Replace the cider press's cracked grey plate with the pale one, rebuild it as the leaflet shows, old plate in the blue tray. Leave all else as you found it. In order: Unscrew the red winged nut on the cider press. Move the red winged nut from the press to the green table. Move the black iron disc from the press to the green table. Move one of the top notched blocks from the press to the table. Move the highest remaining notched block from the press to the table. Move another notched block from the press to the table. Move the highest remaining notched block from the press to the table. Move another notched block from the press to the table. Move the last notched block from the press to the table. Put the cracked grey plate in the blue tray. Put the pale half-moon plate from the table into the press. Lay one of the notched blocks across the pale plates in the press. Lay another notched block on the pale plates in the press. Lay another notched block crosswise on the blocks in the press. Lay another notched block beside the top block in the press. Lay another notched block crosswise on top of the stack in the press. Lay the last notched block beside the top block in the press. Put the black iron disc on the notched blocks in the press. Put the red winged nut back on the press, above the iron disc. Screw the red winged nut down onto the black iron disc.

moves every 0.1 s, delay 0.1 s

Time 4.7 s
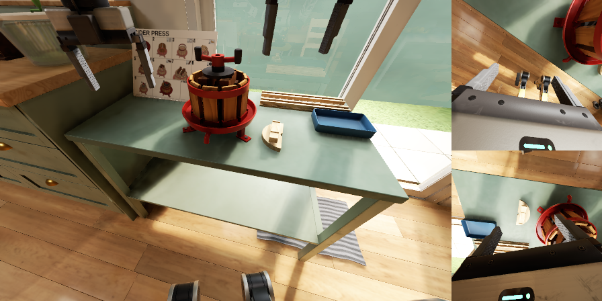C544 R538525342500600500401500488110e582484287 L447540337500600500599500512110e410497276 E493544

hold
R500498500 L500498500
R500493500e500493500 L500493500e500493500
R500487500e500486500 L500487500e500486500
R500481500e500481500 L500481500e500481500
R500477500e499479500 L500477500e501479500
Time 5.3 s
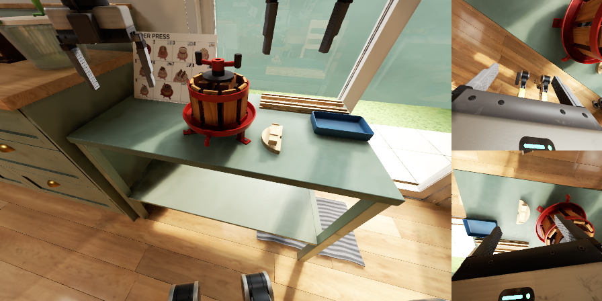C544 R538524342500600500401500488110e582484287 L447540337500600500599500512110e410497276 E493544

R500474500e498478500 L500474500e501478500
R500476500e499479500 L500477500e501479500
R500479500e500480500 L500479500e500480500
R500481500e500480500 L500480500e500480500
R500482500e501480500 L500481500e500480500
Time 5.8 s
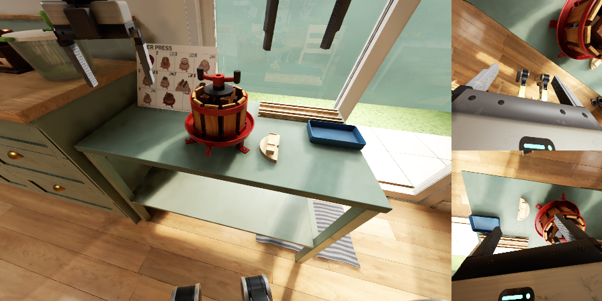C544 R538523342500600500401500488110e582484287 L447538337500600500599500512110e410496276 E493544

R500480500e500480500 L500480500e500479500
R500480500e501480500 L500481500e500480500
R500480500e500480500 L500480500e500480500
R500481500e500480500 L500481500e500481500
R500481500e500480500 L500480500e500481500
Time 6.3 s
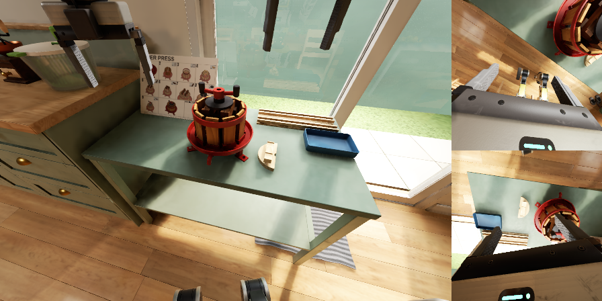C544 R538523342500600500401500488110e582484287 L447538337500600500599500512110e410496276 E493544

R500480500e500480500 L500480500e500480500
R500480500e500480500 L500480500e500480500
R500482500e501481500 L500483500e499481500
R500488500e503482500 L500488500e498483500
R500495500
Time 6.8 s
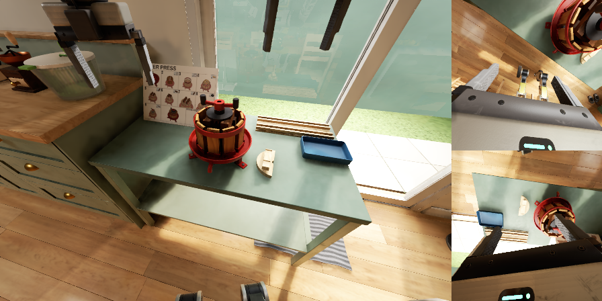C544 R538524342500600500401500488110e582484287 L447540337500600500599500512110e410497276 E493544

L500499500
hold
hold
hold
hold
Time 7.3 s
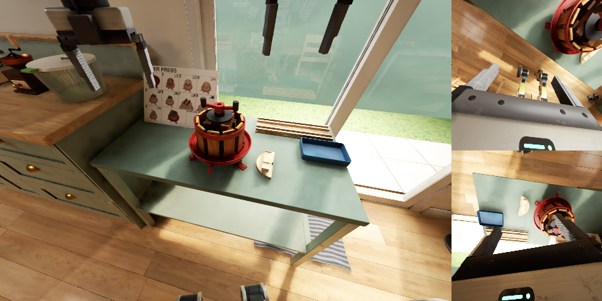C544 R538525342500600500401500488110e582484287 L447540337500600500599500512110e410497276 E493544

B500500507
B500500520
L499500500 B500500537
R498499500 L498500500 B499500551
B499500561
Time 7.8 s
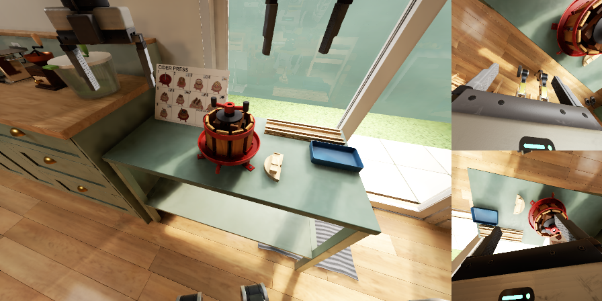C544 R538524342500600500401500488110e582484287 L447540337500600500599500512110e410497276 E493544

R499500500 L499500499 B499500566
B500500567
B500500563
B500500555
B499500543
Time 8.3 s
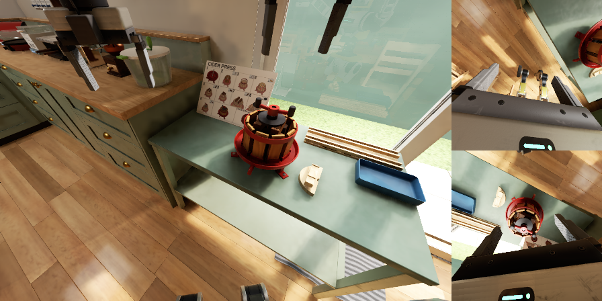C544 R538525342500600500401500488110e582484287 L446540337500600500599500512110e410497275 E493544

B499500528
B501500511
R502500500 L502500501 B509500503
B523500504
L500501502 B538500508
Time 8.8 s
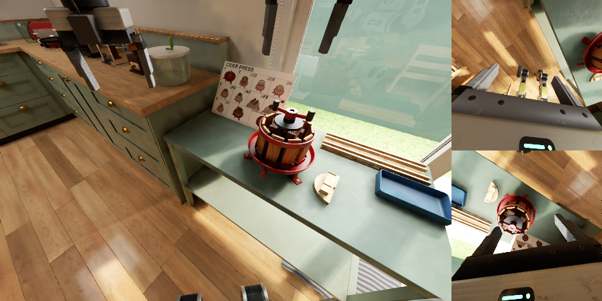C544 R538524342500600500401500488110e582484288 L447540337500600501599500512110e410497277 E493544

B549500511
B555501513
B555501513
B549501511
B537500508
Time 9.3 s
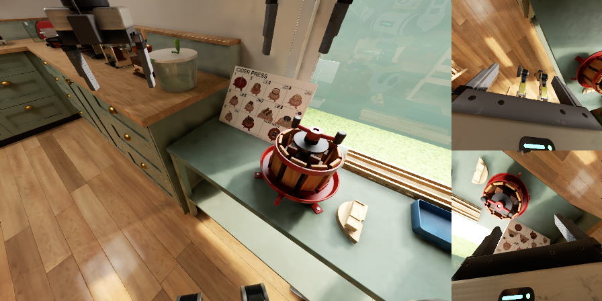C544 R538525342500600500401500488110e583484286 L447540337500600500599500512110e410497275 E493544

B522500505
B508500501
B500500492
B498500479
R501500500 B499500466
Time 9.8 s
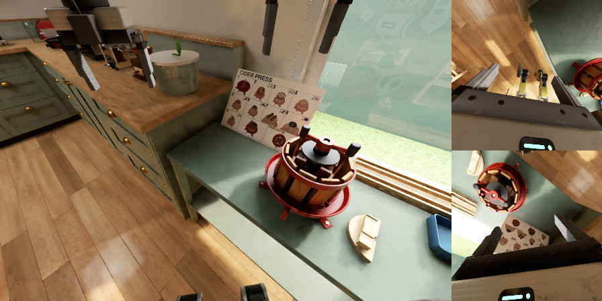C544 R538524342500600500401500488110e583484287 L447540337500600500599500512110e410497276 E493544

R502500500 L501500501 B501500454
L501500501 B501500444
R501500500 B501500437
L501500500 B501500431
L501500500 B501500427
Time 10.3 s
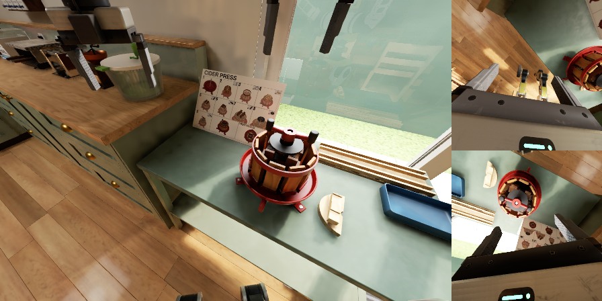C544 R538524342500600500401500488110e583484287 L447540337500600500599500512110e410497276 E493544

B501500425
B501500426
B501500429
B500500434
B500500442
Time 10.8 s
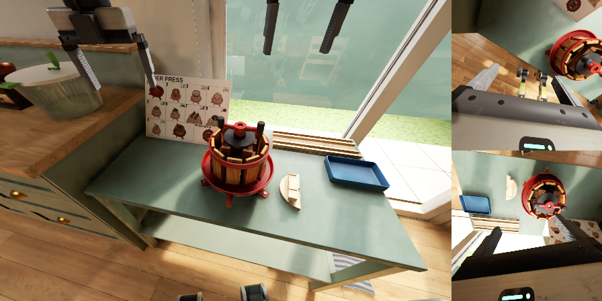C544 R538524342500600500401500488110e583484286 L447540337500600500599500512110e410497276 E493544

B500500452
L499500500 B501500463
B501500475
R499500500 L499500500 B500500488
R498500500 L498500499
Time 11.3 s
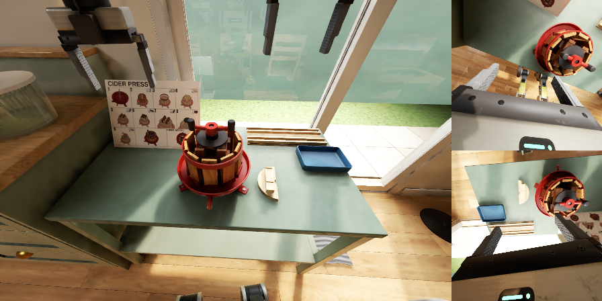C544 R538525342500600500401500488110e583484286 L447540337500600500599500512110e410497276 E493544

hold
hold
hold
hold
hold
hold
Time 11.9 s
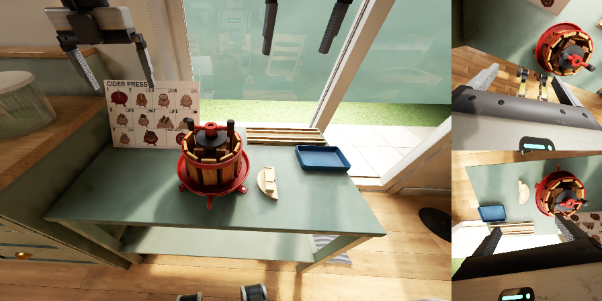C544 R538524342500600500401500488110e582484287 L447540337500600500599500512110e410497276 E493544

E507505
E520513
E529519
E525516
hold
hold
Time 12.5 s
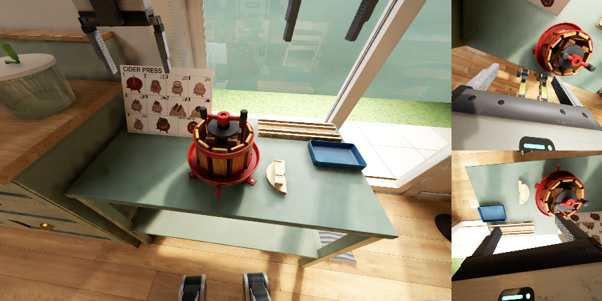C548 R549523338500600500400500498110e588483279 L458539343500600500600500502110e415495286 E499548

hold
hold
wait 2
R495500501500503500500 L495505498500501500500
R488501503500508500460 L487514496500502500500
R471506508500518500460 L471530492500505500500
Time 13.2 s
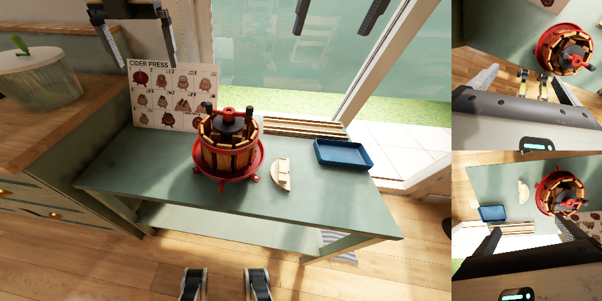C548 R549523338500600500400500503110e586483279 L458540343500600500600500499110e413497286 E500548

R456514512500529500460 L458544488500508500500
R445530515500536500460 L453553486500509500500
R440545517500539500460 L457553487500508500500e465524480
R441554517500540500460e456520527 L472544491499505500500
R444555515500537500500e460529527 L486532495
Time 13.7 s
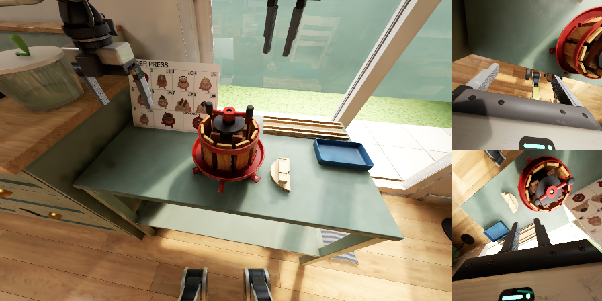C548 R523538345500600500420501559016e565487290 L437565336500600500599500486110e394509277 E500548

R456551512501529500500 L495518498500501500500
R470543508501520501500 L498507500
R485527504501511501500
R495514502
hold
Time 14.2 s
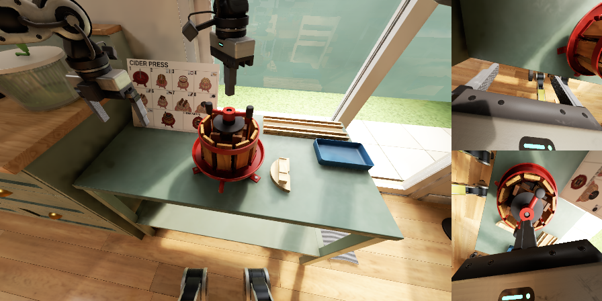C548 R505560349500600500450500586000e554497297 L434572335500600500599500484110e393511276 E500548

R501501500500500500500
R501500500
hold
hold
R506500490500501500500
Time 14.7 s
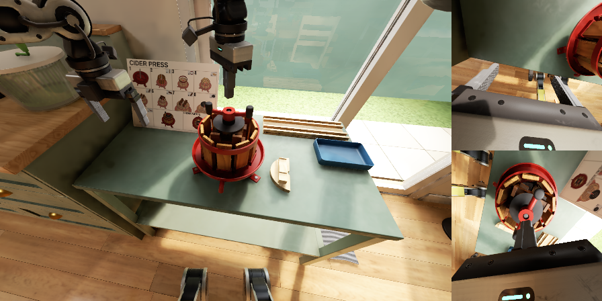C548 R505561349500600500450500586000e554497297 L434572335500600500599500485110e393511277 E500548

R512503479500502500500
R516513474500504500500 L501500499
R515524475500506500500e528497497
R513528487500509500500e520506503
R511525504500511500500e511514508
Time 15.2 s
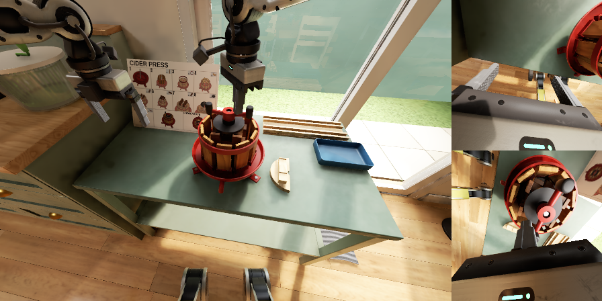C548 R512570339500600500458500591000e566494295 L435572335500600500599500485110e393511277 E500548

R514514527500512500500e504522512
R514504545500512500500e493525514
R500500545500510500500e476524514
R481500536500508500500e461524512
R470500529500508500500
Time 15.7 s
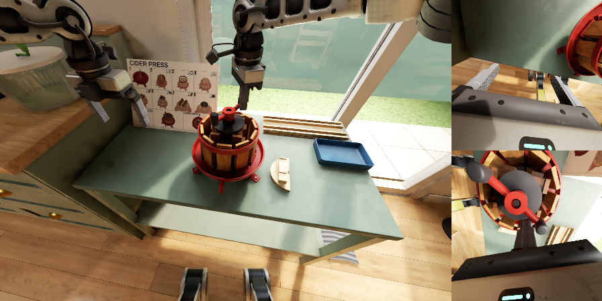C548 R513573357500600499478501597000e558507302 L435572335500600500599500485110e393511277 E500548

R457500511501510500500
R447500488501511500500e463510498
R460499471501510500500
R483499462501508500500
R499498458500508501500
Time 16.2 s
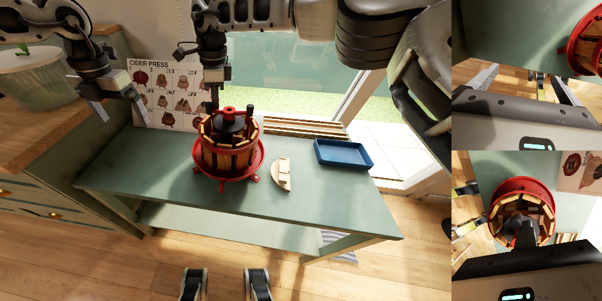C548 R495573350501600501496499600000e547507301 L435572335500600500599500485110e393511277 E500548

R520499460499509501500
R543499469499511500500
R554499495499512500500
R553499525499512499500
R530500542499511499500
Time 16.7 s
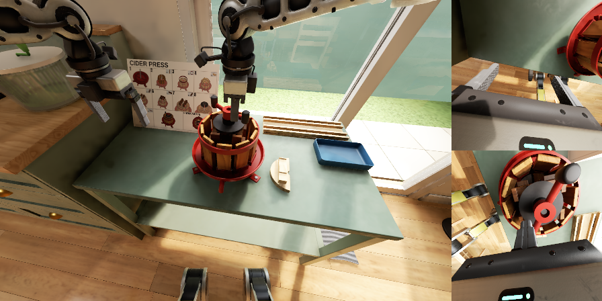C548 R514572343500600500516500599000e567499298 L435572335500600500599500485110e393511277 E500548

R502500546500510500500
R484500543500509499500
R466500528500510499500
R450500511501510500500
R451500488501510500500
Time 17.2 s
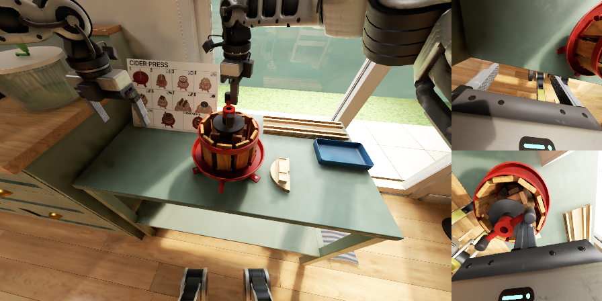C548 R503572360500600499534501594000e546512303 L435572335500600500599500485110e393511277 E500548

R464499466501510500500
R483498456501510500500
R507499455500510500500
R527499460500510500500
R544499479499510501500
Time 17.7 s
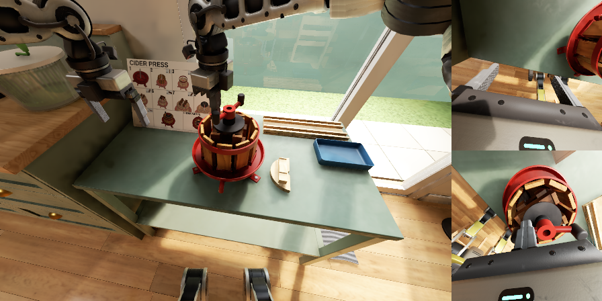C548 R500572340500600501552499586000e556498298 L435572335500600500599500485110e393511276 E500548

R555499504499511500500
R544500531499512500500
R522500551499512500500
R497500549500510499500
R475500534500508499500
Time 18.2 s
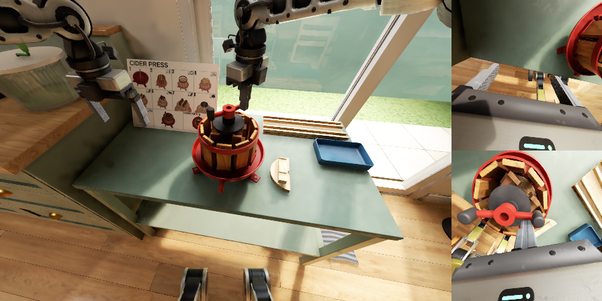C548 R515571355500600499568501573000e561504301 L435572335500600500599500485110e393511276 E500548

R464499523501508499500
R457500504501509500500
R451500479501511500500
R464499464501511500500e499484494
R488499458500509501500e523474494
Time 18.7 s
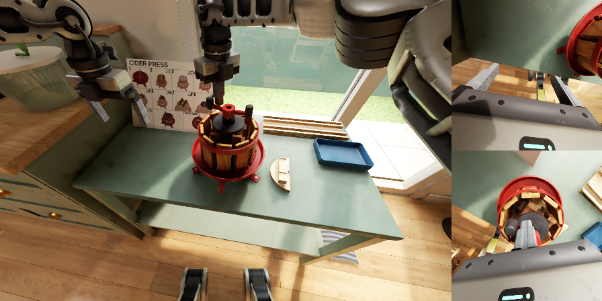C548 R494571352501600500581499559000e544508301 L435572335500600500599500485110e393511277 E500548

R508499458500508501500
R527499465500509500500
R547499478500511500500
R554499505499512500500
R546499534499512500500
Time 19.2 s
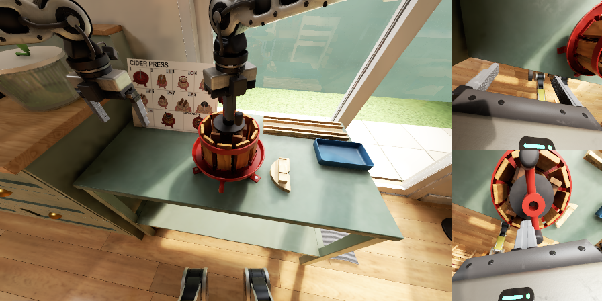C548 R511570340500600501590500543000e566497297 L435572335500600500599500485110e393511277 E500548

R522500547499511500500
R495500542499509500500
R479499537500508499500
R465499524501508499500
R448500503501510500500
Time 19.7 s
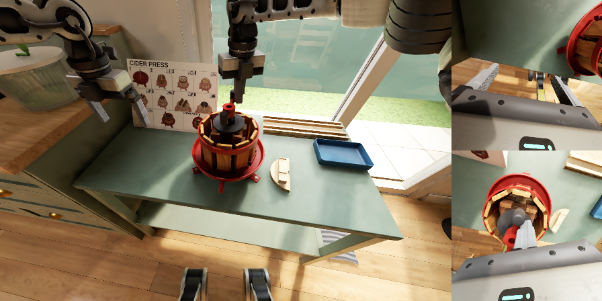C548 R509570360500600499597500526000e551509302 L435572335500600500599500485110e393511276 E500548

R450499483501511500500
R469500467501510500500
R488499460501509500500
R507499458500509501500
R531499460499510501500
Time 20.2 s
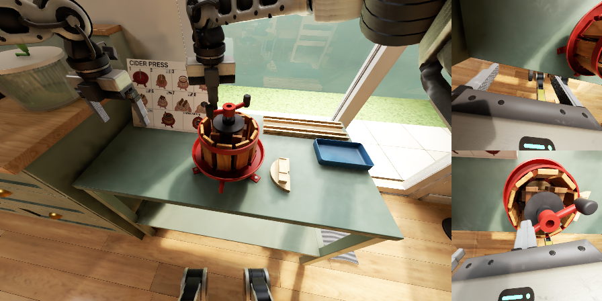C548 R496570344500600501600500507000e550501298 L435572335500600500599500485110e393511277 E500548

R550498479499511500500
R556499508499512500500
R542500533499512500500
R515501545499510499500
R493500548499509499500
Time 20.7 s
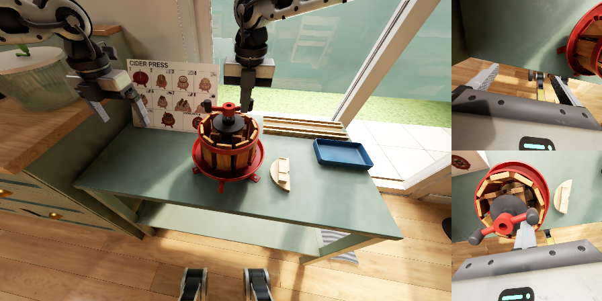C548 R516569351499600500599501486000e564500298 L435572335500600500599500485110e393511277 E500548

R474500535500509499500
R457499520501509500500
R452499501501508500500e457521502
R456501476501507500500
R469500458501506500500
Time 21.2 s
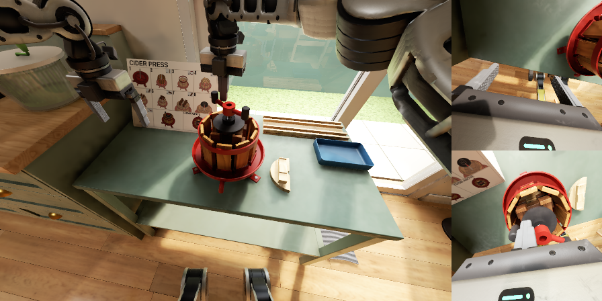C548 R497569356500600500596500470000e544510301 L435572335500600500599500485110e393511276 E500548

R490498453
R506499460
R510500476
R506500490499500500500
L499500500
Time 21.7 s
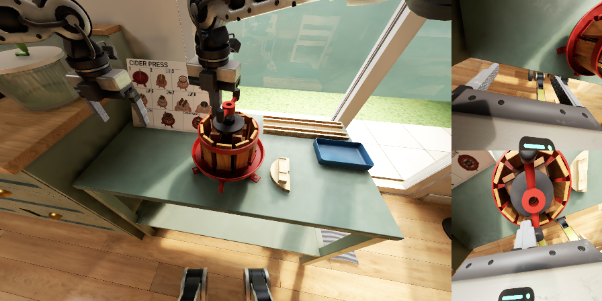C548 R497569340500600501595500467000e554498298 L435572335500600500599500485110e393511276 E500548

hold
hold
R499496498 L500493499
R500492499 L500488499
R505490505 L500490500
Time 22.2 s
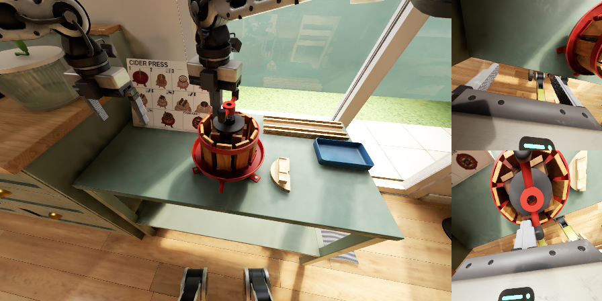C548 R497567340500600500595500468000e554498298 L435569335500600500599500485110e393510276 E500548

R511492512500501500500 L500495501
R518496521500502500500
R521499524500503500540 L500499500
R515500517500502500540
R506501508500501500540
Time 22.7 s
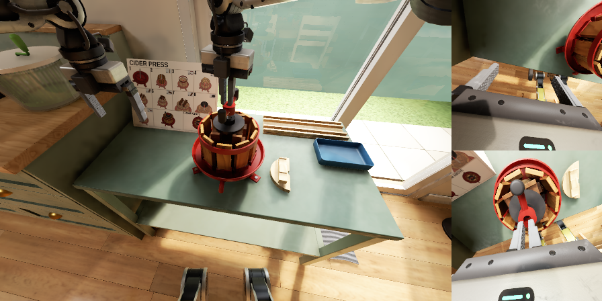C548 R505565349500600500594500465039e557500299 L435568335500600500599500485110e393510276 E500548

R501507502500500500513
R500513500
R500516500
R500514500
R500509500
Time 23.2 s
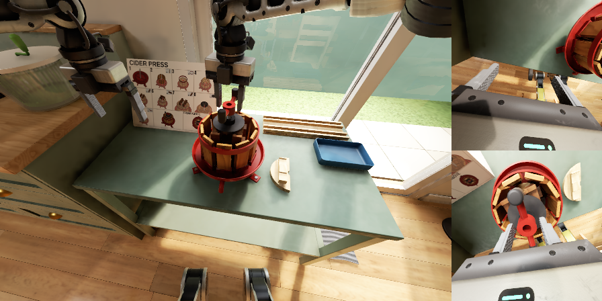C548 R505571349500600500594500465052e557503300 L435568335500600500599500485110e393510276 E500548

R500503500500500500460
R500500500500500500460
R500500500500500500462
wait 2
R500500500500499500500
R500500500500495500500
R500500500500481500500
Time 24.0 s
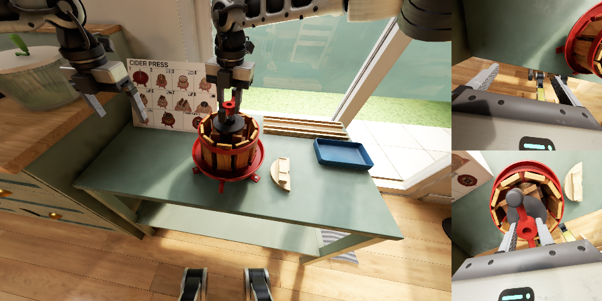C548 R506572349500600500594500466038e557504301 L435568335500600500599500485110e393510276 E500548

R500500500500466500500
R500499500500454500500
R500499500500446500500e503504502
R501499500500443500500
R501498500500443500500
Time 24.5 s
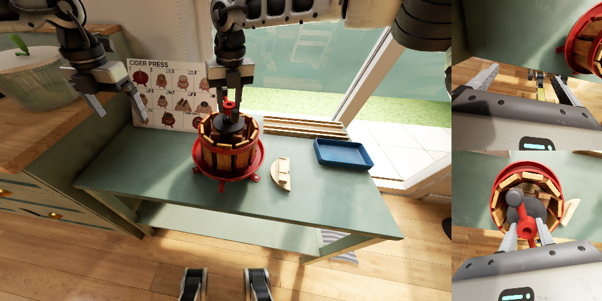C548 R505572349500600500591500542038e559507302 L435568335500600500599500485110e393510276 E500548

R501498500500443500500
R501498500500443500500
R502499500500443500500
R502499501500443500500
R502499501500444500500e502504501
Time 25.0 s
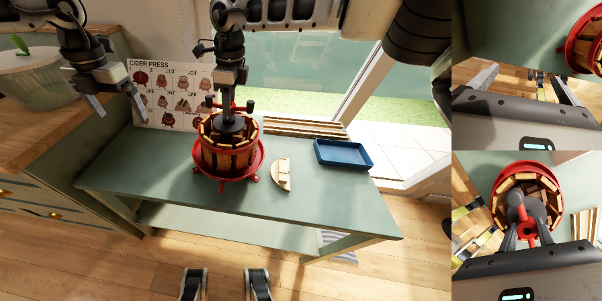C548 R505572349500600500505500600038e561511304 L435568335500600500599500485110e393510276 E500548

R502498501500449500500
R502497502500465500500
R501495502500481500500 L501500500
R501491502501492500500 L505500501
R501486501 L513500502500500500460
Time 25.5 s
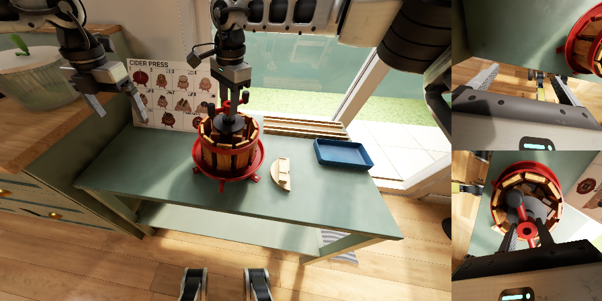C548 R506570349500600500441500581038e561512304 L435568335500600500599500485110e394510277 E500548

R501476499 L529500505500500500460
R504469498500499500500 L544500508500500500460
R517477494500496500500 L555500511500500500486e536491528
R532490489500493500500 L561500512e543491529
R546496484500489500500 L563500511e546494528
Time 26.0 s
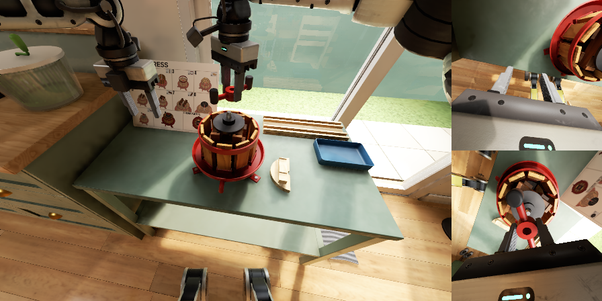C548 R511560347500600500437500578038e569507301 L456568340500600500599500485056e410506289 E500548

R555499480500487500500 L563500511e548498525
R559505478499486500500 L562500512e552501522
R560513478499485500500 L562500512e555503519
R560529478499485500500 L559499511
R560545478499485499500 L553499510
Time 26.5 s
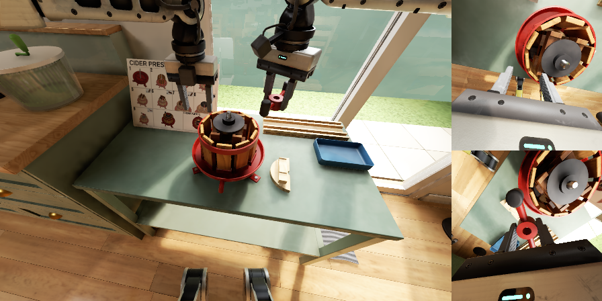C548 R541564337499600501419499559038e601511290 L490568346500600500599500484056e438507301 E500548

R561554478500485499500e547528468 L539500507
R560555478500486500500e543527463 L524500505
R559555477500486500500e537529462 L510500503
R559555478500485500500e531528461
R557555479500486500500e524523463
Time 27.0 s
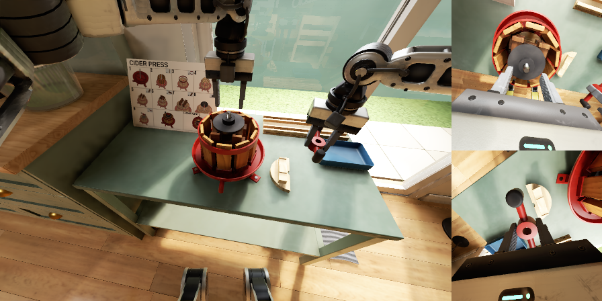C548 R574594325500600500406499535038e623526270 L506568349500600500599500485056e451510302 E500548

R553553481500487500500
R540547485500490499500 L500499500
R526538490500494499500
R513523496500497499500
R504510499
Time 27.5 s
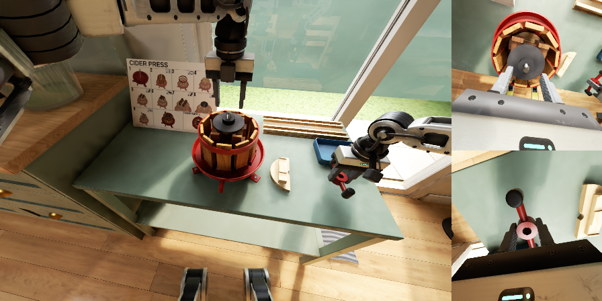C548 R596619317500600500401500517038e628534260 L506568349500600500599500485056e451510302 E500548

hold
hold
hold
hold
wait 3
R499505499500501501500 L499507499
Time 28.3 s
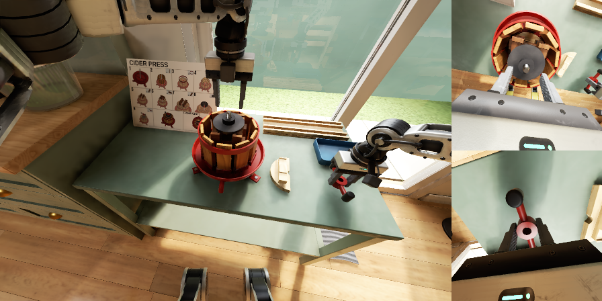C548 R596621317500600500401500516038e628534261 L506568349500600500599500485056e451510302 E500548

R499513498500502501500 L498515499500501500500
R500519499 L499524500
R500520500 L500528500
R500515500 L500522500
R500508500500500500516 L500513499
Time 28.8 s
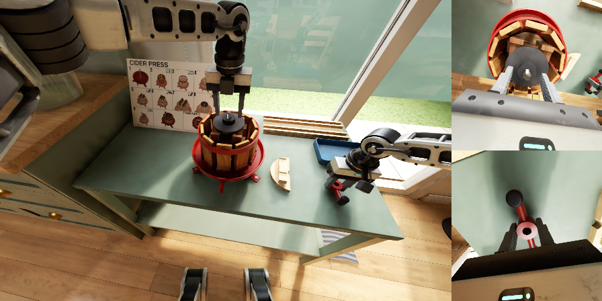C548 R596629316499600500402499518038e627537264 L505578349500600500599500484056e450515304 E500548

R500503500 L500506499
hold
hold
L500500500500500500460
R500499499 L500500500500500500460
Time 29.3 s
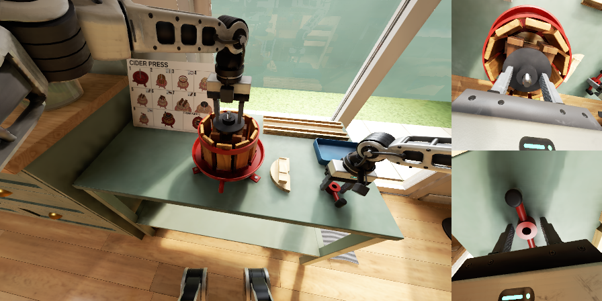C548 R596631317499600500402499518054e627537264 L505581349500600500599500484052e450516304 E500548

R500495500 L500500501500500500461
R500482500
R499467501 L500499500
R496454502 L500497500
R489447505500500500484e502485493 L500492500
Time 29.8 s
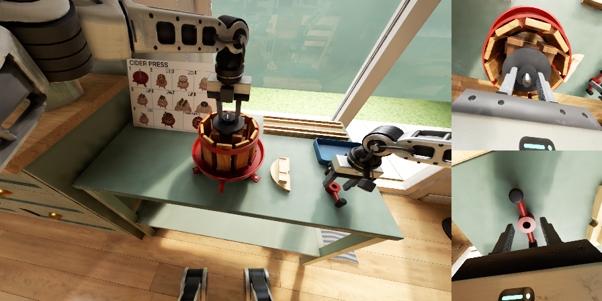C548 R596620317499600500402499518054e629534259 L505581349500600500599500484040e450516304 E500548

R474444512e494482512 L500482500
R460443520 L500473500
R449443526 L499467500500499500500e502483495
R445445528 L495466501500498500500e500482494
R443454528 L483477503500493500500
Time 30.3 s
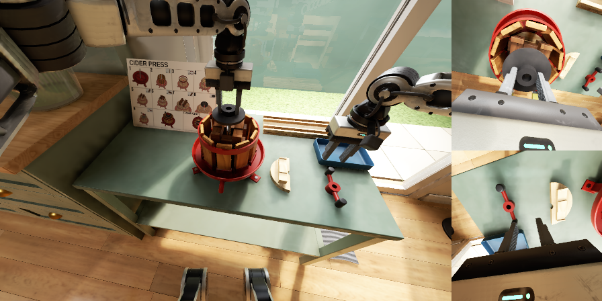C548 R576590326500600500402499518038e620522274 L505569349500600500599500485040e450509302 E500548

R442466528500499500500 L468491505500486500500
R442481528 L453500508500479500500
R443493528500499500500e452491538 L442506510500475500500
R443499528e449494534 L438522510500473500500
R443500528 L438538510500473500500
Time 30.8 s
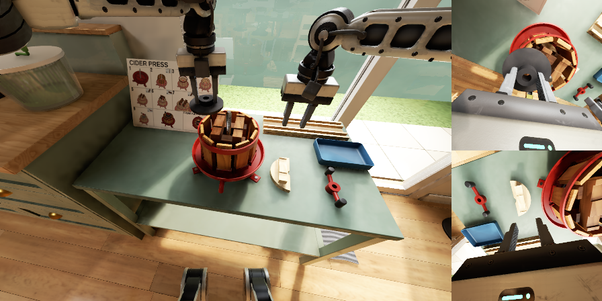C548 R545577342500600499401500517038e595515295 L482568353500600500598500519040e431508300 E500548

R444501528 L441549509500475500500
R448501527 L447553509500477500500e473522497
R458501522501499500500 L462554506500483500500e486522501
R470501516 L478553503500490501500
R484501509 L491552501500496501500
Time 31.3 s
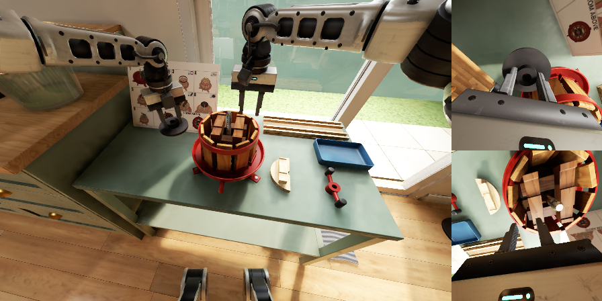C548 R518577355500600499401500516038e568518305 L455597357500600500582500557040e419521299 E500548

R495500504 L498549501
L501539500
L501526500
L501511500
L500502499
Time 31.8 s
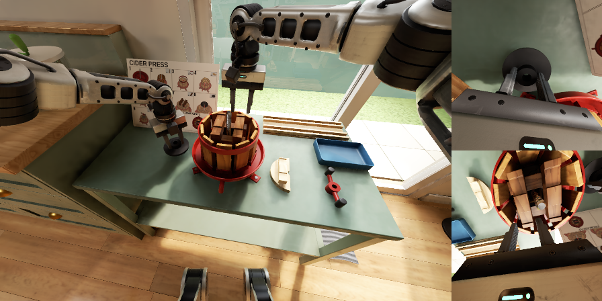C548 R515577357500600500401500516038e566519305 L454619357500600500581500558040e421532302 E500548

hold
L500498500
hold
hold
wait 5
R500507499 L500505500
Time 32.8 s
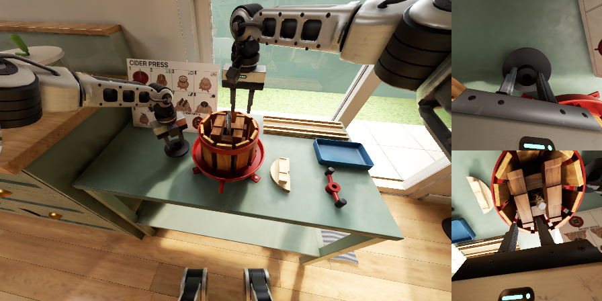C548 R515577357500600500401500516038e566519305 L454619358500600500581500558040e421532302 E500548

R500515499 L500513500500499499500
R500523499 L500519500
R500526500 L500519500
R500520500 L500514500
R500512500 L500509500500500500516
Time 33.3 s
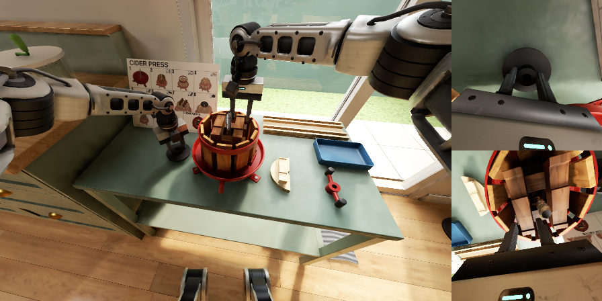C548 R515587356500600500401500516038e566524306 L454628357501600500581500559040e423539302 E500548

R500505499
R500502500
L500501499
R500500500500500500462
L500500499
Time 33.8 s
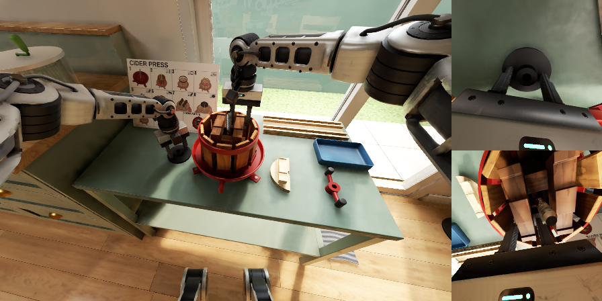C548 R515590356500600500401500516036e566525306 L454630358501600500581500559056e423539302 E500548

L500496499
L500482500
R500499500e500499500 L500467500e494476498
R500496500e499496500 L500453501
R500492500 L501446500500501501500
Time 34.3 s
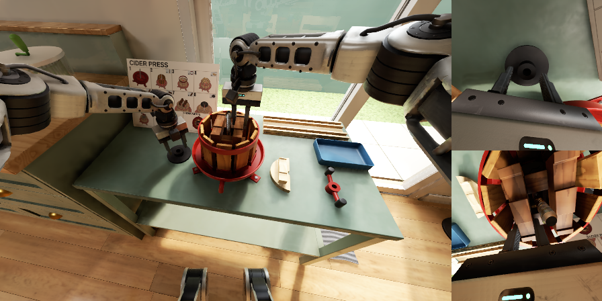C548 R515589356500600500401500516027e566524306 L454620358501600500581500559056e421530301 E500548

R500484500 L505443500500503500500
R500476499 L512444500500506500482
R503474499 L529444501500514500500
R508478497 L546446501499523500500
R523487491 L557456502499528500500
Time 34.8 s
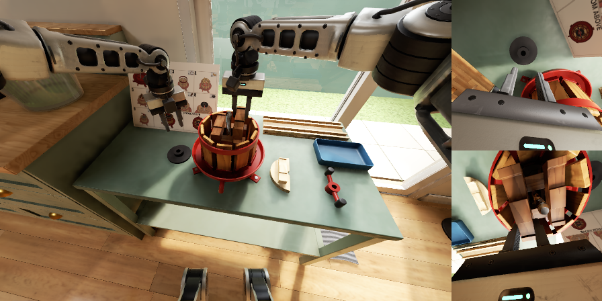C548 R516579356500600500401500516027e568519305 L463589358501600501589499545038e425516301 E500548

R538496485 L561469502500531500500e547490509
R550500481 L561484501500531500500
R557502478 L556494501500528500500
R559512477e554502475 L541500501500520500500
R559525476e551508472 L525501501501512500500
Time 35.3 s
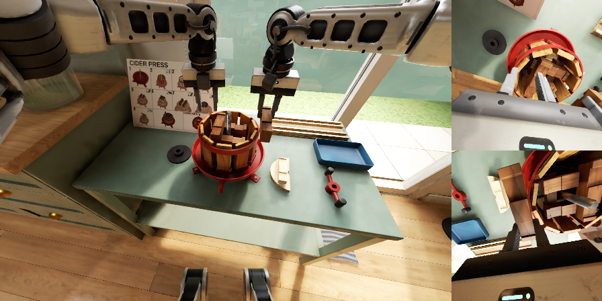C548 R540578347500600501401500516027e595517296 L494577359500600499600500492038e449516304 E500548

R559540476e547518471 L512501501501506500500
R559551477499500500500e542524470
R557556477e535523470
R551555479
R538547484
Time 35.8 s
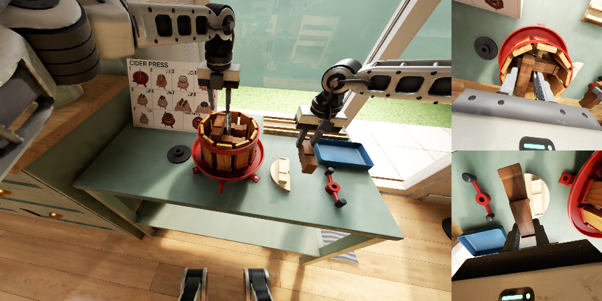C548 R572603334500600500401500516027e617528279 L499577359500600500599500484038e451517304 E500548

R525537490
R512523496
R504510499
R500503500
hold
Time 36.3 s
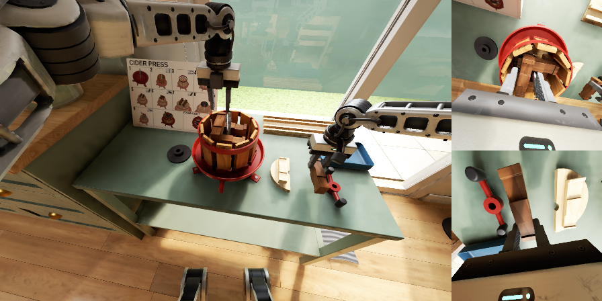C548 R581617331500600500401500516027e619533277 L499577359500600500599500485038e451517304 E500548

hold
hold
R500506500 L500507500
R500514501500501500500 L500515499
R500520501 L500523499
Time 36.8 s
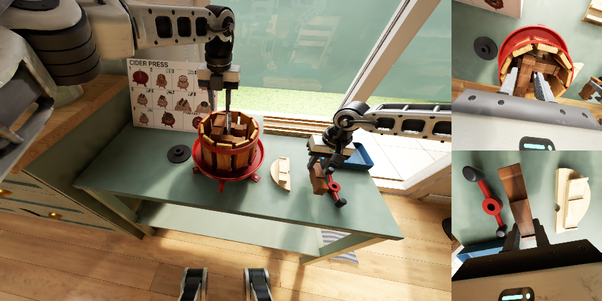C548 R581620331500600500401500516027e619534278 L499580359500600500599500485038e451518305 E500548

R500521500 L500526500
R500516500 L500520500
R500509500500500500517 L500512500
R500503500 L500505500
hold
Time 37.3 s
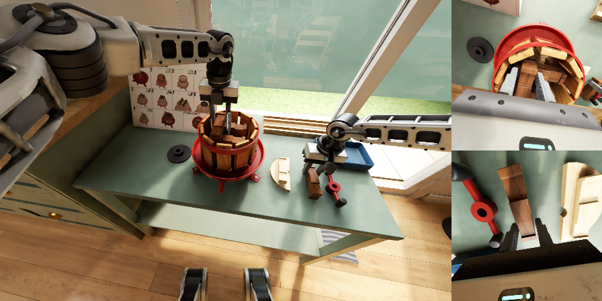C548 R581627331500600500401500517044e617537279 L499589359500600500599500485038e451522306 E500548

hold
L500500500499500500462
hold
R500496500
R500482500
R500466500e506484493 Le500499500
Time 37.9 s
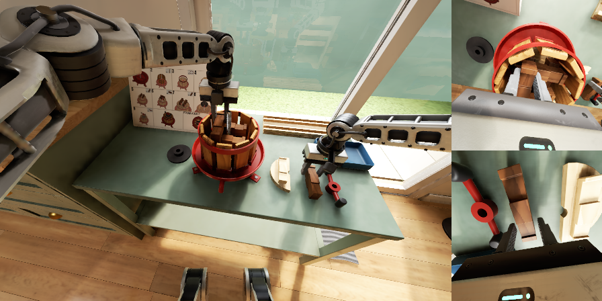C548 R581626331500600500401500517044e618536278 L499589359500600499599500485027e451523306 E500548

R500454500e507480490 L500497500
R498447501500501500500e506480490 L500492500
R491444503500505500500e501480496 L500484500
R482443507499512500490 L499477500
R466444514499523500500 L497474498500498500500
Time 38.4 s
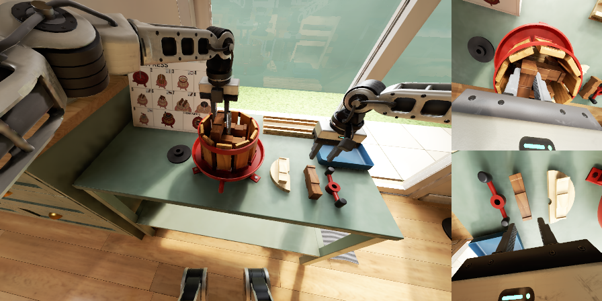C548 R578599332500600500403500522044e619525276 L499585359500600499599500485027e451520305 E500548

R451448519499533500500 L492477496500493500500
R443460522500538500500 L478487489500482500500
R441474523500541500500e456480534 L464496481500470500500
R440487523500541500500e451485533 L452499475500460500500e446479486
R440496523500541500500e448492530 L446501472499454500500e444479480
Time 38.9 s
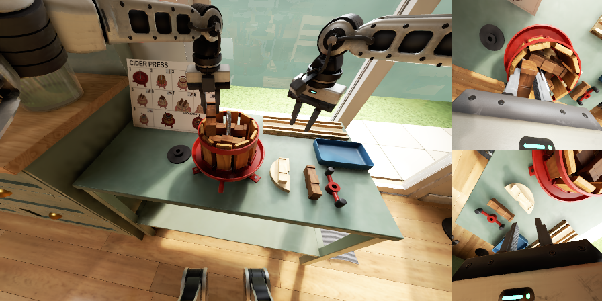C548 R551577343500600500437500577034e598514293 L487577353500600501598500519027e433510301 E500548

R441501522500541500500e446497527 L444509470499452499500e446485476
R443502522501540500500 L443519471499452500500
R449501520501535500500 L444535471499453500500e450511477
R459501517501529500500 L448548472499455500500e451529480
R474502511501519500500 L459555478499464500500e462536486
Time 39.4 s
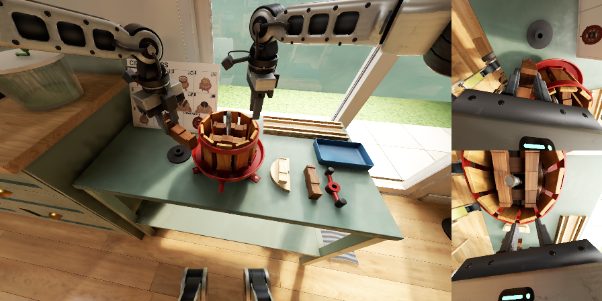C548 R520576354500600500503500600034e569514304 L456588337500600500547500588027e404512288 E500548

R488501506501509501500 L472554485500475500500e476536492
R498500503500503501500 L486550492500487501500
L495542497500495500500
R500501500 L499528500500499500500e501518504
L500515500e499514501
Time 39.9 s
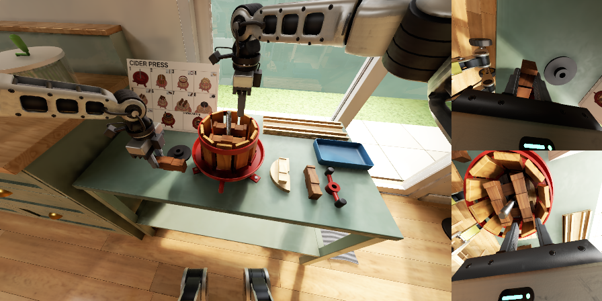C548 R515577356500600500516500599034e565515304 L446615331500600500516500599027e399527288 E500548

L500505500e499508500
hold
hold
hold
R500506500 L500506500
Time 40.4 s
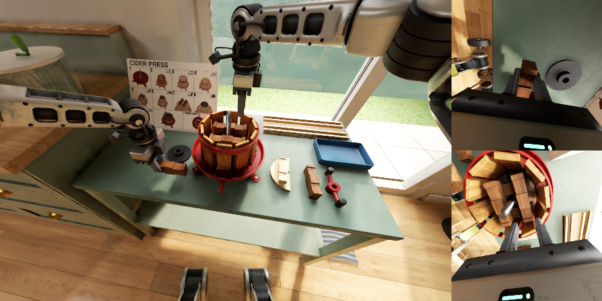C548 R515577356500600500516500599034e565515305 L446617331500600500516500599027e399529288 E500548

R500515500 L499514500
R500529500 L499520500
R500538500 L499521500
R500536500 L500516500
R500527500 L500509500501501500517
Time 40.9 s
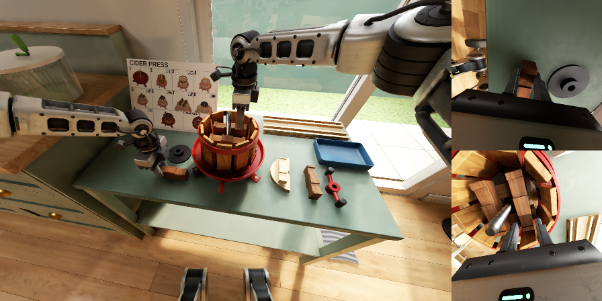C548 R515592356500600500516500599034e565523306 L445626331500600500516500599027e400534289 E500548

R500517500 L500504500
R500509500 L500501499500500500500
R500504500 L500499500
R500501500501500500466 L500496500
L500482500
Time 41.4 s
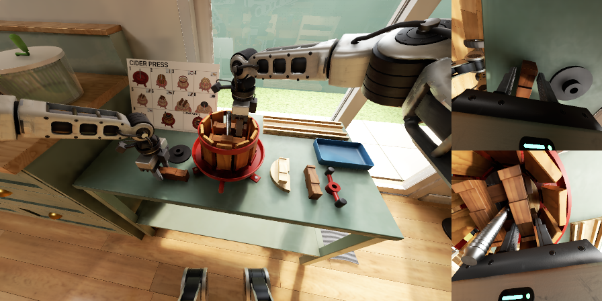C548 R515597356500600500516500599030e565525306 L445627331500600500517500599044e400534289 E500548

R501499500500500500500 L500466500
L500454500
R500499500 L500447500e493474490
R499497500 L500444500
R500492500 L500443500
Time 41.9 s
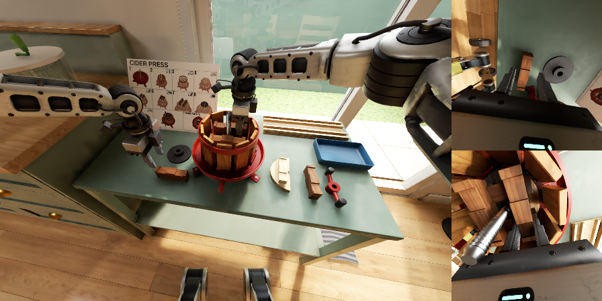C548 R515597356500600500516500599027e565525306 L445602331500600501517499599044e396522284 E500548

R500484500 L500445500
R500476500 L502448500
R499464500 L509460501
R501458500 L519475504499500500490e514485508
R507467502 L536488509e526486519
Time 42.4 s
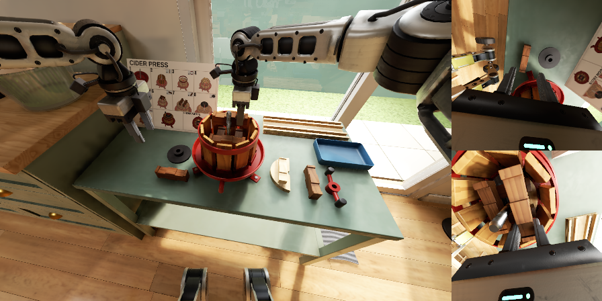C548 R515581356500600501516499599027e566518305 L449578332500600500517500599040e398513283 E500548

R515482504 L551496512
R531493507 L560501513
R547498510 L562501514
R557500513e531499493 L561500514501499500500
R561502514 L557500513
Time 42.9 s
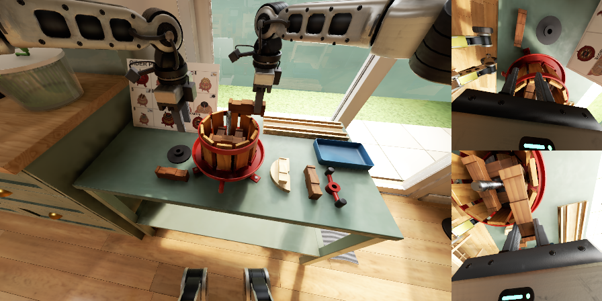C548 R535577361500600500516500599027e577516302 L480577339500600500516500599034e422511298 E500548

R561506514 L545500510
R559515513 L531500507
R549530511 L516500504
R536544508 L506500502
R521553505
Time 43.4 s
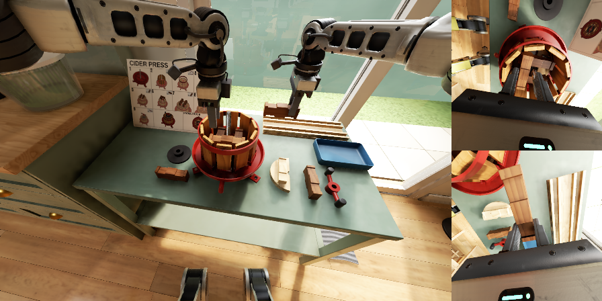C548 R563590367499600500516500599027e589524300 L495577342500600500516500599034e436512302 E500548

R509555502
R502552500
R500546500
R499533500
R499519500
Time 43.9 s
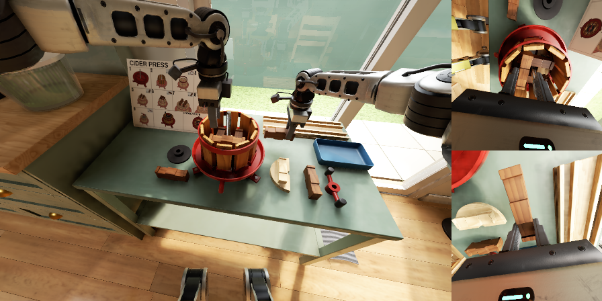C548 R565616367500600500516500599027e586538302 L495577342500600500516500599034e436512302 E500548

R499507500
hold
R500499500
hold
R500500500 L500501500
R500507500 L500507500
R500514500 L500515499
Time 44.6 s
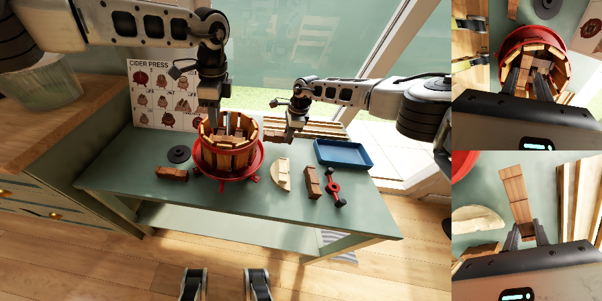C548 R565618368500600500516500599027e586540302 L495578343500600500516500599034e436513303 E500548

R500520500 L500528500
R500521500 L500538500e502515504
R500516500 L501537500
R500509500500500500517 L501527500
R500504500 L500517500
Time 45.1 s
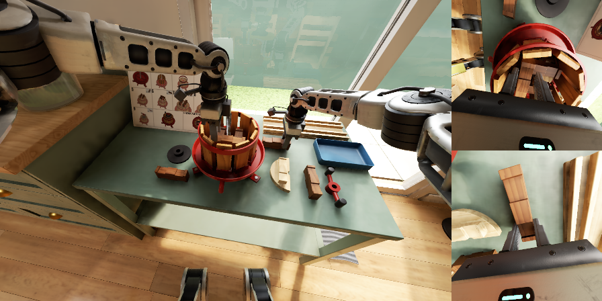C548 R565627367500600500516500599029e583546303 L496594342500600500516500599034e437520304 E500548

R500501500 L499510500
hold
R500495500 L500501500500500500466
R500482500e505484500
R501467500
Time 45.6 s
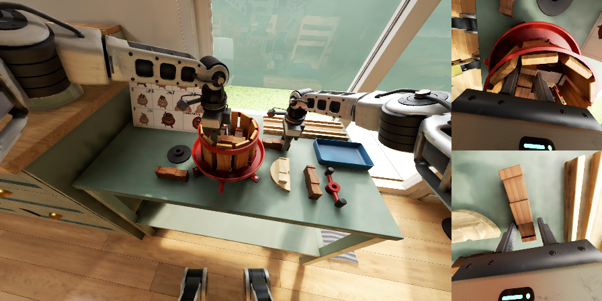C548 R565626367500600500516500599044e584543303 L495597343500600500516500599027e437522305 E500548

R500453500
R499446500 L500499499
R500443500 L500496499
R500444500 L500492500
R500445500 L500484500
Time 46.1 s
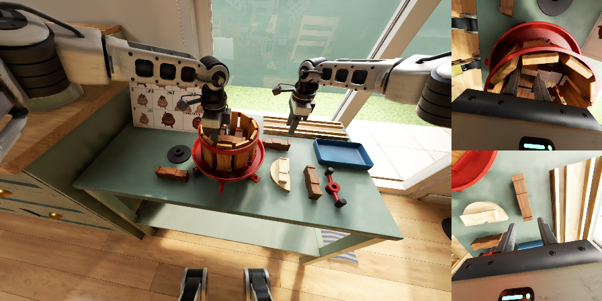C548 R565599368500600501516499599044e589527301 L495597342500600500516500599027e437521305 E500548

R499448499499501500500 L500475500
R496460497500504500500 L500461500
R489474494500509500494 L500450501
R475487487499521500500 L499446501500499500500
R460496480499534500500 L496450501499497500500
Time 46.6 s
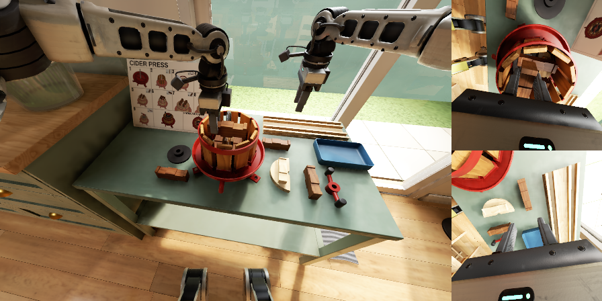C548 R562577366500600500527500596038e589517299 L495577343500600500516500599027e436511302 E500548

R451500475500541500500e492484499 L484465504499489500500e492482492
R447500472500545500500 L472481509500481500500e483488491
R445500471500547500500 L457498514500471500500e474497492
R444501471500548500500 L445513516500463500500e467504492
R445500472500547500500 L440530518500459500500e466512493
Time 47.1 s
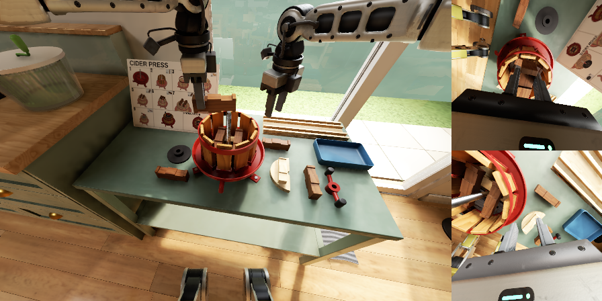C548 R534577351500600501588500548038e581509299 L480565347500600500480500598027e425507298 E500548

R449500473499544500500 L439545518500459500500e469519495
R461500479499535500500 L439554518500459500500e473524496
R473500486500524500500 L439556518501459500500e478526498
R486500493500513501500 L441556518501460501500
R495500498 L444555517500462501500
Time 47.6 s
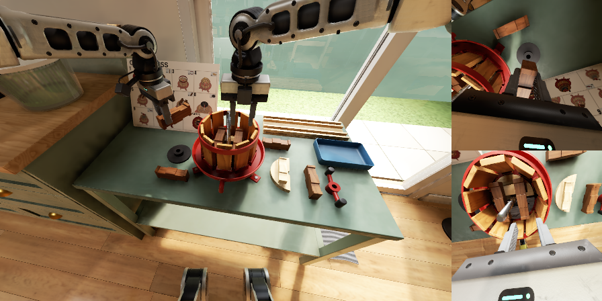C548 R513577340501600500599499486038e570504300 L447592357500600500416500555027e412520296 E500548

L456553513500470500500
R500500500 L470548509501480500500
L485534506501489501500
L496520503
L501508501501500500500
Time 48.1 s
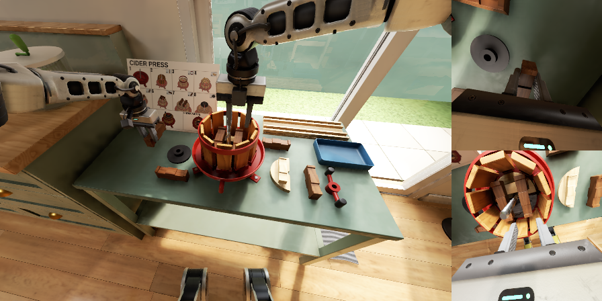C548 R512577339500600500599500484038e570504300 L429616362500600500401500516027e412533298 E500548

hold
L500500500
hold
hold
hold
R500506500 L501506499
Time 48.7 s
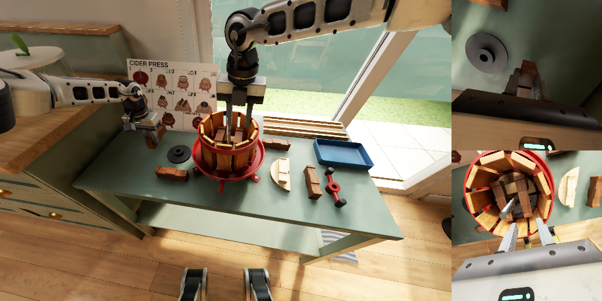C548 R512577339500600500599500484038e570504300 L429618362500600500401500516027e412534298 E500548

R500515500 L501514499500499500500
R500530500 L500520499
R500541500 L500521500
R500545500 L500516500
R500543500 L501509500500500500517
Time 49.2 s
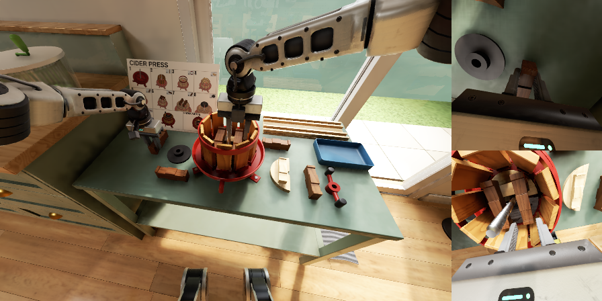C548 R512594339500600499599500484038e568512303 L429627361500600500401500515027e414539298 E500548

R500533500 L500504500
R500522500 L500501500
R500512500 L500499500
R500506500 L500495500
L500482500
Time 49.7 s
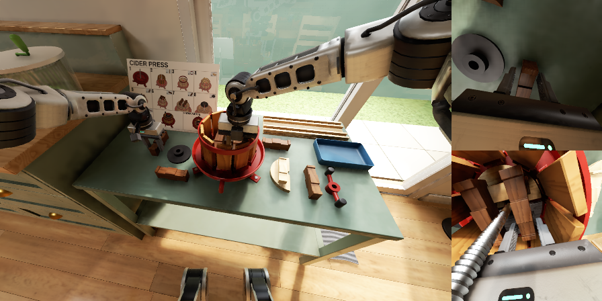C548 R512605339500600500599500484038e567518305 L429627361500600500401500515044e414540298 E500548

R500500500500500500462 L500467500
L500454500
L500446500e491467492
L500443500e494467493
R500499500 L500444500
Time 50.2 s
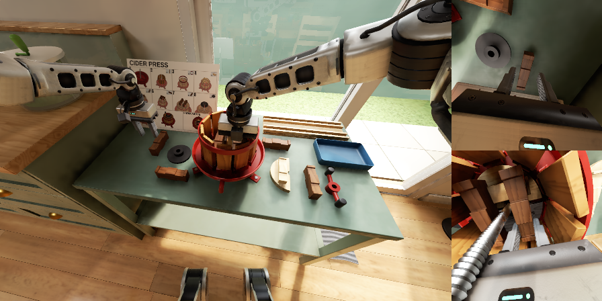C548 R512605339500600500599500484027e567518305 L429602361500600500401500515044e410525295 E500548

R500496500 L500445500
R500492500 L502448499
R500485500 L509460497
R500476500 L518474494500500500494
R500461500 L535488490
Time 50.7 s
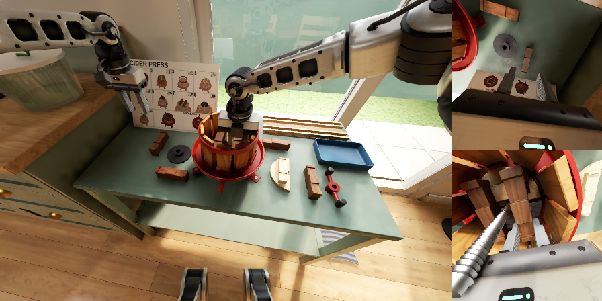C548 R512599339500600500599500484027e568515304 L433578360500600500401500515043e409514292 E500548

R500450500e504472490 L550496486
R501452500 L558500483e519488506
R504461500 L560500482
R517477503 L561500481
R532491506 L561500482
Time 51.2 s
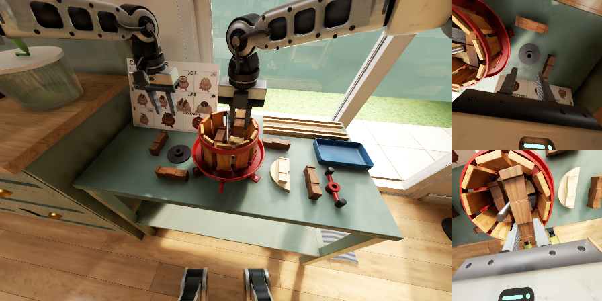C548 R515577340500600500599500484027e572504299 L464577351500600500401500515038e420508296 E500548

R547498509 L561500482
R557501511 L559500482
R562508511 L551500485500501499500
R563517511 L541500488
R562533511 L525500493e519497502
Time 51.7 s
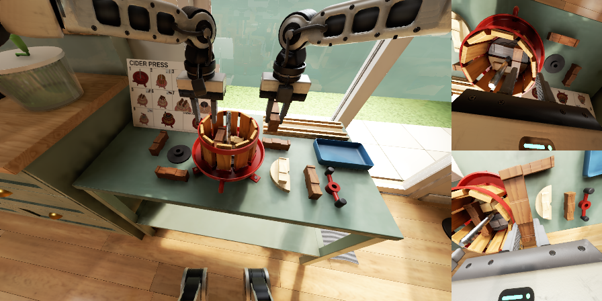C548 R546580346499600500599500484027e592507294 L493577343500600501401500516038e436506300 E500548

R562547512e531532493 L511500497
R561555511
R558555511e522539494
R548551509e514537497
R535544506
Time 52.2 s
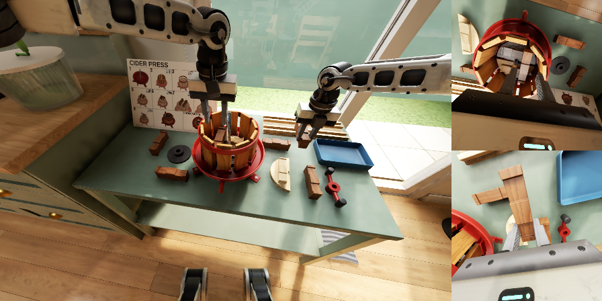C548 R577608351500600499599500484027e605527291 L496577342500600501401500516038e439506300 E500548

R518530504
R506516502
R500505501
hold
hold
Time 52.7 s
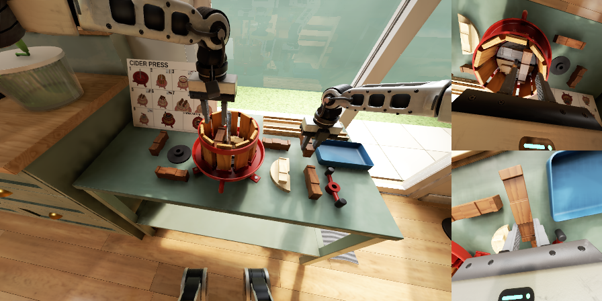C548 R582617352500600500599500484027e605532291 L496577342500600500401500516038e439506300 E500548

hold
hold
R499500501
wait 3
R500506500501500500500 L500506500
R500514500 L501515500499500501500
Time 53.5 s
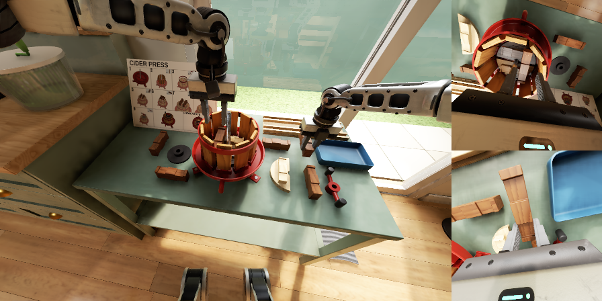C548 R582618353500600500599500484027e605532292 L496578342500600501401500516038e439506300 E500548

R500520500 L501530500
R500522500 L500542500500500500500
R500516500 L499546500
R500509500500500500517 L500543500
L500533499
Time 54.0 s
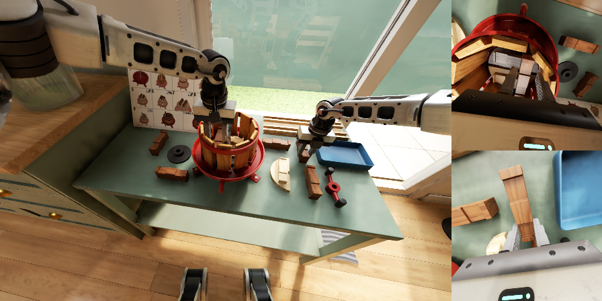C548 R582627352500600500599500484035e603537293 L496599342500600500401500516038e441517304 E500548

L500522500
L500512500
R500496500 L500506500
R500482500
R500466500 L500500500500500500462
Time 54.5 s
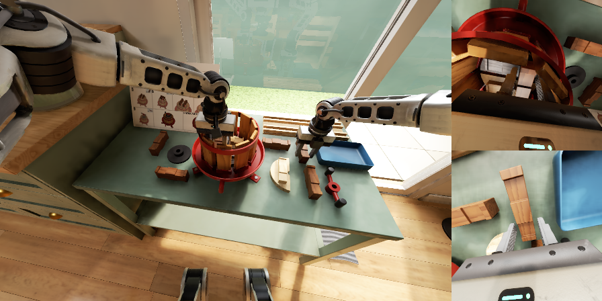C548 R582624352500600500599500484044e604536292 L496606342500600500401500516038e442520305 E500548

R500454500
R500447500
R500443500e505471492
R500443500 L500499500
R500444500 L500496500
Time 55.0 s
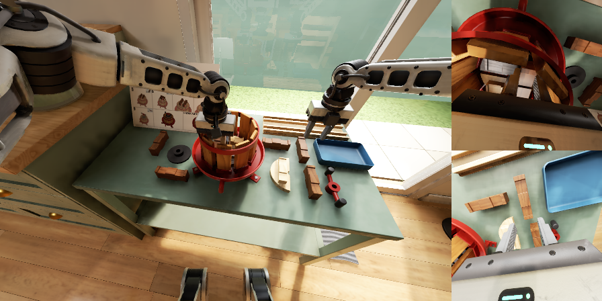C548 R582595353500600501599500484044e608522288 L496605342500600500401500516027e442520305 E500548

R498445499 L500492500
R491447498500500499500 L500485500
R480453498501500499500 L500476500
R463469497502500500500 L500461500
R449485495503500500500e483485508 L500450500
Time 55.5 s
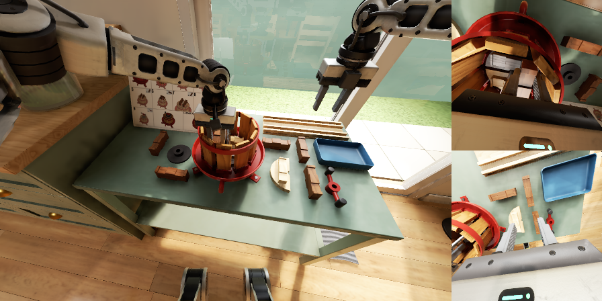C548 R573570352500600503599500484044e606511286 L496594342500600500401500516027e440514303 E500548

R441495493503500499500e478486511 L499452500
R438498493504500499500e474489514 L495461500500497500500
R437500494504500500500e471491515 L483477501500488500500
R437500494504500500500 L468491501500479500500
R436500493504500500500 L452498501500469500500e467488487
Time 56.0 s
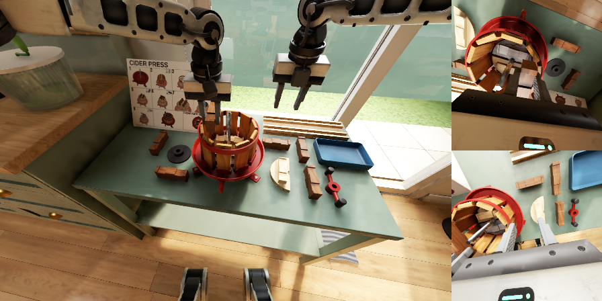C548 R539568348502600510599500484044e590505294 L488577342500600500400500499027e433505299 E500548

R437500493504500499500 L442502501500462500500
R439500493504500500500 L438511501500459500500
R443502494504500500500 L437523501499458500500e455516487
R456511496503500500500 L437538502500458500500e453533489
R470520497502500500500 L436551502500458500500e458540489
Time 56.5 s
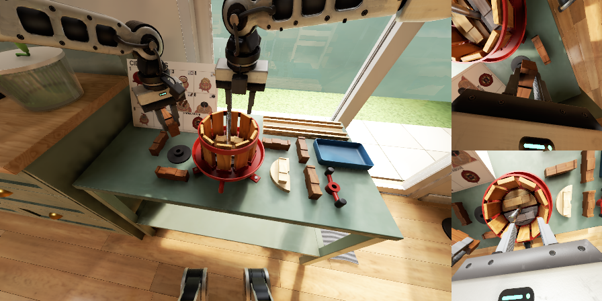C548 R508570344503599517599500484044e568503300 L455587343501600500429500430027e410510291 E500548

R486522499 L439556501500460501500e465541488
R495518500 L444554501500463501500e474536489
R500511500 L457548501500471501500e483532492
L472539501500481500500e490527495
L486525500501491500500
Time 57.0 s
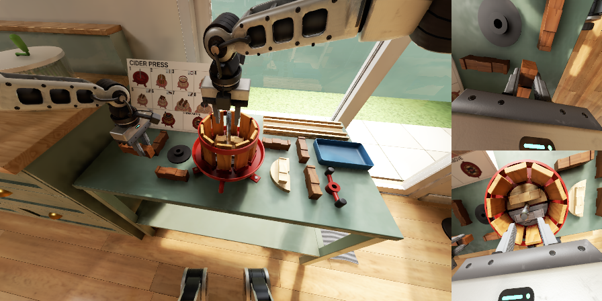C548 R504578344503598517599500484044e565507302 L429614343501600499482499402027e397529286 E500548

L496511500
L500503500
R500500500
hold
hold
R500506501 L501506500500499500500
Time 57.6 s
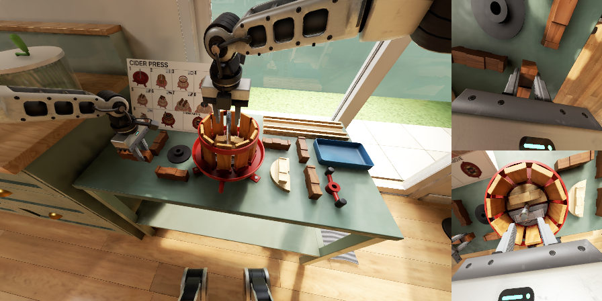C548 R504578344503598517599500484044e565507302 L427617343500600500484500401027e396530286 E500548

R500515503 L501514501
R501530503 L500520501500499501500
R500541501 L500521500
R500545499 L500516500
R500542500 L500509500500500500517
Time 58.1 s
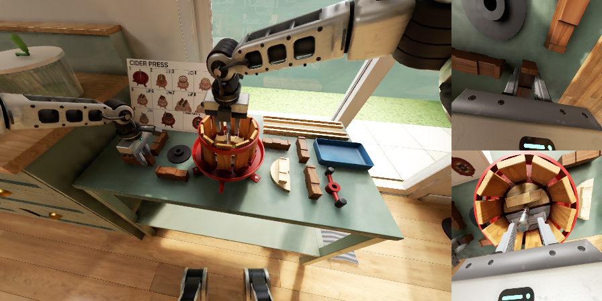C548 R504592345503598517599500484044e563515305 L428626343500600500485500401027e398535288 E500548

R500532500 L500503500
R500521500 L500501500
R500513500 L500499500500501500500
R500510500 L500496500
R500508500 L500482500
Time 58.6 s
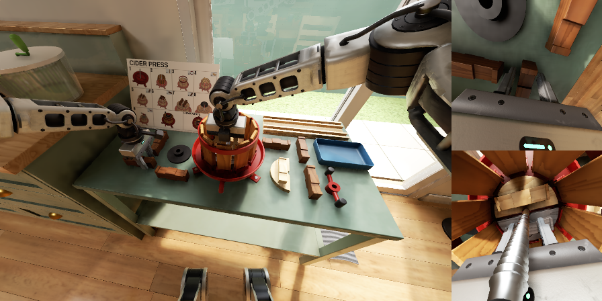C548 R504606345503598517599500484044e561522306 L428627343500600500484500401044e399535288 E500548

R500505500 L500469500
R500502500 L500466500
L500472500
L500483500
R500500499500500500460
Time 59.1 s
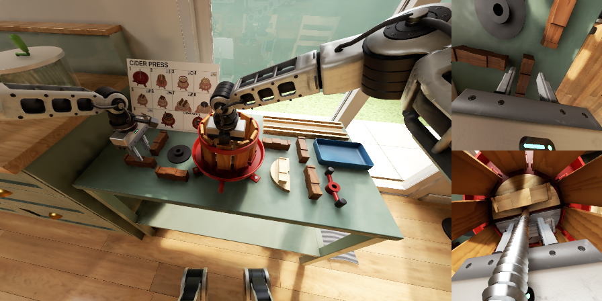C548 R504608345503598517599500484044e561523306 L428613343500600500484500401044e396529285 E500548

R500500499500500500460
R501500500500500500460
L500500500
hold
hold
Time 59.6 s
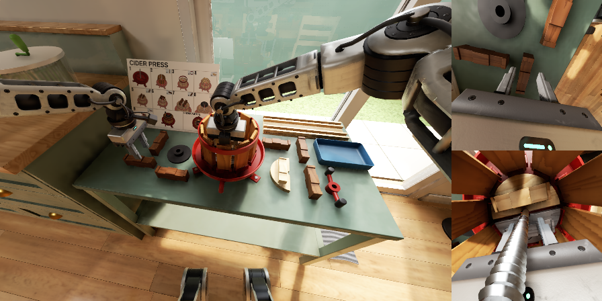C548 R505608345503598517599500484036e561522306 L427612343500600500484500401044e396529285 E500548

R499500500500500500490
R499500500500500500490
R500500500500500500490
Re497497500
hold
R500498500
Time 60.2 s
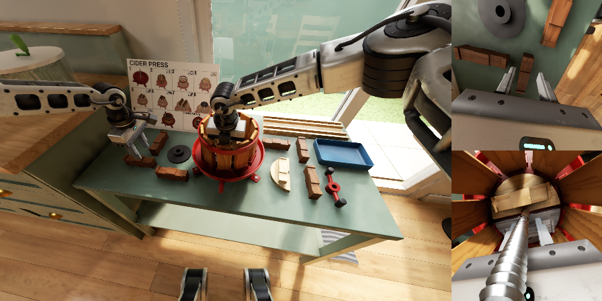C548 R504608345503598517599500484036e560522306 L427612343500600500484500401044e396529285 E500548

R500494500
R500488501
R500483500
R500476499
R499468499
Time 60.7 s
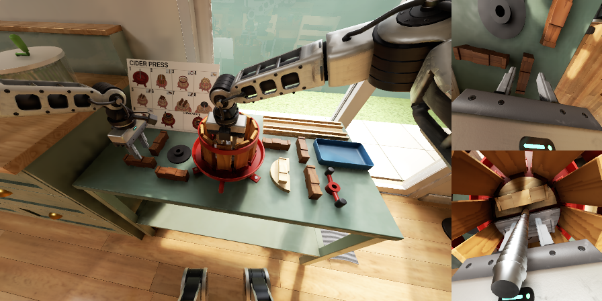C548 R504601344503598518599500484036e562518305 L427612343500600500484500401044e396529285 E500548

R500458499
R500448498
R500444498
R500444499
R500448500
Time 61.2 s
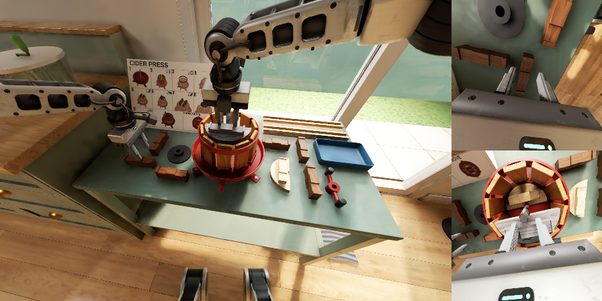C548 R504574344503598518599500484036e565505301 L427612343500600500484500401044e396529285 E500548

R502454501
R511470502
R523485503
R541495505
R555498508e542499489
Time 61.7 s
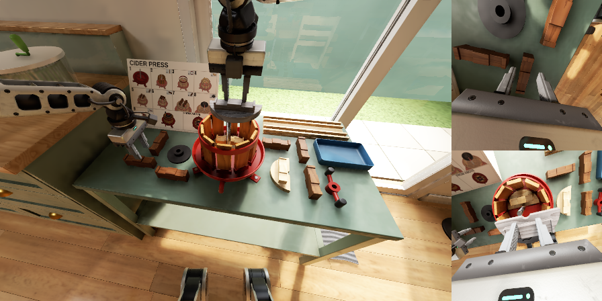C548 R515559345503598518599500484036e574499297 L428612343500600500484500401044e396529285 E500548

R561500509e544501486
R562500508e543505485
R563500508e541507483
R563500508e538508482
R563500508e534510482
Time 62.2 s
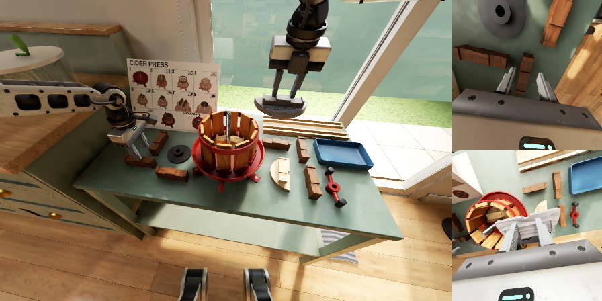C548 R549559350503598518599500484036e597502288 L427612343500600500484500401044e396529285 E500548

R563502508e530510482
R563510509
R563520509
R563536508
R562548508
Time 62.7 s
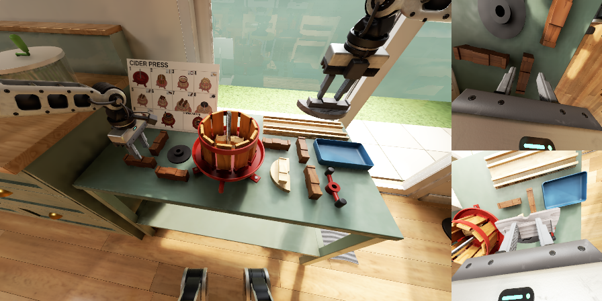C548 R583569355503598517599500484036e612512280 L427612343500600500484500401044e396529285 E500548

R563555508
R562556508
R559556508e504526503
R553554507e498524509
R539546506e496525509
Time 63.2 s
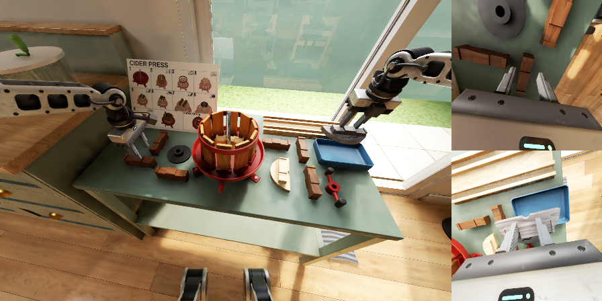C548 R616599359503599517599500484036e616527280 L427612343500600500484500401044e396529285 E500548

R523535504e495520509
R509520503
R501508502
hold
hold
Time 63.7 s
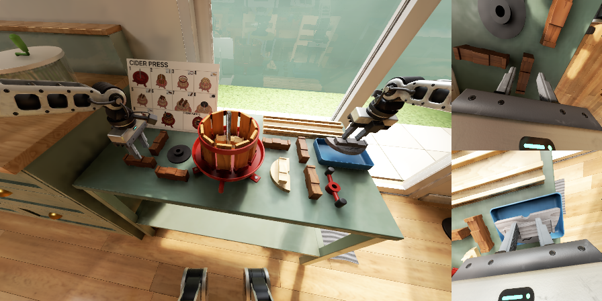C548 R623610360503598517599500484036e615533282 L427612343500600500484500401044e396529285 E500548

hold
R498506503500499500500 L500507500
R497514506500498500500 L499515500500499500500
R498523505 L499525500
R500526501 L500531500
R500521500 L501527500
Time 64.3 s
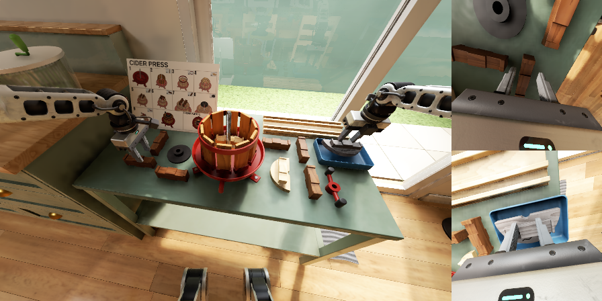C548 R622617362503598517599500486036e612538286 L427620343500600500485500401044e397533287 E500548

R499513500 L500518500
R500506500 L499509500
R501502500500500500512 L500504500500500500460
L500500500500500500460e501497501
L500500500500500500463
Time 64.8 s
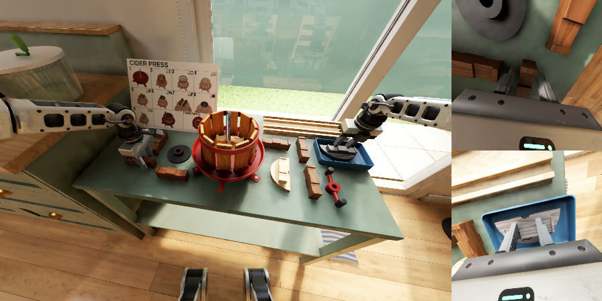C548 R622622362503598518599500486048e611540286 L427627343500600500485500401028e399536288 E500548

hold
hold
R500499499 L500499500
R500496499 L500498500
R498482499500502500500 L500493500
R494470498500505500500 L500490500
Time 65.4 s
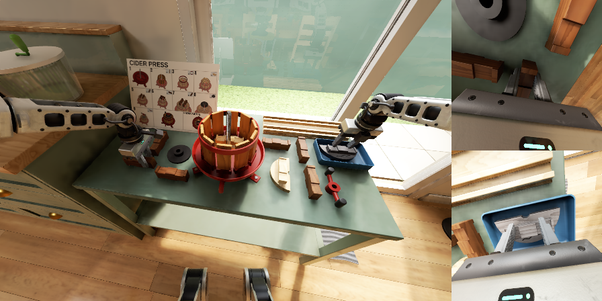C548 R622621361503598517599500485048e612538285 L427627343500600500485500401027e398535288 E500548

R481468492500514500500 L500492500
R468475485499525501500
R459486481500532500500e507485491
R454496479500535500500
R451500478500537500500
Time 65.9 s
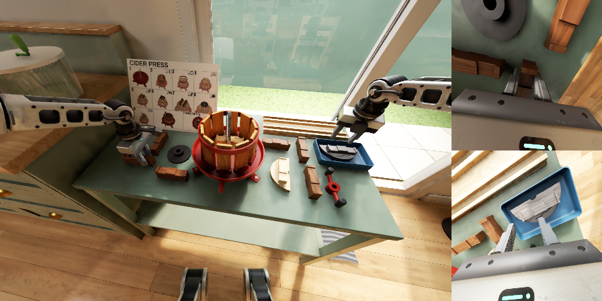C548 R607608355510598515585500448048e616528281 L427624343500600500485500401027e398534288 E500548

R449500477499539500500e493496507
R447500476500541501500e489499512
R444501474500543501500e484497516
R444500474499543500500
R445500475499541500500
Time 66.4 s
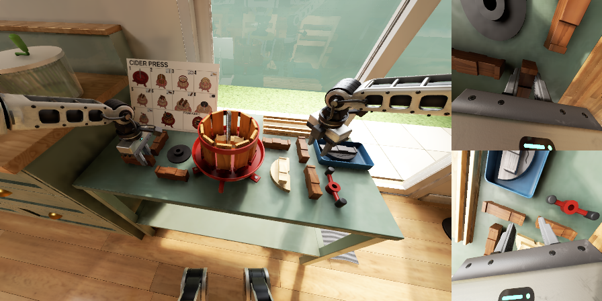C548 R578608341517598505526500403048e609525288 L427624343500600500485500401027e398534287 E500548

R454501478500535500500
R468500484500525501500
R481500491500515501500
R491500497500507500500
hold
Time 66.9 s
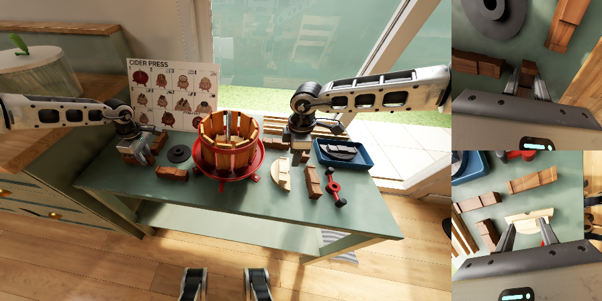C548 R559608332517598497478501402048e602525293 L427624343500600500485500401027e398534287 E500548

R500500500
hold
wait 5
R501500500
hold
hold
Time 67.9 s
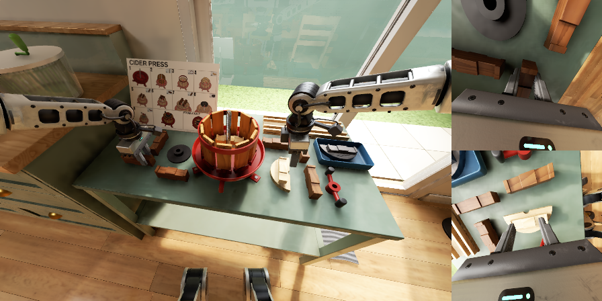C548 R559608332517598496478500403048e602525293 L427624343500600500485500401027e398534287 E500548

hold
R500507501
R500515502499500501500
R500525501
R500531500
R500527499
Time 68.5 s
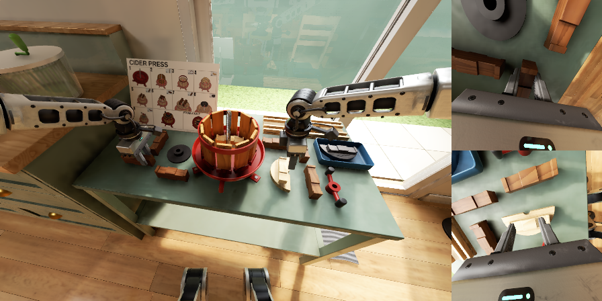C548 R559616333516599495478499403048e600531295 L427624343500600500485500401027e398534287 E500548

R500518500
R500509500501500500500
R500503500
R500501500
R500500500500500500460
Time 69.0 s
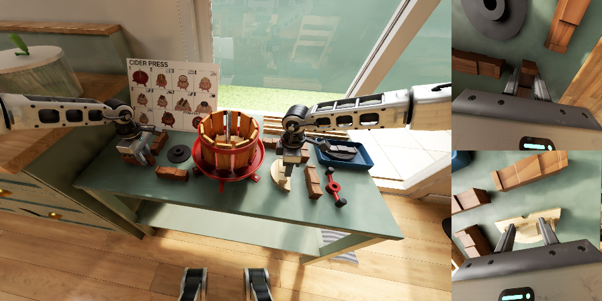C548 R559623333517599496478500403048e599533296 L427624343500600500485500401027e398534287 E500548

R500500500500500500460
R500500500500500500460
R500500500500500500490
R500500500500500500490
R500500500500500500490
R500499500
R500493500
R500484500
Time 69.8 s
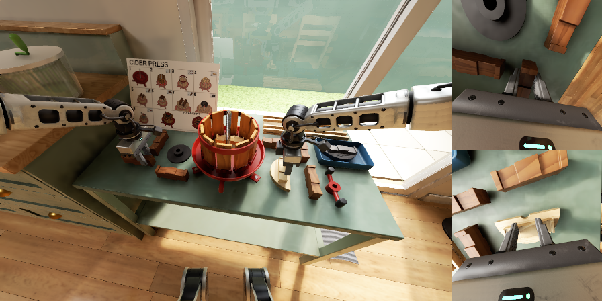C548 R559623333517599496478500403036e599533295 L427624343500600500485500401027e398534287 E500548

R500468500e503481497
R500452500
R500444500
R498444500500499500500
R492443502499493500500
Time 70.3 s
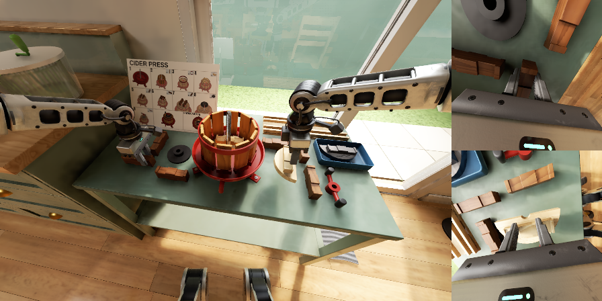C548 R559601333516599496478500403036e603521291 L427624343500600500485500401027e398534288 E500548

R482443504499485500500
R467443508500472500500
R453444511500459500500
R445448512500453500500e463476512
R443456512501451500500e461480511
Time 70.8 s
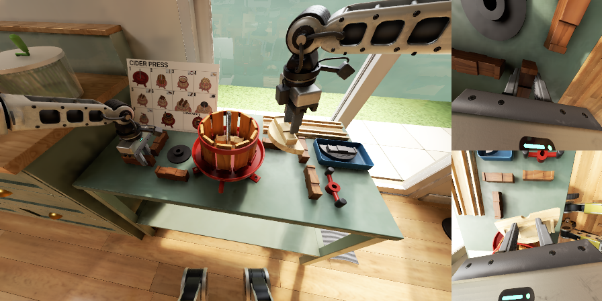C548 R542570337516599504528499404036e591508295 L427624343500600500485500401027e398534287 E500548

R442472512501450500500
R442487511500450500500
R446496511500453500500
R453499509500459501500
R467501506500472501500
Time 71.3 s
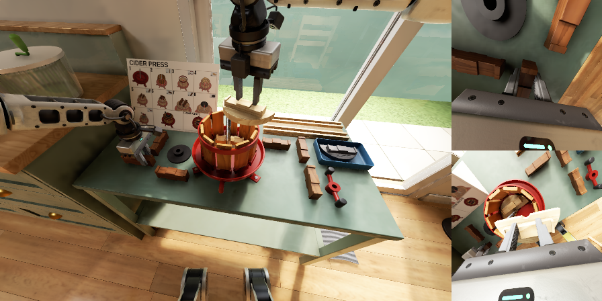C548 R512559342507599515593499463036e570507301 L427624343500600500485500401027e398534287 E500548

R482501504501484501500
R493500502501493501500
R499500501500498500500
R500500500
hold
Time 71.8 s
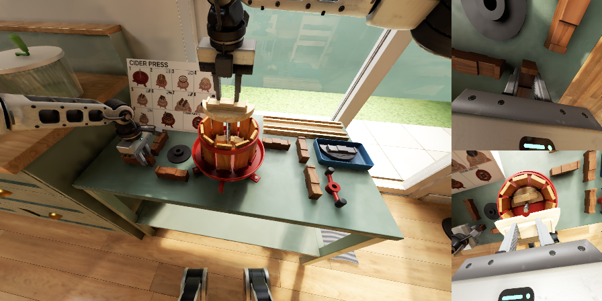C548 R505559344503599517599500484036e567508302 L427624343500600500485500401027e398534287 E500548

hold
hold
hold
R501505501
R501514502
R500529502
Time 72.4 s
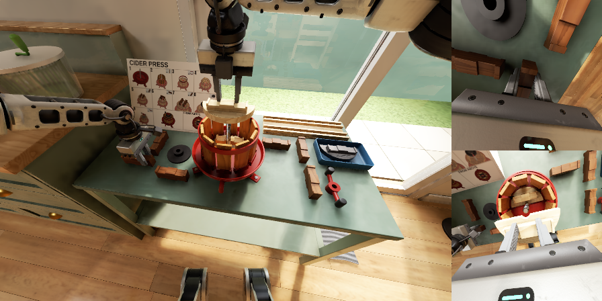C548 R505562344503599517599500484036e567510303 L427624343500600500485500401027e398534287 E500548

R500541501
R500548500
R500549499
R500549499
R500548500
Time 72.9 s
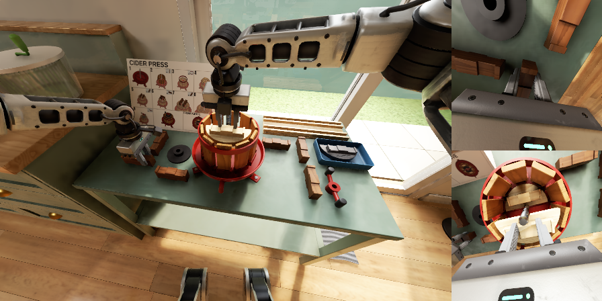C548 R505587344503599517599500484036e568522306 L427624343500600500485500401027e398534287 E500548

R500542500e497518503
R500533500
R500521500
R500513499
R500509499
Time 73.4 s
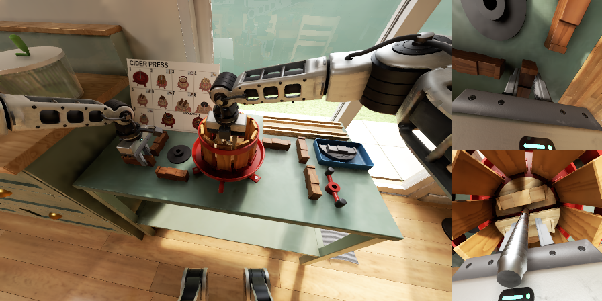C548 R505604344503599517599500484036e566530307 L427625343500600500485500401027e398534287 E500548

R500509500
R500509500
R500508500
R500505500
R500502500
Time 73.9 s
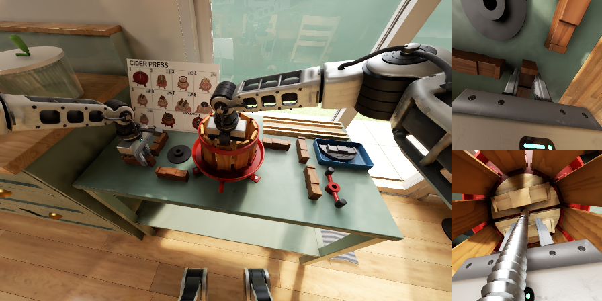C548 R505609344503599517599500484036e566532307 L427625343500600500485500401027e398534287 E500548

hold
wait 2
R500501500500500500510 L500493500
L500484500
L500467500
R500497500 L500453500
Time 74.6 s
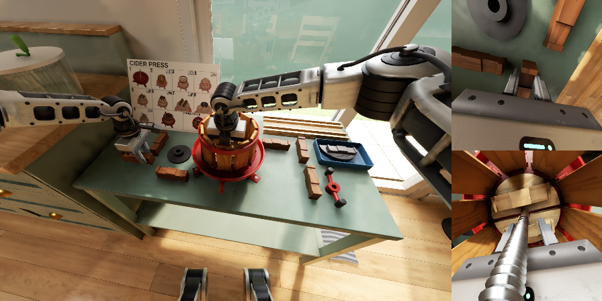C548 R505609344503599517599500484046e566532307 L427617343500600500485500401027e396531286 E500548

R500483500 L502445500500502500500
R500466500 L507443500500505500500
R500453500 L521443499499514500500e505475499
R500446500 L538445499499524500500e515473507
R501444500 L552453499500534500500
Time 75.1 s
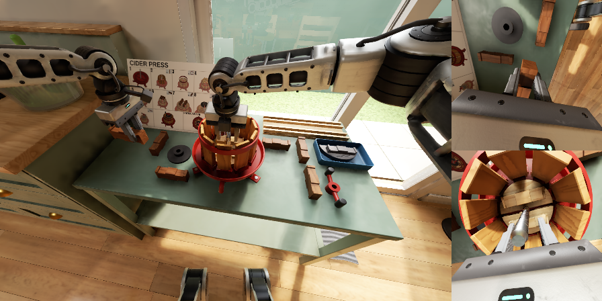C548 R505589344503598517599500484046e568522306 L436586343500600500465500406027e397517284 E500548

R502446500 L560464498500540500500
R509456501 L563479498500542500500
R519469502499500500497 L563492499500542500500
R536484504497500501500 L564499499500542500500
R551495506496500501500 L564500499500542500500
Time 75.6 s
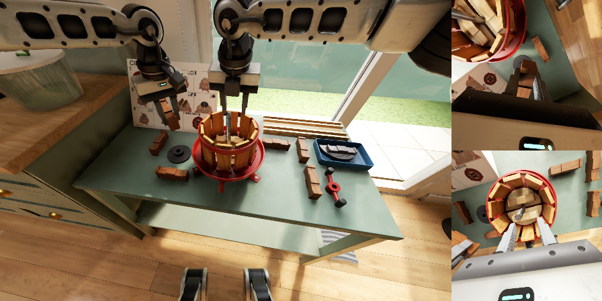C548 R514568345502599515599500484043e576513302 L471576342499600500409499459027e416513296 E500548

R560501506496500501500 L560500499500540499500
R563505506496500500500e543505484 L553500499500536499500
R563517506496500500500e540509483 L538500499500526499500
R563530506496500500500 L523500499501515500500
R563545506496500500500 L510500500501507500500
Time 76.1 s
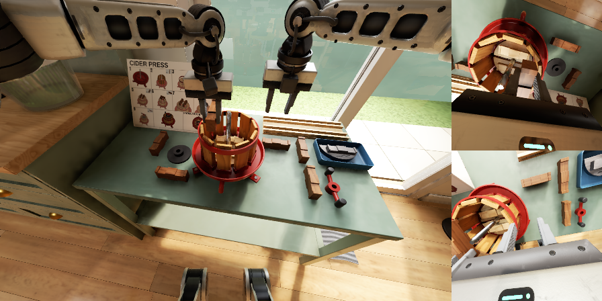C548 R547576349501600508599500484043e598519294 L495576342499600500401499514027e435515303 E500548

R562553506496500501500
R561556506496500501500
R557555505496501500500
R544550504
R529541503499500500500
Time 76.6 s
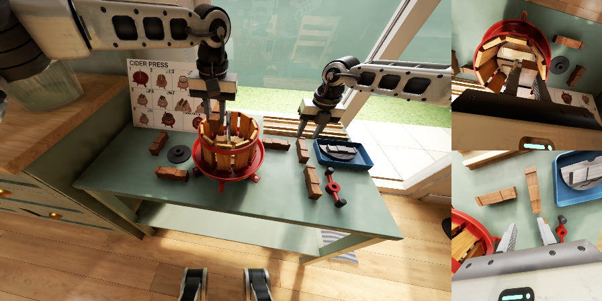C548 R578605352500600501599500484043e609533288 L496576342500600500401500516027e435515303 E500548

R515526502
R505512501
R500504500
hold
hold
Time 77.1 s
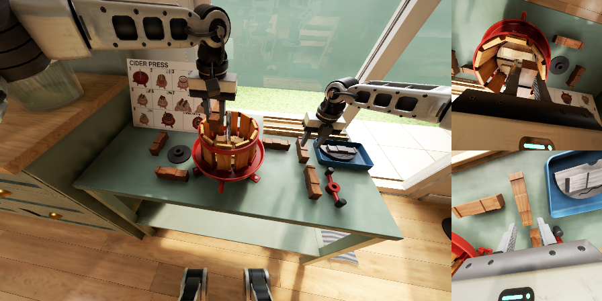C548 R582613352500600500599500484043e609537288 L496576342500600500401500516027e435515303 E500548

hold
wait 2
R499507500 L500506500
R499515500500501500500 L500515500500499499500
R499525500 L500529500
R499531500 L500541500e502516504
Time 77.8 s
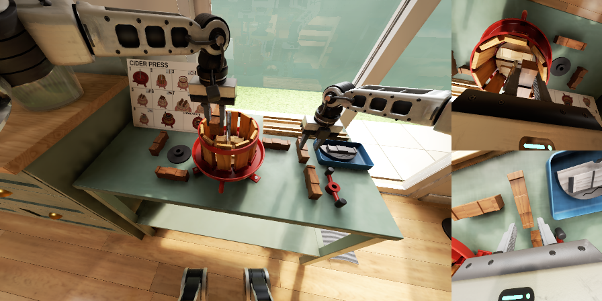C548 R582619352500600500599500483043e608540289 L496583342500600500401500515027e435519304 E500548

R500527500e494510504 L500546500
R500517500e495505504 L500543500
R500508501 L500532500
R500504500500500500460 L500521500
R500501500500500500460 L500514500
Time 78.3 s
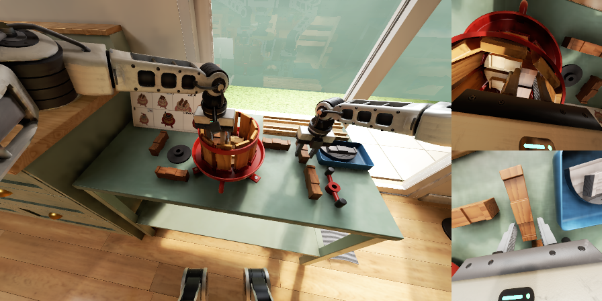C548 R582627352500600500599500483041e605543291 L496603342500600500401500516027e436528305 E500548

R500500500500500500460 L501510500
L500506500
R500498500
R500494500
R500490500
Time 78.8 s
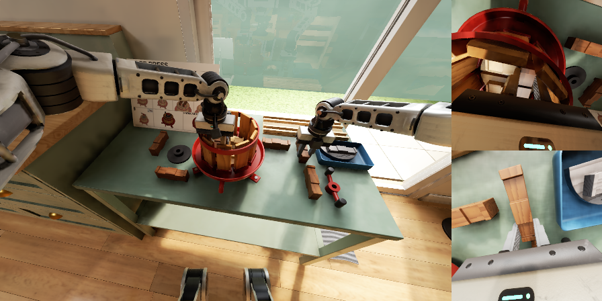C548 R582626352500600500599500483027e605543291 L496605342501600500401501516027e437529306 E500548

R500492500
R500496500
L500501500
hold
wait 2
R500493500 L500501500500500500511
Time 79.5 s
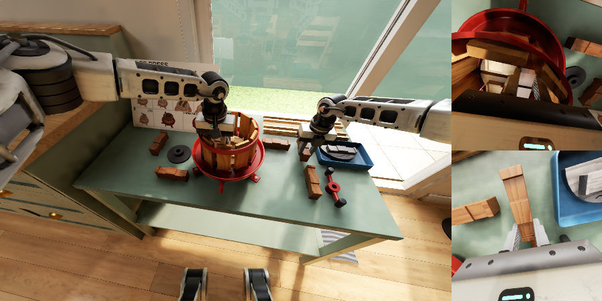C548 R582624352500600500599500483027e606542290 L496605342500600500401500515027e437529306 E500548

R500484500
R499467500 L500500500
R497452500 L500496500
R486445498 L500482500
R472444495 L500466500
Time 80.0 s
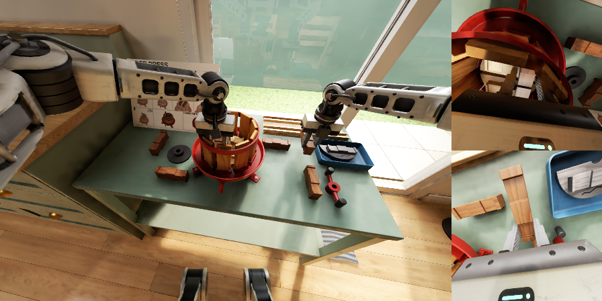C548 R580608352500600500599500483027e609533288 L496604342500600500401500516038e436528305 E500548

R456443492 L500455500
R444445490e482473512 L499452500
R438453489e476473514 L495463501
R437464488 L488478504499500500506
R437480488 L473491509
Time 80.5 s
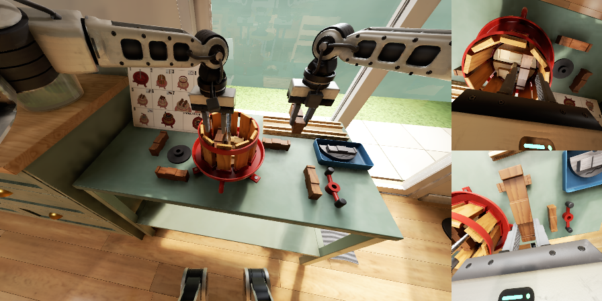C548 R553580347500600500599500483027e599520294 L494583342500600500401500516040e433518303 E500548

R437492489 L457497513500500500500
R438498489500499500500 L445500516
R441500489 L441501518
R451501491 L440505519
R463500494 L439511519
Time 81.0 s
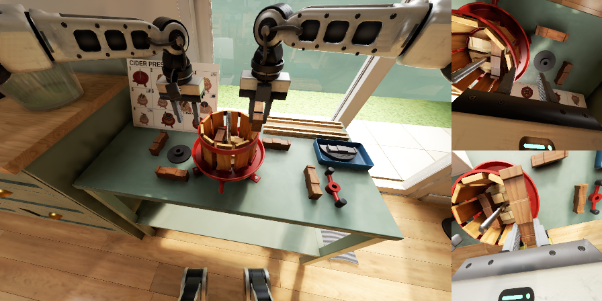C548 R520576341501600500599499484027e579518303 L468582350501600500401501516044e416520298 E500548

R479500496 L439525518
R491500498 L440540518e483520494
L445550517e490522497
L453551515e496525500
L468543510e499525501
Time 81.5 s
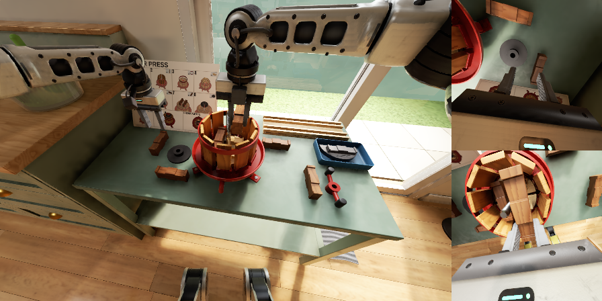C548 R512576339500600500599500484027e575517304 L436601360501600499401501516044e408531295 E500548

L483531505e502518502
L494516503
L499506501
hold
hold
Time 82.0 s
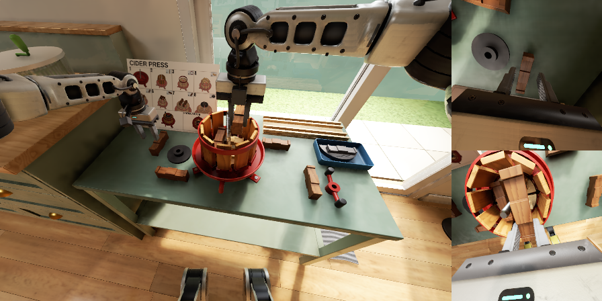C548 R512576339500600500599500484027e575518304 L429613362500600500401501516044e409536296 E500548

hold
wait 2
R499506500 L500506500
R499514499 L500515499
R499529499 L500525499
R500541500 L500531500
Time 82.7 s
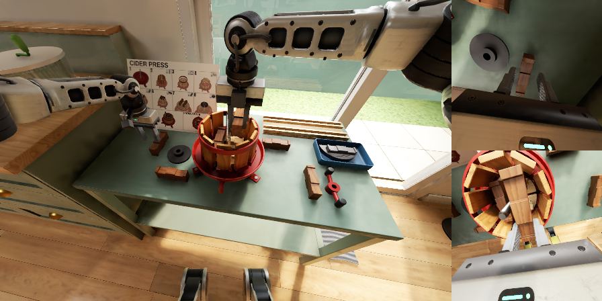C548 R512581339500600500599500484027e575521304 L429617361500600500401500516044e410540296 E500548

R500546500 L500527500
R500543500 L500518500
R500533500 L500508500
R501522500 L500503500500500500460
R501514500 L500501500500500501460
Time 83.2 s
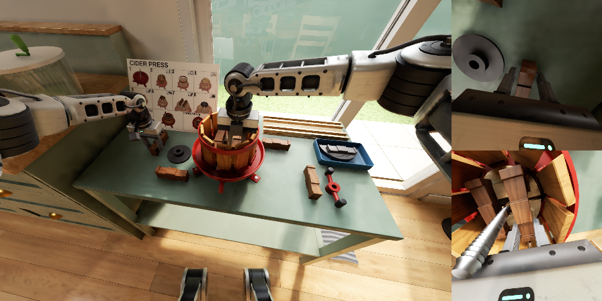C548 R512602339500600500599500484027e573531306 L429627361500600500401500516044e412545297 E500548

R500510500 L500500500500500500460
R500506500
L500498500
R500502500 L500494500
L500490501
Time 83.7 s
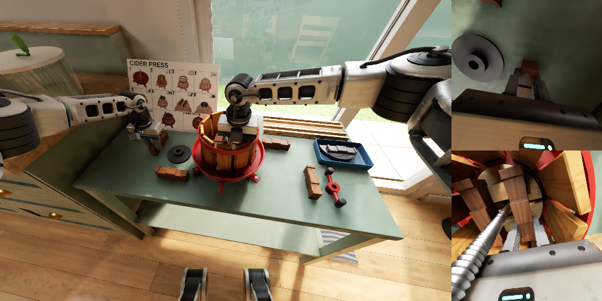C548 R512606339500600500599500484027e573533306 L429627361500600500401500516027e412544297 E500548

L500493500
L500497500
hold
L500499501
hold
hold
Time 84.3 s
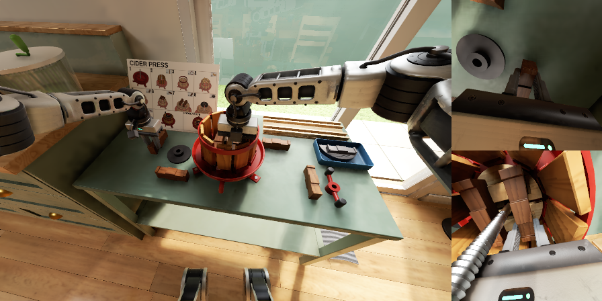C548 R512605339500600500599500484027e573532306 L429624361500600500401500515027e411543297 E500548

R500500500
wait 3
R500500500500500500511 L500493500
L500484500
L500468500
R500498500 L501453500
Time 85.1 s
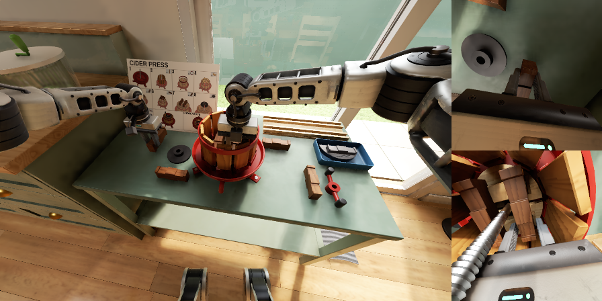C548 R512606339500600500599500484038e573532306 L429617361500600500401500515027e409539296 E500548

R500484500 L505445498500503500500
R500467500 L511444496500508500500
R500455500 L527443492500519500500
R501452500500499500500 L544443488500529500500
R504462502500496500500 L555443484500537501500
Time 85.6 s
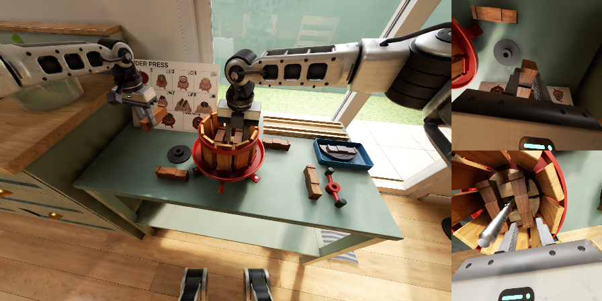C548 R512588339500600500599500484038e575524305 L441586358500600501409500541027e408524294 E500548

R510477506499491500506 L559445483500540500500e521472507
R525490514499479500500 L561453483499541500500e526474507
R541498521500466500500 L562464482499542500500
R551501526500458500500 L562479482500542500500
R554502529500454500500 L560492483500540499500
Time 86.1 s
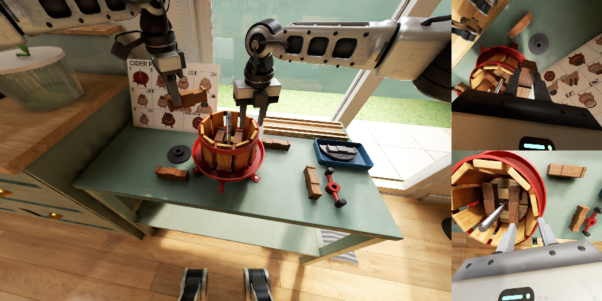C548 R528582348500600500595500531044e584523302 L474564349500600500465499594027e422513299 E500548

R554510529500453500500 L554500485500536499500
R554520528500454500500 L546504487500531500500
R553534528500455500500 L532515491500522500500
R551547527501456500500 L517526495500512499500
R541552521501465500500 L506529498500505499500
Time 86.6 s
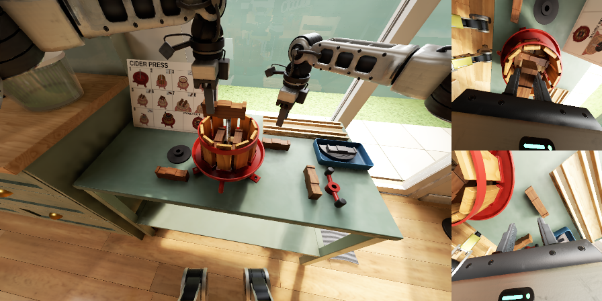C548 R557596363500600499539501592044e591533300 L495570343500600500514500599027e434516303 E500548

R528548515501476500500 L502523500
R514535508501486499500 L500512500
R504521503 L499504500
R500509501
R499504500500500500500
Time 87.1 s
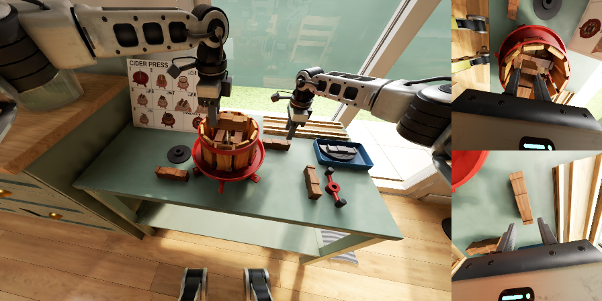C548 R566612368500600500516500599044e589542301 L495576343500600501516499599027e434519304 E500548

hold
hold
hold
hold
R500506500 L500506499
R500514500 L500514499499501500500
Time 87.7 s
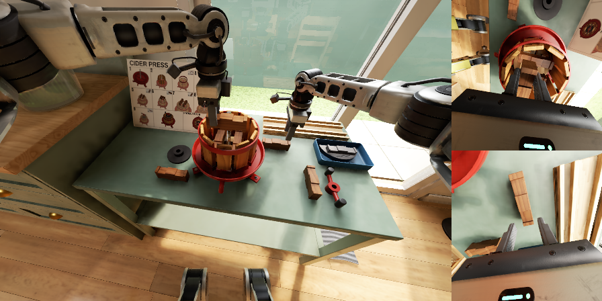C548 R565614368500600500516500599044e588543301 L495577342500600501516499599027e434520304 E500548

R500525500 L500528500
R499531500 L500538500
R500527500 L500536500
R500517500 L500527500
R500509500 L500518500
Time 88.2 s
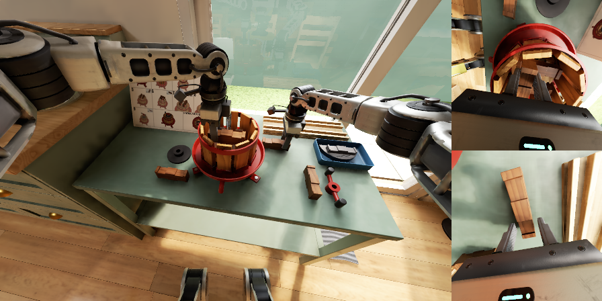C548 R565626367500600500516500599044e584550301 L495594342500600499516501599027e434528305 E500548

R500504500500500500460 L500512500
R500501500500500500460 L500507500
R500500500500500500460 L500504500
R500499500500500500490
R500498500500500500490
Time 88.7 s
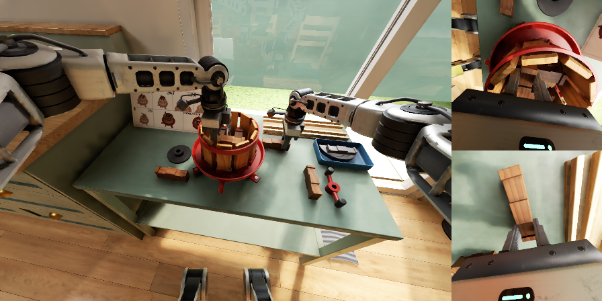C548 R565627368500600500516500599027e583550302 L495597342500600500516500599027e435530305 E500548

R500494500500500500490
R500490500
R500492500
R500496500
hold
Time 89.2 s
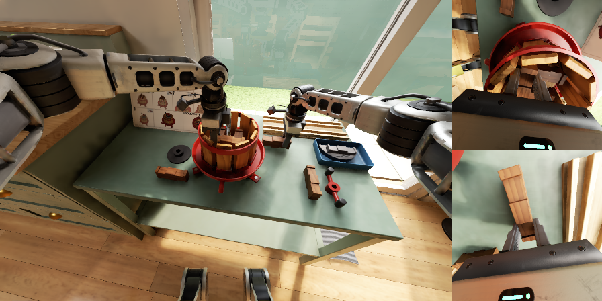C548 R565624367500600500516500599027e585549301 L495597342500600500516500599027e435530305 E500548

hold
R500494500 L500501500500500500510
R500484500 L500501500500500500507
R500467500 L500500500
R500452501 L500496500
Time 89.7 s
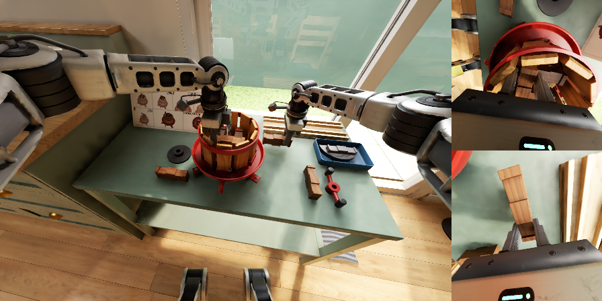C548 R565617367500600500516500599027e587545301 L495598342500600500516500599034e435530305 E500548

R500445500500500501500 L500482500e498487498
R498444499e508470499 L500468500
R491443498e502468498 L499464500
R480445496e496472500 L496469499
R464454492 L486482496
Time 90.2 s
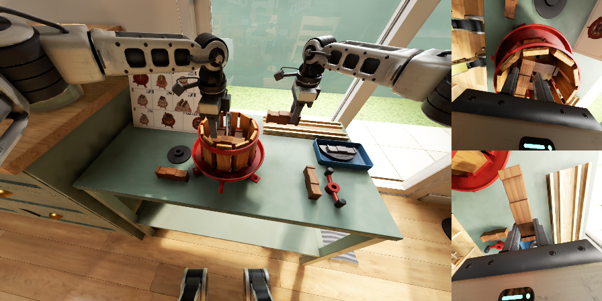C548 R561586367500600500516500599027e590529300 L494583342500600500516500599034e433522304 E500548

R449463489 L473493494500500500510
R441479487 L456502491
R438492486 L444507488
R439499486 L439521487
R442500487 L439536487
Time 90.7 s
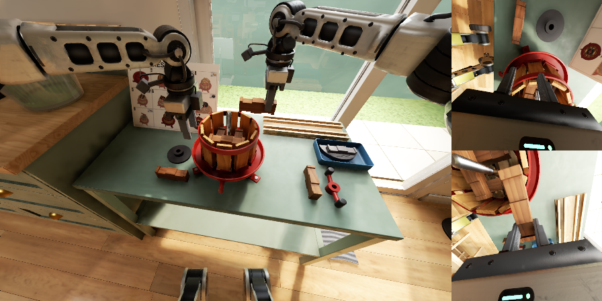C548 R530576359500600500516500599027e577523304 L470586337500600500516500599044e411523296 E500548

R454501490 L442548487
R468500493 L448552488500499500500e466519475
R484500496 L463546491
R495500499 L478535495
L490520498
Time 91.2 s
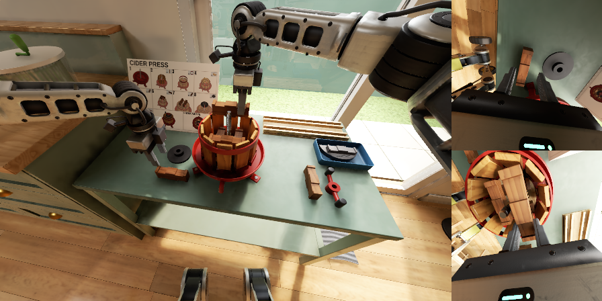C548 R515576356500600500516500599027e567523306 L447610331501600500516500599044e396533285 E500548

R500500500 L497508499
L500502500
hold
hold
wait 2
R500506500500501500500 L500506501
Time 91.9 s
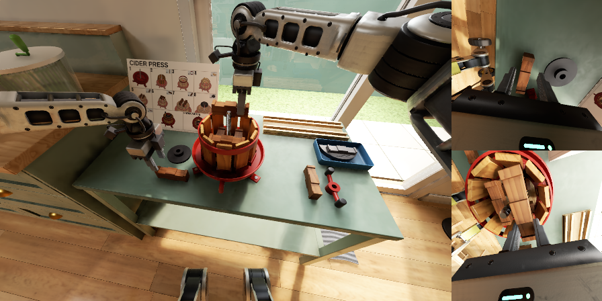C548 R515576356500600500516500599027e567523306 L446612331500600500516500599044e395534285 E500548

R499514500500502500500 L499515502
R499528500 L499525501
R500538500 L499531500
R500536499 L500527500
R500527500 L500518500
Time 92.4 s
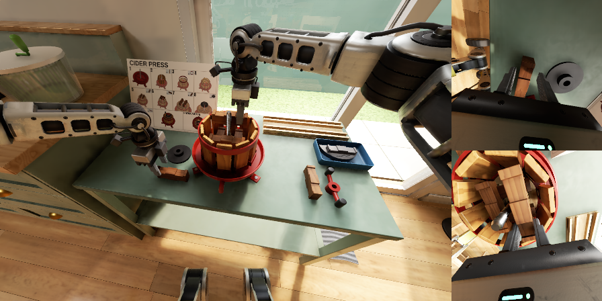C548 R515590356500600500518500598027e568531307 L445624331500600500516500599044e397540287 E500548

R500518500 L500509500
R500512500 L500503500500500500460
R500507500 L500500500500500500460
R500504500 L500500500500500500460
L500500500500500500490
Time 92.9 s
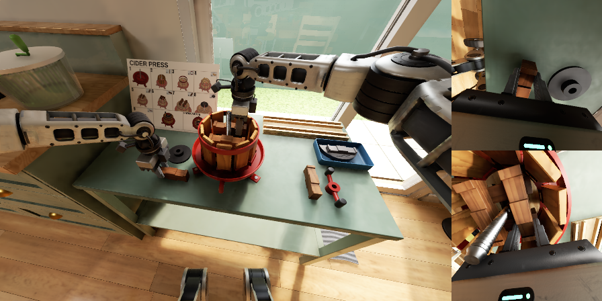C548 R515597356500600500518500598027e567534307 L445627332500600500516500599027e398541287 E500548

L500498500500500500490
L500494500500500500490
L500490500
L500492500
hold
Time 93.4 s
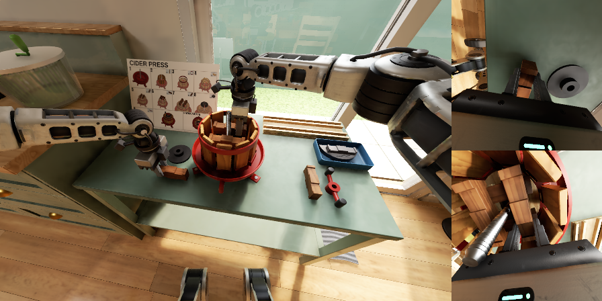C548 R515597356500600500518500598027e567534307 L445624332500600500516500599027e397540287 E500548

hold
hold
R500501500500500500510 L500493500
R500501500500500500507 L500484500
R500500500 L500467500
R500496500 L500453501
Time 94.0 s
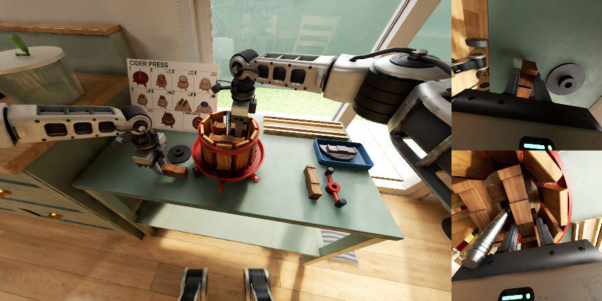C548 R515598356500600500518500598034e567534307 L445619331500600500516500599027e396537285 E500548

R500482500 L500445500e495473494
R500468500 L502444500500502500500
R501464500 L508443504500507500500
R503469499500498500500e503481498 L517445509499514500500
R513482495500490500500 L533453518499527500500
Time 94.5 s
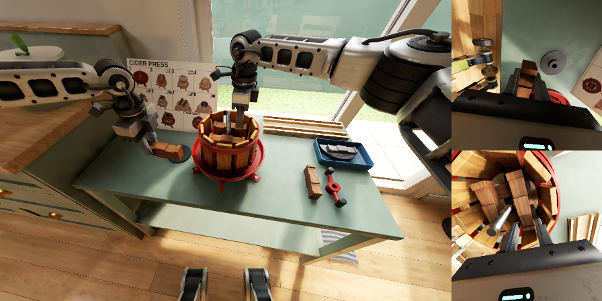C548 R515584356500600500517500598034e568526306 L448589333500600500523500597027e396523285 E500548

R527493490500482500510 L547464524500539500500
R543500485500472500500 L555479528501546501500
R553500480500464500500 L557492529501548500500
R558500478500460500500 L556499529500548500500
R559502477499458500500 L555501529501547499500
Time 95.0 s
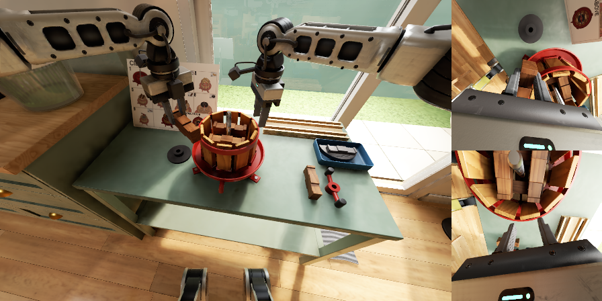C548 R536582348500600501469499595044e593526299 L474576347500600499585501553027e423521301 E500548

R560511477499458500500 L552501527501544499500
R560522477499459500500 L546501524501539500500
R559538478499459500500 L532501517501528500500
R556549479500461499500e534517464 L517501510501516500500
R546551482500468499500e524514471 L506501505
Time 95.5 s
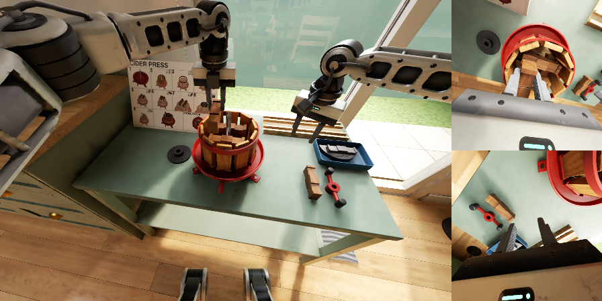C548 R568594336499600500411499546044e617533280 L497576358500600500599500487027e449524306 E500548

R534545486500475500500 L501500502
R520532492500485500500 L499500501500500500500
R508518497
R502508499500499499500
hold
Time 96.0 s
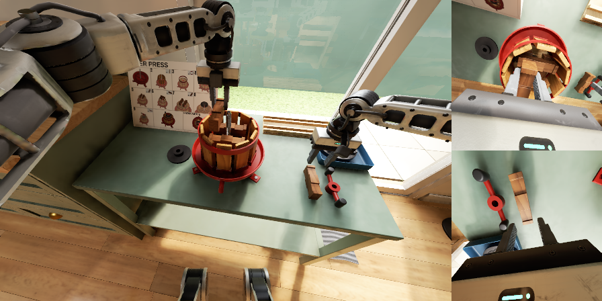C548 R581612331500600500401500516044e621538274 L498576359500600500599500484027e450524306 E500548

hold
hold
hold
R500506501 L500507500
R500515502 L500515500
R500525501 L500522501
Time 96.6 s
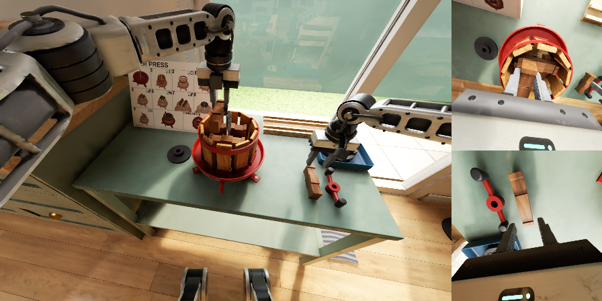C548 R581615331500600500401500516044e621539275 L498579359500600500599500484027e449526306 E500548

R500531500 L500525501
R500527500 L500521500
R500518500 L500515500
R500508500 L499508500
R500503500 L500505500
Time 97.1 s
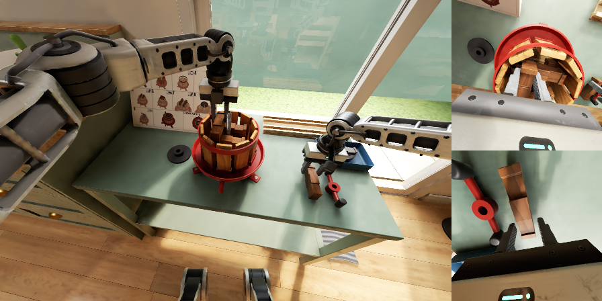C548 R581627331500600500401500516044e619543277 L498589359500600500599500484027e449531307 E500548

L500502500
hold
R500500500500500501460
R500500500500500500460
R500500500500500500472
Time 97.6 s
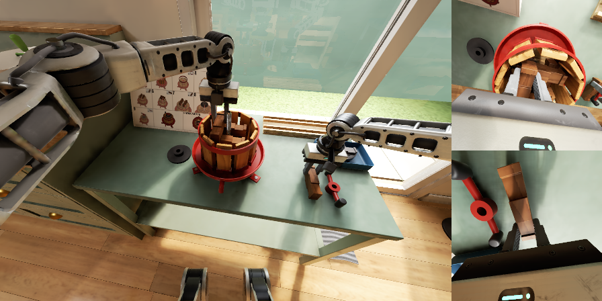C548 R581627331500600500401500516027e619543277 L498589359500600500599500484027e449531307 E500548

hold
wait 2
R500498500
R500494500
R500490500
R500492500
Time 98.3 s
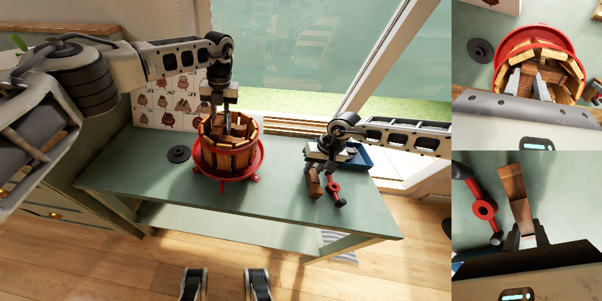C548 R581625331500600500401499516027e619543276 L498589359500600500599500484027e449531307 E500548

hold
hold
hold
R500493500 L500501499
R500484500
R500467500 L501501499
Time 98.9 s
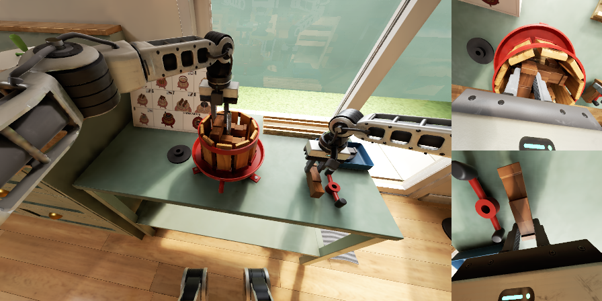C548 R581622331500600500401500516027e620541275 L498589359500600500599500484027e449531307 E500548

R499453500 L501501499500500500511
R497445501
R494444503e500479500 Le500499500
R480444508 L499499500
R465445513 L499495500
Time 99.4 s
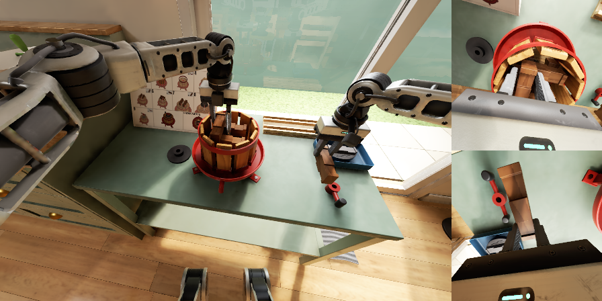C548 R579595332499600500401499516027e620531275 L499589359500600500599500484038e449530307 E500548

R452453518 L499484501
R444464522 L497473500500498500500
R441480523500501500500 L486476500500493500500
R440492523e453491535 L471486499500486500518
R440499523500500500500e449494532 L455495499500478500500
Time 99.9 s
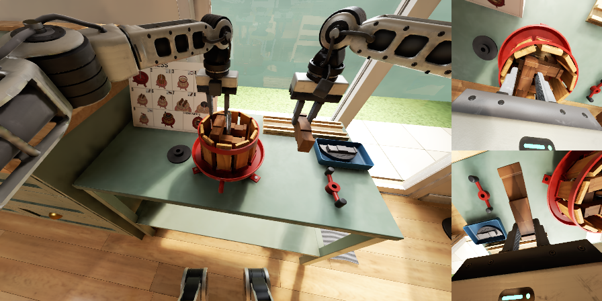C548 R551576343500600499401500517027e599524295 L494580359500600500600500492038e443525306 E500548

R441500523e446497528 L443502499500472500500
R443501522 L438515499500469500500
R447500521 L439529498500469500500
R459501516 L447543498499473500500
R473501511 L458552499499479500500
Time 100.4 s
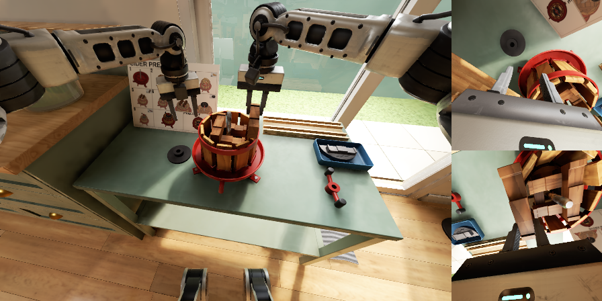C548 R520576354500600499401500517027e570524306 L463589358500600501590500544056e418530300 E500548

R487500506 L475553499500487500500
R496500502 L488549499500494500500
L496536500e503515501
L500523500e504506501
L501510500e503503502
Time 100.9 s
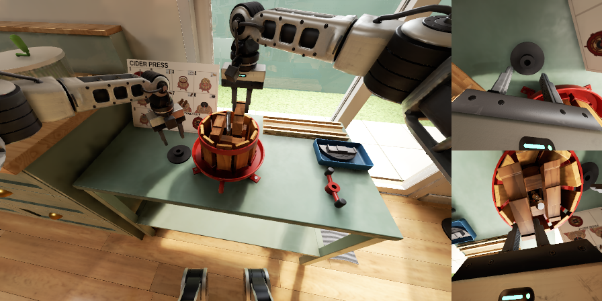C548 R515576356500600500401500517027e566524306 L453613358500600500581500559056e416539299 E500548

R500500500500501500500
hold
hold
L500500500
hold
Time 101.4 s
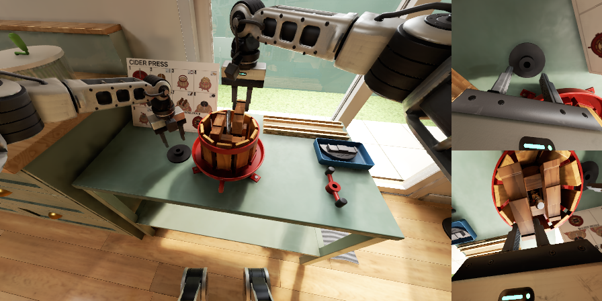C548 R515575356500600500402500518027e566524306 L454614358500600500581500558056e416539299 E500548

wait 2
R501506501 L499507501
R501514501 L499515502
R501522501 L499525501
R500525500 L500531500
R500521500 L500527500
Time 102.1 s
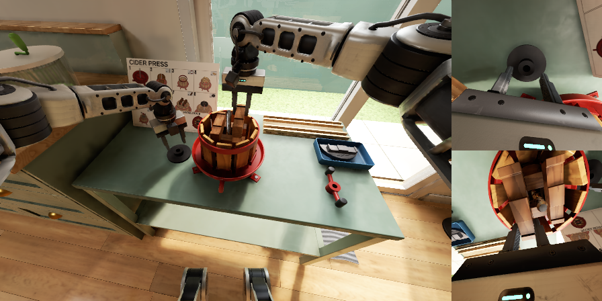C548 R515583357500600500402500518027e567528307 L453622358500600499581500558056e418544300 E500548

R500515500 L500518500
R500509500 L499509500501499500500
R500505500
L500500500
hold
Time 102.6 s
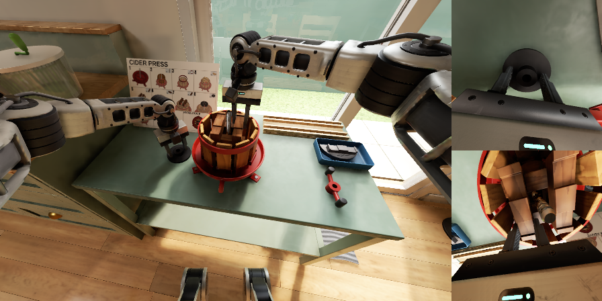C548 R515589357500600500402500518027e567530307 L453629358500600500581500559056e419547300 E500548

L500500500500500500460
L500500500500500500460
L500500500500500500460
L500500500500500500490
L500500501500500500490
L500499501500500500490
L500496500
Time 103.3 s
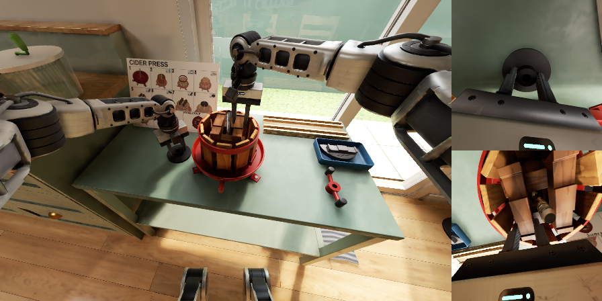C548 R515589357500600500402500518027e567530307 L453629358500600500581500559040e419547300 E500548

L500491500
L500489501
hold
L500495500
hold
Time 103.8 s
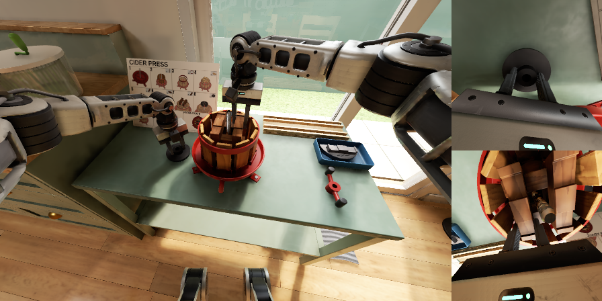C548 R515589357500600500402500517027e567530307 L453626358500600500581500559040e419546300 E500548

hold
hold
R500501499 L501492500
L501483500
L500466501
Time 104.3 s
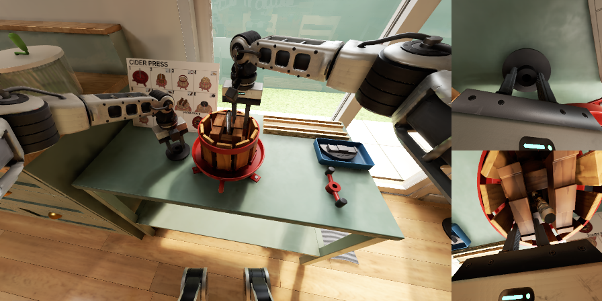C548 R515589357500600500402500518027e567530307 L453623358500600500581500559040e418544300 E500548

R500501499500500500511 L500451500
L500442500
L500442500
R501498500 L501442500
R501495500 L504441499500502500500
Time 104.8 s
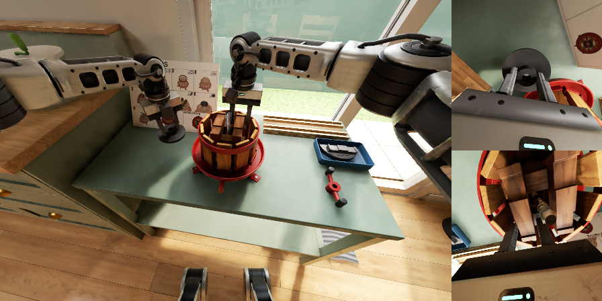C548 R515589357500600500402500518038e567530307 L453594358500600500581500559040e414530298 E500548

R501483499 L515441497500507500500
R503473498 L528443495500512500500e516472504
R513476493 L545451492500519500500e527474508
R525486487500500500516 L556462490500524501500e536479510
R541494481 L562478489500527501500
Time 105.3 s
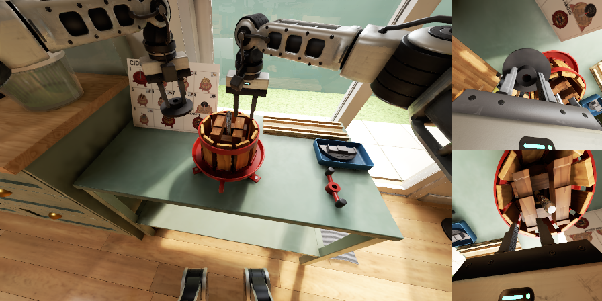C548 R521580354500600500402500518046e575526305 L472568355500600500594500534040e424518301 E500548

R551498476500499500500 L563490489500527500500
R556500472 L560497489500526499500
R557500471e555498470 L555498490500524499500
R557500471e551498466 L542498493500518500500
R557501471 L527499495500512500500
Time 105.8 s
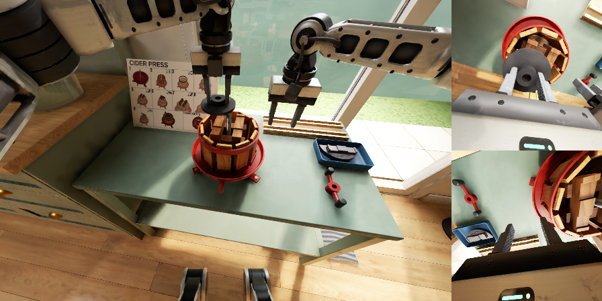C548 R550579339500600501401499517054e605525291 L502565350500600500599500489040e446517305 E500548

R558506472 L512499498
R558513472 L504498499
R558529471 L500498500501500500500
R556545472
R551553474499499500500 L499498500500500500500
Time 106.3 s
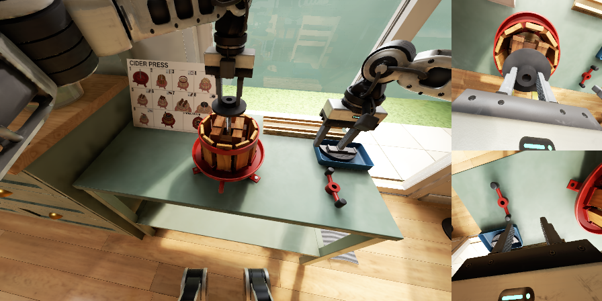C548 R582592324500600500401500517054e626532267 L505566349500600501599500484040e449517305 E500548

R545552478 L500498500
R531542484
R517530491
R506517497
R502506500
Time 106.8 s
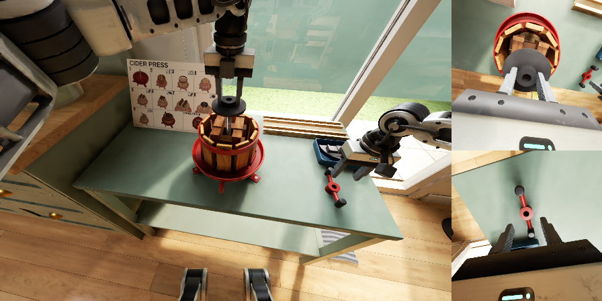C548 R597612317499600500401500516054e630537256 L505566349500600500599500484040e449517305 E500548

R500501500
hold
hold
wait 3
R499506500501499500500 L500505500
R499515501501498499500 L500513501
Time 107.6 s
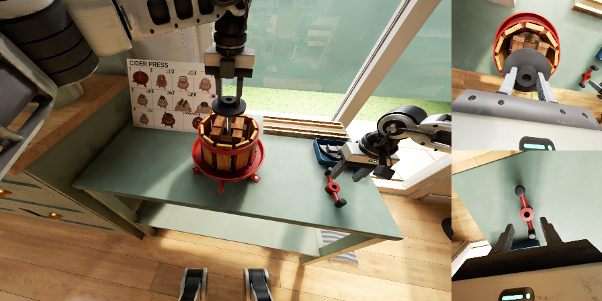C548 R596613317500600500401500515054e630538256 L505567349500600500599500484040e449518305 E500548

R499527500e497503509 L500518501
R499536500 L500519500
R500533500 L499515500
R501525499 L499511500
R500514500 L500510500
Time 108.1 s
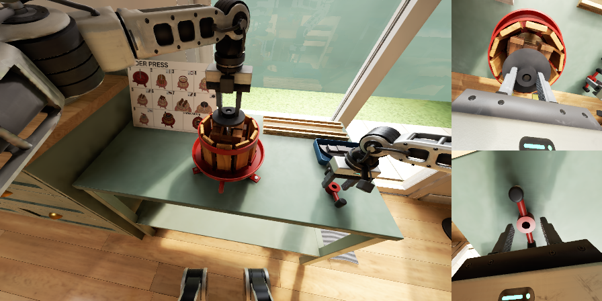C548 R596629317500600500401500514054e628541261 L505576349500600500599500484040e448522306 E500548

R500507500 L500512500
L500510500
L500507500
R500500500
R500500500
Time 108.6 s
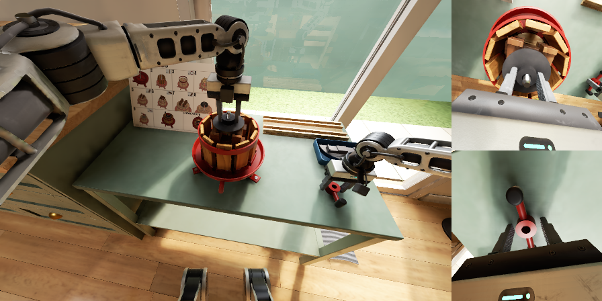C548 R596631317501600501401500514054e628542262 L505581350500600500599500484040e447525306 E500548

hold
R500500500500500500460
R500500500500500500460
R500500500500500500460 L500500500
R499500500500500500490
R499500500500500500490
R499499500500500501490
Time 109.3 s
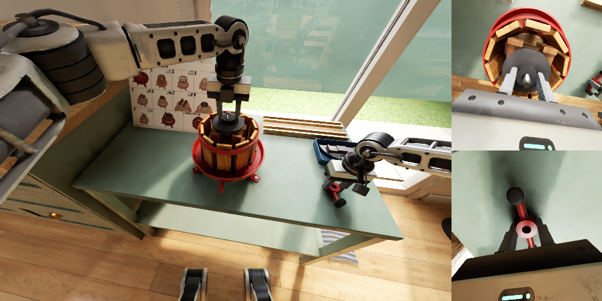C548 R596631317501600500401501514038e627542262 L505581350500600500599500484040e447525306 E500548

R500498500
R500494500500500500500
R500489500
R500491500
R501495501
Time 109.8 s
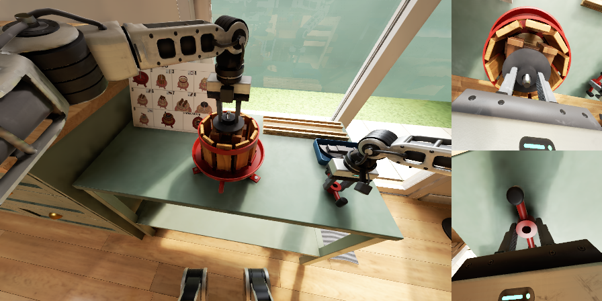C548 R596628317500600500401500514038e628541261 L505581350500600500599500484040e447525306 E500548

hold
hold
L500498500
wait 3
R495492501500502500500 L500498500500500500516
R488483504500505500500 L500500500
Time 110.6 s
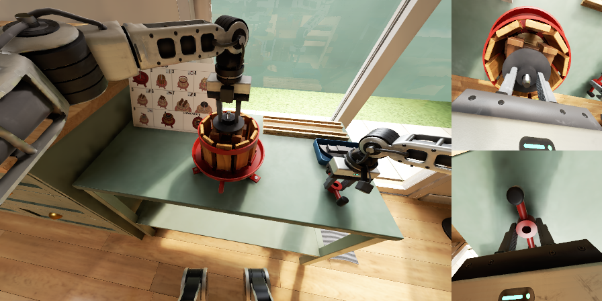C548 R596628317500600500401500515038e628541261 L505581349500600500599500484040e447525306 E500548

R472466510500511500500
R457452516500517500500 L499498500
R446444519500521500500 L497484499
R441443521499523500500 L493471498500500500514
R440442522500524500500e470478543 L479471496
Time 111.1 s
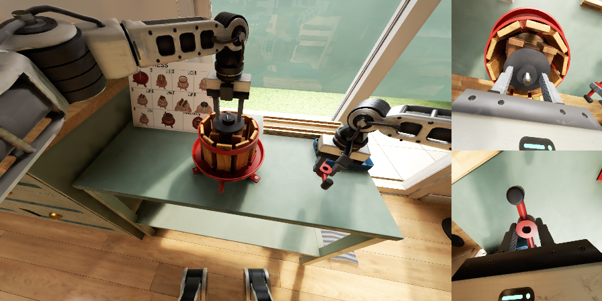C548 R575605324500600500409500542038e621535274 L505576349500600500599500484068e446522306 E500548

R440442522500525500500 L463478493
R439442521500525500500 L449488490
R439444521500524500500 L441496488
R440452521501524500500 L438500487
R440462521501525501500 L437500488e447499478
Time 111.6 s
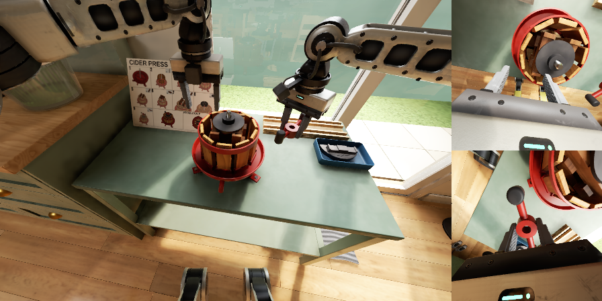C548 R542574336501600499438501578038e597521295 L480568344500600501599500484070e420519299 E500548

R440478521500525501500 L437500488
R441491521500524500500 L437501487
R447499519501521500500 L439501488
R456500517501518500500 L444500489
R472500511501512500500 L456502491
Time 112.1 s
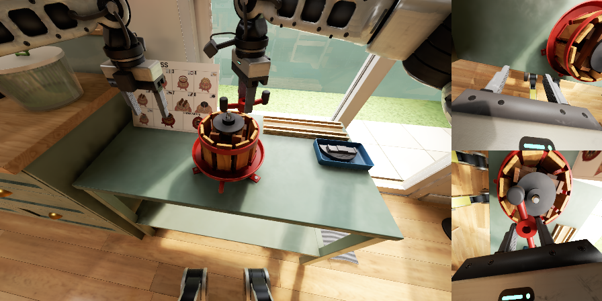C548 R511566347500600499477501597038e567518305 L447568338500600501599500484070e396522283 E500548

R486500506501506501500 L470505493
R496500503 L485508496
L495510499
L499507500
hold
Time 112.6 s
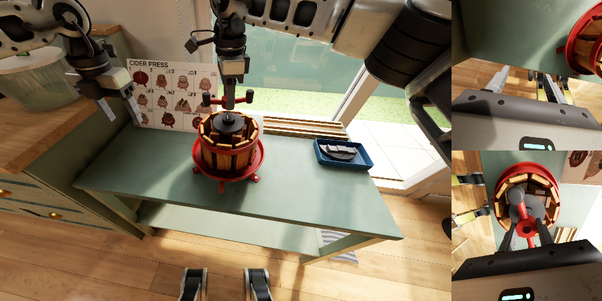C548 R505566349500600500485500599038e562518305 L435572335500600500599500484070e391524279 E500548

L500500500
hold
hold
R501505500500501499500
R502510501
R501510501
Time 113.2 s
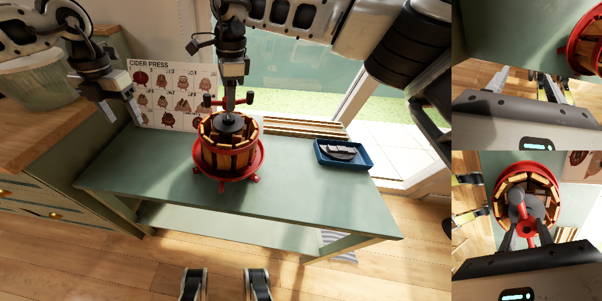C548 R506569349500600500486500599038e562519306 L435572335500600500599500484070e391524279 E500548

R501507500
R500504499
R500503500501502500500
R500502501500508500500
R500502501500517500500
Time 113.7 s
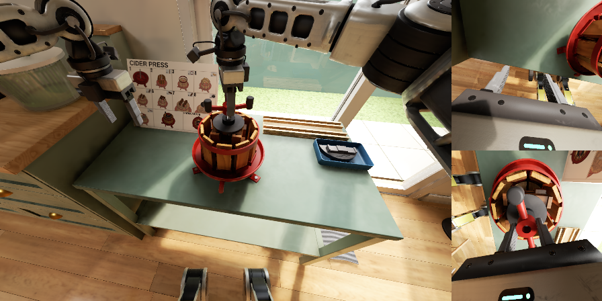C548 R506571349500600500491500600038e563520306 L435572335500600500599500484070e391524279 E500548

R500502501500534500500
R500502500500549500500
R499502500500555500500
R499502500500557500500e499494499
R499502501500558500500
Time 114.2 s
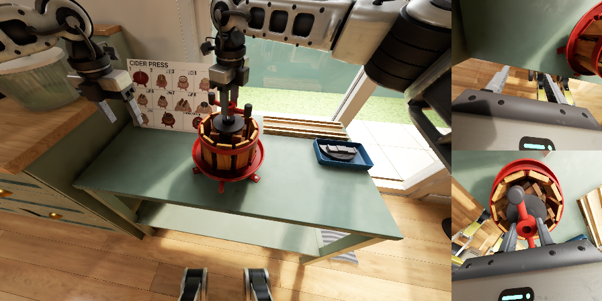C548 R506571349500600500570500571038e563519306 L435572335500600500599500484070e391524279 E500548

R499502501500558500500
R499502501500558500500
R499502501500558500500
R499502501500558500500
R499502501500558500500
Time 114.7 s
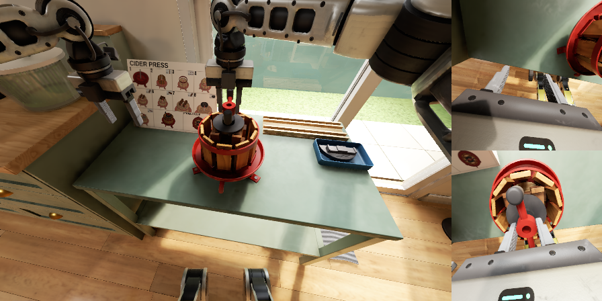C548 R505572349500600500596500471038e563516305 L435572335500600500599500484070e391524279 E500548

R499502501500558500500
R499502502500558500500
R499502502500558500500e496493498
R499502502500556500500
R499502502500546500500
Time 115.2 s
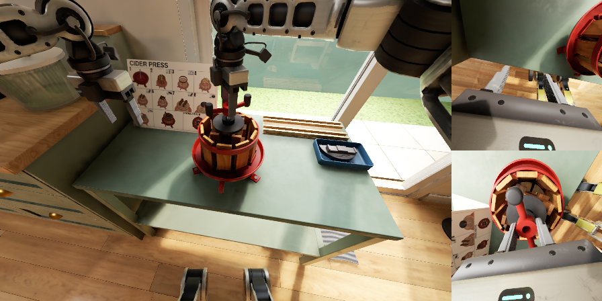C548 R505572349500600500519500402038e561513304 L435572335500600500599500484070e391524279 E500548

R499502502500533500500
R499502502500518500500
R499502502500507500500
hold
hold
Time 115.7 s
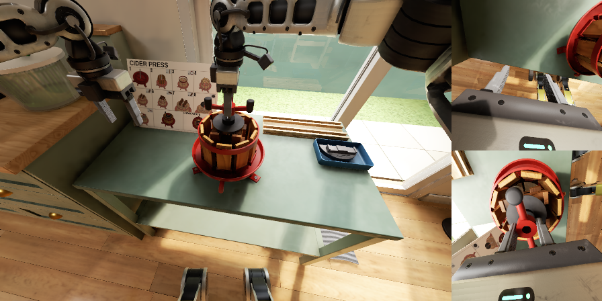C548 R505572349500600500487500401038e561512304 L435572335500600500599500484070e391524279 E500548

R500500501
hold
hold
hold
R500499500
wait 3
R500499500500500500510
R500500500500500500509
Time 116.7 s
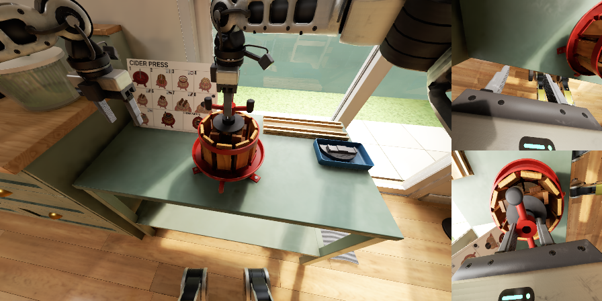C548 R505572349500600500487500401038e561512304 L435572335500600500599500484070e391524279 E500548

hold
R500497500
R499491501
R498486498
R497485493
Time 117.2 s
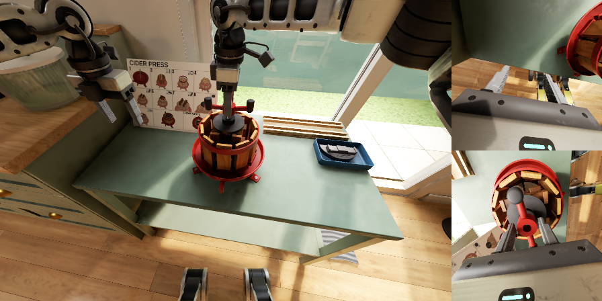C548 R505569349500600500487500401047e561510303 L435572335500600500599500484070e391524279 E500548

R495488481
R491494468500500500460
R492500470500500500460
R496503484500500500464
R497507496
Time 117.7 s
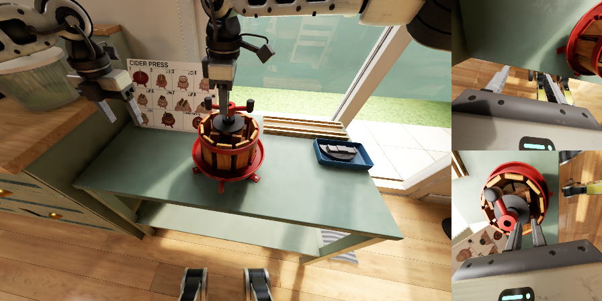C548 R502565338500600501487501401000e564506301 L435572335500600500599500484070e391524279 E500548

R496511501
R488510510
R477505522
R479502533
R492501539
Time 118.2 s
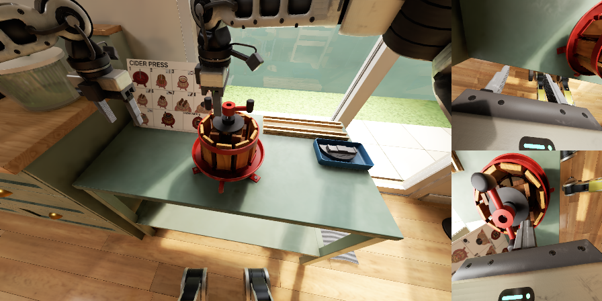C548 R495569344500600500487500401000e552511303 L435572335500600500599500484070e391524279 E500548

R506501542500499500500
R524501537
R541501527
R547500508501500500500
R542500489
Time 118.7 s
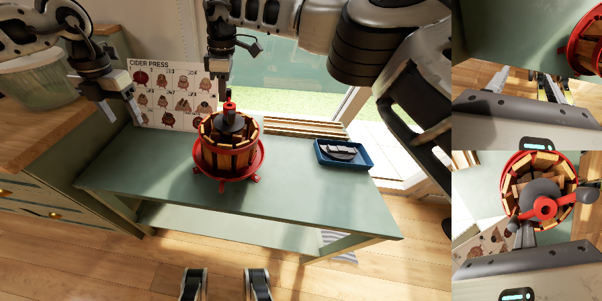C548 R506569361500600500488500401000e554516305 L435572335500600500599500484070e391524279 E500548

R532500472500499500500
R517500456
R497500450500499500500
R474500455499498499500
R456500473
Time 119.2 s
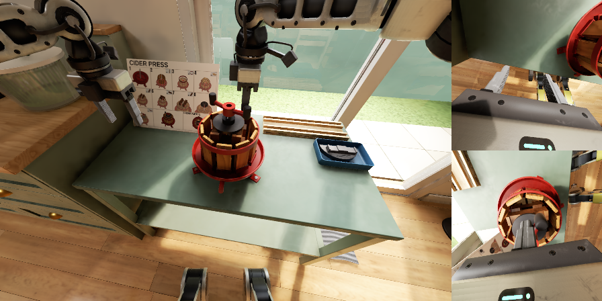C548 R514570342499600501490501401000e573508301 L435572335500600500599500484070e391524279 E500548

R447501498499498500500
R454501520
R472501534499498500500
R488501542500498501500
R509501542501497501500
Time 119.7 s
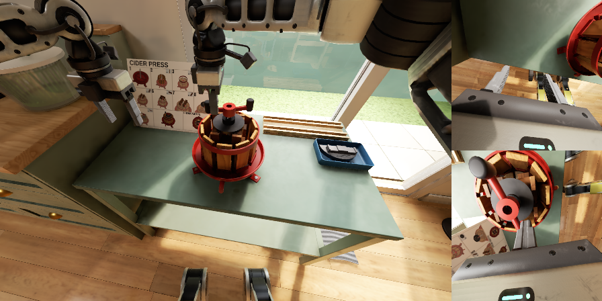C548 R494570348501600499493499400000e548514304 L435572335500600500599500484070e391524279 E500548

R530501539501497500500
R545501524501498500500
R551501502501498500500
R543500480501498500500
R527500462500498500500
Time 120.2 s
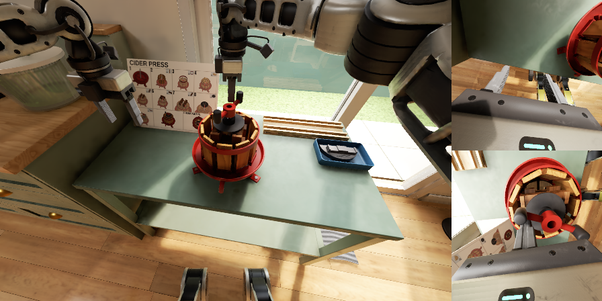C548 R513570359500600500498500400000e564514304 L435572335500600500599500484070e391524279 E500548

R507500453499497500500e537483489
R486500453499497499500
R466500463499497499500
R451501483499497500500
R451501507
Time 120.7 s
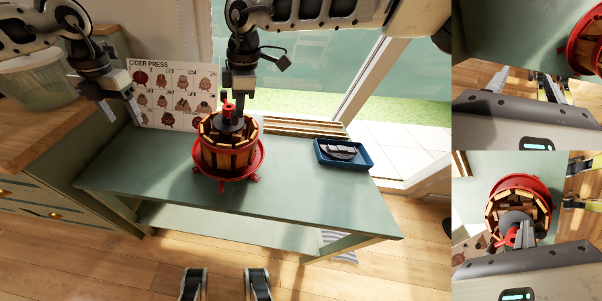C548 R507570338500600500503500400000e566508302 L435572335500600500599500484070e391524279 E500548

R462501527500498500500
R477501540500497500500
R500501546500497501500
R521501545500498501500
R542501531501498500500
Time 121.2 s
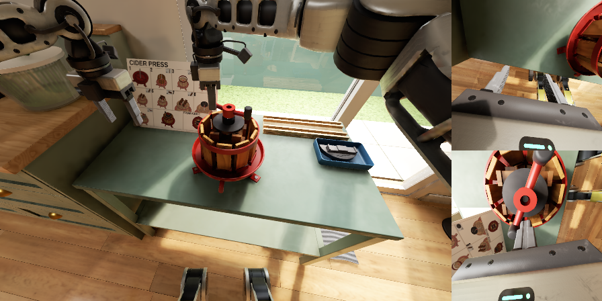C548 R496571356500600499507499400000e545517304 L435572335500600500599500484070e391524279 E500548

R551501510
R546501489501498500500
R534500470
R516500458
R497500452500499499500
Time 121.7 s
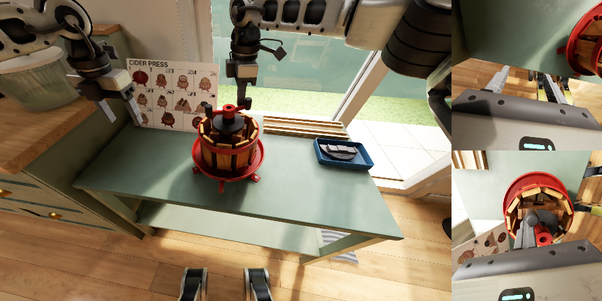C548 R516571352499600500511501401000e572512303 L435572335500600500599500484070e391524279 E500548

R475500457499498499500
R456500472
R450500496499499500500
R454501521
R469501537500499501500
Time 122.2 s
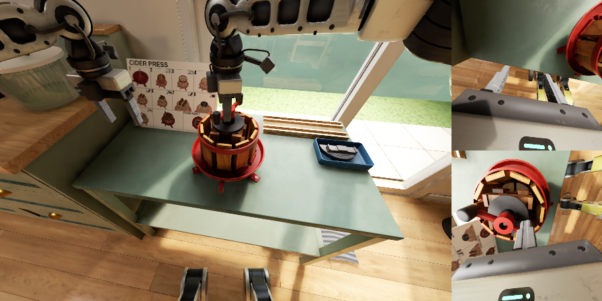C548 R499571340500600500512500401000e557512304 L435572335500600500599500484070e391524279 E500548

R491501542
R508501543
R528501535
R545501523
R550501506501500500500
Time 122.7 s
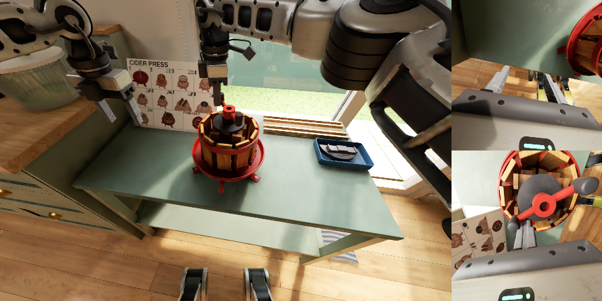C548 R501572360499600500513500401000e550518305 L435572335500600500599500484070e391524279 E500548

R542501489
R526500484
R512499489
R505500496
hold
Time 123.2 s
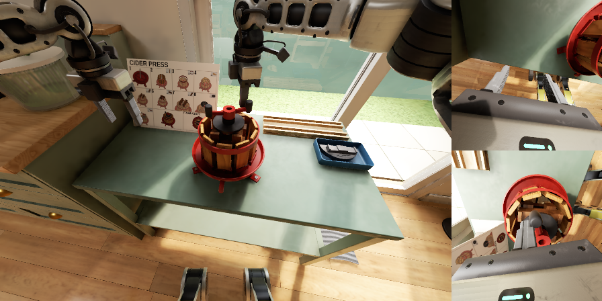C548 R516572356499600501514501401000e567515304 L435572335500600500599500484070e391524279 E500548

hold
hold
R503500493
R504500484
R499500469e518488494
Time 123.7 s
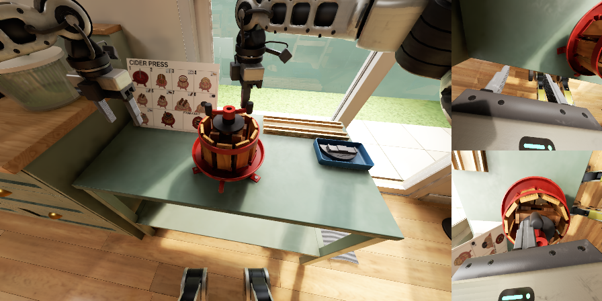C548 R518572353499600500514500401000e571513303 L435572335500600500599500484070e391524279 E500548

R489500457e514485493
R470500460
R456501476
R450501500
R454501522
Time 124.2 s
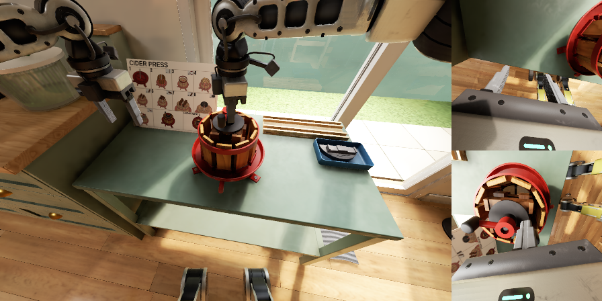C548 R501573339500600501513501401000e563510303 L435572335500600500599500484070e391524279 E500548

R472501536
R490501543
R509501542
R530501537
R544501524
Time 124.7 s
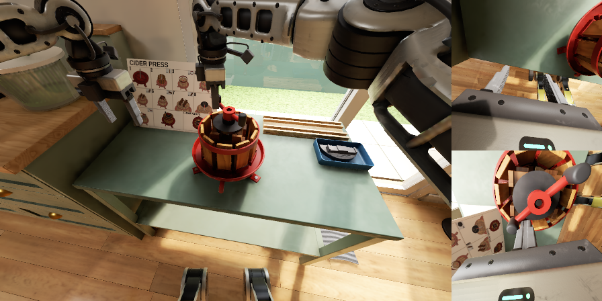C548 R499573359500600499514499401000e547519305 L435572335500600500599500484070e391524279 E500548

R546501506
R537500493
R525499485
R516500482
R513500483
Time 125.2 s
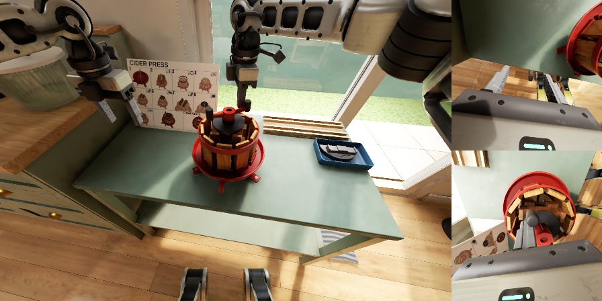C548 R516573355499600500514501401000e567515304 L435572335500600500599500484070e391524279 E500548

R510500486
R508500489
R503500492
R501500495
hold
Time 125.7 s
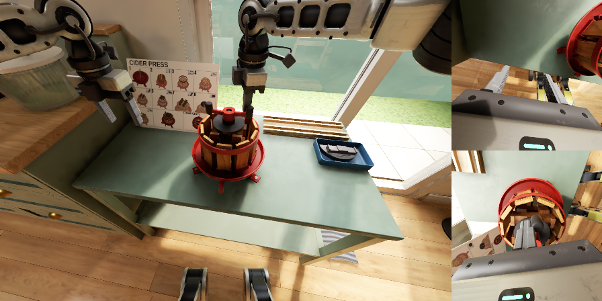C548 R518573351499600501513501401000e573513303 L435572335500600500599500484070e391524279 E500548

hold
R500500500
R500499504
R499493505
R499485505
R501476502
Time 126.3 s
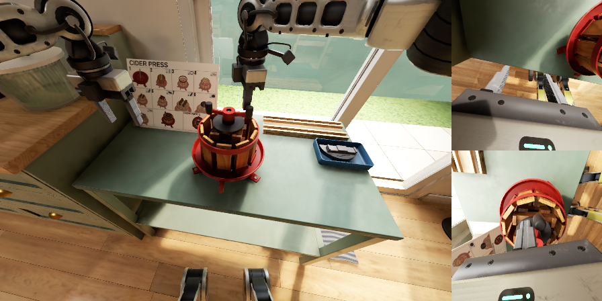C548 R518570353499600500513500401000e571512303 L435572335500600500599500484070e391524279 E500548

R505473496500500500540
R516482487500500500540
R529493477500500500540
R541499469500500500530
R547500463
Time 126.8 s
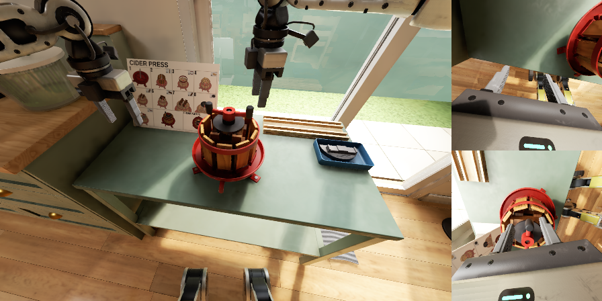C548 R530562344499600501514501401070e585507297 L435572335500600500599500484070e391524279 E500548

R550500460e554496468
R550500460
R550500460
R549502461
R544508465
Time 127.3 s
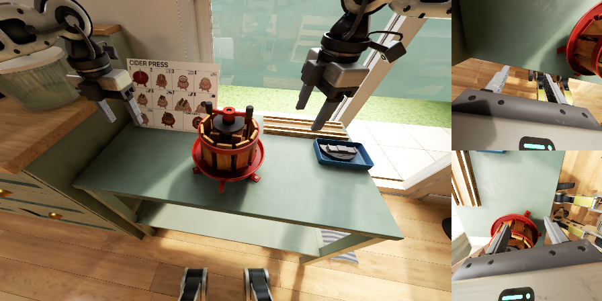C548 R557562323499600501514501401070e614509277 L435572335500600500599500484070e391524279 E500548

R536515472
R523521482
R511523491
R504515497
R502505499
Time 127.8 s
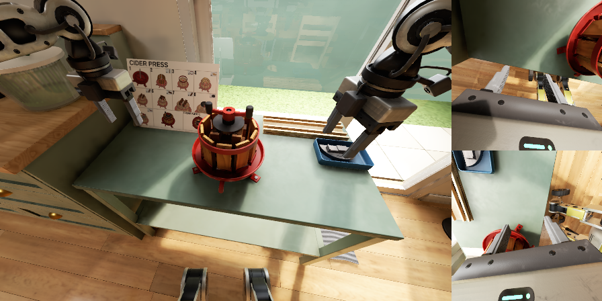C548 R568572314499600500514501401070e623517267 L435572335500600500599500484070e391524279 E500548

R500501500
hold
hold
hold
hold
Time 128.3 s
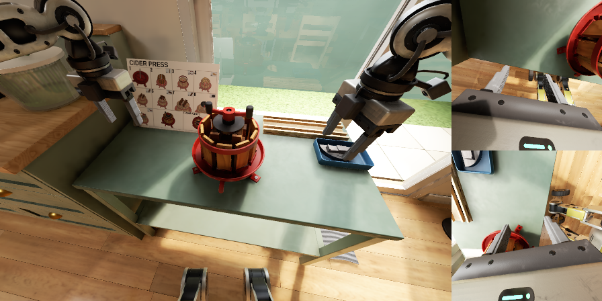C548 R568572314500600500514500401070e623517267 L435572335500600500599500484070e391524279 E500548

hold
hold
hold
hold
hold
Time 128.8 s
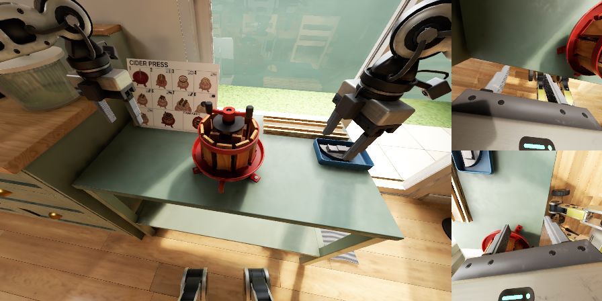C548 R568572314500600500514500401070e623517267 L435572335500600500599500484070e391524279 E500548

done
